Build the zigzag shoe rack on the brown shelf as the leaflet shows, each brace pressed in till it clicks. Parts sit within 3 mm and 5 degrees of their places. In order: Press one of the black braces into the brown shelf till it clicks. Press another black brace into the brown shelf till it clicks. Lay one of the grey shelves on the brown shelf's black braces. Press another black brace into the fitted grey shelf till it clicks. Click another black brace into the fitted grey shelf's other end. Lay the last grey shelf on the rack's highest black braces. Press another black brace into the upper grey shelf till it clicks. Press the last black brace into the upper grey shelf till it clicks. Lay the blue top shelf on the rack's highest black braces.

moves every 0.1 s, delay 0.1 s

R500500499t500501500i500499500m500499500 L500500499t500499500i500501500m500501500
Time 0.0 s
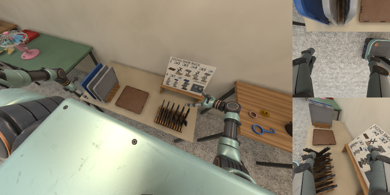C560 R586656340439547563555469577126t500425646i512574647m488574647e585624233 L365671353500600500591500460126t500575645i512426647m488426647e377562294 E524560

R501500499500501500500t500509500i500491500m500491500 L502502498t500491500i500509500m500509500
R502500498499502500500t500512500i500488500m500488500 L506504497t500488500i500512500m500512500
R505500496497505500500t500511500i500489500m500489500 L512508494t500489500i500511500m500511500
R507499495495507501500t500508499i500490499m500490499 L517511491501501499500t500491500i500511500m500511500
R508498494494509501500t500507500i500489500m500489500 L523515487502501499500t500493500i500511500m500511500
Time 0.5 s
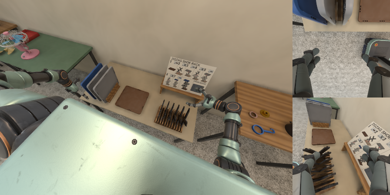C560 R587655340442549565560471575107t500437646i512561647m488561647e585624231 L368673352500600500591500459107t500563646i512438647m488438647e376563293 E524560

R511497493492512501500t500506500i500489500m500489500 L529519483502501499500t500494500i500511500m500511500
R513497492491514501500t500506500i500488500m500488500 L534521481502501499500t500494500i500511500m500511500
R513497491490515501500t500507500i500489500m500489500 L538522478503501498500t500494500i500511500m500511500
R514497491490516501500t500507500i500489500m500489500 L539521476504501498500t500493500i500511500m500511500
R514497491490516501500t500508500i500488500m500488500 L538520475504501498500t500492500i500512500m500512500
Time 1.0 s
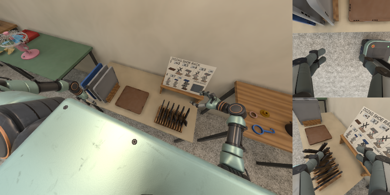C560 R594654336458560568577484562081t500447646i512545647m488545647e585625225 L386684342503600504591500457082t500554646i512454647m488454647e375566288 E524560

R514497491490516502500t500509500i500488500m500488500 L538519474504501498500t500491500i500512500m500512500
R514497491490516502500t500509500i500488500m500488500 L539518473504502497500t500491500i500512500m500512500
R514497491490516501500t500509500i500488500m500488500 L538517472505502497500t500491500i500512500m500512500
R514497491490517501500t500509500i500488500m500488500 L538516472505501497500t500491500i500512500m500512500
R514497491491517501500t500512500i500488500m500488500 L538515471506501498500t500489500i500506500m500506500
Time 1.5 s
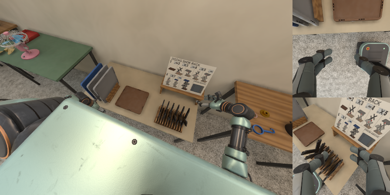C560 R602652332477572566593496537052t500459646i512528647m488528647e586626221 L407694328507599513589499455052t500541646i512471647m488471647e375578274 E524560

R513497491491516501500t500512500i500494500m500494500 L538514471506501498500t500488500i500505500m500505500
R513497490491516501500t500512500i500495500m500495500 L537512470506500498500t500487500
R514497490491516501500t500513500 L537511469507500498500t500496499i500505499m500505499
R514497491491516501500t500505499i500495499m500495499 L537511469507500498500t500487495i500512496m500512496
R513497491491517501500t500514495i500488496m500488496 L538510468507500499500t500495498i500503499m500503499
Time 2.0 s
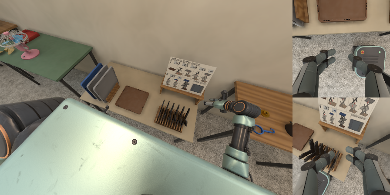C560 R610651326495582557600502507025t500477646i512519647m488519647e586626222 L428700313511596525589501455030t500527646i512479647m488479647e384595250 E524560

R513497490491517501500t500504499i500498499m500498499 L536509469506500499500t500498501i500497501m500497501
R513497490491517501500t500502501i500503501m500503501 L535508471506499499500t500502502
R512497491492516501500 L530507476505499499500
R512498491492515501500i500504501m500504501 L525506480504499500500
R510499493493513501500 L518504485503500500500
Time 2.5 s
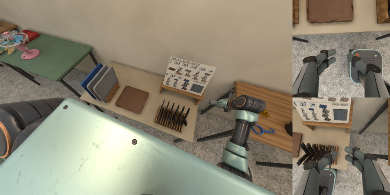C560 R617649321509590542597502475019t500481645i512517647m488517647e585625227 L446704298512593535590505456027t500523645i512478647m488478647e406605222 E524560

R508498495494511500500 L512503490502500499500
R505499495495508500500 L506502495
R503499497497505500500
R502500498498503500500 L500501499500500500500
hold
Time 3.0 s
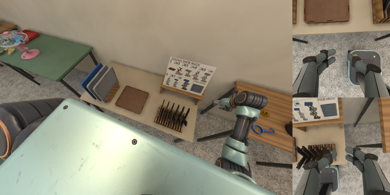C560 R621648318514593533592500460020t500481646i512518647m488518647e586624231 L451705294512592538590506457027t500523645i512478647m488478647e415605215 E524560

R500501500500500500500
hold
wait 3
L499502500
hold
hold
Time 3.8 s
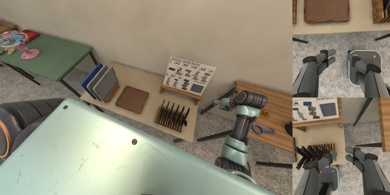C560 R621648318514594532591500460020t500481646i512518647m488518647e586624232 L451705294512592538590506457027t500523645i512478647m488478647e415605215 E524560

L500501499
B499505502
B495518507
B491533513
B490541516
B491538516
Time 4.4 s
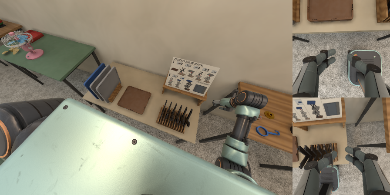C560 R620649319513594532592501460020t500481646i512518647m488518647e583624232 L449705294511592538590507457027t500523645i512478647m488478647e412605215 E524560

B493526511
hold
hold
hold
hold
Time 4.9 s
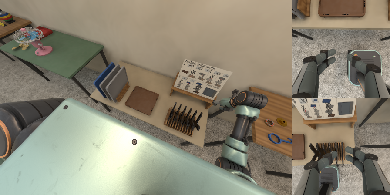C560 R622648318514594532591500460020t500481646i512518647m488518646e586624232 L451705294512592538590506457027t500523645i512478647m488478647e415605215 E524560

hold
hold
hold
hold
hold
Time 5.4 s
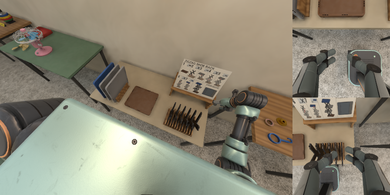C560 R621648318514594532591500460020t500481646i512518647m488518646e586624232 L451705294512592538590506457027t500523645i512478647m488478647e415605215 E524560

hold
R499501500 L499502500
R499504500e500504500 L500505500e500504500
R500510499e500510500 L500510500e500509500
R500516499e500515500 L500515500e499515500
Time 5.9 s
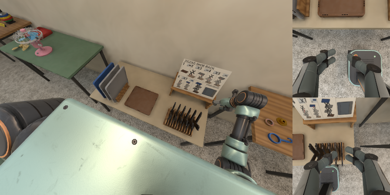C560 R621648319514594532591500460020t500481646i512518646m488518646e586624232 L451706294512592538590506457027t500523645i512478647m488478647e415606215 E524560

R500520500e500519500 L500520500e500519500
R500525500e499521499 L500525499e502522500
R500525500e499521499 L500526499e502522501
R499523499e499521499 L500522500e500521501
R499523499e499521499 L500522500e500521501
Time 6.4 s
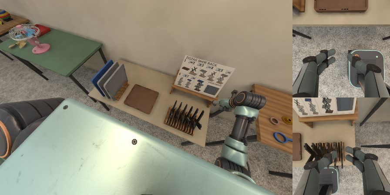C560 R621649319514594532591500460020t500481646i512518647m488518647e585624231 L451707294512592538590506457027t500523645i512478647m488478647e415606215 E524560

R500520500e500520500 L500521500e500520500
R500520500e500520500 L500521500e500520500
R500519500e501520500 L500519500e499520500
R500521499e500521500 L500520500e499520500
R500521500e500521500 L499522499e500521500
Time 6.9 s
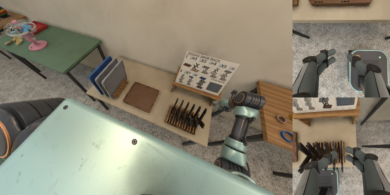C560 R621650318514594532591500460020t500481646i512518647m488518646e585624231 L451707294512592538590506457027t500523645i512478647m488478647e415606215 E524560

R500521500e500521500 L499522500e500521500
R500521500e500521500 L500521500e500521500
R500522499e500521500 L500521500e500521500
R500522499e500521500 L500522499e500521500
R499521500e500521500 L500521500e500521500
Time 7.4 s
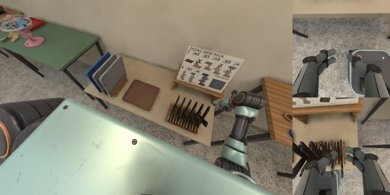C560 R621650318514594532591500460020t500481646i512518646m488518646e585624231 L451707294512592538590506457027t500523645i512478647m488478647e415606215 E524560

R499520500e500520500 L500521500e500520500
R500521500e500520500 L500521500e500520500
R500517499e501519501 L500518500e499518499
R500512499e502517502 L500513499e497515498
R500507500e501510501 L500507499e498509499
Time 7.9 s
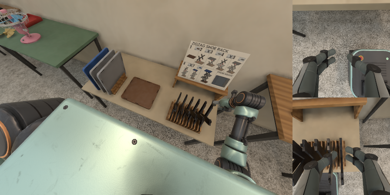C560 R621649318514594532591500460020t500481646i512518647m488518647e585624231 L451707294512592538590506457027t500523645i512478647m488478647e415606215 E524560

L500502500
hold
hold
hold
hold
E490500
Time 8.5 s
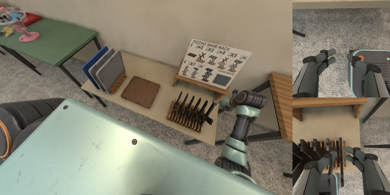C560 R621648319514594532591500460020t500481646i512518646m488518646e586624232 L451705294512592538590506457027t500523645i512478647m488478647e415605215 E524560

E465500
E436499
E416499
E419499
E442500
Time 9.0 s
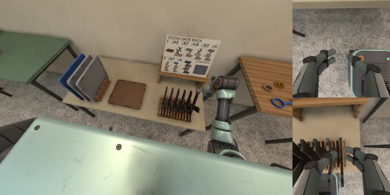C560 R595648347505594535599500485020t500481646i512518647m488518646e583624254 L437705279502592539598506482027t500523645i512478647m488478647e423605193 E509560

hold
hold
hold
hold
hold
hold
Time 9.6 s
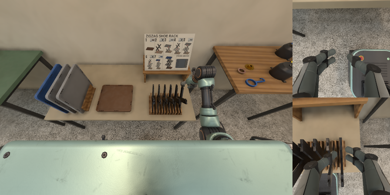C560 R576648360500594535600500500020t500481646i512518646m488518646e579624266 L430705268496592539600506497027t500523645i512478647m488478647e430605181 E500560

R500504497
R500509495
R500516492
R500522489500500501500
R500527490
R500531492
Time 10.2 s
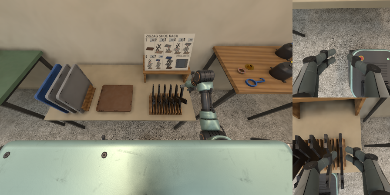C560 R576654357499594535600501500020t500481646i512518647m488518646e579625261 L431705268496592539600506497027t500523645i512478647m488478647e430605181 E500560

R500534495
R500536497500501500500
R499534499
R499529499
R500524499
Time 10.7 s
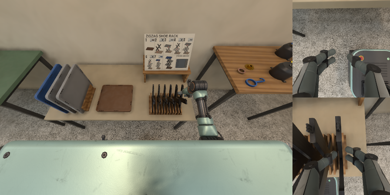C560 R576672354499594535600501500020t500481646i512518647m488518646e577627255 L430705268496592539600506497027t500523645i512478647m488478647e430605181 E500560

R500517500t500505500i500496500m500496500
R500511500t500506500i500495500m500495500
R500506500
Rt500506500i500495500m500495500
Rt500506500i500495500m500495500
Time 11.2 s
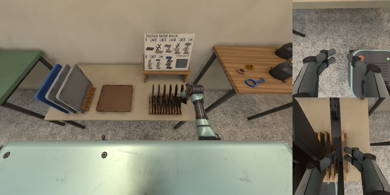C560 R576680354499594535600501500011t500486646i512514647m488514647e576628255 L430705268496592539600506497027t500523645i512478647m488478647e430605181 E500560

R500501500t500506500i500495500m500495500
Rt500506500i500495500m500495500
Ri500495500m500495500
Rt500506497i500496498m500496498
Rt500517490i500487493m500487493
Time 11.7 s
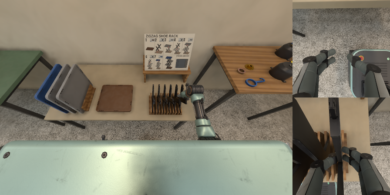C560 R576680354499594535600501500000t500492647i512509647m488509647e576628255 L430705268496592539600506497027t500523645i512478647m488478647e430605181 E500560

Rt500527481i500479488m500479488
Rt500530480i500476487m500476487
hold
R500499500t500528481
R500497500
R500492499
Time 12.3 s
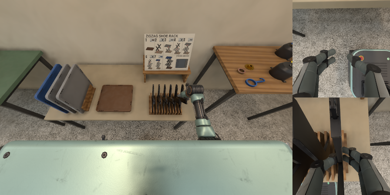C560 R576680354499594535600501500000t500495645i512508646m488508646e576628255 L430705268496592539600506497027t500523645i512478647m488478647e430605181 E500560

R500486499
R500479500
R500472500
R500464500
R500460500
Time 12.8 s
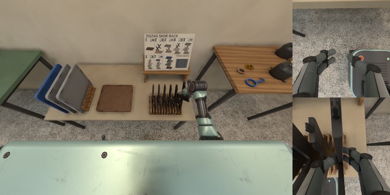C560 R576669354499594535600501499000t500495645i512508646m488508646e577627255 L430705268496592539600506497027t500523645i512478647m488478647e430605181 E500560

R500461500
R500465500
R500473500
R500482500
R500490500
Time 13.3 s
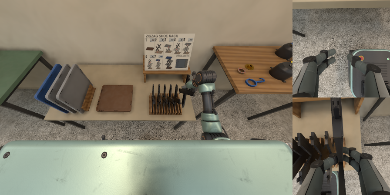C560 R576650354499594535600501500000t500495645i512508646m488508646e581625260 L430705268496592539600506497027t500523645i512478647m488478647e430605181 E500560

hold
hold
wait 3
R499501499
hold
hold
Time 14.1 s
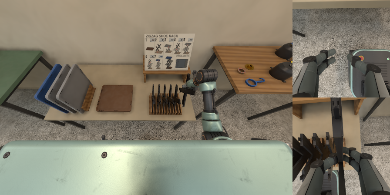C560 R576648354499594535600501500000t500495645i512508646m488508646e581625261 L430705268496592539600506497027t500523645i512478647m488478647e430605181 E500560

R500501500
hold
R500500500
R500496500501500501500
R501490500
R502482500501499502500
R503475501501498503500
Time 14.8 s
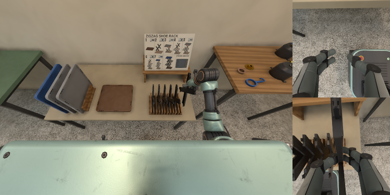C560 R576645354498593536600502500000t500495645i512508646m488508646e582625261 L430705268496592539600506497027t500523645i512478647m488478647e430605181 E500560

R505467501501497504500
R507462500501496504500
R509461500501494504500
R510466500500492503500
R510473501499492502500
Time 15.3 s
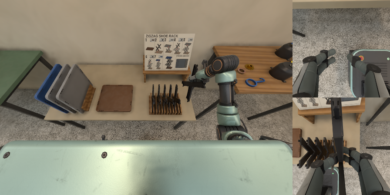C560 R580626355489592537599509508000t500495645i512508646m488508646e596617267 L430705268496592539600506497027t500523645i512478647m488478647e430605181 E500560

R509481501498493502500
R508489501498494501500
R506495501499496500500
R503499500500498500500
hold
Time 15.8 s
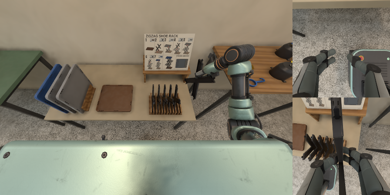C560 R584619355483593533598511518000t500495645i512508646m488508646e604610272 L430705268496592539600506497027t500523645i512478647m488478647e430605181 E500560

hold
R500501500
hold
B502503506
B505509517
B508516529
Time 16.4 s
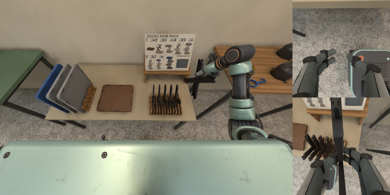C560 R583619356483593534598511519000t500495645i512508646m488508646e605609271 L430705268495592539600506497027t500523645i512478647m488478647e429606182 E500560

B510522540
B513527550
B515532559
B516535565
Rt500527482i500476487m500476487 B518538572
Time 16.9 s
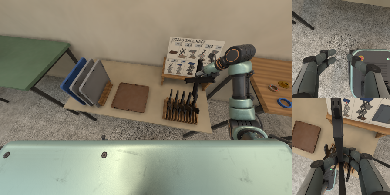C560 R584619355483593534598511519000t500495645i512508646m488508646e608609268 L430705268495592539600506497027t500523645i512478647m488478647e430605182 E500560

B519540576
B519542578
B518542578
B518541575
B517537569
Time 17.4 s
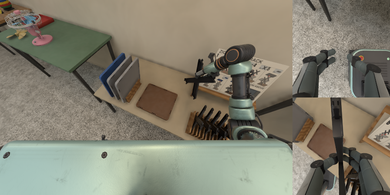C560 R584619355483593533598511519000t500495645i512508646m488508646e605609271 L431706268496592539600506497027t500523645i512478647m488478647e430605180 E500560

B516535565
B514530557
B512526549
B510520538
B507514528
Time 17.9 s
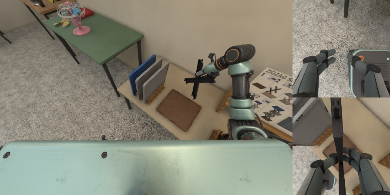C560 R584619355483593533598511519000t500495645i512508646m488508646e607609269 L431706268496592539600506497027t500523645i512478647m488478647e431605181 E500560

B504508516
hold
hold
hold
hold
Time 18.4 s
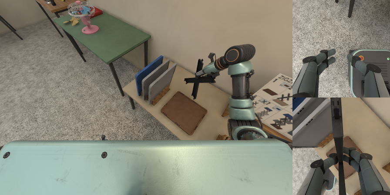C560 R584619355483593534598511519000t500495645i512508646m488508646e605609272 L430705268496592539600506497027t500523645i512478647m488478647e430605181 E500560

hold
hold
hold
R501505500500499500500
R503510502500497499500
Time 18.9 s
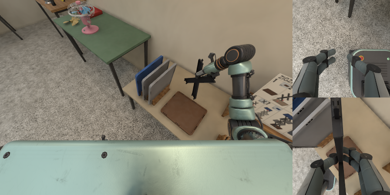C560 R584619355483593534598511519000t500495645i512508646m488508646e605609271 L430705268496592539600506497027t500523645i512478647m488478647e430605181 E500560

R505516504500494499500
R507523505501492498500
R509531507501490498500
R511537508501488497500
R513542509501487497500
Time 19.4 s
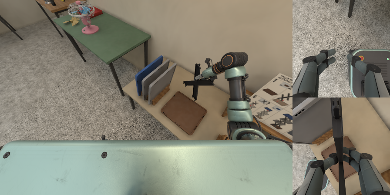C560 R588631359481593532594508533000t500495645i512508646m488508646e604611269 L430705268496592539600506497027t500523645i512478647m488478647e430605181 E500560

R513545510501486497500
R513545510502485496500
R514545509502485496500
R514544508502486496500
R513541508502486497500
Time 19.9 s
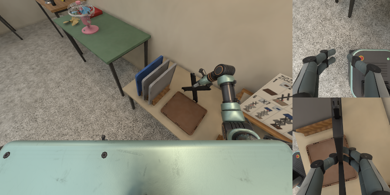C560 R595655364478594528582502557000t500495645i512508646m488508646e600614269 L430705268496592539600506497027t500523645i512478647m488478647e430605181 E500560

R510535506502488497500
R508529505502491497500
R506520503502493498500
R504514502501495499500
R502507501
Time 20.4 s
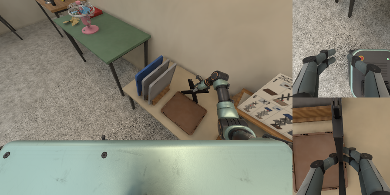C560 R600671367477594527570497571000t500495645i512508646m488508646e597613273 L430705268496592539600506497027t500523645i512478647m488478647e430605181 E500560

hold
R500501500500500499500
hold
R500500499
hold
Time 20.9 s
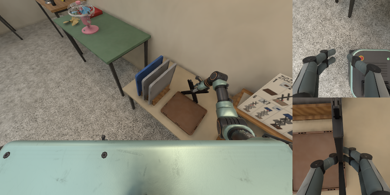C560 R600672367478594526569496572000t500495645i512508646m488508646e596613274 L430705268496592539600506497027t500523645i512478647m488478647e430605181 E500560

hold
R500500500
hold
R500502501
R501505504
R502506505
R502507504
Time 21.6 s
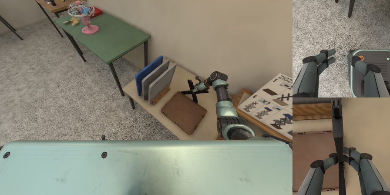C560 R600673368478594526569496572000t500495645i512508646m488508646e596613275 L430705268496592539600506497027t500523645i512478647m488478647e430605181 E500560

R503506503
R503506502t500526483i500476486m500475486
R502505502
R501504502
R501503502
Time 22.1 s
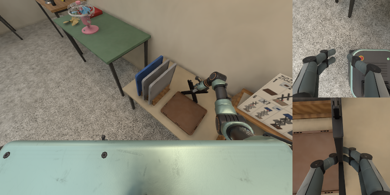C560 R602676369478594526569496572000t500495645i512507646m488507646e595612278 L430705268496592539600506497027t500523645i512478647m488478647e430605181 E500560

R502504502
R502504501
R501503501
R500502501
R500502500
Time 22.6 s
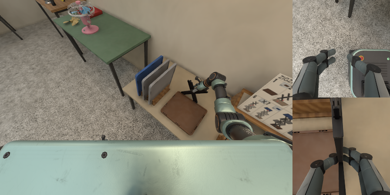C560 R603678371478594526569496572000t500494645i512507646m488507646e595611280 L430705268496592539600506497027t500523645i512478647m488478647e430605181 E500560

R500503499
R499505498
R498505498
hold
hold
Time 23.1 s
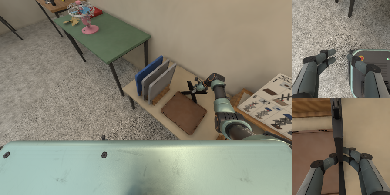C560 R602680370478594526569496572000t500494645i512507646m488507646e594611280 L430705268496592539600506497027t500523645i512478647m488478647e430605181 E500560

hold
hold
hold
R501500499
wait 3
R499502500
R499504500
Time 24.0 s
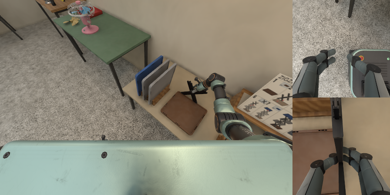C560 R602680370478594526569496572000t500494645i512507646m488507646e594611279 L430705268496592539600506497027t500523645i512478647m488478647e430605181 E500560

R499506499
R500507499
R499510498
R499511498
R499510498
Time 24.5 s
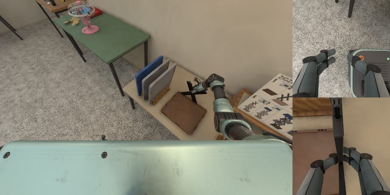C560 R603681371478594527569495572000t500495644i512508646m488507646e594611281 L431706268496592539600506497027t500523645i512478647m488478647e430606181 E500560

R499508498
R499504498
R500500499
R500497499
R500495499
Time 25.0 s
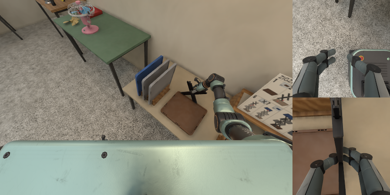C560 R602681370478594526569496572000t500495645i512507646m488507646e594611280 L430705268496592539600506497027t500523645i512478647m488478647e430605181 E500560

hold
hold
hold
R500501500
hold
R499502500
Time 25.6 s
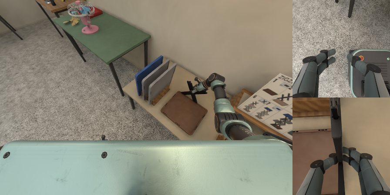C560 R602680370478594526569496572000t500494645i512507646m488507646e594611279 L430705268496592539600506497027t500523645i512478647m488478647e430605181 E500560

R499503499t500520489i500481491m500481490
R500502499t500507497i500493497m500493497
Rt500499500i500501500m500501500
Rt500498500i500502500m500502500
Rt500497500i500503500m500503500
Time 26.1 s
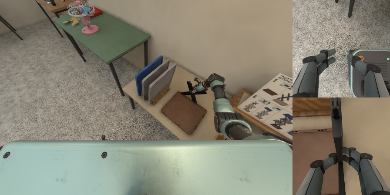C560 R602681370478594526569496572000t500493645i512508646m488508646e594611280 L430705268496592539600506497027t500523645i512478647m488478647e430605181 E500560

Rt500497499i500504499m500504499
Rt500489500i500509500m500509500
Rt500491500i500507500m500507500
Ri500505501m500505501
Rt500497500
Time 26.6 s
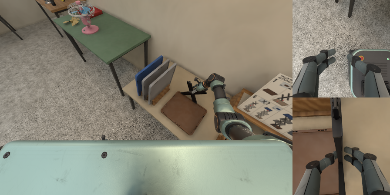C560 R602681370478594526569496572015t500484645i512516646m488516646e594611280 L430705268496592539600506497027t500523645i512478647m488478647e430605181 E500560

hold
hold
R500498500
R500495500
R500489499
R499483499
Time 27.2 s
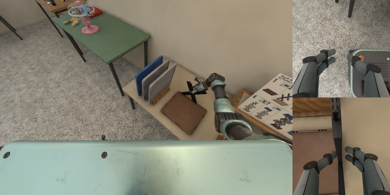C560 R603680370478594526569496572020t500481645i512518647m488518647e594611280 L430705268496592539600506497027t500523645i512478647m488478647e430605181 E500560

R499475500
R500468500
R499463499500501500500
R497460497500502500500
R495461494500504500500
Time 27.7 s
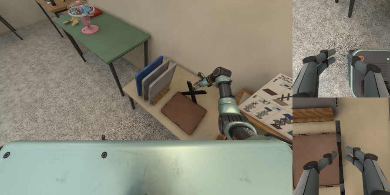C560 R602664370478594527570496572020t500481645i512518647m488518647e598611277 L430705268496592539600506497027t500523645i512478647m488478647e430605181 E500560

R494465492500506500500
R492472490501509500500
R492478489501511500500
R492487489500510500500
R494493492500509500500
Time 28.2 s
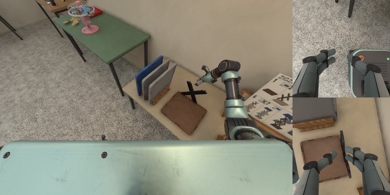C560 R599647366483594531579495561020t500481645i512518647m488518647e603611271 L430705268496592539600506497027t500523645i512478647m488478647e430605181 E500560

R497496494500507500500
R499498496500505500500
hold
hold
hold
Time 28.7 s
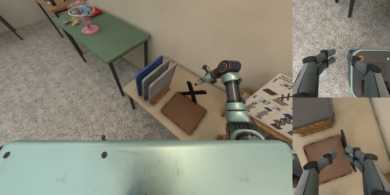C560 R597644363487594532585494552020t500481645i512518647m488518647e603612268 L430705268496592539600506497027t500523645i512478647m488478647e430605181 E500560

hold
hold
B499500494
B497501483
B495502471
B493502460
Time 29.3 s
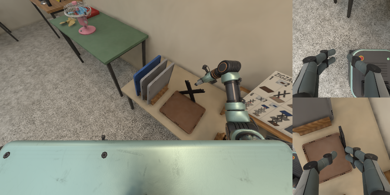C560 R597644363486594532585494552020t500481645i512518647m488518647e603612269 L430705268496592539600506497027t500523645i512478647m488478647e430605180 E500560

B491503450
B490504442
B489504433
B488504428
B487505424
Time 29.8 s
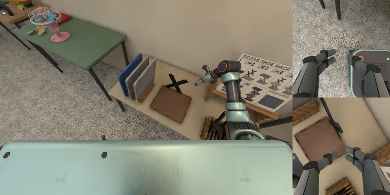C560 R597644363486594532585494552020t500481645i512518647m488518647e602612272 L431705268496592539600506497027t500523645i512478647m488478647e431605179 E500560

B487505425
B487505423
B488505426
B488504431
B489504437
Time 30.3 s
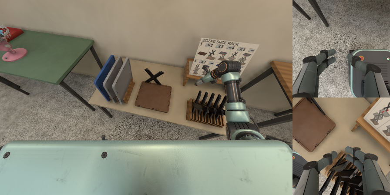C560 R597644363486594532585494552020t500481645i512518647m488518647e602612271 L430705268495592539600506497027t500523645i512478647m488478647e431606180 E500560

B490503443
B492503452
B494502462
B496502474
B497501485
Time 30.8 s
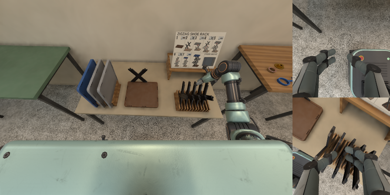C560 R597644363486594532585494552020t500481645i512518647m488518647e603612270 L430705268496592539600506497027t500523645i512478647m488478647e430606181 E500560

hold
hold
hold
hold
hold
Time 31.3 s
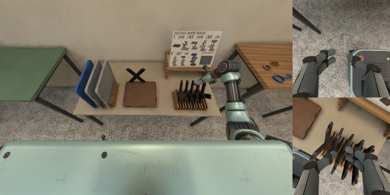C560 R597644363486594532585494552020t500481645i512518647m488518647e603612268 L430705268496592539600506497027t500523645i512478647m488478647e430605181 E500560

R502501500500502500500
R505501502500503500500
R510501504500506501500
R514502505500509501500
R519503506500511501500
R523503507500513501500
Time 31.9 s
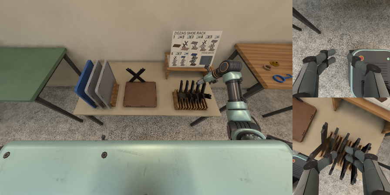C560 R602645365488594533590495544020t500481645i512518647m488518647e604611269 L430705268496592539600506497027t500523645i512478647m488478647e430605181 E500560

R526503508499516501500
R527503509500517501500
R526503509500516502500
R524502507500515502500
R520502506500512501500
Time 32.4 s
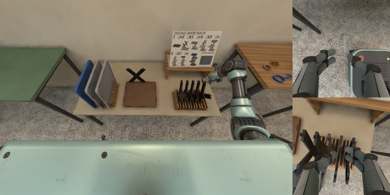C560 R615646369495594535598499517020t500481645i512518647m488518647e607607272 L430705268496592539600506497027t500523645i512478647m488478647e430605181 E500560

R516502505500510500500
R511501503500507500500
R507501502500504500500
hold
hold
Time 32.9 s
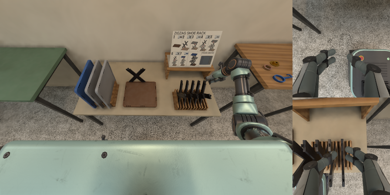C560 R624647372500594535600500501020t500481645i512518647m488518647e608605275 L430705268496592539600506497027t500523645i512478647m488478647e430605181 E500560

hold
hold
R500504497
R500509495500501500500
R501516491
R501522488
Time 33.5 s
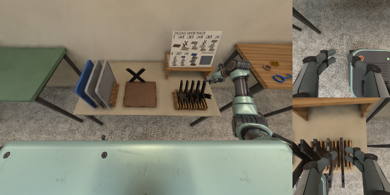C560 R624649371500594535600500500020t500481645i512518647m488518647e608606274 L430705268496592539600506497027t500523645i512478647m488478647e430605181 E500560

R500528487501500501500
R500531490
R501535493
R500536496
R500534499
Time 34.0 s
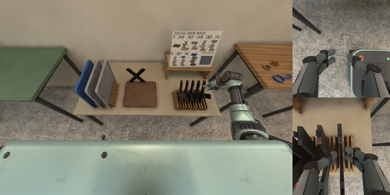C560 R624666366499593536600501499020t500481645i512518647m488518647e607610268 L430705268496592539600506497027t500523645i512478647m488478647e430605181 E500560

R499531500
R499525500
R500519499t500504500i500496500m500496500
R500511499i500495500m500495500
R500506500t500504500i500495500m500495500
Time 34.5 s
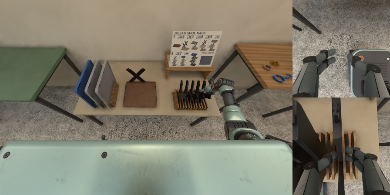C560 R624679365499593536600501500017t500482645i512516647m488516647e602612269 L430705268496592539600506497027t500523645i512478647m488478647e430605181 E500560

Rt500504500i500495500m500495500
R500501500t500504500i500495500m500495500
Rt500504500i500495500m500495500
Rt500504500i500495500m500494500
Rt500504500i500495500m500494500
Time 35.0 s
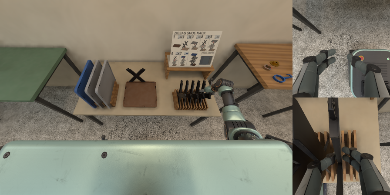C560 R624680366499593536600501499004t500488645i512509647m488509647e602612270 L430705268496592539600506497027t500523645i512478647m488478647e430605181 E500560

Rt500504501i500495500
Rt500505498i500496498m500495498
Rt500516491i500487493m500487493
Rt500527482i500479487m500478487
Rt500529481i500477487m500476486
R499499500t500529481i500477487m500476486
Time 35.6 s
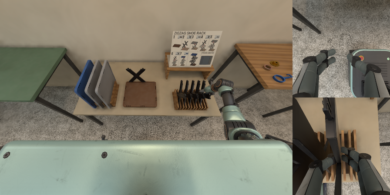C560 R624680366499593536600501499000t500492645i512505646m488505646e602612270 L430705268496592539600506497027t500523645i512478647m488478647e430605181 E500560

R499496500
R500492499
R500486499
R500479499
R500471500500501500500
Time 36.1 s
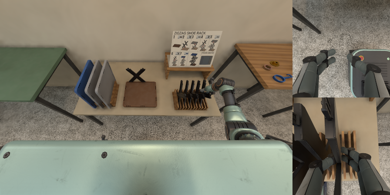C560 R624677365499593536600501500000t500492645i512505646m488505646e603612269 L430705268496592539600506497027t500523645i512478647m488478647e430605181 E500560

R500465500
R500460500
R500460499
R500465499
R499473500
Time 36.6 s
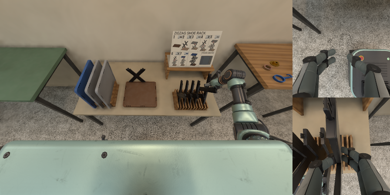C560 R624657365500593536600501499000t500492645i512505646m488505646e609608267 L430705268496592539600506497027t500523645i512478647m488478647e430605181 E500560

R499482500
R500490500
hold
hold
hold
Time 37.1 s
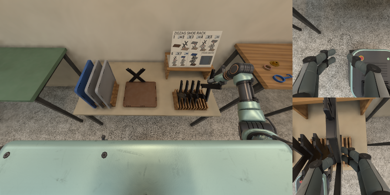C560 R624648365500593536600501499000t500492645i512505646m488505646e612606267 L430705268496592539600506497027t500523645i512478647m488478647e430605181 E500560

hold
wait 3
R500499495499499500500
R501496490497498500500
R502492483496497499500
R502488477494495499500
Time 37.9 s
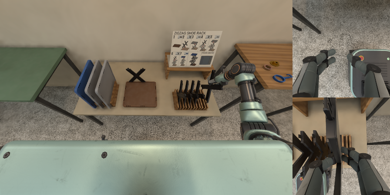C560 R624647362499594533600501501000t500492645i512505646m488505646e613605266 L430705268496592539600506497027t500523645i512478647m488478647e430605181 E500560

R502483469492493498500
R501480463491491498500
R498478459489489498500
R494478457488487497500
R489481460489486497500
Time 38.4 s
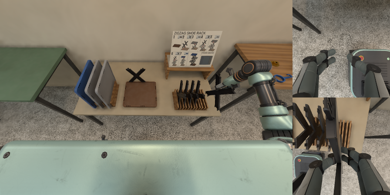C560 R624637343499599517598498517000t500492645i512505646m488505646e624597257 L430705268496592539600506497027t500523645i512478647m488478647e430605181 E500560

R485486464491485498500
R480493468492483499500
R475500473494483501500
R469508479497483503500
R465515484499483504500
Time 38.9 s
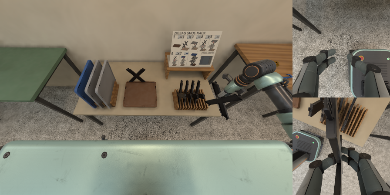C560 R614632326499600503589499546000t500492645i512505646m488505646e633585248 L430705268496592539600506497027t500523645i512478647m488478647e430606181 E500560

R462521488501483505500
R461526492504484506500
R459529494505485507500
R457531495506485508500
R457531497507486508500
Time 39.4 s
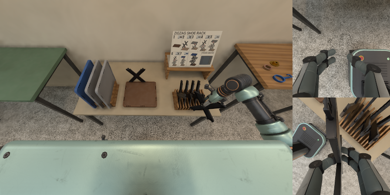C560 R592646320487599507570504571000t500492645i512505646m488505646e626598243 L430705268496592539600506497027t500523645i512478647m488478647e430605181 E500560

R458531496507487507500
R460530495506487507500
R464529495505488507500
R471525495504490505500
R478520496504491504500
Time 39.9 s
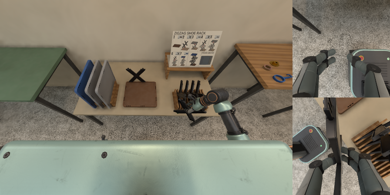C560 R571661318472595513551504586000t500492645i512505646m488505646e606617235 L430705268496592539600506497027t500523645i512478647m488478647e430605181 E500560

R486514497502494503500
R491510497501496502500
hold
Ri500478488
hold
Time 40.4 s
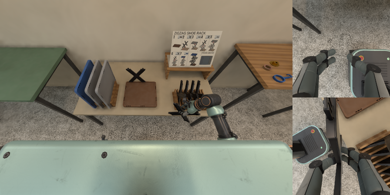C560 R565667317467594513543503590000t500492645i512505646m488505646e597622232 L430705268496592539600506497027t500523645i512478647m488478647e430605181 E500560

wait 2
B500501501
B502506508
R499501500 B506515522
B511526538
B514535551
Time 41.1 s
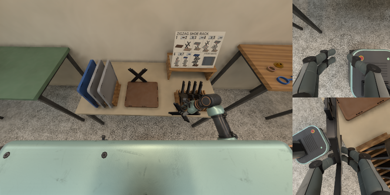C560 R564667317467593513543503590000t500492645i512505646m488505646e596622232 L430705269495592539600506497027t500523645i512478647m488478647e429606182 E500560

B516542561
B516546566
B517549570
B517549570
B516544565
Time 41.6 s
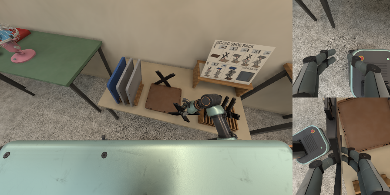C560 R565667317467594513543503590000t500492645i512505646m488505646e597622232 L430705268495592539600506497027t500523645i512478647m488478647e429605181 E500560

B514538556
B511529544
B507519528
B503509514
hold
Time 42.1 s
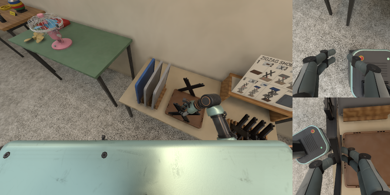C560 R565667317468594513543503590000t500492645i512505646m488505646e598622231 L431706268496592539600506497027t500523645i512478647m488478647e430605181 E500560

hold
hold
hold
hold
hold
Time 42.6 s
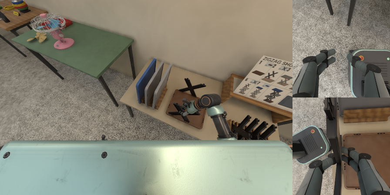C560 R565667317467594513543503590000t500492645i512505646m488505646e597622232 L430705268496592539600506497027t500523645i512478647m488478647e430605181 E500560

hold
R502503500
R503506501
R506510502
R508512503
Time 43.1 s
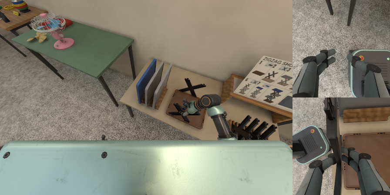C560 R566668317467594513543503590000t500492645i512505646m488505646e597622232 L430705268496592539600506497027t500523645i512478647m488478647e430605181 E500560

R508514503
R505514502
R502511501
R501507500
R500504499
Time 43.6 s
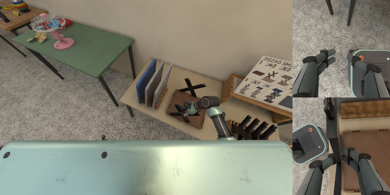C560 R569675318467594513543503590000t500492645i512505646m488505646e597622232 L430705268496592539600506497027t500523645i512478647m488478647e430605181 E500560

R500502499
R500501500
hold
hold
R501502500
R502504501499501499500
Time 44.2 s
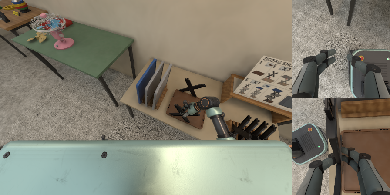C560 R569675318467594513543503590000t500492645i512505646m488505646e597622232 L430705268496592539600506497027t500523645i512478647m488478647e430605181 E500560

R502505501
R501504501
R501504501
R501503501
R500503501
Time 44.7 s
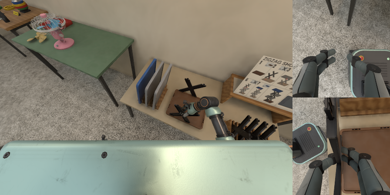C560 R570677319468594512544503590000t500492645i512505646m488505646e596623233 L430705268496592539600506497027t500523645i512478647m488478647e430605181 E500560

R500503501
R500503500
R500503499
R500505499
R499506499
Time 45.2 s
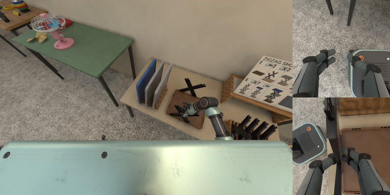C560 R570679319468594512544503590000t500492645i512505646m488505646e596623233 L430705268496592539600506497027t500523645i512478647m488478647e430605181 E500560

hold
hold
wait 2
R500503500
R500505500
R500507501
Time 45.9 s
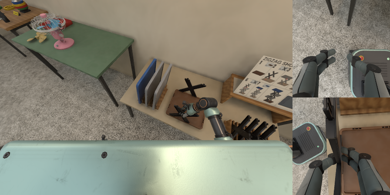C560 R570680319468594512544503590000t500492645i512505646m488505646e595623232 L430705268496592539600506497027t500523645i512478647m488478647e430605181 E500560

R501508501
R501510500
R501512501
R501511501i500477487
R501509501
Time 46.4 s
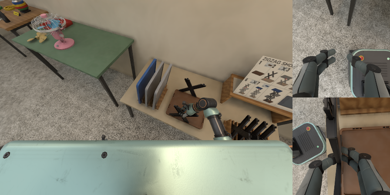C560 R570681320467594513543503590000t500492644i512505646m488505646e594624234 L431706269496592539600506497027t500523645i512478647m488478647e430606182 E500560

R500505500
R500501500
R500498500
R500496500
hold
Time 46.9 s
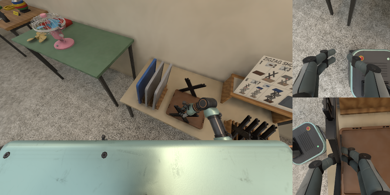C560 R570680319468594512544503590000t500492644i512505646m488505646e594623232 L430705268496592539600506497027t500523645i512478647m488478647e430605181 E500560

hold
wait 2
R500502499
hold
R500502500t500522488i500482491m500482491
R500502500t500508496i500494497m500494497
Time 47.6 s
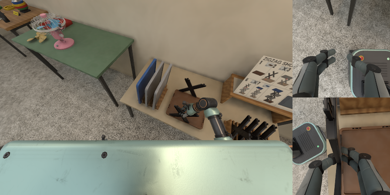C560 R570680319468594512544503590000t500492644i512505646m488505646e595623232 L430705268496592539600506497027t500523645i512478647m488478647e430605181 E500560

Rt500499500i500501500m500501500
Rt500498500i500502500m500502500
Rt500497500i500503500m500503500
Rt500497500i500504500m500504500
Rt500491500i500510500m500510500
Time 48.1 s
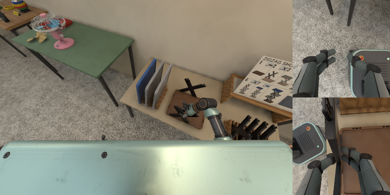C560 R570681319468594512544503590002t500489645i512507646m488507646e594623232 L430705268496592539600506497027t500523645i512478647m488478647e430605181 E500560

hold
Rt500495500
Rm500504500
hold
Ri500501500
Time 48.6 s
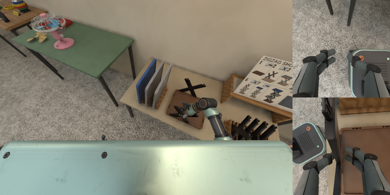C560 R570681319468594512544503590020t500481645i512517646m488517646e594623232 L430705268496592539600506497027t500523645i512478647m488478647e430605181 E500560

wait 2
R499498500
R499495500
R500490500
R500484500
R500477500
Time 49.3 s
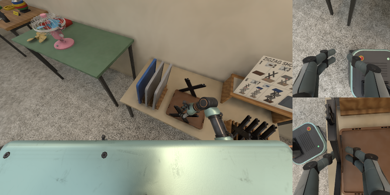C560 R570677319468594512544503590020t500481645i512518646m488518646e596622233 L430705268496592539600506497027t500523645i512478647m488478647e430605181 E500560

R500470500
R500465500
R500461500500501500500
R499463501501503500500
R499469502502506500500t500496500i500504500m500504500
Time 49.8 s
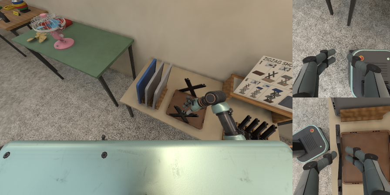C560 R570661319469594513545503590020t500481645i512518646m488518646e605618235 L430705268496592539600506497027t500523645i512478647m488478647e430605181 E500560

R499477502503508500500
R499483502503511500500
R499490503504514500500
R499496503504516500500
R499499502504516500500
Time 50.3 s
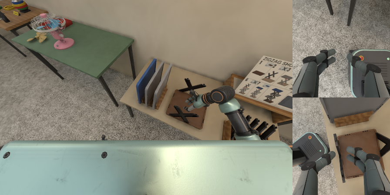C560 R569648320473593525562497578028t500477645i512521646m488522646e612612233 L430705268496592539600506497027t500523645i512478647m488478647e430605181 E500560

R499500502505517500500
R500500502505517500500
R501500501505517500500
R501499502505517500500
R502499503505517501500
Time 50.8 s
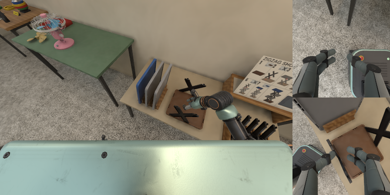C560 R570647322482590539582492557028t500477645i512522646m488522646e609614228 L430705268496592539600506497027t500523645i512478647m488478647e430605181 E500560

R502499504505517501500
R503499503505517501500
R503498504506516501500
R503497504506514501500
R503498504504512501500
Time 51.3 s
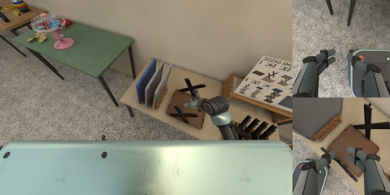C560 R571646324495586551596489527028t500477645i512522646m488522646e600619222 L430705268496592539600506497027t500523645i512478647m488478647e430605181 E500560

R502498504503510501500
R502499503503507500500
R501500501502504500500
R500500500501502500500
hold
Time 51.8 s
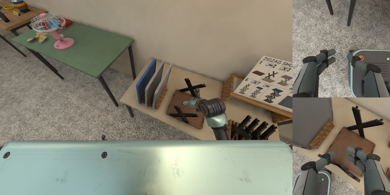C560 R573645326502582557599490511028t500477645i512522646m488522646e592623220 L431705268496592539600506497027t500523645i512478647m488478647e430605181 E500560

R500501500
hold
hold
hold
B500503500
B499511500
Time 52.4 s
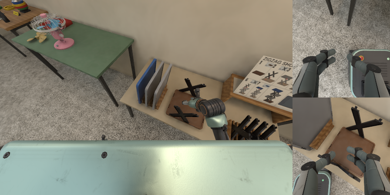C560 R573645326503582557599490510028t500477645i512522646m488522646e591623220 L430705268496592539600506497027t500523645i512478647m488478647e430605181 E500560

B498523499
B497536499
B497547499
B496555499
B496560499
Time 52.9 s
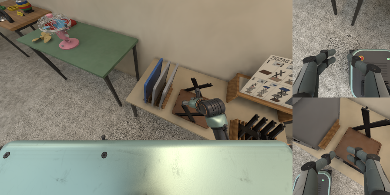C560 R573645326503582557599490510028t500477645i512522646m488522646e594623221 L430705268495592539600506497027t500523645i512478647m488478647e433606181 E500560

B495563499
B496564498
B496561498
B496557499
B496551499
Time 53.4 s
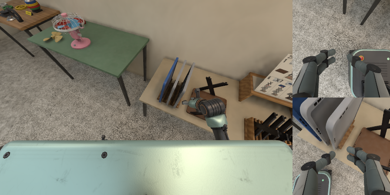C560 R573645326503582557599489510028t500477645i512522646m488522646e595623221 L431705268496592539600506497027t500523645i512478647m488478647e433605181 E500560

B497540499
B498530499
B499518500
hold
hold
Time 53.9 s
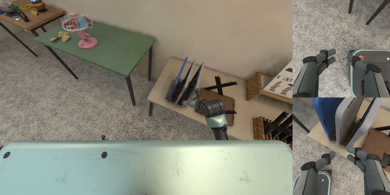C560 R573645326503582557599489510028t500477645i512522646m488522646e592623220 L431706268496592539600506497027t500523645i512478647m488478647e431605181 E500560

B500500500
R501500501501501500500
R500499502502503500500
R501498502502506501500
R504498503503509501500
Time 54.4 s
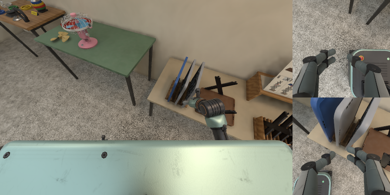C560 R573644326505581558599490507028t500477645i512522646m488522646e591623220 L431705268496592539600506497027t500523645i512478647m488478647e430605181 E500560

R506496505505511501500
R506494506507513501500
R506493505507515502500
R507493505508517502500
R507494506508516502500
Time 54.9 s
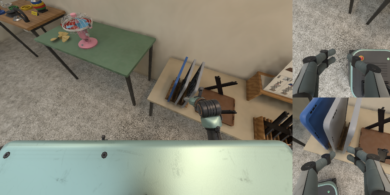C560 R577641329517575564598494482028t500477645i512522646m488522646e580626219 L430705268496592539600506497027t500523645i512478647m488478647e430605181 E500560

R506495505507514501500
R505495504506512501500
R504496503504510501500
R503498502503507501500
R502499501502504501500
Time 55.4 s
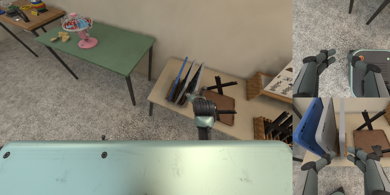C560 R580637332530569566591499459028t500477645i512522646m488522646e565628220 L431705268496592539600506497027t500523645i512478647m488478647e430605181 E500560

R502500500501502500500
hold
hold
hold
R502504503
R504507507
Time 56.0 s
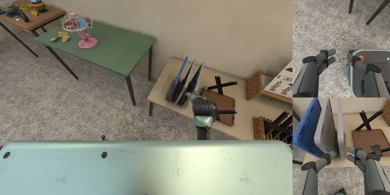C560 R580637332532568567590500457028t500477645i512522646m488522646e564628220 L431705268496592539600506497027t500523645i512478647m488478647e430605181 E500560

R507512513
R510518517
R512522521
R512524523
R511524522
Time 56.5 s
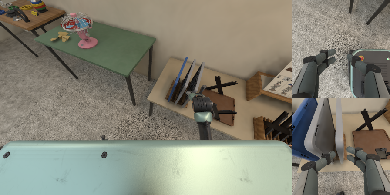C560 R585646341532568566590500457028t500477645i512522646m488522646e574629227 L430705268496592539600506497027t500523645i512478647m488478647e430605181 E500560

R509522520
R508517516
R506513512t500503500i500497500m500496500
R503508507t500504500i500496500m500495500
R502505504
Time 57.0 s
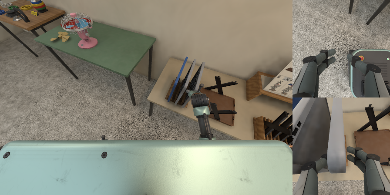C560 R589655349532568566590500457027t500477645i512521646m488521646e576629233 L430705268496592539600506497027t500523645i512478647m488478647e430605181 E500560

Rt500504500i500496500m500495500
R500501500t500504500i500496500m500495500
Rt500504500i500496500m500495500
Rt500504500i500496500m500495500
Rt500504500i500496500m500495500
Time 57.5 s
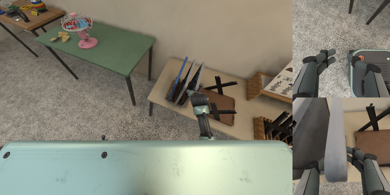C560 R590656350532568567590500457014t500483645i512515646m488514647e577629233 L430705268496592539600506497027t500523645i512478647m488478647e430605181 E500560

Rt500504500i500496500m500495500
Rt500504500i500496500m500495500
Rt500504500i500496500m500495500
Rt500504500i500496500m500495500
Rt500504501i500496501m500499500
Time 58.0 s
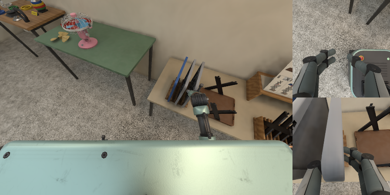C560 R590656350532568567590500457003t500489645i512510646m488508647e577629233 L430705268496592539600506497027t500523645i512478647m488478647e430605181 E500560

Rt500499500i500496500
R500499500t500505497i500497498m500494497
R500496500t500517490i500488493m500484492
R500492500t500528483i500481489m500477487
R500488499t500530481i500479488m500475486
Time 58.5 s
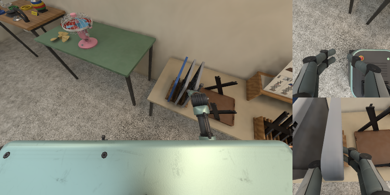C560 R590655350532568566590500457000t500491645i512506646m488506646e577629234 L430705268496592539600506497027t500523645i512478647m488478647e430605181 E500560

R500483500t500528482
R500478500
R500473500
R499470500
R499467500
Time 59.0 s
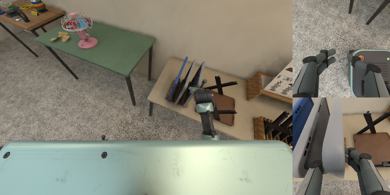C560 R590645350532568566590500457000t500492644i512506645m488505646e579629236 L430705268496592539600506497027t500523645i512478647m488478647e430605181 E500560

R500467500
R500468500
R500473500
R500482500
R500488500
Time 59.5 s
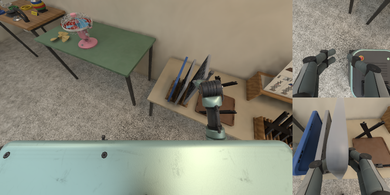C560 R590628350532568566590500457000t500492644i512506646m488504646e584627244 L430705268496592539600506497027t500523645i512478647m488478647e430605181 E500560

R500495499i500478488m500477488
R500498499501500499500
hold
hold
R502499501502501498500
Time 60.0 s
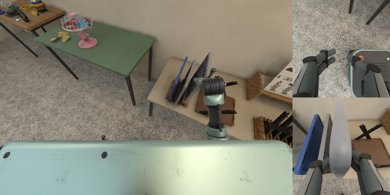C560 R590624350532568566590500457000t500492644i512506646m488504646e584627245 L430705268496592539600506497027t500523645i512478647m488478647e430605181 E500560

R504498502503501497500
R506496502504500495500
R510493503505500493500
R512489504506500490500
R514487505508500488500
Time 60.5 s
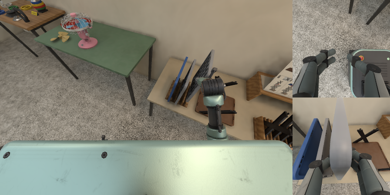C560 R593622352537562569590496456000t500492644i512506646m488504646e584627244 L430705268496592539600506497027t500523645i512478647m488478647e430605181 E500560

R513485504508499487500
R512483504508499486500
R510482504509498485500
R507482503509497485500i500477486m500478488
R504481502508497485500
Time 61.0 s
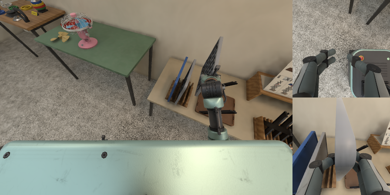C560 R600613354548542577588480456000t500492644i512506646m488504646e586627241 L430705268496592539600506497027t500523645i512478647m488478647e430605181 E500560

R501480502508496486500
R499480502508495486500
R497480501507495486500
R494480501507495486500
R491481501507494487500
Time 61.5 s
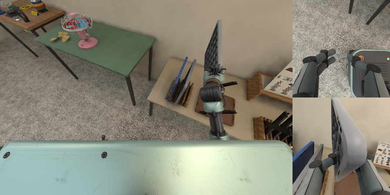C560 R600602356549518585583463460000t500493644i512506646m488505646e586627237 L430705268496592539600506497027t500523645i512478647m488478647e430605181 E500560

R489482501507493487500
R488482501507493487500
R486482500507493487500
R484482500508492487500
R483484501507492488500
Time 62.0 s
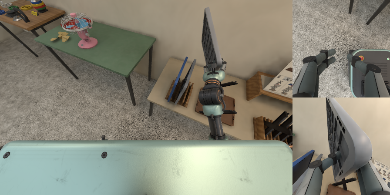C560 R594591357540496592577447464000t500493644i512506646m488505646e585627233 L430705268496592539600506497027t500523645i512478647m488478647e430605181 E500560

R482486501507492488500
R481486500507491488500
R480487500507491489500
R479488500507491489500
R479491500506492489500
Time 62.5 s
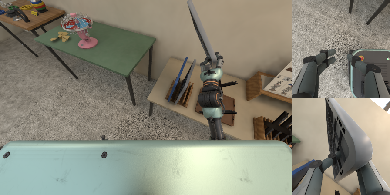C560 R584582357522478595569434469000t500493644i512506646m488505646e585627230 L430705268496592539600506497027t500523645i512478647m488478647e430605181 E500560

R479492500506492488500
R479493500507491489500
R478495500507490489500t500526483i500476485
R477497499506490489500
R477498499506491489500
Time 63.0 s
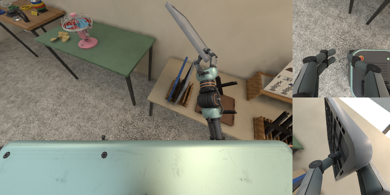C560 R572578357500465594559424472000t500493644i512506646m488505646e586626229 L430705268496592539600506497027t500523645i512478647m488478647e430605181 E500560

R478499499506491490500
R481502500505492492500
R486502500504494494500e496502503
R490500500503496496500e495498501
R489500499504496496500e494498501
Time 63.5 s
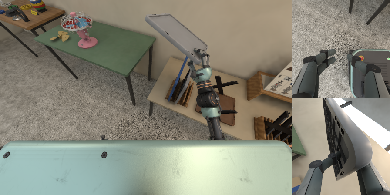C560 R562577356481460590549417474000t500493644i512506646m488506646e586626230 L430705268496592539600506497027t500523645i512478647m488478647e430605181 E500560

R488504499504495495500
R485505499504493493500
R484506499504493493500
R485506499504494494500
R489504499503495496500
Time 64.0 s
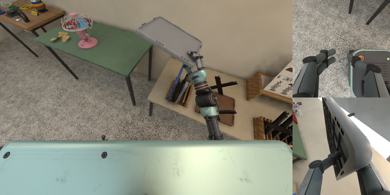C560 R554580356467457584542414473000t500493644i512506646m488506647e585627231 L430706268496592539600506497027t500523645i512478647m488478647e430606181 E500560

R493504499502497497500
R496502499t500526484m500475486
R498501500501499500500
hold
hold
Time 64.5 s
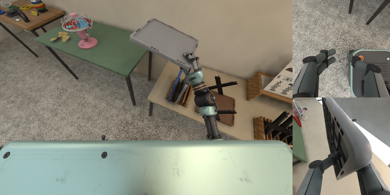C560 R551582355460457581540412473000t500493644i512506646m488506647e584627232 L430706268496592539600506497027t500523645i512478647m488478647e430606181 E500560

hold
B501498498
B502490493
B505480485
B508469478
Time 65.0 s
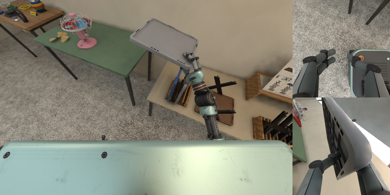C560 R551582355460457581539412473000t500493644i512506646m488506647e585627232 L431706268496592539600506497027t500523645i512478647m488478647e431606181 E500560

B510460471
B511452464
B512445459
B513440456
B514437453
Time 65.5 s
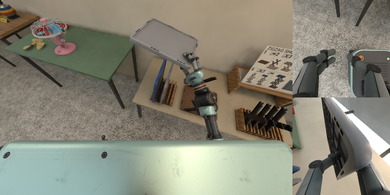C560 R551582355460457581539412473000t500493644i512506646m488506647e585627232 L431706268496592539600506497027t500523645i512478647m488478647e430606181 E500560

B515436452
B514436453
B513438455
B513441456
B512448461
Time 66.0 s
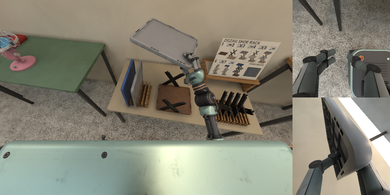C560 R551582355460457581539412473000t500493644i512506646m488506647e585627232 L431706268496592539600506497027t500523645i512478647m488478647e430606181 E500560

B510456467
B508464473
B507473479
B505483487
hold
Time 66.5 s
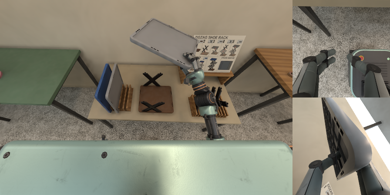C560 R550582355460457581540412473000t500493644i512506646m488506647e584627232 L430705268495592539600506497027t500523645i512478647m488478647e429606181 E500560

hold
hold
hold
Rt500525485
hold
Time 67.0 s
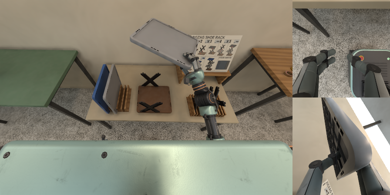C560 R551582355460457581539412473000t500493644i512506646m488506647e585627232 L431706268496592539600506497027t500523645i512478647m488478647e430606181 E500560

hold
hold
R498503497501499500500
R495507495502498499500
R492513493502497498500
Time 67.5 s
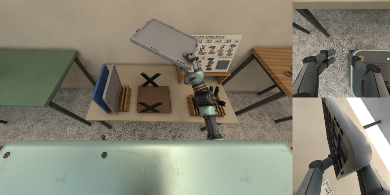C560 R550582355460457581539412473000t500493644i512506646m488506647e584627231 L430706268496592539600506497027t500523645i512478647m488478647e430606181 E500560

R489518493502496497500
R486526493502494495500
R485534493502493495500
R485539495502492495500
R485543497501492494500
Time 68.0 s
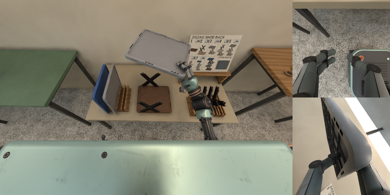C560 R544594351450458576535410474000t500493644i512506646m488506647e580628228 L430706268496592539600506497027t500523645i512478647m488478647e430606181 E500560

R486545499500492494500
R487546500500492494500
R488545499499492494500m500474485
R487545499499492495500
R487544498499492495500
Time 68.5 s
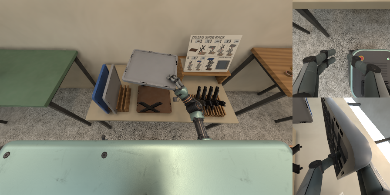C560 R536619350434465567528406479000t500493644i512506646m488506647e575629232 L430706268496592539600506497027t500523645i512478647m488478647e430606181 E500560

R488542498499493495500
R489536499500494495500
R491529499500495496500
R494522499500496497500
R496515499500497498500
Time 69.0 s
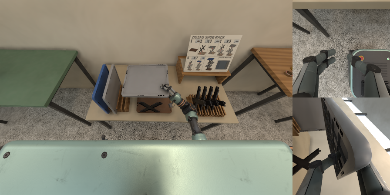C560 R530640349424473559521404483000t500493644i512505646m488506647e572630240 L431706268496592539600506497027t500523645i512478647m488478647e430606181 E500560

R497508500
R499503500
R500501500500500501500
hold
hold
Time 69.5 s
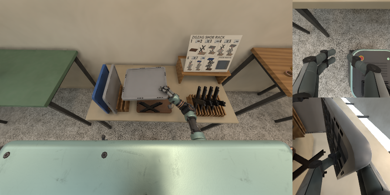C560 R528645349422475557520403485000t500493644i512506646m488506647e571630242 L431706268496592539600506497027t500523645i512478647m488478647e430606181 E500560

R500503499500500502500
R501507499501500503500
R502512500501500505500
R503516500501500507500
R502517500501500506500
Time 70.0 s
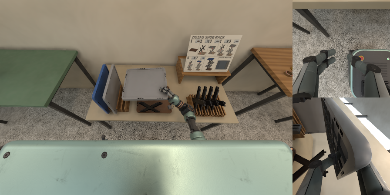C560 R529648349422472557523404484000t500493644i512506646m488506647e571630244 L430706268496592539600506497027t500523645i512478647m488478647e430606181 E500560

R501516500501500504500
R501512499
R500508499
R500504500
hold
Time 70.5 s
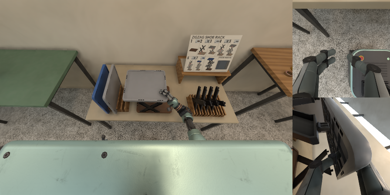C560 R530655349424467556529406484000t500493644i512506646m488506647e569629250 L430706268496592539600506497027t500523645i512478647m488478647e430606181 E500560

hold
hold
R500501499t500524486i500476485m500473484
hold
R500502500501499501500
R500503500
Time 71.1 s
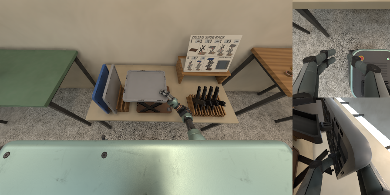C560 R530655349424467556529406484000t500493644i512505646m488506647e569629251 L430706268496592539600506497027t500523645i512478647m488478647e430606181 E500560

R500503500501500501500
R500504500501500501500
R499505500
R499505500
R500507500
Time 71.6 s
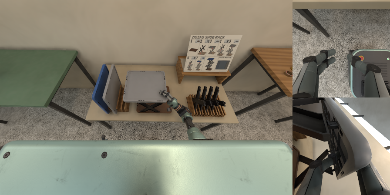C560 R530657349424466555529406483000t500493644i512505646m488506647e569629254 L430706268496592539600506497027t500523645i512478647m488478647e430606181 E500560

R500508499
R500506499
R500504500
R500503500
hold
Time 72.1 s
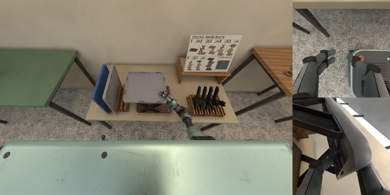C560 R530660349424466556529406483000t500493644i512505646m488506647e569628257 L431706268496592539600506497027t500523645i512478647m488478647e430606181 E500560

hold
R500501499500500500500t500519490i500482489m500479488
Rt500507497i500493497m500492497
Rt500499500i500501500m500501500
Rt500498500i500502500m500502500
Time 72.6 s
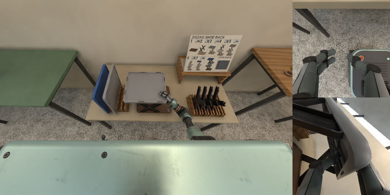C560 R530661349424467556529406483000t500492644i512506646m488507647e569628257 L430706268496592539600506497027t500523645i512478647m488478647e430606181 E500560

R500501500t500497500i500503500m500503500
Rt500496499i500503499m500503499
Rt500486500i500514500m500514499
Rt500486501i500517500m500515500
Ri500513501
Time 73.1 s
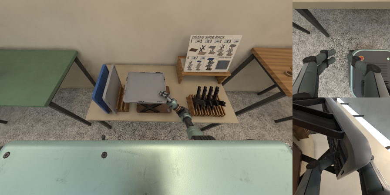C560 R530661349424466555529406483009t500486644i512511646m488512647e569628257 L431706268496592539600506497027t500523645i512478647m488478647e430606181 E500560

Rm500506500
hold
hold
hold
R501501498499500499500
R504500497498500497500
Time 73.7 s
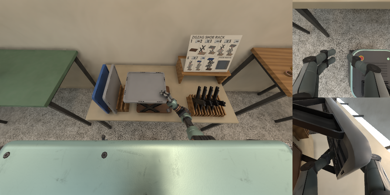C560 R530661349424466555529406483032t500475645i512524647m488524647e569628257 L430706268496592539600506497027t500523645i512478647m488478647e430606181 E500560

R509500494497500495500
R513500491496500494500
R518501486494500493500
R523499483493500492500
R528498481493501492500
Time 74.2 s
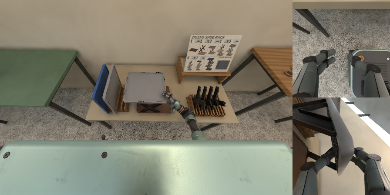C560 R535661345421477557520403490032t500475645i512524647m488524647e574629246 L431706268496592539600506497027t500523645i512478647m488478647e430606181 E500560

R531496482494501493500
R534492485494502496500
R536488489494504500500t500504500i500496500m500496500
R537485495495507503500i500495500m500495500
R538482500495508506500t500504500i500495500
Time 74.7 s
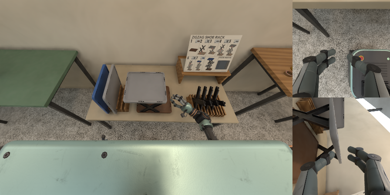C560 R553657337422493562510401502031t500476645i512524647m488523646e590625230 L430706268496592539600506497027t500523645i512478647m488478647e430606181 E500560

R539480505495510510500i500497499
R539480508494511512500t500511496i500491497m500492497
R538481510494512512500t500503499i500497499m500498499
R536483511493512511500t500509497i500493498m500493498
R536486512492512512500t500499501i500501501m500500501
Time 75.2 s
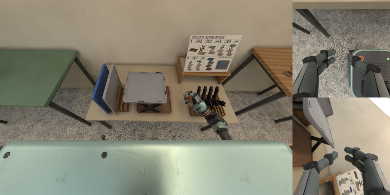C560 R574646340436489576528405509013t500485643i512515645m488515645e604617225 L430706268496592539600506497027t500523645i512478647m488478647e430606181 E500560

R534489512491512511500t500496503i500503502m500503502
R533493512490512510500t500494503
R532495513490512510500i500503501
R531498513489512509500
R530500513488512508500
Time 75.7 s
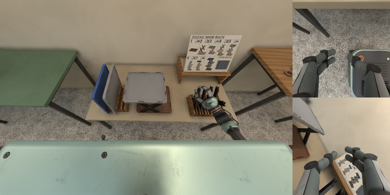C560 R595640348459494591552416518019t500481646i512517647m488518647e615608224 L430706268496592539600506497027t500523645i512478647m488478647e430606181 E500560

R529502514488512507500
R529503514487513507500
R529505514487513506500
R529506514487513505500
R530506513487513505500
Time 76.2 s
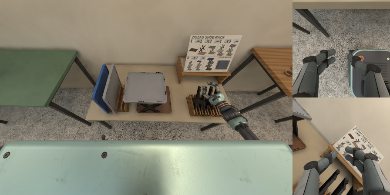C560 R610642354478511597565428523020t500481646i512518647m488518647e621603226 L430705268496592539600506497027t500523645i512478647m488478647e430606181 E500560

R529506512487513505500
R529506512486513504500
R529506511486514503500
R530505509487514503500
R529504508487514504500
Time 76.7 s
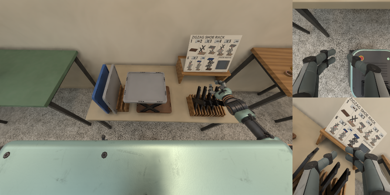C560 R627645361500535594576440523020t500481646i512518647m488518647e625599231 L430705268496592539600506497027t500523645i512478647m488478647e430606181 E500560

R528503506487514504500
R527503504487514505500
R524502501487513505500
R523501500487513506500
R520500499487513507500
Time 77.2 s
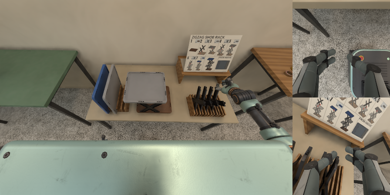C560 R643647363518557580586452515020t500481646i512518647m488518647e626597239 L430705268496592539600506497027t500523645i512478647m488478647e430606181 E500560

R517501497487512508500
R512501496487511509500
R508500495487510510500
R502500494487508511500
R498500494487507512500
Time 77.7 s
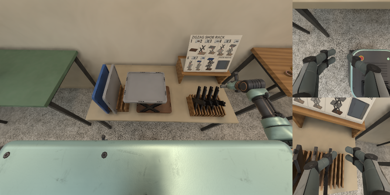C560 R651648361522578559595469505020t500481646i512518647m488518647e626597249 L430705268496592539600506497027t500523645i512478647m488478647e430606181 E500560

R494500494489506513500
R492499495490504513500
R491499495491503512500
R490499496493502510500
R492500497496501507500
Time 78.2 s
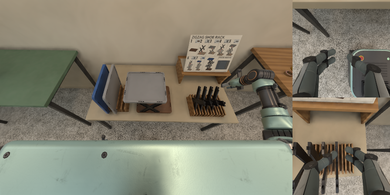C560 R648647358507592539600493500020t500481646i512518647m488518647e624596258 L430705268496592539600506497027t500523645i512478647m488478647e430606181 E500560

R495500499497500504500
hold
R499500500
hold
R500500499
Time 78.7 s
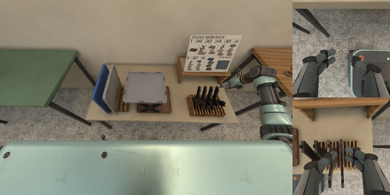C560 R645647357500594535600500499020t500481646i512518647m488518647e623597260 L430706268496592539600506497027t500523645i512478647m488478647e430606181 E500560

hold
hold
R500504497
R500509494500501501500
R500515491
R501521488
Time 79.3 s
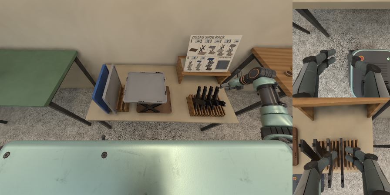C560 R645649356500594535600500499020t500481646i512518647m488518647e624597259 L430706268496592539600506497027t500523645i512478647m488478647e430606181 E500560

R500527487
R500531489501501500500
R499534493
R499535496
R499535499
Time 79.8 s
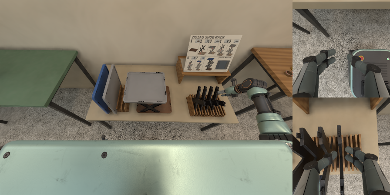C560 R646664350500593536600501498020t500481646i512518647m488518647e622600254 L430705268496592539600506497027t500523645i512478647m488478647e430606181 E500560

R500532500
R499525500
R500518500500500500500t500505500i500496500m500495500
R500511499t500506500i500495500
R499506500i500495500m500494500
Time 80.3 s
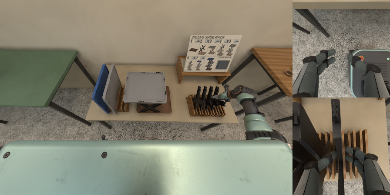C560 R646679350500594535600501498019t500482646i512517647m488517647e616606258 L430705268496592539600506497027t500523645i512478647m488478647e430606181 E500560

R500503500t500506500i500495500m500494500
R500501500t500506500i500495500m500494500
Rt500506500i500495500m500494500
Rt500506500i500495500m500494500
Rt500501500i500495500m500499500
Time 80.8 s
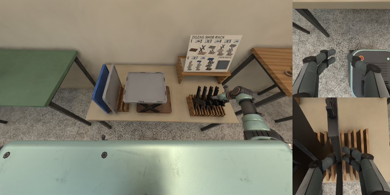C560 R645680350500594535600501498002t500491646i512510647m488509647e615607259 L430705268496592539600506497027t500523645i512478647m488478647e430606181 E500560

Rt500506497i500496498m500494497
Rt500518489i500487493m500485492
Rt500529481i500480488m500477487
Rt500530479i500478487m500475486
R499498500t500529480
R500494500t500529481
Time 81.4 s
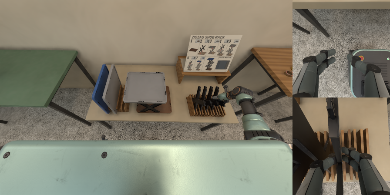C560 R646680350500594535600501498000t500494645i512507646m488507646e615607259 L430705268496592539600506497027t500523645i512478647m488478647e430606181 E500560

R500489499i500478488
R499483499
R499474500
R500468500
R500463500
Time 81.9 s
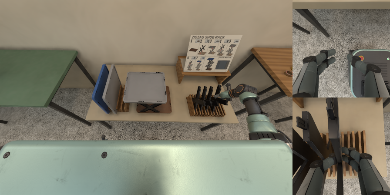C560 R645672350500594535600501498000t500494645i512507646m488507646e619604256 L430705268496592539600506497027t500523645i512478647m488478647e430606181 E500560

R500460499
R500462499
R500468500
R500478500
R500486500
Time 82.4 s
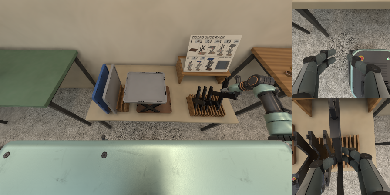C560 R646652350500594535600501498000t500494645i512507646m488507646e627594252 L430705268496592539600506497027t500523645i512478647m488478647e430606181 E500560

R500494500
R500498500
hold
hold
R500496500
R500491501501499500500
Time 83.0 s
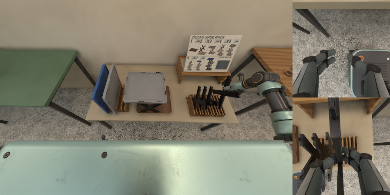C560 R646648350500594535600501498000t500494645i512507646m488507646e628592252 L430705268496592539600506497027t500523645i512478647m488478647e430606181 E500560

R499483502502498499500
R498477503502497499500
R495468504502496499500
R491463505503494498500
R485462505503493498500
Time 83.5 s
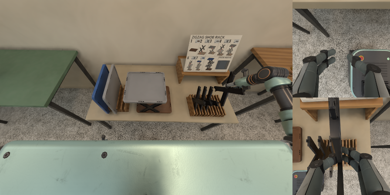C560 R645638351499592538600500502000t500494645i512507646m488507646e632586251 L430705268495592539600506497027t500523645i512478647m488478647e430606181 E500560

R479464505502491499500
R471469505501489499500
R465476507500488498500
R460485509500488498500
R457491510500488498500
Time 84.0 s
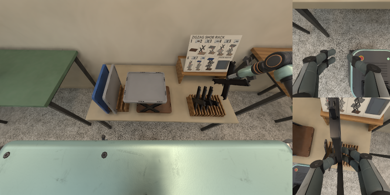C560 R632620355495591540598496520000t500494645i512507646m488507646e634582253 L430705268495592539600506497027t500523645i512478647m488478647e430606181 E500560

R455498512499488498500
R454503514499489499500
R453506516499489499500
R455507517499489499500
R458508517499489499500
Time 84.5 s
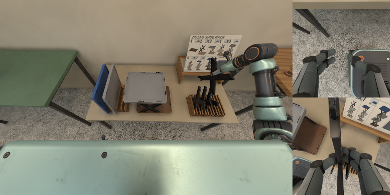C560 R607619361490592538591494541000t500494645i512507646m488507646e617600268 L430705268495592539600506497027t500523645i512478647m488478647e430606181 E500560

R462508515499490499500
R468507513499492499500
R475506510499494500500
R483506507499495500500
R490503504500497500500
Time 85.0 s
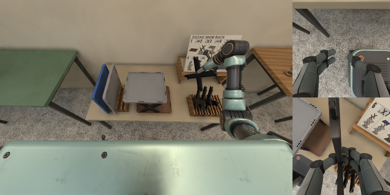C560 R588622369485593533583494556000t500494645i512507646m488507646e597608281 L431706268496592539600506497027t500523645i512478647m488478647e430606181 E500560

R495502502
hold
hold
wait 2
R500500499
R500496499e500496501 L500497500e500496500
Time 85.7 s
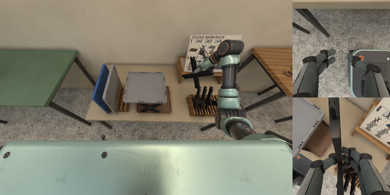C560 R585623371484593533581494558000t500494645i512507646m488507646e594609283 L430706268496592539600506497027t500523645i512478647m488478647e430606181 E500560

R500490499e499489501 L500490500e500489500
R500482499e499482501 L500482499e500482500
R500477499e500478502 L500477499e499478499
R500475499e500477503 L500476499e499477498
R500478500e499478502 L500479500e499479499
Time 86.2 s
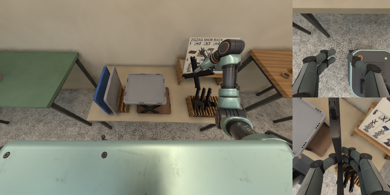C560 R585622371484593533581494558000t500494645i512507646m488507646e594608283 L430704268496592539600506497027t500523645i512478647m488478647e430605181 E500560

R500479500e499479501 L500480500e499479500
R499481499t500528482m500475485e499480501 L500481500e500480500
R500481499e499480501 L500482500e500480500
R500481499e499480500 L500482500e500480500
R500481500e500479501 L500481500e500480500
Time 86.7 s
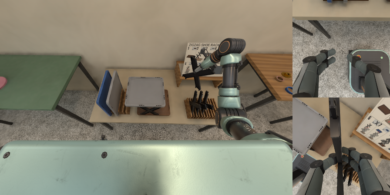C560 R585621371484593533581494558000t500494645i512507646m488507646e594608284 L431704268496592539600506497027t500523645i512478647m488478647e429605180 E500560

R500483499e499480500 L500483499e500481500
R500487499e499482498 L500487499e501482502
R500494499e499490498 Le501491502
L500499500
hold
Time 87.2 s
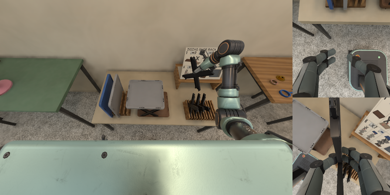C560 R585623371484593533581494558000t500494645i512507646m488507646e594609283 L431706268496592539600506497027t500523645i512478647m488478647e430606181 E500560

hold
hold
hold
B499497506
B498490518
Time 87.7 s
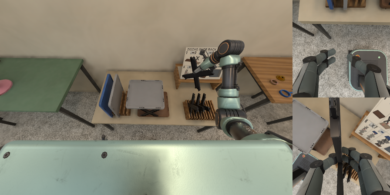C560 R585623371484593533581494558000t500494645i512507646m488507646e595609283 L431705268496592539600506497027t500523645i512478647m488478647e430605181 E500560

B497482532
L501500499 B496475544
B495470554
B495465564
B495461571
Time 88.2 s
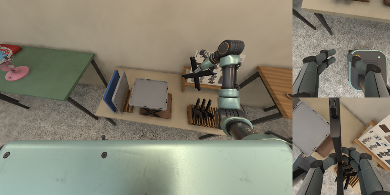C560 R585623371484593533581494558000t500494645i512507646m488507646e594609281 L430705268496592539600506497027t500523645i512478647m488478647e427605183 E500560

B495460572
B494460572
B494460572
B495463566
B496468558
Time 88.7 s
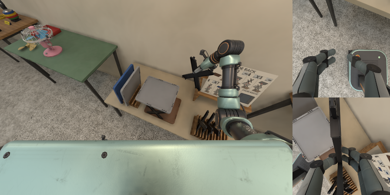C560 R585623371484593533581494558000t500494645i512507646m488507646e594609283 L430705268495592539600506497027t500523645i512478647m488478647e429605181 E500560

B496473550
B497480538
B498487523
B499494511
hold
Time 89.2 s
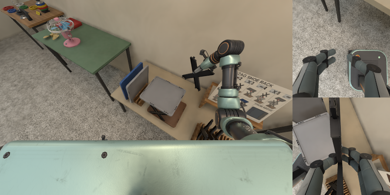C560 R585623371484593533581494558000t500494645i512507646m488507646e594609283 L430705268495592539600506497027t500523645i512478647m488478647e429605181 E500560

hold
hold
hold
hold
R498504502500499500500
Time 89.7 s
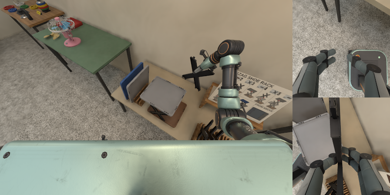C560 R585623371484593533581494558000t500494645i512507646m488507646e594609283 L430705268496592539600506497027t500523645i512478647m488478647e430605181 E500560

R494508505500497500500
R490513509499496500500
R486518513499494500500
R482525517499492500500
R479530520499491500500
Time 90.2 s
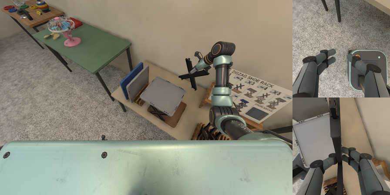C560 R580630375481593530576495565000t500494645i512507646m488507646e589609286 L430705268496592539600506497027t500523645i512478647m488478647e430605181 E500560

R475533522499489500500
R475533522499489500500
R479529519499491500500
R482525516500492500500
R487517511500495500500
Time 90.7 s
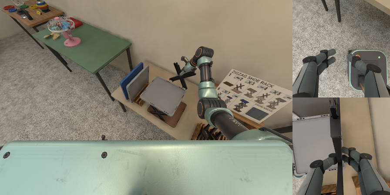C560 R568647387475594523563497578000t500494645i512507646m488507646e576606294 L430705268496592539600506497027t500523645i512478647m488478647e430605181 E500560

R491511507500497500500
R495506503
R498503501500499500500
hold
hold
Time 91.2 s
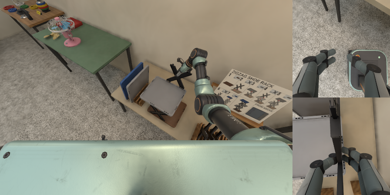C560 R564651390474594522559497581000t500494645i512507646m488506646e573603298 L430705268496592539600506497027t500523645i512478647m488478647e430605181 E500560

hold
R502501500500499500500
R503502501500498501500
R503503501500498501500
R502503501500498501500
R501501501500498501500
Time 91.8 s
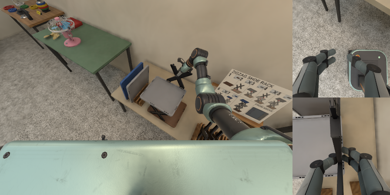C560 R565652390473594521557498582000t500494645i512507646m488506646e573602299 L430705268496592539600506497027t500523645i512478647m488478647e430605181 E500560

hold
hold
hold
R500503500
R500504502
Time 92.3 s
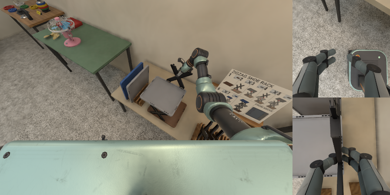C560 R566653391472594520556499583000t500494645i512507646m488506646e574601300 L430705268496592539600506497027t500523645i512478647m488478647e430605181 E500560

R501504503
R501504502
R501504502
R501503502
R501503501
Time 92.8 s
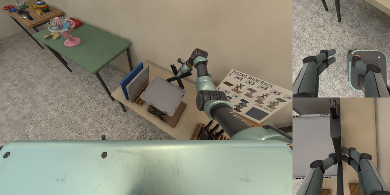C560 R566655392472594520556499583000t500494645i512507646m488506646e574599301 L430705268496592539600506497027t500523645i512478647m488478647e430605181 E500560

R501503501
R501502500t500527483i500477487
R500502499
R499504498
R499505498
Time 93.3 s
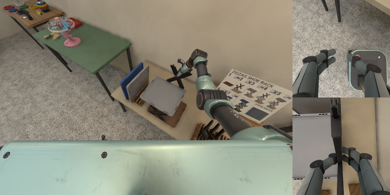C560 R566656393472594520556499583000t500494645i512507646m488506646e574598302 L430705268496592539600506497027t500523645i512478647m488478647e430605181 E500560

R499504498
hold
R500500499
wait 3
R500502499
R500504499
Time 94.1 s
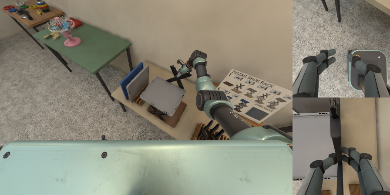C560 R566657392472594520556499583000t500494645i512507646m488506646e573599301 L430705268496592539600506497027t500523645i512478647m488478647e430605181 E500560

R500507499
R499508499
R499510498
R500512498
R500510498
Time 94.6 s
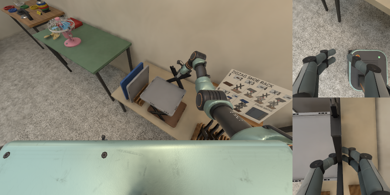C560 R566659393472594521555498583000t500494645i512507646m488506646e574599302 L431705268496592539600506497027t500523645i512478647m488478647e430605181 E500560

R500508498
R500504498
R500500498
R500498499
R500496499
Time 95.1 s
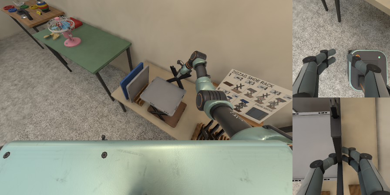C560 R566658392472594521555498583000t500494645i512507646m488506646e573599301 L430705268496592539600506497027t500523645i512478647m488478647e430605181 E500560

R500495499
hold
R500499500
hold
R500500500
R500501500
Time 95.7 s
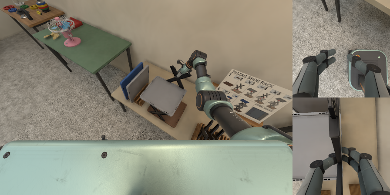C560 R566657392472594520556499583000t500494645i512507646m488506646e573599301 L430705268496592539600506497027t500523645i512478647m488478647e430605181 E500560

R500502500
R500502500
R500502499t500521488i500482491m500481490
R500502499t500508496i500494497m500493497
Rt500499500i500501500m500501500
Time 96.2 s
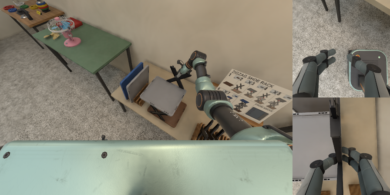C560 R566658392472594521555498583000t500493645i512507646m488506646e573599301 L430705268496592539600506497027t500523645i512478647m488478647e430605181 E500560

Rt500498500i500502500m500502500
Rt500497500i500503500m500503500
Rt500496500i500504500m500504500
Rt500490500i500509500m500509500
hold
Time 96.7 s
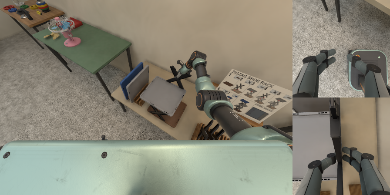C560 R566658392472594520555499583005t500489645i512511646m488511647e573599302 L430705268496592539600506497027t500523645i512478647m488478647e430605181 E500560

Rt500494500
hold
hold
hold
R500497499
R500494499
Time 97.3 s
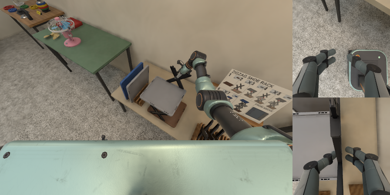C560 R566658392472594520555499583020t500481645i512518646m488518647e573599302 L430705268496592539600506497027t500523645i512478647m488478647e430605181 E500560

R500489499
R500483500
R500475500
R500467499
R502462498501500500500
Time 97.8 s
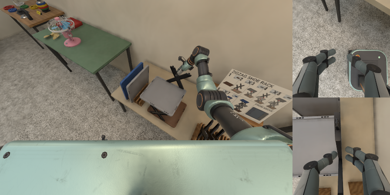C560 R566648392472594521556498583020t500481645i512518646m488518647e574599301 L430705268496592539600506497027t500523645i512478647m488478647e430605181 E500560

R504459496502501500500
R510462491503503500500
R516469486504505500500
R522478480505507500500
R527487473506509500500
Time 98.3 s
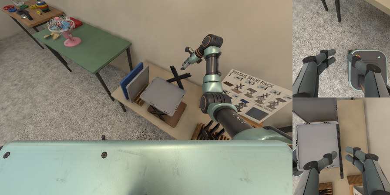C560 R572629388474592528560493580020t500481645i512518646m488518647e579601299 L430705268496592539600506497027t500523645i512478647m488478647e430605181 E500560

R530498467506512499500
R531506464505514499500
R531513463504515499500
R530517465503515498500
R529522469501517498500
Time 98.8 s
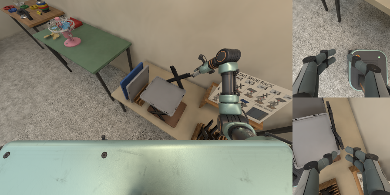C560 R588630370485590542578485561020t500481645i512518646m488518647e597612277 L430705268496592539600506497027t500523645i512478647m488478647e430605181 E500560

R529524473499518499500
R528525477498518500500
R529526479498518500500
R528524483498517500500
R527523485498517501500
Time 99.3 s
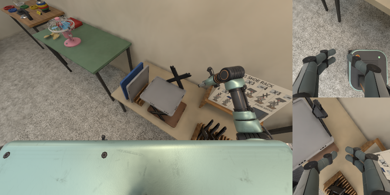C560 R605643357500590543593484532020t500481645i512518646m488518647e610611257 L430705268496592539600506497027t500523645i512478647m488478647e430605181 E500560

R521518489498514501500
R517514492498510500500
R512511494499507500500
R507507496500505500500
R504503498
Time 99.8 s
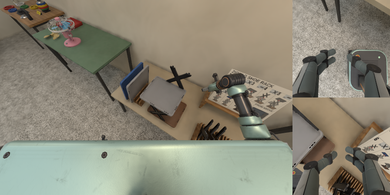C560 R614651352508592539598486513020t500481645i512518646m488518647e615609251 L430705268496592539600506497027t500523645i512478647m488478647e430605181 E500560

hold
hold
R499501500
B499500500
B493501500
B481501500
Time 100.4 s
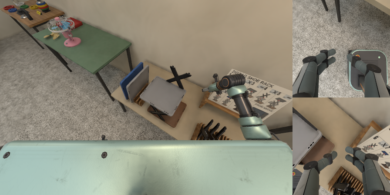C560 R615652352508592539598486512020t500481645i512518646m488518647e615609250 L430705268496592539600506497027t500523645i512478647m488478647e430605181 E500560

B466501501
B454501501
B444501501
B441501500
B440501501
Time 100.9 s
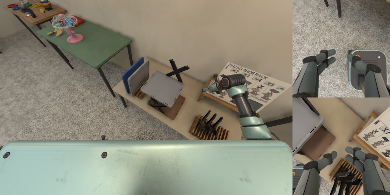C560 R615651352508592539598486512020t500481645i512518646m488518647e615609254 L430705268496592539600506497027t500523645i512478647m488478647e430605185 E500560

B442501501
B448501501
B457501500
B467501500
B480501500
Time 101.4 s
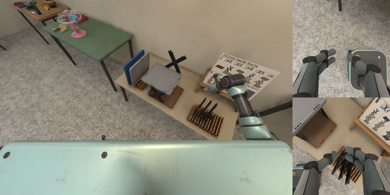C560 R615651353508591540598486512020t500481645i512518646m488518647e615609254 L430705269496592540600506497027t500523645i512478647m488478647e430606184 E500560

hold
hold
hold
hold
hold
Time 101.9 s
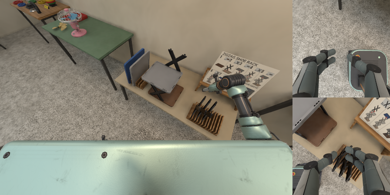C560 R615652352508592539598486512020t500481645i512518646m488518647e615609250 L430705268496592539600506497027t500523645i512478647m488478647e430605180 E500560

hold
hold
hold
R502503499500502500500
R506504497500504501500
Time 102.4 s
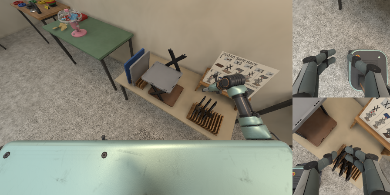C560 R615652352508592539598486511020t500481645i512518646m488518647e615609250 L430705268496592539600506497027t500523645i512478647m488478647e430605181 E500560

R510507495500506501500
R514511493500509502500
R518515492500512503500
R523517490500514503500
R526519488500516503500
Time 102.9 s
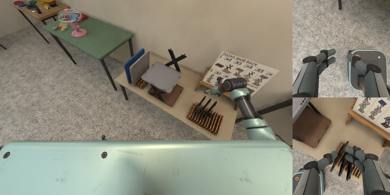C560 R623657349511592538599490495020t500481645i512518646m488518647e617607248 L430705268496592539600506497027t500523645i512478647m488478647e430605181 E500560

R527519488500518503500
R528520487500518503500
R528520487500518503500
R526519488500517503500
R523517489500515503500
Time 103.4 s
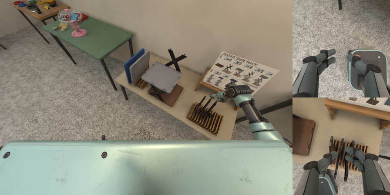C560 R638667342517593533593496463020t500481645i512518646m488518647e621604245 L430705268496592539600506497027t500523645i512478647m488478647e430605181 E500560

R520515490500513503500
R516512491501511502500
R511508494501508501500
R507505496500505500500
R503503498500502500500
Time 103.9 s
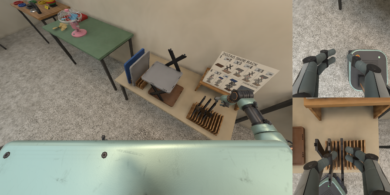C560 R647674338520594530583500445020t500481645i512518646m488518647e621603244 L430705268496592539600506497027t500523645i512478647m488478647e430605181 E500560

R500501500
hold
hold
R498504498
R497509496
R495516494
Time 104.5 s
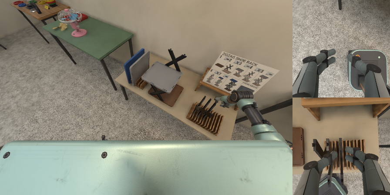C560 R647675337520593529583500444020t500481645i512518646m488518647e621603244 L430705268496592539600506497027t500523645i512478647m488478647e430605181 E500560

R493522491500500501500
R493528491
R494532493
R496534496500501500500
R498535498
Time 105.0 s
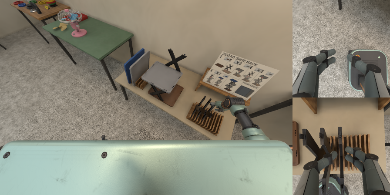C560 R644689333519594529583501444020t500481645i512518646m488518647e616609243 L430705268496592539600506497027t500523645i512478647m488478647e430605181 E500560

R499534499
R500531499
R500525499
R500518499t500504500i500497500m500496500
R500511500i500496500m500495500
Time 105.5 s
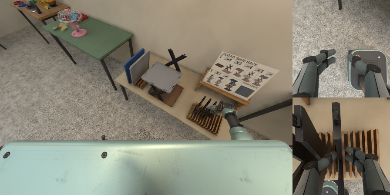C560 R644705333519594529582501443020t500481645i512518646m488518647e607615249 L430705268496592539600506497027t500523645i512478647m488478647e430605181 E500560

R500506500t500504500m500495500
R499503500t500504500i500496500m500495500
Rt500504500i500496500m500495500
Rt500504500i500496500m500495500
Rt500504500i500496500m500495500
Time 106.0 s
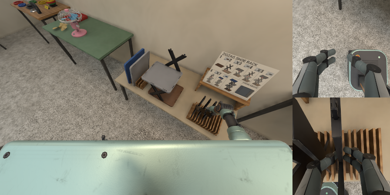C560 R644707333519594529582501443006t500488645i512512646m488510647e606616251 L430705268496592539600506497027t500523645i512478647m488478647e430605181 E500560

Rt500504500i500496500m500495500
Rt500504500i500496500m500495500
Rt500499500i500496500m500499499
Rt500499500i500496500m500500499
Rt500507497i500496498m500493497
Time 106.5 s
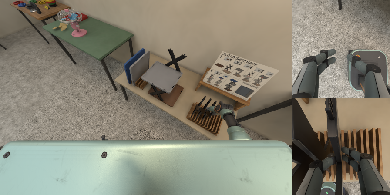C560 R644707333519594529582501443001t500489646i512507647m488508647e606616251 L430705268496592539600506497027t500523645i512478647m488478647e430605181 E500560

R500498500t500520490i500489494m500484493
R500495500t500530482i500481489m500476488
R500489500t500530480i500479488m500475486
R499483500m500474486
R500475500
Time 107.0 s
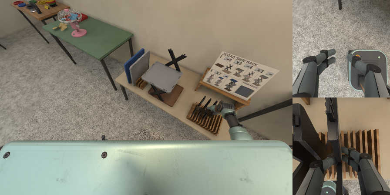C560 R644704333519594529582501443000t500493645i512506645m488506647e607616249 L430705268496592539600506497027t500523645i512478647m488478647e430605181 E500560

R500468500t500528481
R500463500m500474485
R500460500
R500463500
R500467500
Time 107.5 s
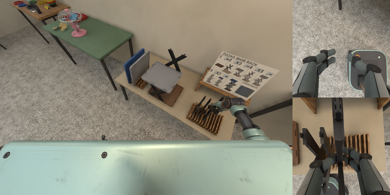C560 R644684333519594529582501443000t500493644i512506645m488506647e616609242 L430705268496592539600506497027t500523645i512478647m488478647e430605181 E500560

R499479500
R499486500
R500494500
hold
hold
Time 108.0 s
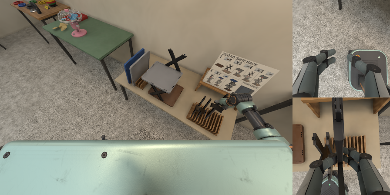C560 R644675333519594529582501443000t500493644i512506645m488506647e623602239 L430705268496592539600506497027t500523645i512478647m488478647e430605181 E500560

hold
R499500500
hold
R500496501500499499500
R501490502500498498500
R500483503499497497500
R499476505499496496500
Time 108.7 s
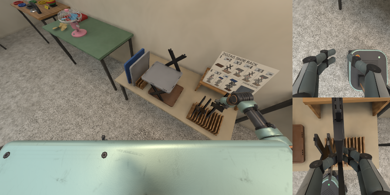C560 R644672333520593529583499445000t500493644i512506645m488506647e624601239 L430705268496592539600506497027t500523645i512478647m488478647e430605181 E500560

R495468508498494495500
R490463509498492494500
R483463510498489494500
R476466511498486495500
R469472513498484496500
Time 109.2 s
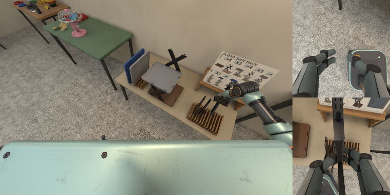C560 R639654338525592530590489459000t500493644i512506645m488506647e628595241 L430705268495592539600506497027t500523645i512478647m488478647e430605181 E500560

R464480513499484497500
R459488514500483499500
R457495515500483501500
R454499517500482502500t500528482m500473484
R453501518500482502500
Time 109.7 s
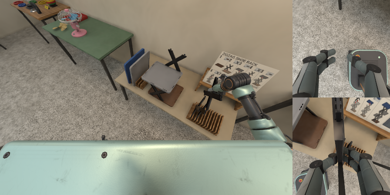C560 R617646346517592536598486489000t500493644i512506645m488506647e621603247 L430705268495592539600506497027t500523645i512478647m488478647e430605181 E500560

R454503519501483503500
R453503519501484503500
R453503519500484502500
R454502520500484502500
R453501521500483501500
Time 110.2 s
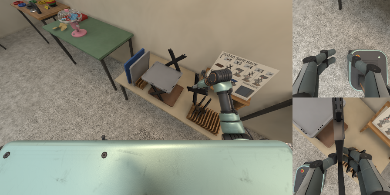C560 R591647356501592539597490521000t500493645i512506645m488506647e600618258 L430705268495592539600506497027t500523645i512478647m488478647e430605181 E500560

R453501520500484501500
R453501520499484501500
R454501520498484500500
R453500521498484499500
R454501521498484499500
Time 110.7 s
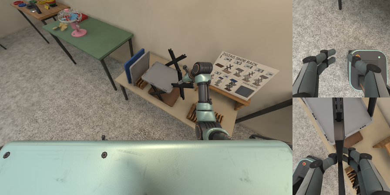C560 R565647368488593535586492550000t500493645i512506645m488506647e575622272 L430705268495592539600506497027t500523645i512478647m488478647e430605181 E500560

R454502521498484499500
R454503521498484499500
R455504521498485499500
R459506519499487499500
R463506516499488500500
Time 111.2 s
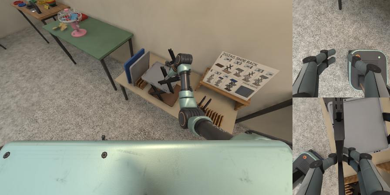C560 R540649379481595526568493573000t500493645i512506645m488506647e555615286 L431705268496592539600506497027t500523645i512478647m488478647e430605181 E500560

R471505513499491500500
R479504509500493500500
R486504506501496500500
R492502503
R498501500500499500500
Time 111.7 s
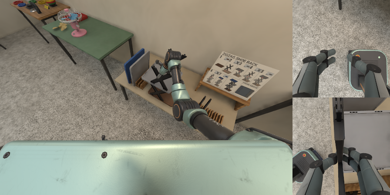C560 R527651385478595523557493582000t500493645i512506645m488506647e547608293 L430705268496592539600506497027t500523645i512478647m488478647e430605181 E500560

Rt500527483m500473483
hold
hold
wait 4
R501502502
R502504504501500501500
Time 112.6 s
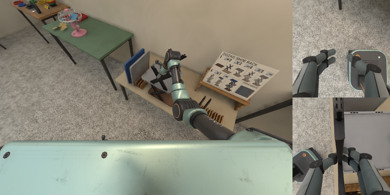C560 R527651385478595523557494582000t500493645i512506645m488505646e547607294 L430705268496592539600506497027t500523645i512478647m488478647e430605181 E500560

R502505504
R502505503
R501504503
R500504502
R500504502
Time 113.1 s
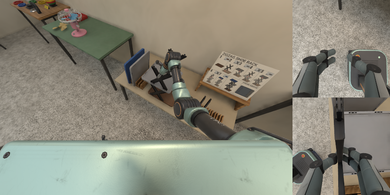C560 R528654387477595523557493582000t500493645i512506645m488505646e549606295 L430705268496592539600506497027t500523645i512478647m488478647e430605181 E500560

R501504501
R501503501
R500503501
hold
R500502499i500480489m500472482
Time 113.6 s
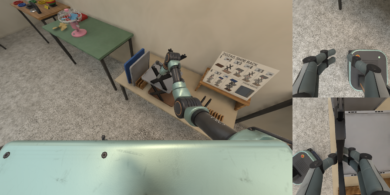C560 R528656388477595523557494582000t500493645i512506645m488505646e549605296 L430705268496592539600506497027t500523645i512478647m488478647e430605181 E500560

R500504498
R500505498
R500504498
hold
hold
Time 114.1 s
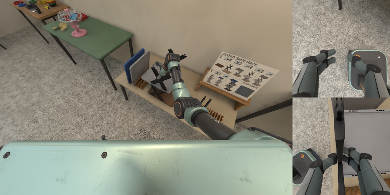C560 R528657388477595523557493582000t500493645i512506645m488505646e549606295 L430705268496592539600506497027t500523645i512478647m488478647e430605181 E500560

hold
R500502499
R500504500
R500506500
R501508500
R501511500
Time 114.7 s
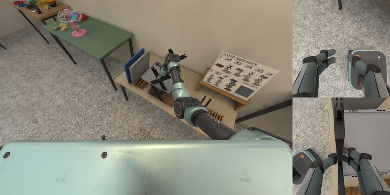C560 R528658388477594524557493582000t500493645i512506645m488505646e549606296 L431705268496592539600506497027t500523645i512478647m488478647e430605181 E500560

R502512500
R502511500
R502509500499500499500t500529481i500479488m500476486
R501505499
R501501499
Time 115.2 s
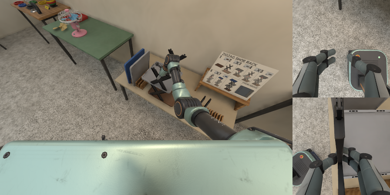C560 R528658389477594524556493582000t500493645i512506645m488505646e549606296 L431705268496592539600506497027t500523645i512478647m488478647e430606182 E500560

R501498499
R501496499
hold
hold
hold
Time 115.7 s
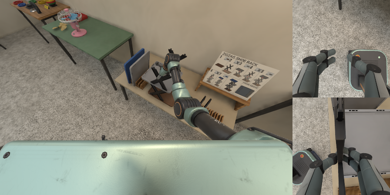C560 R528657388478595523556493582000t500493644i512506645m488505646e549606295 L430705268496592539600506497027t500523645i512478647m488478647e430605181 E500560

R500500499
R500501499t500522487i500483492m500481490
Rt500508496i500494497m500493497
Rt500499500i500501500m500501500
Rt500498500i500502500m500502500
R500500500t500497500i500503500m500503500
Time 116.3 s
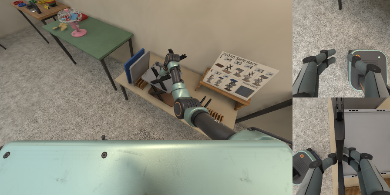C560 R528657388478595523556493582000t500491645i512508646m488507647e549606295 L430705268496592539600506497027t500523645i512478647m488478647e430605181 E500560

Rt500497500i500504500m500504500
Rt500491500i500509500m500510500
R500501499t500491500
Rt500494500i500506501
hold
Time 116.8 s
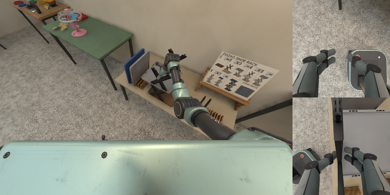C560 R528657388478595523556493582017t500482645i512516646m488516647e549606295 L430705268496592539600506497027t500523645i512478647m488478647e430605181 E500560

hold
hold
R500498499 L500501500501502501500
R500495499 L499502501501504501500
R500489500 L498503501502507502500
R500483500 L497503502504510503500
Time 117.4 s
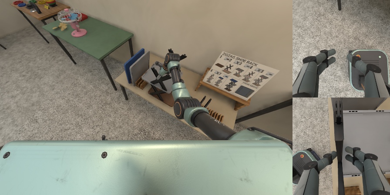C560 R528656388478595524556493582020t500481645i512518647m488518647e549606295 L430706268496592540600507494027t500523645i512478647m488478647e429605181 E500560

R500475500 L496504502505513504500
R501468499 L496505503506516506500
R502463498 L495506503507518507500
R504460497500501500500 L495506504507519509500
R509463493501502500500 L495506504508518509500
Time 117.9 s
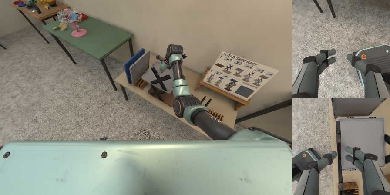C560 R528641388478595524557493582020t500481645i512518647m488518647e548604297 L428708270499587549594518470027t500523645i512478647m488478647e426605181 E500560

R515469488502504500500t500496500i500504500m500504500 L495505503508517510500
R521477480503506500500 L495505502508517511500
R525486474503507501500 L495504502508517512500
R528496467503509500500 L495504502508516513500
R527504464503510500500 L495504502508514513500
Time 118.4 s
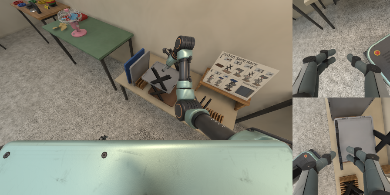C560 R537626380479593530564489576027t500478645i512521647m488521647e551609292 L425710272501579561573541446027t500523645i512478647m488478647e424606183 E500560

R519506473502507500500 L497503502506510509500
R511506483501504500500 L498502501503506506500
R506506489501503500500 L499502500502504504500
R505506489500502500500 L500501501502504503500
R506505488500502500500 L499501500502504504500
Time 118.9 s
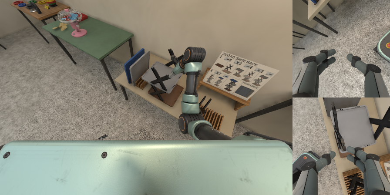C560 R546628367483592536572487568028t500477645i512522647m488522647e555619280 L424711273501573568555557439027t500523645i512478647m488478647e424607184 E500560

R506505489501503500500 L498501500502503504500
R506506489501503500500 L498501500503503504500
R508510483500504500500 L498501501504504507500
R512518471500507500500 L497501502506508512500
R514526461501510500500 L496501502507511516500
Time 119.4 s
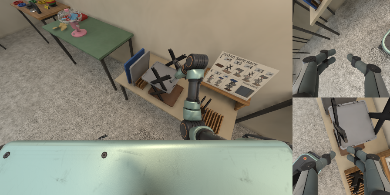C560 R550632359486591538577486562028t500477645i512522647m488522647e559625269 L423711274500569573543566438027t500523645i512478647m488478647e425607184 E500560

R513531458500511501500 L496501501508512518500
R511532460499510501500 L496500501508511518500
R510534461499510501500 L495499502507510518500
R509535463499510502500 L495499503507509518500
R508535463499510502500 L495499502507509519500
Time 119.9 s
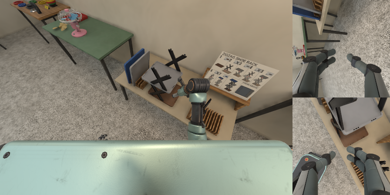C560 R557647339492591540587487548028t500477645i512522647m488522647e562630245 L420710275495558581509581442027t500523645i512478647m488478647e426609186 E500560

R508536462499510501500 L495498502506509520500
R508536462499509501500 L495497502506508520500
R508534462499509501500 L495497503506506519500
R508534461499509501500 L495496503506506520500
R508533461499509501500 L494496503505506520500
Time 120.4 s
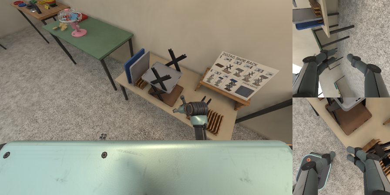C560 R561666318496592539595490531028t500477645i512522647m488522647e566628217 L417708277489545589470584454027t500523645i512478647m488478647e428612189 E500560

R508534460499509502500 L493496503505505521500
R508532460500509502500 L493495503505504521500
R509532459500509502500 L494495503505504521500
R509531460500509502500 L494495503504504521500
R509532459500509502500 L493494504504504522500
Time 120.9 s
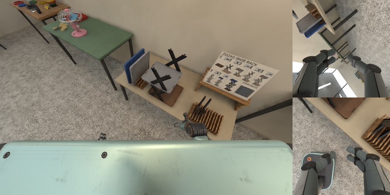C560 R566684296500592539599494514028t500477645i512522647m488522647e570618196 L413705279483531594435568466027t500523645i512478647m488478647e429615192 E500560

R509530461500509501500 L492494504504504521500
R509529463500508501500 L492494504504503521500
R508526467500507502500 L493494504504503521500
R508522473500506502500 L493493504504504521500
R506517480501504501500 L493493504504504521500
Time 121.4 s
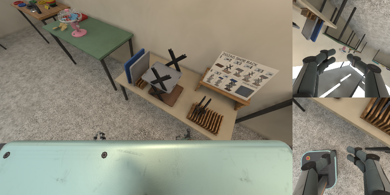C560 R571699276503592539600497499028t500477645i512522647m488522647e574608184 L409701281480516597411539475027t500523645i512478647m488478647e429618197 E500560

R504512486501503500500 L494494504504503520500
R502508492500502500500 L495495503504503517500
L496496503503503514500
L497497502502502511500
L498498501501501507500
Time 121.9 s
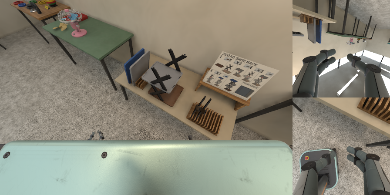C560 R573705269504592539600498494028t500477645i512522647m488522647e574605181 L406697283484503599402507483027t500523645i512478647m488478647e426620202 E500560

L499499501501501504500
hold
hold
L500501500
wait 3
R500502501
hold
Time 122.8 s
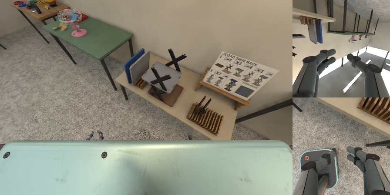C560 R573705269504592539600498494028t500477645i512522647m488522647e574605182 L406696283485500599401500485027t500523645i512478647m488478647e426621203 E500560

hold
hold
B502501498
B506504490
B513509479
B521514467
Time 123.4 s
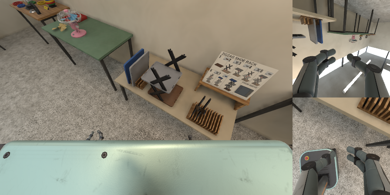C560 R573705269504592539600498494028t500477645i512522647m488522647e574606182 L406695283485500599401500485027t500523645i512478647m488478647e425621203 E500560

B529518457
B535521447
B540524439
R500501501 B545527431
B548528427
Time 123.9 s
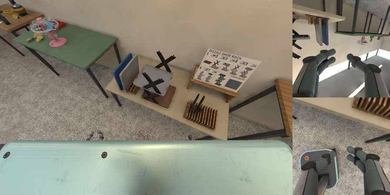C560 R573705269504592539600498494028t500477645i512522647m488522647e574606182 L406696283485500599401500485027t500523645i512478647m488478647e426621203 E500560

B549529425
B551530421
B550529423
B548528426
B546527431
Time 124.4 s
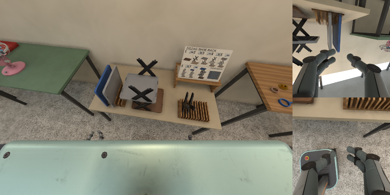C560 R573705269504592539600498494028t500477645i512522647m488522647e574606182 L406696283485500599401501485027t500523645i512478647m488478647e426621203 E500560

B542525436
B537522443
B530518453
B524515462
B516511473
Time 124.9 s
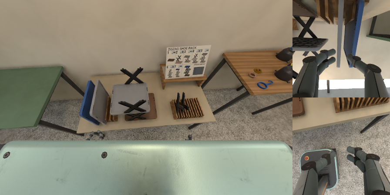C560 R573705269504592539600498494028t500477645i512522647m488522647e575605181 L406696283485500599401501485027t500523645i512478647m488478647e426621202 E500560

B509506485
hold
hold
hold
hold
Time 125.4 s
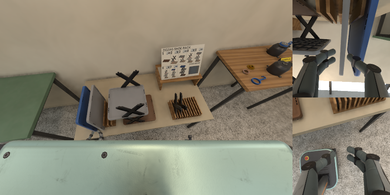C560 R573705269504592539600498494028t500477645i512522647m488522647e574606182 L406696283485500599401500485027t500523645i512478647m488478647e426621203 E500560

hold
hold
hold
L499501504
L496501511
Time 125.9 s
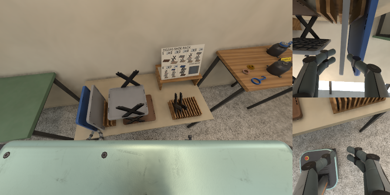C560 R573705269504592539600498494028t500477645i512522647m488522647e574606182 L406696283485500599401500485027t500523645i512478647m488478647e426621203 E500560

L494500520500499500500
L493500528
L493501535
L493501538
L493500539
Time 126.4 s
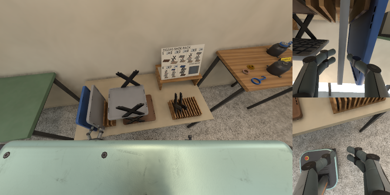C560 R573705269504592539600498494028t500477645i512522647m488522647e574606182 L403696295484500599401500484027t500523645i512478647m488478647e424623209 E500560

L494501534
L496501528
L497501521t500496500i500505500m500505500
L498501513
L499501507t500496501i500506500m500506500
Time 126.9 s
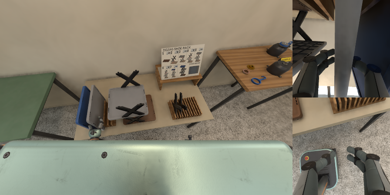C560 R573705269504592539600498494028t500477645i512522647m488522647e574606182 L400695312484500599401500484026t500522645i512479647m488479647e423626219 E500560

L500501502t500496501i500506500m500506500
L500501501t500495500i500506500m500506500
Lt500494500i500506500m500506500
Lt500494500i500506500m500506500
Lt500494500i500506500m500506500
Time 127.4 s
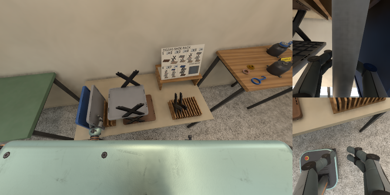C560 R573705269504592539600498494028t500477645i512522647m488522647e574606182 L399696314484500599401500484010t500515646i512487647m488487647e423626221 E500560

Lt500494500i500506500m500506500
Lt500494500i500505500m500505500
Lt500494498i500505498m500505498
Lt500483490i500514492m500514492
Lt500473482i500522487m500522487
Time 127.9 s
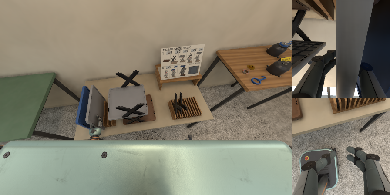C560 R573705269504592539600498494028t500477645i512522647m488522647e574606182 L399696314484500599401500484000t500509647i512493648m488493648e423626221 E500560

Lt500471480i500524486m500524486
Lt500471481
L500500500
L500499500
L500496500
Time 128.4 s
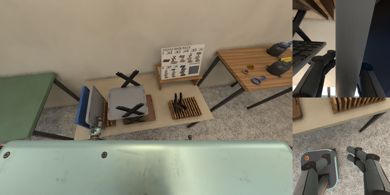C560 R573705269504592539600498494028t500477645i512522647m488522647e574606182 L399695314484500599401500484000t500507645i512494646m488494646e423626220 E500560

L500492500
L500488499
L500483500
L500479500
L500473500501500501500
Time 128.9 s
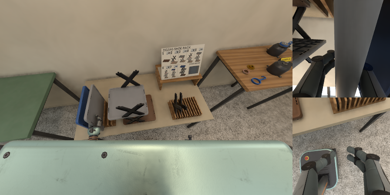C560 R573705269504592539600498494028t500477645i512522647m488522647e574606182 L399690314484501599401501484000t500507645i512494646m488494646e421624214 E500560

L500470500
L500468500
L500466500
L500469500
L500474500
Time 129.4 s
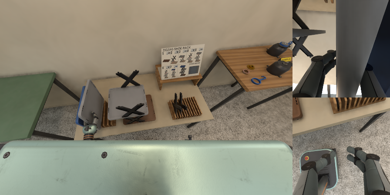C560 R573705269504592539600498494028t500477645i512522647m488522647e574606182 L399673314484501599401500484000t500507645i512494646m488494646e415616201 E500560

L501481500
L501489500
hold
L500498500
hold
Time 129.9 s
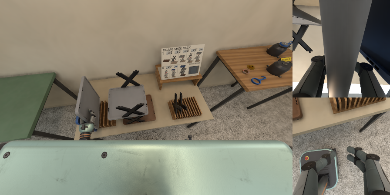C560 R573705269504592539600498494028t500477645i512522647m488522647e574606182 L400664314484500599401500484000t500507645i512494646m488494646e410611197 E500560

hold
L501496501502500499500
L501489503503500498500
L502481504505501496500
L504474506506502494500m500525485
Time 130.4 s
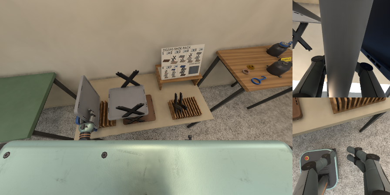C560 R573705269504592539600498494028t500477645i512522647m488522647e574606182 L400662314484499599401502484000t500507645i512494646m488494646e410611197 E500560

L506466507508503492500
L507460509509504490500
L508456510510506489500
L509456510511507488500
L510457510511507487500
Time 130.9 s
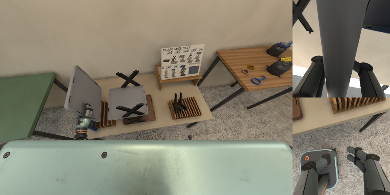C560 R573705269504592539600498494028t500477645i512522647m488522647e574606182 L403642318490487599402520492000t500507645i512494646m488494646e402605196 E500560

L512459510510508487500
L512463509509509488500
L511466508509510488500
L512467508509511488500
L512469508509511489500
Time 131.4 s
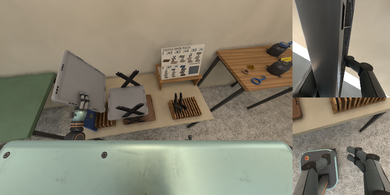C560 R573705269504592539600498494028t500477645i512522647m488522647e574606182 L409620323500472596410542513000t500507644i512494646m488494647e392600200 E500560

L512473507508512490500
L512475507508513489500
L512477506508514490500
L512481505506514491500
L512483505505515492500
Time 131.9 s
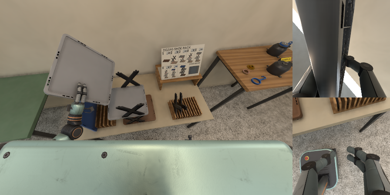C560 R573705269504592539600498494028t500477645i512522647m488522647e574606182 L416605327515457589427556539000t500507644i512494646m488494647e387598206 E500560

L512485504505515492500
L513487503504516492500
L513490503503516493500
L514493503502516494500
L515495502500517494500
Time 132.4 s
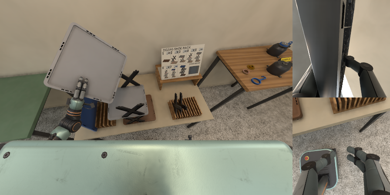C560 R573705269504592539600498494028t500477645i512522647m488522647e574606182 L423597329532447579450561561000t500507644i512494646m488494647e385600212 E500560

L515498502499517494500
L515501503498518495500
L516504504496517496500
L516506504495517496500
L516509504494517496500
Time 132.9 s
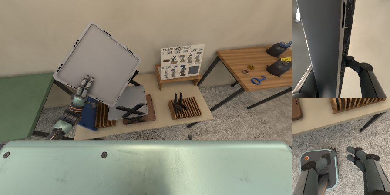C560 R573705269504592539600498494028t500477645i512522647m488522647e574606182 L432596330551446567478567571000t500507644i512494646m488494647e388605217 E500560

L517511506493516497500
L517513508492516498500
L516515509491516498500
L516517510489515498500i500522488m500526484
L516517512489514499500
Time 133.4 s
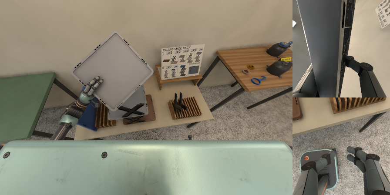C560 R573705269504592539600498494028t500477645i512522647m488522647e574606182 L441603334567451556503577563000t500507644i512494646m488494647e396614224 E500560

L516518514488514499500
L516518515488514499500
L515518515488514500500
L513517516488514500500
L512516516488514500500
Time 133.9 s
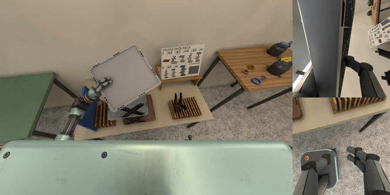C560 R573705269504592539600498494028t500477645i512522647m488522647e574606181 L450613341580462546518589542000t500507644i512494646m488494646e405622236 E500560

L512514516488513501500
L511512516488513501500
L509511516489513501500
L508509514491512501500
L506506511492510501500
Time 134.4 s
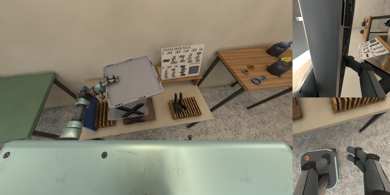C560 R573705269504592539600498494028t500477645i512522647m488522647e574606182 L456620350591472531524596516000t500507644i512494646m488494646e412623254 E500560

L504504507494507501500
L503503505496505500500
L502502503497503500500
hold
hold
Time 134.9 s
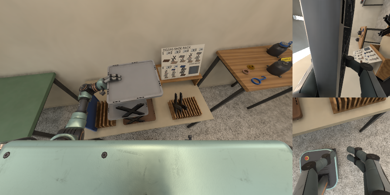C560 R573705269504592539600498494028t500477645i512522647m488522647e574606181 L459623354595476522524597503000t500507644i512494646m488494646e415622264 E500560

L500500499500500499500
hold
Lt500473482m500527483
hold
hold
L500499499
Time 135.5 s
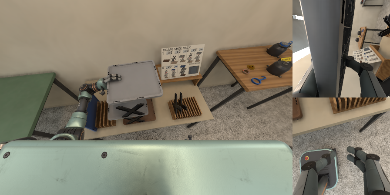C560 R573705269504592539600498494028t500477645i512522647m488522647e574606181 L459623354595476522524597502000t500507644i512494646m488494646e415622264 E500560

hold
hold
hold
L500503499
L500507499500501500500
L501511500499501501500
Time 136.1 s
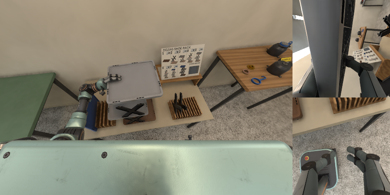C560 R573705269504592539600498494028t500477645i512522647m488522647e574606181 L458623353595476522524597502000t500507644i512494646m488494646e415622264 E500560

L501515500499501501500
L500516499500501501500
L500515499
L500511500
L500506500
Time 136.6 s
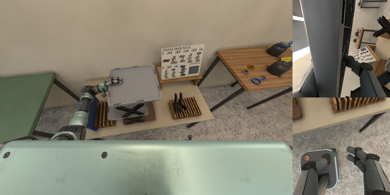C560 R573705269504592539600498494028t500477645i512522647m488522647e574605181 L459631353595478521522598501000t500507644i512494646m488494646e417621266 E500560

L500503499
hold
hold
L501501500
L501502500500500500500
L500503500
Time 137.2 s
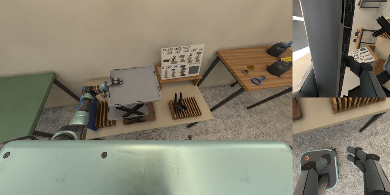C560 R573705269504592539600498494028t500477645i512522647m488522647e574606181 L459632354595479521522598502000t500507644i512494646m488494646e417621267 E500560

L500503499
L500504499
L500505499
L500505500
L501505500
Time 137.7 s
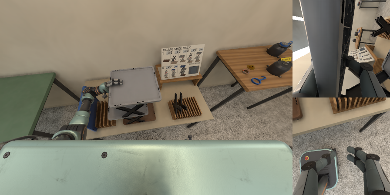C560 R573705269504592539600498494028t500477645i512522647m488522647e574606181 L458634353596479521521598501000t500507644i512494646m488494646e418621268 E500560

L501507499
L500507499
L500507499t500473483
L500505499
hold
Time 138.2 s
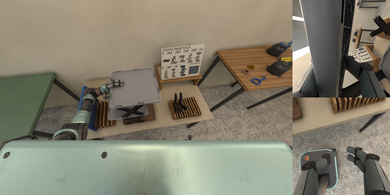C560 R573705269504592539600498494028t500477645i512522647m488522647e574605181 L459638353596479521521598502000t500507644i512494646m488494646e419620269 E500560

hold
L500502500t500479489i500517492m500522488
L500502500500500500500t500493497i500506498m500508497
Lt500501500i500499500m500499500
Lt500502500i500498500m500498500
Lt500503499i500497499m500497499
Lt500504499i500497499m500497499
Lt500513500i500487499m500487499
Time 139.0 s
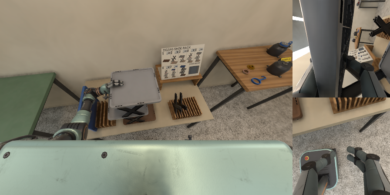C560 R573705269504592539600498494028t500477645i512522647m488522647e574606182 L459638354596479521521598502001t500509645i512491647m488491647e419620270 E500560

Lt500514501i500482500m500482499
L500501499500500500500i500481500m500482499
Li500492500m500492500
L500500500i500499501m500500501
L500500500i500503501
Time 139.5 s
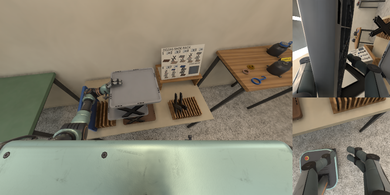C560 R573705269504592539600498494028t500477645i512522647m488522647e574606181 L459638353596479521521598501034t500524645i512473646m488473646e419620270 E500560

Lt500501500
Li500502500
hold
R500500500t500504500i500496500m500496500 L500500499500499500500
R500499504t500503499i500496499m500496499 L498500499500498501500
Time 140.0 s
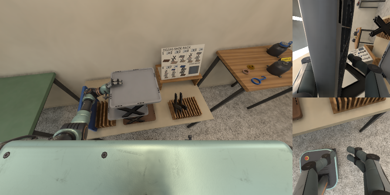C560 R573705269504592539600498494028t500477645i512522647m488522647e574606181 L459638354596479521521598502032t500525645i512476647m488476647e419620270 E500560

R501496509500499500500t500513496i500489497m500489497 L495501498499497502500
R502492517t500502499i500497499m500497499 L492501496499494503500
R503488524500498500500t500510497i500492498m500492498 L489501494499491503500
R505483532499497500500t500495503i500504502m500504502 L486500492498488504500
R506479539499497500500 L483500490498486505500
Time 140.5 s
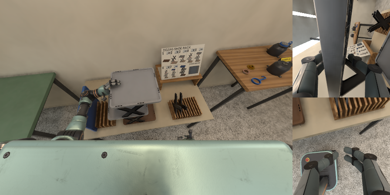C560 R574699280503592539600498497009t500487643i512513645m488513645e578609187 L454638352593485534515599502032t500525645i512476647m488476647e413623257 E500560

R506476545499497500500 L480500487498484505500
R506475546499496500500 L479500486498482504500
R507474547500496500500i500501500m500501500 L480500485498482503500
R507474548500496500500 L480500484498481502500
R506476548499497500500 L480501483498482502500
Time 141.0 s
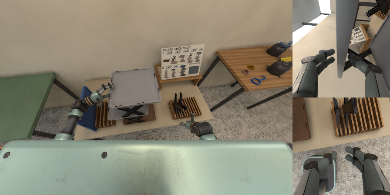C560 R577686303500593538600498503020t500481646i512518647m488518647e586617201 L443638346580494560507600501032t500525645i512476647m488476647e404621237 E500560

R506477548499497500500 L480503482497483503500
R506480548499496500500 L481508479496486503500
R506483550500496500500 L483513475494489504500
R506488551500497500500 L486518472493493504500t500495499i500504499m500504499
R505491552500497500500 L488522467491496504500t500498500i500502500m500502500
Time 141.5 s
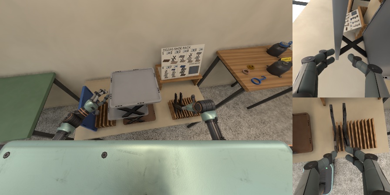C560 R580675330498593537600499510020t500481646i512518647m488518647e590624227 L433642334561505579501600493032t500525645i512476647m488476647e392609217 E500560

R504495550499496500500 L492527464490500505500t500494499i500506499m500506499
R504499546499497501500 L497531461488502505500t500501500i500500501m500500501
R503501540500498501500 L502535460487503506500t500501501i500499500
R502502530500498500500 L506534461487503506500i500498500m500498500
R502502521 L508534462487502506500
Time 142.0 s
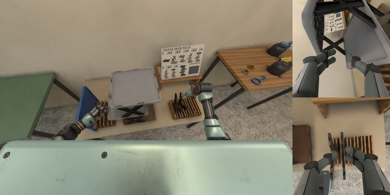C560 R582673354495594535599500515020t500481646i512518647m488518647e585626253 L431658314560528575491596472027t500523645i512478647m488478647e386598206 E500560

R502502514500499500500 L510535463486501507500
R501502506 L511534466486500507500
L512533468487500507500
L512532470487499508500
L511532472487498508500
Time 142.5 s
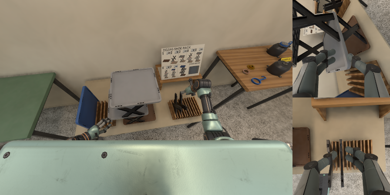C560 R582674360494594534599500517020t500481646i512518647m488518647e583624261 L437677295556552565479584450028t500523646i512478646m488478646e392598196 E500560

L510529475488498508500
L510527476488497509500
L510527474488496510500
L510527473487496510500
L509525474487496510500
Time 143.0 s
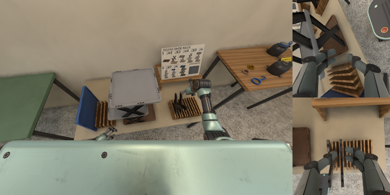C560 R582674360494594534599500516020t500481646i512518647m488518647e583625260 L442693281541574553471566431028t500523646i512478646m488478646e408602187 E500560

L508522475488495510500
L507518479490496509500
L505513484492497508500
L504509488494498506500
L503506492496498504500
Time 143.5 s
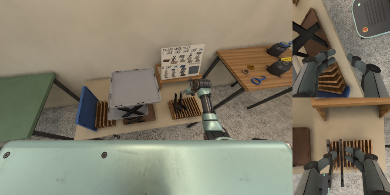C560 R582674360494594534599500516020t500481646i512518647m488518647e583625261 L446703269525588541468547418028t500523646i512478646m488478646e426605182 E500560

hold
hold
L500501500
hold
hold
hold
R500501499
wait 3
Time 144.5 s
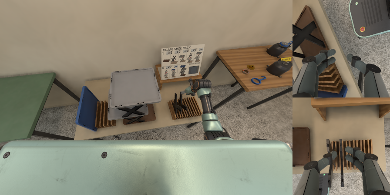C560 R582674360494594534599500516020t500481646i512518647m488518647e583625260 L446703268522589539468544416028t500523646i512478646m488478646e430605181 E500560

R500504497
R501509494
R501516491501501501500
R502522489
R502527488
R501531490
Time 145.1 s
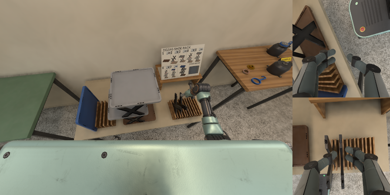C560 R583680356494593535599501516020t500481646i512518647m488518647e584626256 L446703268522589539468544416028t500523646i512478646m488478646e430605181 E500560

R500535493
R500535497
R500534499
R500530500
R500524500
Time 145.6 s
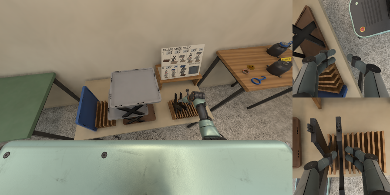C560 R583699353494593535599501516020t500481646i512518647m488518647e581627256 L446703268522589539468544416028t500523646i512478646m488478646e430605181 E500560

R500519499t500505500i500495500m500495500
R500511500t500506500
R500506500t500506500i500495500m500495500
R500503500t500506500i500494500m500494500
Rt500506500i500494500m500494500
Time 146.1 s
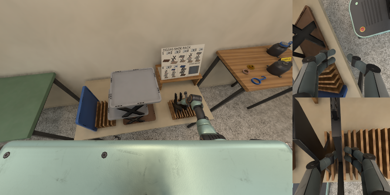C560 R583707353494593535599501516011t500486646i512514647m488514647e579626258 L446703268522589539468544416028t500523646i512478646m488478646e430605181 E500560

Rt500506500i500494500m500494500
Rt500506500i500494500m500494500
Rt500506497i500495498m500495498
Rt500517490i500487493m500487493
Rt500527482i500479488m500479488
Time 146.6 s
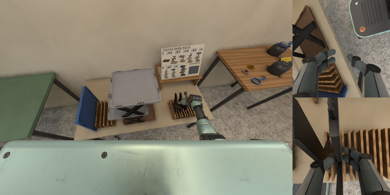C560 R583707353494593535599501516000t500492646i512508647m488508647e579626258 L446703268522589539468544416028t500523646i512478646m488478646e430605181 E500560

Rt500530480i500477487m500477487
Ri500477487m500477487
R500498500
R500494500t500528481
R500489499
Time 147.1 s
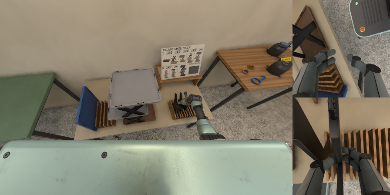C560 R583707353494593535599501516000t500494645i512507646m488507646e579626258 L446703268522589539468544416028t500523646i512478646m488478646e430605181 E500560

R500483499
R500475500
R500468500
R500462500
R500461500
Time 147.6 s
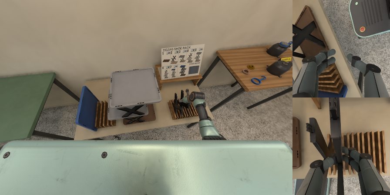C560 R583695353494593535599500516000t500494645i512507646m488507646e581627255 L446703268522589539468544416028t500523646i512478646m488478646e430605181 E500560

R500464499
R500468499
R500477500
R500486500
R500493500
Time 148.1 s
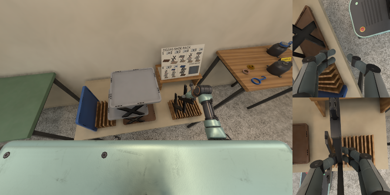C560 R583677353494593535599501516000t500494645i512507646m488507646e586626253 L446703268522589539468544416028t500523646i512478646m488478646e430605181 E500560

R500499500
hold
hold
R501496501500498500500
R502491503500497500500
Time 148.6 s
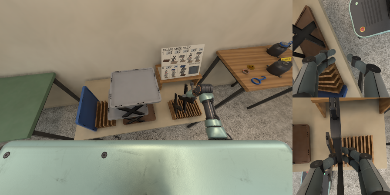C560 R583675353494593535599501516000t500494645i512507646m488507646e586625253 L446703268522589539468544416028t500523646i512478646m488478646e430605181 E500560

R502484506501494499500
R499477508502491498500
R495469511502488498500
R492465513502486497500
R486461515504483497500
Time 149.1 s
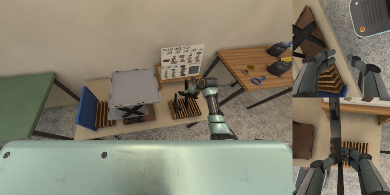C560 R583662358490593536595497532000t500494645i512507646m488507646e589623257 L446703268522589539468544416028t500523646i512478646m488478646e430605181 E500560

R480460516504482497500
R475462516504482497500
R470462517504482497500
R468464517504482496500
R467466517503482496500
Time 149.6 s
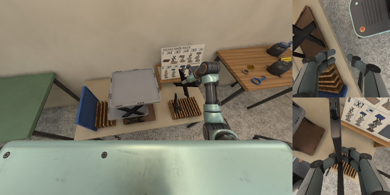C560 R570641367483591539578488561000t500494645i512507646m488507646e583621270 L446703268522589539468544416028t500523646i512478646m488478646e430605181 E500560

R467469517502482496500
R466472517501482496500
R467478515500483497500
R469482514499484497500
R475487512498487497500
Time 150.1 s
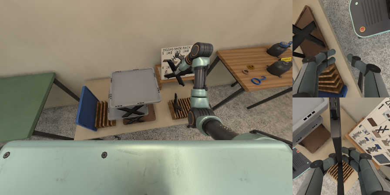C560 R551626375477591534553482583000t500494645i512507646m488507646e566615286 L446704268522589539468544416028t500523646i512478646m488478646e430605181 E500560

R481491510498490497500
R487495507499493498500
R491498504499495499500
hold
hold
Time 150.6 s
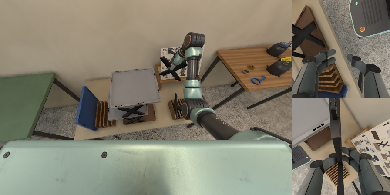C560 R543622380476593527538483591000t500494645i512507646m488507646e558608295 L446704268522589539468544416028t500523646i512478646m488478646e430605181 E500560

hold
hold
R500500499 L500500499
R500496499t500527482i500476486m500476486e500496500 L500497499e500496500
R500489500e500489500 L500490499e501489500
R500482500e500481501 L500483500e500482500
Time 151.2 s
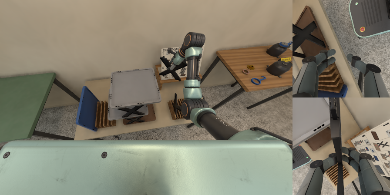C560 R543622380476593528539483591000t500494645i512507646m488507646e558608295 L446703268522589539468544416028t500523646i512478646m488478646e430606181 E500560

R500477499e500478501 L500477500e500478499
R500474499e500477502 L500474500e499476498
R500476499e500478501 L500476499e500477499
R500479499e500479500 L500480499e500479500
R500481499e500480500 L500481499e501480500
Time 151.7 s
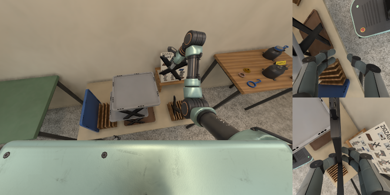C560 R543620380476593528539483591000t500494645i512507646m488507646e558608296 L446702268522589539468544416028t500523646i512478646m488478646e429606180 E500560

R500481499e500480500 L500481500e501480500
R500480499e500479500 L500480500e501480500
R500480499e500479500 L500480500e501480500
R500482499e500480499 L500483499e501481501
R500488499e500483497 L500489499e502484502
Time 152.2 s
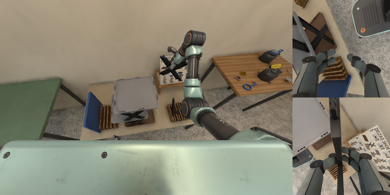C560 R543620380476593528539483591000t500494645i512507646m488507646e558608295 L446702268522589539468544416028t500523646i512478646m488478646e430606180 E500560

hold
hold
hold
hold
hold
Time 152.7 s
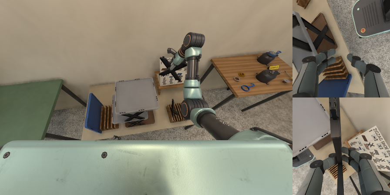C560 R543622380476593528539483591000t500494645i512507646m488507646e558608295 L446704268522589539468544416028t500523646i512478646m488478646e430605181 E500560

L500500499 B500500501
B499498508
B498495522
B498492537
L501500499 B497490550
R501500499 B496488559
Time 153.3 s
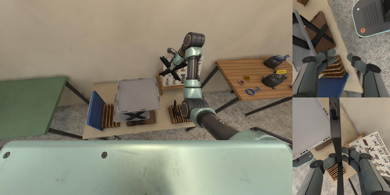C560 R543622380476593528539483591000t500494645i512507646m488507646e558608295 L446704268522589539468544416028t500523646i512478646m488478646e430605181 E500560

B496486567
B496485570
B496485569
B497486564
B497488559
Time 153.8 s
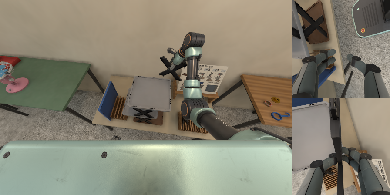C560 R543622380476593528539483591000t500494645i512507646m488507646e558608295 L446703268522589539468544416028t500523646i512478646m488478646e430605181 E500560

B497491546
B498494533
B499497517
hold
hold
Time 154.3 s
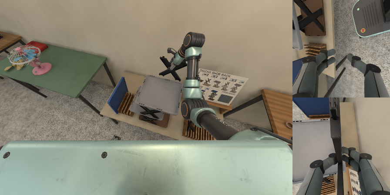C560 R543622380476593528539483591000t500494645i512507646m488507646e558608295 L446703268522589539468544416028t500523646i512478646m488478646e430605181 E500560

hold
hold
R498501501
R494503504499499501500
R489505508497498502500
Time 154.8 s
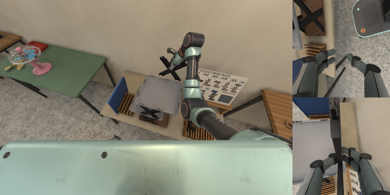C560 R542622380476593527539483591000t500494645i512507646m488507646e557608295 L446703268522589539468544416028t500523646i512478646m488478646e430605181 E500560

R485508511496497503500
R481509514495496503500
R479510516495496503500
R480509515495496503500
R484507512496497503500
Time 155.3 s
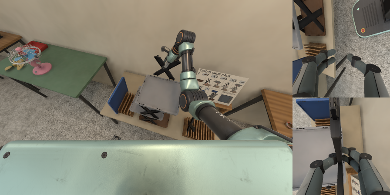C560 R532627387469594517533494594000t500494645i512507646m488507646e554600302 L446703268522589539468544416028t500523646i512478646m488478646e430605181 E500560

R488505508498498502500
R492503504499499501500
R497502501
hold
hold
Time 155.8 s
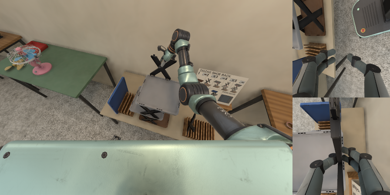C560 R528629391467593513531498595000t500494645i512507646m488507646e553593306 L446703268522589539468544416028t500523646i512478646m488478646e430605181 E500560

hold
R501502501
R501504502499500500500
R501504503
R501504503
R501504503
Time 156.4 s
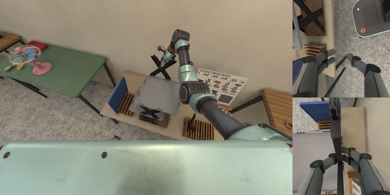C560 R528630392467594512531499595000t500494645i512507646m488507646e553591307 L446703268522589539468544416028t500523646i512478646m488478646e430605181 E500560

R501504503
R500504502
R500503502
R500503501
R501502501
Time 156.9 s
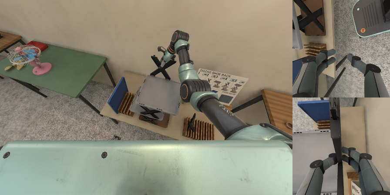C560 R528632394467594512531499595000t500494645i512507646m488507646e553589308 L446703268522589539468544416028t500523646i512478646m488478646e430605181 E500560

R501503500
R500503499
R500504498
R500504497
R500503497t500527483
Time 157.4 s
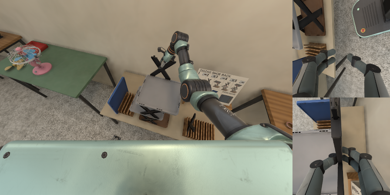C560 R528634394467594512531499595000t500494645i512507646m488507646e554589308 L446703268522589539468544416028t500523646i512478646m488478646e430605181 E500560

hold
hold
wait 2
R500502499
R500504499
R500507499
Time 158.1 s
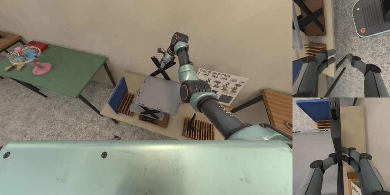C560 R528635393467593512531499595000t500494645i512507646m488507646e554590308 L446703268522589539468544416028t500523646i512478646m488478646e430605181 E500560

R500509498
R500510498
R500512498
hold
R500510498
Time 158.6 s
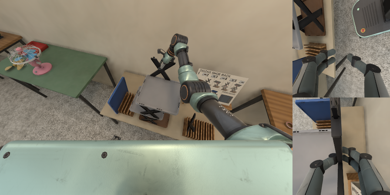C560 R528636394466593513531498595000t500494644i512507646m488507646e554591308 L446704268522589539468544416028t500523646i512478646m488478646e430605181 E500560

R500506498
R501501499
R500498499
R500496499
hold
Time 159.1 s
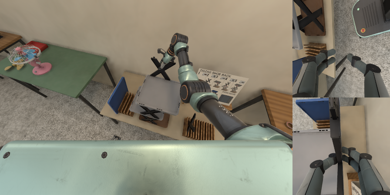C560 R528636393467594512531499595000t500494645i512507646m488507646e554591307 L446703268522589539468544416028t500523646i512478646m488478646e430605180 E500560

hold
hold
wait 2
R500501499
R500502499t500521488i500481490m500481490
Rt500507497i500493497m500493497
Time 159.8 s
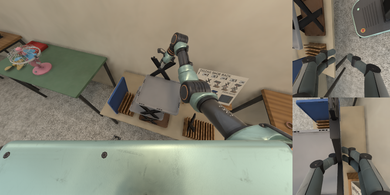C560 R528635393467593512531499595000t500494645i512507646m488507646e553591308 L446703268522589539468544416028t500523646i512478646m488478646e430605181 E500560

Rt500499500i500501500m500501500
Rt500498500i500502500m500502500
Rt500497500i500503500m500503500
Rt500496499i500503499m500504499
Rt500491500i500509500m500509500
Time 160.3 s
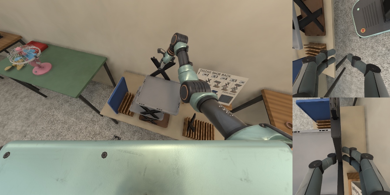C560 R528635393467593512531499595003t500490645i512510646m488510646e553590308 L446703268522589539468544416028t500523646i512478646m488478646e430605181 E500560

Ri500508500m500508500
Rt500493501
hold
hold
hold
R501498499
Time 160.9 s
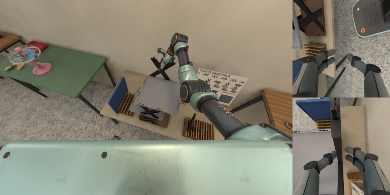C560 R528635393467593512531499595020t500481646i512518646m488518646e553590308 L446703268522589539468544416028t500523646i512478646m488478646e430605181 E500560

R501495499
R500489500
R500482499
R500473499
R500466499
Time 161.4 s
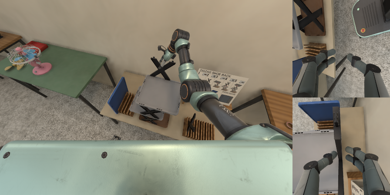C560 R528629393467594512531499595020t500481646i512518646m488518646e553590308 L446703268522589539468544416028t500523646i512478646m488478646e430605181 E500560

R502462500
R506460501500501500500
R514465503501504500500
R521472505501507501500
R530483506501509501500
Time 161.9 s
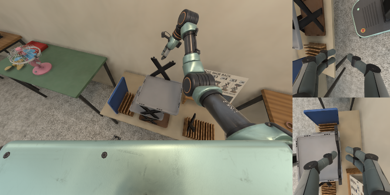C560 R532609395467593514535498594020t500481646i512518646m488518646e555583312 L446703268522589539468544416028t500523646i512478646m488478646e430605181 E500560

R537493505501512501500
R543507502502515501500
R546516499502516501500
R544523493501516501500
R541528488501517500500
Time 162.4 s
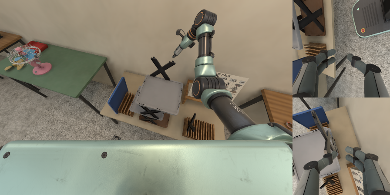C560 R554610397470592525557496582020t500481646i512518646m488518646e566587310 L446703268522589539468544416028t500523646i512478646m488478646e430605181 E500560

R536533482500517500500
R531535478500516500500
R527537474499515500500
R526539471499514500500
R523539469499514500500
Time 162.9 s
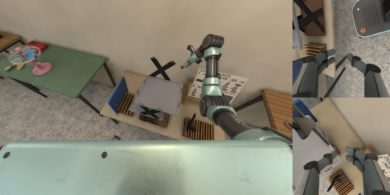C560 R572629386479592532579497561020t500481646i512518646m488518646e578604296 L446703268522589539468544416028t500523646i512478646m488478646e430605181 E500560

R520538468499514500500
R519538467499514499500
R518539466499514499500
R517538466499513500500
R517538465499513500500
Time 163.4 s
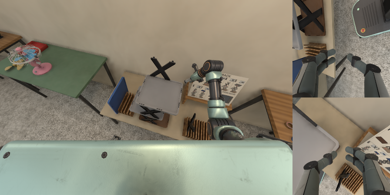C560 R583650368489593535592497538020t500481646i512518646m488518646e588618274 L446703268522589539468544416028t500523646i512478646m488478646e430605181 E500560

R518537466499513500500
R518538466499514500500
R519538465499515500500
R519536467500514501500
R520537467500514501500
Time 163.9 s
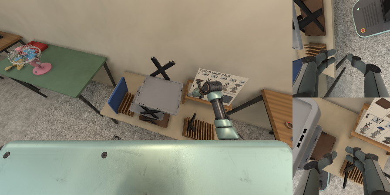C560 R594670350498593535599498512020t500481646i512518646m488518646e596622252 L446703268522589539468544416028t500523646i512478646m488478646e430605181 E500560

R521537467500514500500
R522537466500514500500
R522536467500514501500
R520534468500513501500
R518531470500512500500
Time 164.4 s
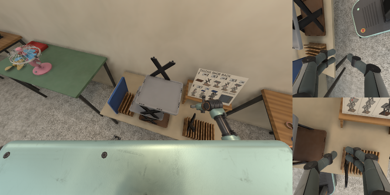C560 R606690332505593535599499486020t500481646i512518646m488518646e602620235 L446703268522589539468544416028t500523646i512478646m488478646e430605181 E500560

R515527473500510500500
R511521479500508501500
R508515485500505501500
R505509491500503500500
R502504496
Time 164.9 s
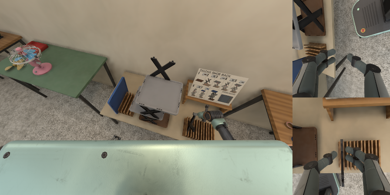C560 R612701320510593534596501471020t500481646i512518646m488518646e603618227 L446703268522589539468544416028t500523646i512478646m488478646e430605181 E500560

hold
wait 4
R499501501
hold
hold
hold
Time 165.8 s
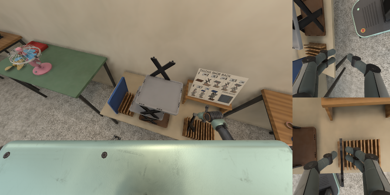C560 R612702320510593534596500471020t500481646i512518646m488518646e603618226 L446703268522589539468544416028t500523646i512478646m488478646e430605181 E500560

R499504498
R498509495500501500500
R497517492
R496523490
R496528490
R496531492500501501500
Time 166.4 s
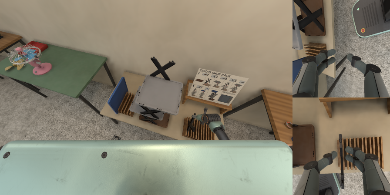C560 R611708316510593534595500470020t500481646i512518646m488518646e599620225 L446703268522589539468544416028t500523646i512478646m488478646e430605181 E500560

R497534495
R499536497
R500535499
R500530500
R500524500
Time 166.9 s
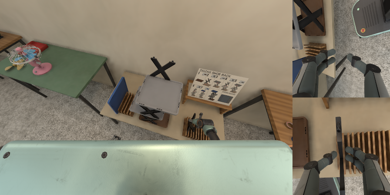C560 R610726314510594534595501469020t500481646i512518646m488518646e591625232 L446703268522589539468544416028t500523646i512478646m488478646e430605181 E500560

R499518499t500505500i500497500m500497500
R500512499i500496500m500496500
R500507500t500506500m500496500
Rt500506500i500496500m500496500
Rt500505500i500496500m500496500
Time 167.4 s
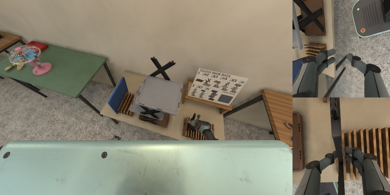C560 R610735314510594534595501469013t500486646i512515646m488515646e588626239 L446703268522589539468544416028t500523646i512478646m488478646e430605181 E500560

Rt500505500i500496500m500496500
Rt500505500i500496500m500496500
Rt500505500i500496500m500496500
Ri500496500m500496500
Rt500501499i500500501m500499500
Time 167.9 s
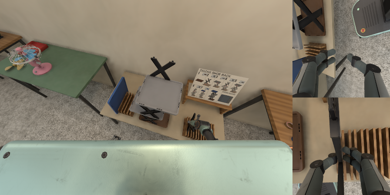C560 R610735314510594534595501469001t500493646i512510646m488510647e588626239 L446703268522589539468544416028t500523646i512478646m488478646e430605181 E500560

Rt500512493i500492496m500491496
Rt500523486i500483491m500483491
R500499500t500530479i500476486m500476486
R499495500i500477488m500477488
R500489500t500528481i500478488
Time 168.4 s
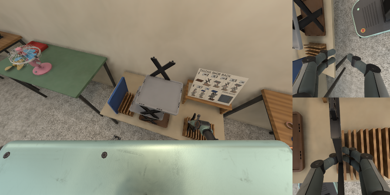C560 R610734314510594534595501469000t500495644i512508646m488508646e588626238 L446703268522589539468544416028t500523646i512478646m488478646e430605181 E500560

R500483500
R500476499
R500468500
R499463500
R500460500
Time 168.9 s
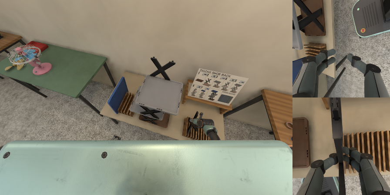C560 R610721314510594534595501469000t500495644i512508646m488508646e592624230 L446703268522589539468544416028t500523646i512478646m488478646e430605181 E500560

R500463500
R500470501
R500478500
R499486500
R499494500
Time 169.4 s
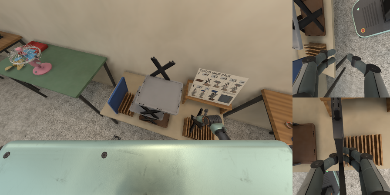C560 R610704314510594534595501469000t500495644i512508646m488508646e602618222 L446703268522589539468544416028t500523646i512478646m488478646e430605181 E500560

hold
hold
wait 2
R499497501499498500500
R497492502499496499500
R495484503500493499500
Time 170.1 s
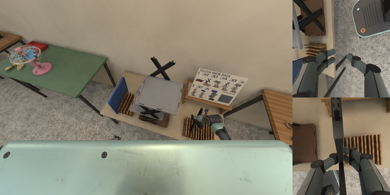C560 R610703314509594533595501470000t500495644i512508646m488508646e603617221 L446703268522589539468544416028t500523646i512478646m488478646e430605181 E500560

R493478503499491500500
R490471504498488500500
R487464506499485499500
R486460507499484499500
R485457507498483499500
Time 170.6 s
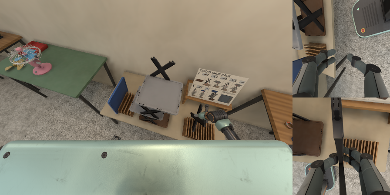C560 R605689316504594533599499489000t500495644i512508646m488508646e610612221 L446703268522589539468544416028t500523646i512478646m488478646e430605181 E500560

R484456507498482499500
R484456507498481499500t500527482i500477487m500477487
R485455507498482498500
R485455507498482498500
R485455507498482499500
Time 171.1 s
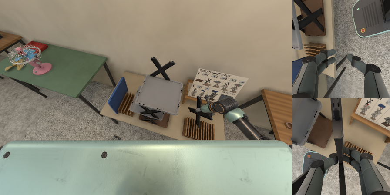C560 R597664320497595530597496523000t500495644i512508646m488508646e623600227 L446703268522589539468544416028t500523646i512478646m488478646e430605181 E500560

R484454506498482499500
R484456505499482499500
R484457505500482499500
R483461504500483500500
R480464503501483501500
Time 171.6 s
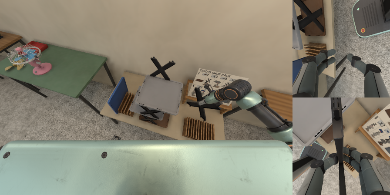C560 R588639323490596526584495554000t500495644i512508646m488508646e632587238 L446703268522589539468544416028t500523646i512478646m488478646e430605181 E500560

R479470502501483502500
R479475501501484503500
R481483501502488504500
R484488501502491503500
R489493500501493502500
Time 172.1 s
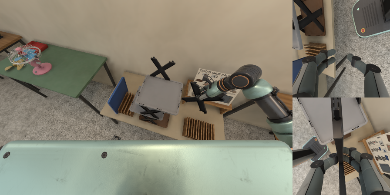C560 R577623324478595523565496576000t500495644i512508646m488508646e631590246 L446703268522589539468544416028t500523646i512478646m488478646e430605181 E500560

R491496500501495502500
hold
hold
R500501500
hold
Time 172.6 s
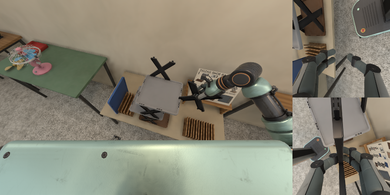C560 R573621324474594523559496581000t500495644i512508646m488508646e628594248 L446703268522589539468544416028t500523646i512478646m488478646e430605181 E500560

B500501501
B497508509
B493521523
B487535538
Rt500526483 B483546550
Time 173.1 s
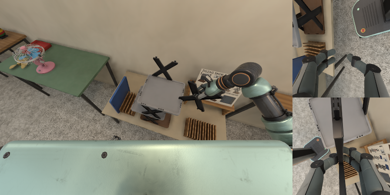C560 R573622324474594523559497581000t500495644i512508646m488508646e626594247 L445703268522590539468544416028t500523646i512478646m488478646e427605180 E500560

B480551556
B480551557
B482547553
B486538543
B490527531
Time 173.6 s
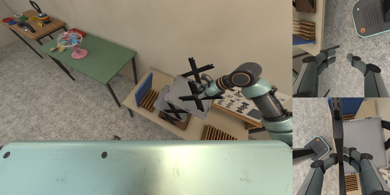C560 R574621324475594523559496581000t500495644i512508646m488508646e630594248 L447704268523589539468545416028t500523646i512478646m488478646e431605181 E500560

B495512515
hold
hold
hold
hold
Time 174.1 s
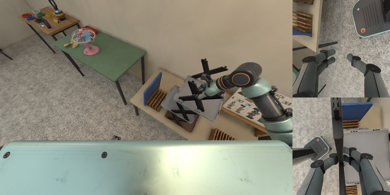C560 R573621324474594523559496581000t500495644i512508646m488508646e628594248 L446703268522589539468544416028t500523646i512478646m488478646e430605181 E500560

hold
hold
hold
hold
hold
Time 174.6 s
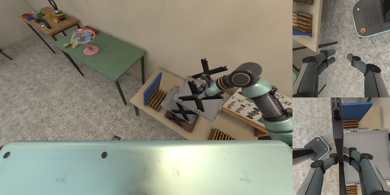C560 R574621324474594523559496581000t500495644i512508646m488508646e629594248 L446703268522589539468544416028t500523646i512478646m488478646e430605181 E500560

R499503500
R499506501
R500511503500499500500
R501515504
R501516503
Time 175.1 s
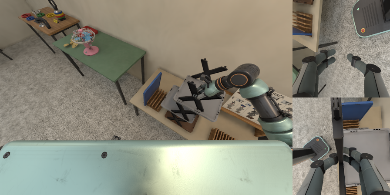C560 R574624325474594523558496581000t500495644i512508646m488508646e626597247 L446703268522589539468544416028t500523646i512478646m488478646e430605181 E500560

R500514501
R499510500
R500507500
hold
hold
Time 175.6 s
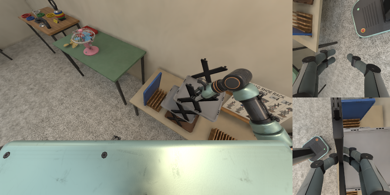C560 R574630326474594523558496581000t500495644i512508646m488508646e623602246 L446703268522589539468544416028t500523646i512478646m488478646e430605181 E500560

hold
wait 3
R499500499
hold
R500501499
hold
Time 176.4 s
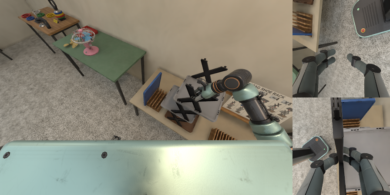C560 R574630325474594523558496581000t500495644i512508646m488508646e622602245 L446703268522589539468544416028t500523646i512478646m488478646e430605181 E500560

R500501500
R500503501
R501505502500499500500t500526484i500476486m500476486
R501505502
R501504501
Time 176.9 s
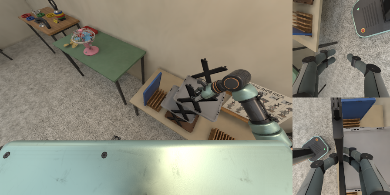C560 R574631326474594523558496582000t500495644i512508646m488508646e622603245 L446703268522589539468544416028t500523646i512478646m488478646e430605181 E500560

R502504501
R502504501
R501503501
R500503501
R500503500
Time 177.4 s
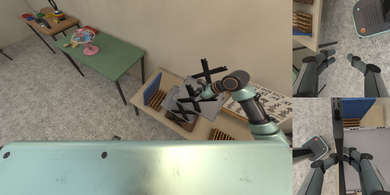C560 R575633327474594523557496582000t500495644i512508645m488508645e621603245 L446703268522589539468544416028t500523646i512478646m488478646e430605181 E500560

R499503499
R499504499
R499505499
R499504499
hold
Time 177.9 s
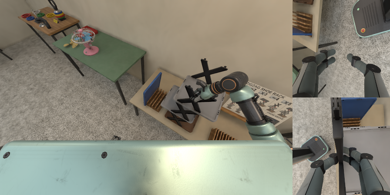C560 R575635327474594522557496582000t500495644i512508645m488508645e620605244 L446703268522589539468544416028t500523646i512478646m488478646e430605181 E500560

hold
hold
R500502500
R500504500
R500506500
R500508500
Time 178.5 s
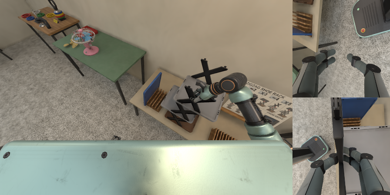C560 R575636327474594523557496582000t500495644i512508645m488508645e620605244 L446703268522589539468544416028t500523646i512478646m488478646e430605181 E500560

R501510500
R501511500
Rt500528481i500478488m500478488
R501508500
R501504500
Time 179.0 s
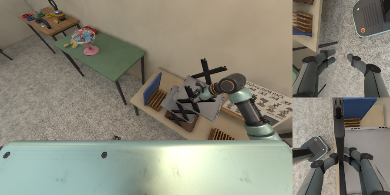C560 R575636327473594523557496582000t500496644i512509646m488509645e620606244 L446704268522589539468545416028t500523646i512478646m488478646e430605182 E500560

R501500500
R500497500
R500496499
R499497499
hold
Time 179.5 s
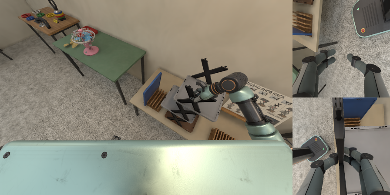C560 R575635326474594523557496582000t500496644i512509646m488509645e620605244 L446703268522589539468544416028t500523646i512478646m488478646e430605181 E500560

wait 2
R499500499
R499501499
R499502499
R499502499t500522487i500483492m500483492
Rt500508497i500494498m500494498
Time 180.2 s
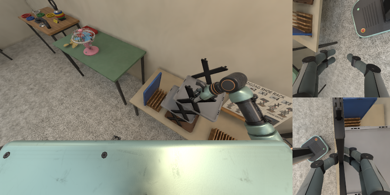C560 R575635326474594523557496582000t500496644i512509646m488509645e620605244 L446703268522589539468544416028t500523646i512478646m488478646e430605181 E500560

Rt500499500i500501500m500501500
Rt500498500i500502500m500502500
Rt500497499i500503499m500503499
Rt500497499i500504499m500504499
Rt500489500i500508500m500508500
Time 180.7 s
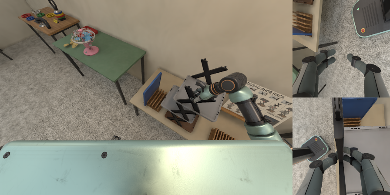C560 R575635326474594523557496582003t500492644i512512645m488512645e620605244 L446703268522589539468544416028t500523646i512478646m488478646e430605181 E500560

Ri500506501m500506501
Rt500492501
Rt500496501
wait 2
R500499500
R500495500
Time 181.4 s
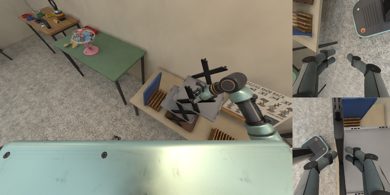C560 R575635326474594523557496582020t500481645i512518646m488518646e620605244 L446703268522589539468544416028t500523646i512478646m488478646e430605181 E500560

R500489499
R500484499
R500476500
R500469500
R500464501500501500500
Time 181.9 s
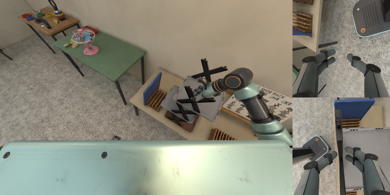C560 R575628326474594523557496582020t500481645i512518646m488518646e624600247 L446703268522589539468544416028t500523646i512478646m488478646e430605181 E500560

R501463503500502501500
R502465507500504501500
R505472512501506501500t500496500i500504500m500504500
R507483518501509502500
R508492523502512503500
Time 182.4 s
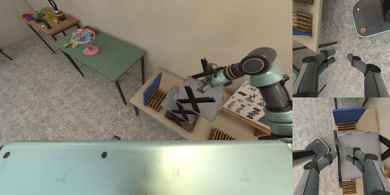C560 R577608331474593526564496577023t500480646i512519646m488519646e627593258 L446703268522589539468544416028t500523646i512478646m488478646e430605181 E500560

R509503527503514503500
R510513529504516502500t500499500
R509520526504517502500
R508523524504517502500
R507525520504517501500
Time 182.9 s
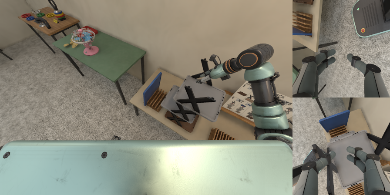C560 R581611344478591536581497558028t500477646i512522646m488522646e620600261 L446703268522589539468544416028t500523646i512478646m488478646e430605181 E500560

R506525517505515501500
R504523513504513501500
R504519509503510500500
R503514505503507500500
R501509502502505500500
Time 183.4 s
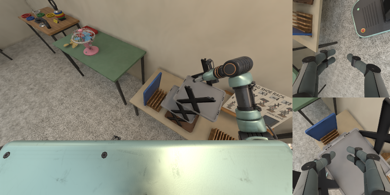C560 R585623353487587547594496535028t500477646i512522646m488522646e611610259 L446703268522589539468544416028t500523646i512478646m488478646e430605181 E500560

R500505501
hold
hold
hold
B501502500
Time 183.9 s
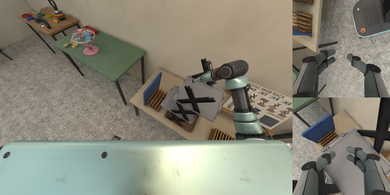C560 R585626354489587549595495530028t500477646i512522646m488522646e610611257 L446703268522589539468544416028t500523646i512478646m488478646e430605181 E500560

B503508500
B506517500
B510526500
B513534500
B516542500
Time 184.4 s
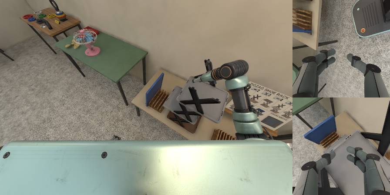C560 R585626354488586549595495531028t500477646i512522646m488522646e611611257 L446703268522589539468544416028t500523646i512478646m488478646e431605180 E500560

B518548500
B521554500
B522556500
B523559500
B524562500
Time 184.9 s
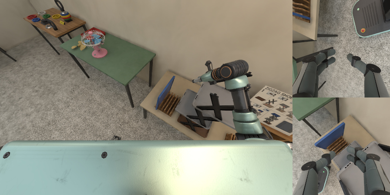C560 R585626354489587549595495531028t500477646i512522646m488522646e613611256 L446703268522589539468544416028t500523646i512478646m488478646e433605179 E500560

B525564500
B525564500
B524563500
B522558500
B522555500
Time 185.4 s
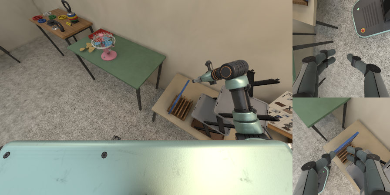C560 R585626354489587549595495531028t500477646i512522646m488522646e614611256 L447704268522589539468544416028t500523646i512478646m488478646e434605179 E500560

B520550499
B517543499
B514537500
B511529501
B507520500
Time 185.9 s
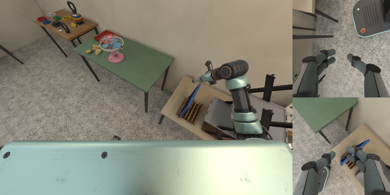C560 R585626354489587549595495531028t500477646i512522646m488522646e612611256 L447704268523589539468544416028t500523646i512478646m488478646e432605180 E500560

B505512500
hold
hold
hold
hold
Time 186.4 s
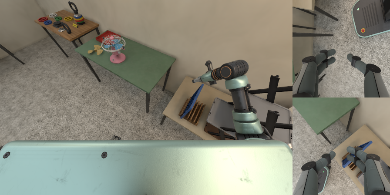C560 R585626354489587549595495531028t500477646i512522646m488522646e610611257 L446703268522589539468544416028t500523646i512478646m488478646e430605181 E500560

hold
hold
hold
hold
R500505498501501500500
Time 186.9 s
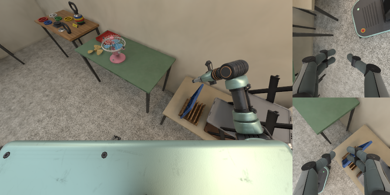C560 R585626354489587549595495531028t500477646i512522646m488522646e610611257 L446703268522589539468544416028t500523646i512478646m488478646e430605181 E500560

R500509496501503500500
R500515493502506499500
R500522490503509499500
R501530486504511499500
R502535483505513500500
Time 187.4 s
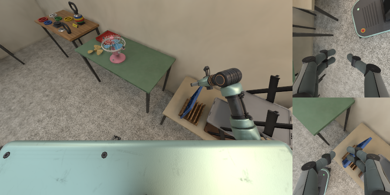C560 R586634351495585553598493520028t500477646i512522646m488522646e609614251 L446703268522589539468544416028t500523646i512478646m488478646e430605181 E500560

R502539481505515500500
R502540481505516500500
R503542479506517500500
R503541478507517501500
R504540477506516501500
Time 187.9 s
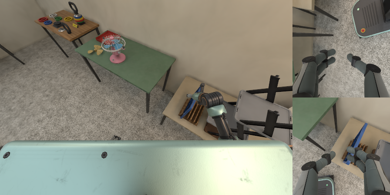C560 R588655341511579560599493490028t500477646i512522646m488522646e598622231 L446703268522589539468544416028t500523646i512478646m488478646e430605181 E500560

R504540477506516500500
R504541478506516500500
R503542478506516500500
R502539482506515499500
R501539484505514499500
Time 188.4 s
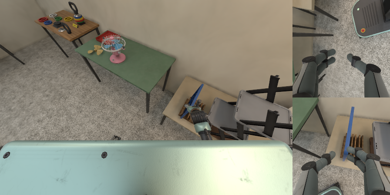C560 R590677329529572563592497460028t500477646i512522646m488522646e580625214 L446703268522589539468544416028t500523646i512478646m488478646e430605181 E500560

R501533488504512500500
R501528491503509500500
R500519495502506500500
R499513498502504500500
R500507499
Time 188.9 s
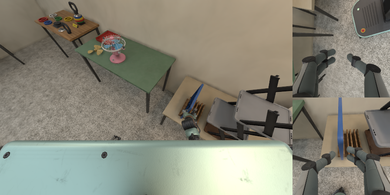C560 R590691324541568561583500445028t500477646i512522646m488522646e568626213 L446703268522589539468544416028t500523646i512478646m488478646e430605181 E500560

R500502500
hold
R500501500
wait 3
R501501501
hold
hold
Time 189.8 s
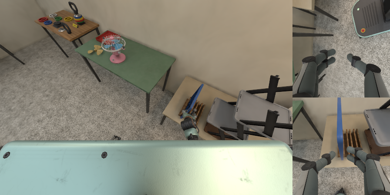C560 R591692324541567561583500444028t500477646i512522646m488522646e567626213 L446703268522589539468544416028t500523646i512478646m488478646e430605181 E500560

hold
R502504503
R505507507
R508513512499501499500
R511519516
R514522520
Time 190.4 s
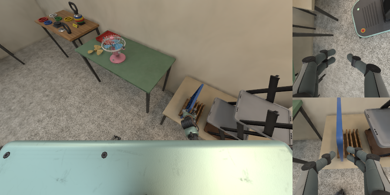C560 R593695327542567561583499444028t500477646i512522646m488522646e568628217 L446703268522589539468544416028t500523646i512478646m488478646e430605181 E500560

R516524522
R515524521
R513522518
R510517514
R508513511t500504500i500496500m500496500
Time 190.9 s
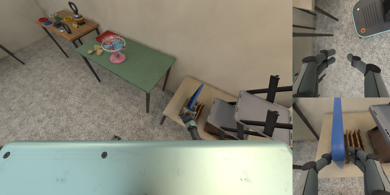C560 R600707338542567560582499443028t500477646i512522646m488522646e572630233 L446703268522589539468544416028t500523646i512478646m488478646e430605181 E500560

R504508507t500505500i500495500
R502505503t500505500m500496500
R501502501t500505500i500495500m500495500
Rt500505500i500495500
R500501500t500505500m500496500
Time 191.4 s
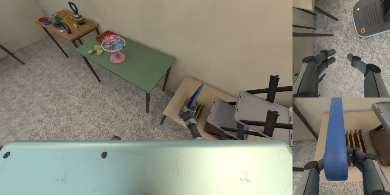C560 R603711341542568560582499443018t500482645i512517646m488517646e573630239 L446703268522589539468544416028t500523646i512478646m488478646e430605181 E500560

Rt500505500i500495500m500495500
Rt500505500i500495500
Rt500505500i500495500m500495500
Rt500505500i500495500m500495500
Rt500505500i500495500m500495500
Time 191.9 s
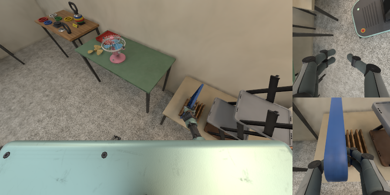C560 R603711341542568560582499443004t500490646i512510647m488511646e573630239 L446703268522589539468544416028t500523646i512478646m488478646e430605181 E500560

Rt500501500i500498500m500495500
Rt500506497i500496498m500496498
Rt500517490i500487493m500488494
R500499500t500528482i500479488m500480488
R500496500t500530480i500476487m500477487
R500492500
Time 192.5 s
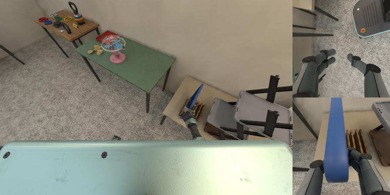C560 R603711341542568560582499443000t500493645i512507646m488507646e573630239 L446703268522589539468544416028t500523646i512478646m488478646e430605181 E500560

R500488500m500478488
R500482500
R499478500
R499474500
R500470500
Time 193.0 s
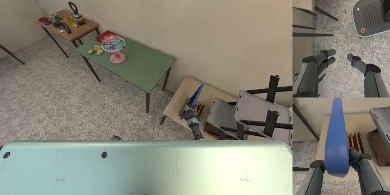C560 R603703341542568560582499443000t500494645i512507646m488506645e574630234 L446703268522589539468544416028t500523646i512478646m488478646e430605181 E500560

R500467500
R500467500
R500469500
R500474500
R500481500
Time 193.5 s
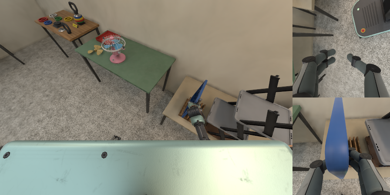C560 R602686341542568560582499443000t500494645i512507647m488506645e578628229 L446703268522589539468544416028t500523646i512478646m488478646e430605181 E500560

R500489500
R500495500
Rt500528481i500476485m500479489
hold
hold
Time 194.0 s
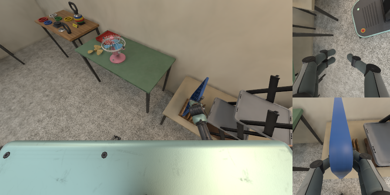C560 R602680341542568560582499443000t500494645i512507647m488506645e580628228 L446703268522589539468544416028t500523646i512478646m488478646e430605181 E500560

R500499501502499499500
R500497501503498498500
R499494502504497497500
R499492503505495495500
R499489505506493494500
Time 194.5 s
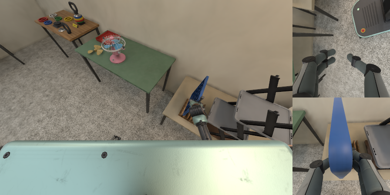C560 R602678342542565563584499445000t500494644i512507646m488506645e580628227 L446703268522589539468544416028t500523646i512478646m488478646e430605181 E500560

R499485507507492494500
R498483508508492493500
R498481509509491492500
R498479511509490492500
R498477512509490492500
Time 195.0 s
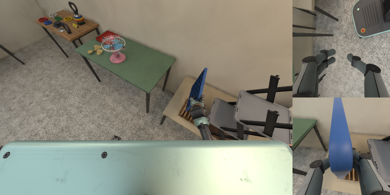C560 R602670346539552576591494458000t500494644i512507646m488506645e582626223 L446703268522589539468544416028t500523646i512478646m488478646e430605181 E500560

R498476513510490492500
R497474514510489493500
R497473515509490493500
R496472516510490492500
R496470517510489492500
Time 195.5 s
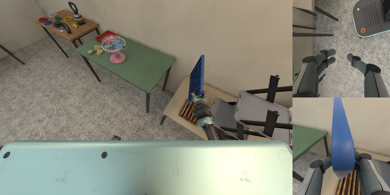C560 R600656354528533590596487475000t500494644i512507646m488506645e588624223 L446703268522589539468544416028t500523646i512478646m488478646e430605181 E500560

R496469517510489493500
R495468517510490493500
R495468517510490492500
R495468516509490492500t500527482i500475484m500480489
R494466516509489493500
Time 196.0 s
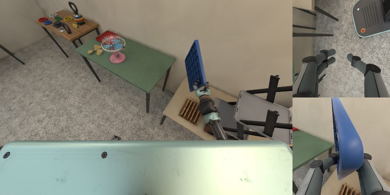C560 R597638364513514598597476491000t500494644i512507646m488506645e596622227 L446703268522589539468544416028t500523646i512478646m488478646e430605181 E500560

R493464517510489492500
R493465516509490492500
R493464515509489492500
R492463515509489492500t500526483m500477488
R492463514509490492500
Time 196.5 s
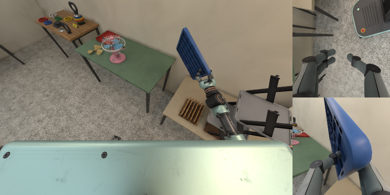C560 R594619372493498600592462506000t500494644i512507646m488508646e606617234 L446703268522589539468544416028t500523646i512478646m488478646e430605181 E500560

R492463513509490492500
R491464512509489491500
R491465510509490491500
R491466509508490490500
R491468507508490490500
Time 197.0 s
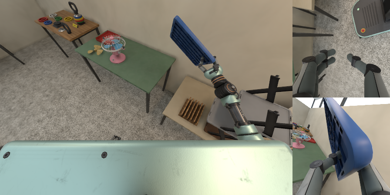C560 R590599378472486595582445516000t500494644i512507646m488508646e613612243 L446703268522589539468544416028t500523646i512478646m488478646e430605181 E500560

R492472505508491491500
R492473503508491490500
R492477502507491491500
R493479501507492491500
R494484500506494493500
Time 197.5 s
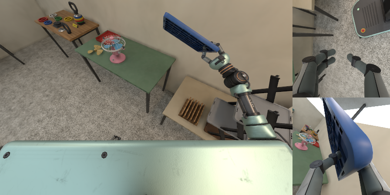C560 R585584380453482586566428521000t500494644i512507646m488508646e617606252 L446703268522589539468544416028t500523646i512478646m488478646e430605181 E500560

R494488500505495494500
R496493500503496496500
R498496499502498498500t500526484i500474484
R498498499
hold
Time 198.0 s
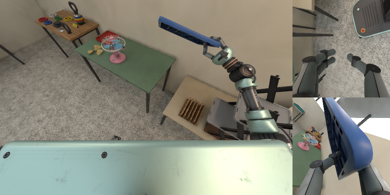C560 R583578380443482580556420521000t500494644i512507646m488508646e618604255 L446703268522589539468544416028t500523646i512478646m488478646e430605181 E500560

hold
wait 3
R499499499
hold
R499500499
hold
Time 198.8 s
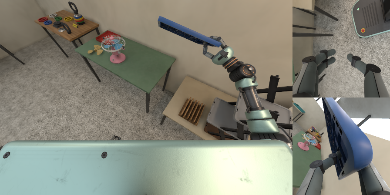C560 R583578380443482580556420521000t500494644i512506646m488508646e618604255 L446703268522589539468544416028t500523646i512478646m488478646e430605181 E500560

hold
hold
B501497494
B504492483
Rt500525485i500474483 B506486471
B508481461
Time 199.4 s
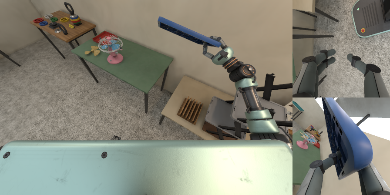C560 R583577380443482580556420521000t500494644i512506646m488508646e618604257 L447704268523589539468545416028t500523646i512478646m488478646e431605180 E500560

B510476451
B512472442
B513468436
B514465429
B514464425
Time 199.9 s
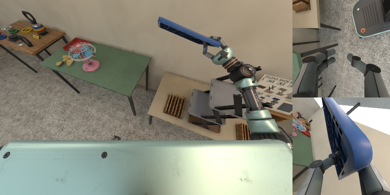C560 R583578380443482580556420521000t500494644i512506646m488508646e616604257 L446704268522589539468544416028t500523646i512478646m488478646e430605178 E500560

B514463422
B514463424
B514464426
B514465429
B513469435
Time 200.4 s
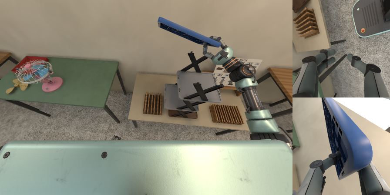C560 R583578380443482580556420521000t500494644i512506646m488508646e616604257 L446703268522589539468544416028t500523646i512478646m488478646e429605178 E500560

B511473443
B509477451
B508481461
B506487473
B503492484
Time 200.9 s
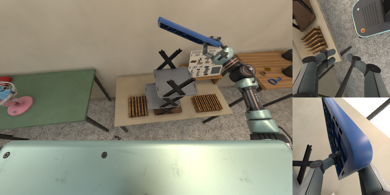C560 R583578380443481580556420521000t500494644i512506646m488508646e617604256 L446703268522590539468544416028t500523646i512478646m488478646e429605180 E500560

hold
hold
hold
hold
hold
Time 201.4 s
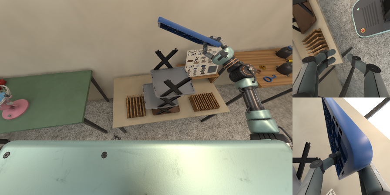C560 R583578380443482580556420521000t500494644i512506646m488508646e619604256 L446703268522589539468544416028t500523646i512478646m488478646e430605181 E500560

hold
hold
hold
R497501498502499500500t500524486i500473482m500476487
R496504498503498499500
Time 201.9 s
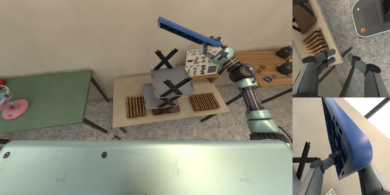C560 R583578380443481580556420521000t500494644i512506646m488508646e618604255 L446703268522589539468544416028t500523646i512478646m488478646e430605181 E500560

R495508497504497498500
R492510496506496497500
R489513494508495496500
R487515492510494495500
R487517491511493494500
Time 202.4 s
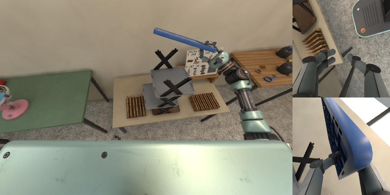C560 R578583378436477574549415517000t500494644i512506646m488508646e615607256 L446703268522589539468544416028t500523646i512478646m488478646e430605181 E500560

R486518490512493494500
R486518490512493494500
R486519490512493494500
R486518490512493494500
R487517490511493494500
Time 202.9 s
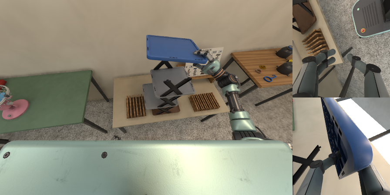C560 R571593372424471559537407502000t500494644i512506646m488508646e608613258 L446703268522589539468544416028t500523646i512478646m488478646e430605181 E500560

R490515492509494495500
R492512493508496497500
R494508495506497498500
R495506496504498498500
R497503498502499499500
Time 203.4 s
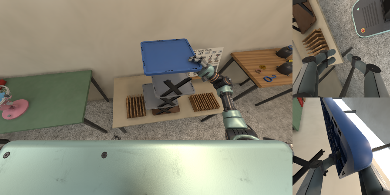C560 R566600368417470548530405492000t500494644i512506646m488508646e603615262 L446703268522589539468544416028t500523646i512478646m488478646e430605181 E500560

hold
R500500499
hold
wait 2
R500503500500499501500
R500507500500499502500
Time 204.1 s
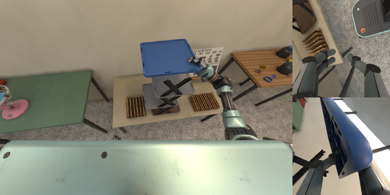C560 R566600368417471547529405491000t500494644i512506646m488508646e602615262 L446703268522589539468544416028t500523646i512478646m488478646e430605181 E500560

R501511501500499503500
R502515501
R502516501500499502500
R501515500
R500511500
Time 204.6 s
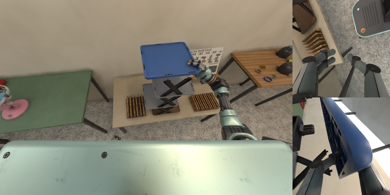C560 R567607369417469546531405492000t500494644i512506646m488508646e600616265 L446703268522589539468544416028t500523646i512478646m488478646e430605181 E500560

R499507500
R499503499
hold
hold
hold
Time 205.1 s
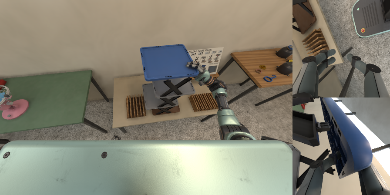C560 R567610369417469546532405493000t500494644i512506646m488508646e598616266 L446703268522589539468544416028t500523646i512478646m488478646e430605181 E500560

R500501500
R500502500
R500502499
R500502499500499501500
R500504499
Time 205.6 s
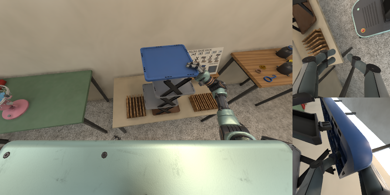C560 R567611369417469545532405493000t500494644i512506646m488508646e598616266 L446703268522589539468544416028t500523646i512478646m488478646e430605181 E500560

R499504499
R499505499
R500506499
R500507500
R500508500
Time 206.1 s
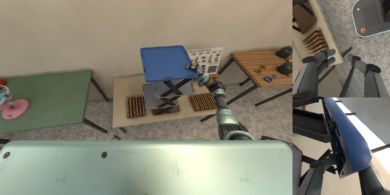C560 R567613369417468545532406493000t500494644i512506646m488508646e597616267 L446703268522589539468544416028t500523646i512478646m488478646e430605181 E500560

R500507499t500523487i500473482m500475486
R500505499
R500504499
hold
hold
R500502499500500500500t500512494i500486492m500487494
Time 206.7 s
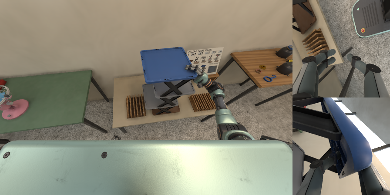C560 R567616369417469545532405493000t500494644i512506646m488508646e597616268 L446703268522589539468544416028t500523646i512478646m488478646e430605181 E500560

Rt500499500i500499500m500499500
Rt500498500i500501500m500501500
Rt500497500i500502500m500502500
Rt500497500i500503499m500503499
Rt500491500i500508499m500507499
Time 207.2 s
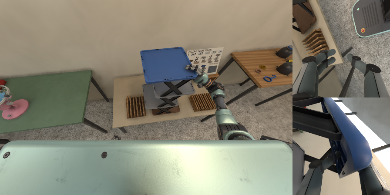C560 R567616369417469545532405493001t500492644i512509647m488511647e597617267 L446703268522589539468544416028t500523646i512478646m488478646e430605181 E500560

Rt500485501i500517500m500516500
Ri500518500m500513500
Rt500491501i500510501m500508501
Ri500502500m500502500
hold
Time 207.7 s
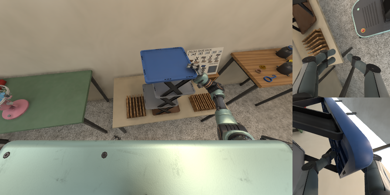C560 R567616369417469545532405493031t500477645i512526646m488524646e596617268 L446703268522589539468544416028t500523646i512478646m488478646e430605181 E500560

Rm500499500
Ri500499500
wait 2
R501500499500500499500
R504500497499500497500
R508500495498500495500
R512500493497500494500
R518500490496500493500
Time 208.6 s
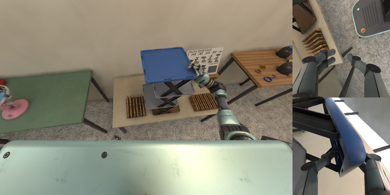C560 R569616368415473546528404495032t500475646i512524646m488524647e599616266 L446703268522589539468544416028t500523646i512478646m488478646e430605181 E500560

R522500487495500492500
R526500484495500491500
R530500481495500491500
R531502478496500493500
R530504475497500494500
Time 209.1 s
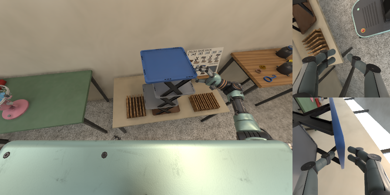C560 R582616361413490548513401503032t500475646i512524646m488524647e612610257 L446703268522589539468544416028t500523646i512478646m488478646e430605181 E500560

R529506471498500496500
R528508467499499497500
R523510466
R521511466500500499500
R517510471
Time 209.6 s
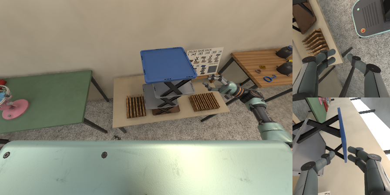C560 R597620345412499547505400507032t500475646i512524646m488524647e625599244 L446703268522589539468544416028t500523646i512478646m488478646e430605181 E500560

R513508477
R508506484
R505504490
R502502495
hold
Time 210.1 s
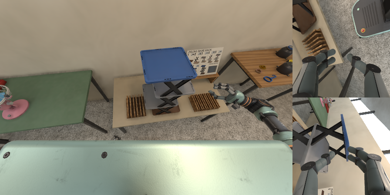C560 R604623333412499548505400507032t500475646i512524646m488524647e629593237 L446703268522589539468544416028t500523646i512478646m488478646e430605181 E500560

hold
hold
hold
hold
hold
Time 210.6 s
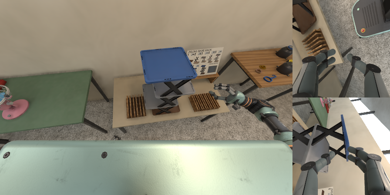C560 R604623333412499548505400507032t500475646i512524646m488524647e630592237 L446703268522589539468544416028t500523646i512478646m488478646e430605181 E500560

hold
hold
hold
hold
hold
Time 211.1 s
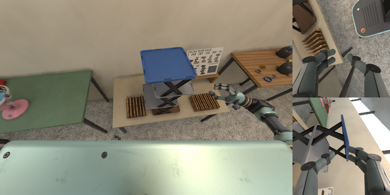C560 R604623333412499548505400507032t500475646i512524646m488524647e630592237 L446703268522589539468544416028t500523646i512478646m488478646e430605181 E500560

done
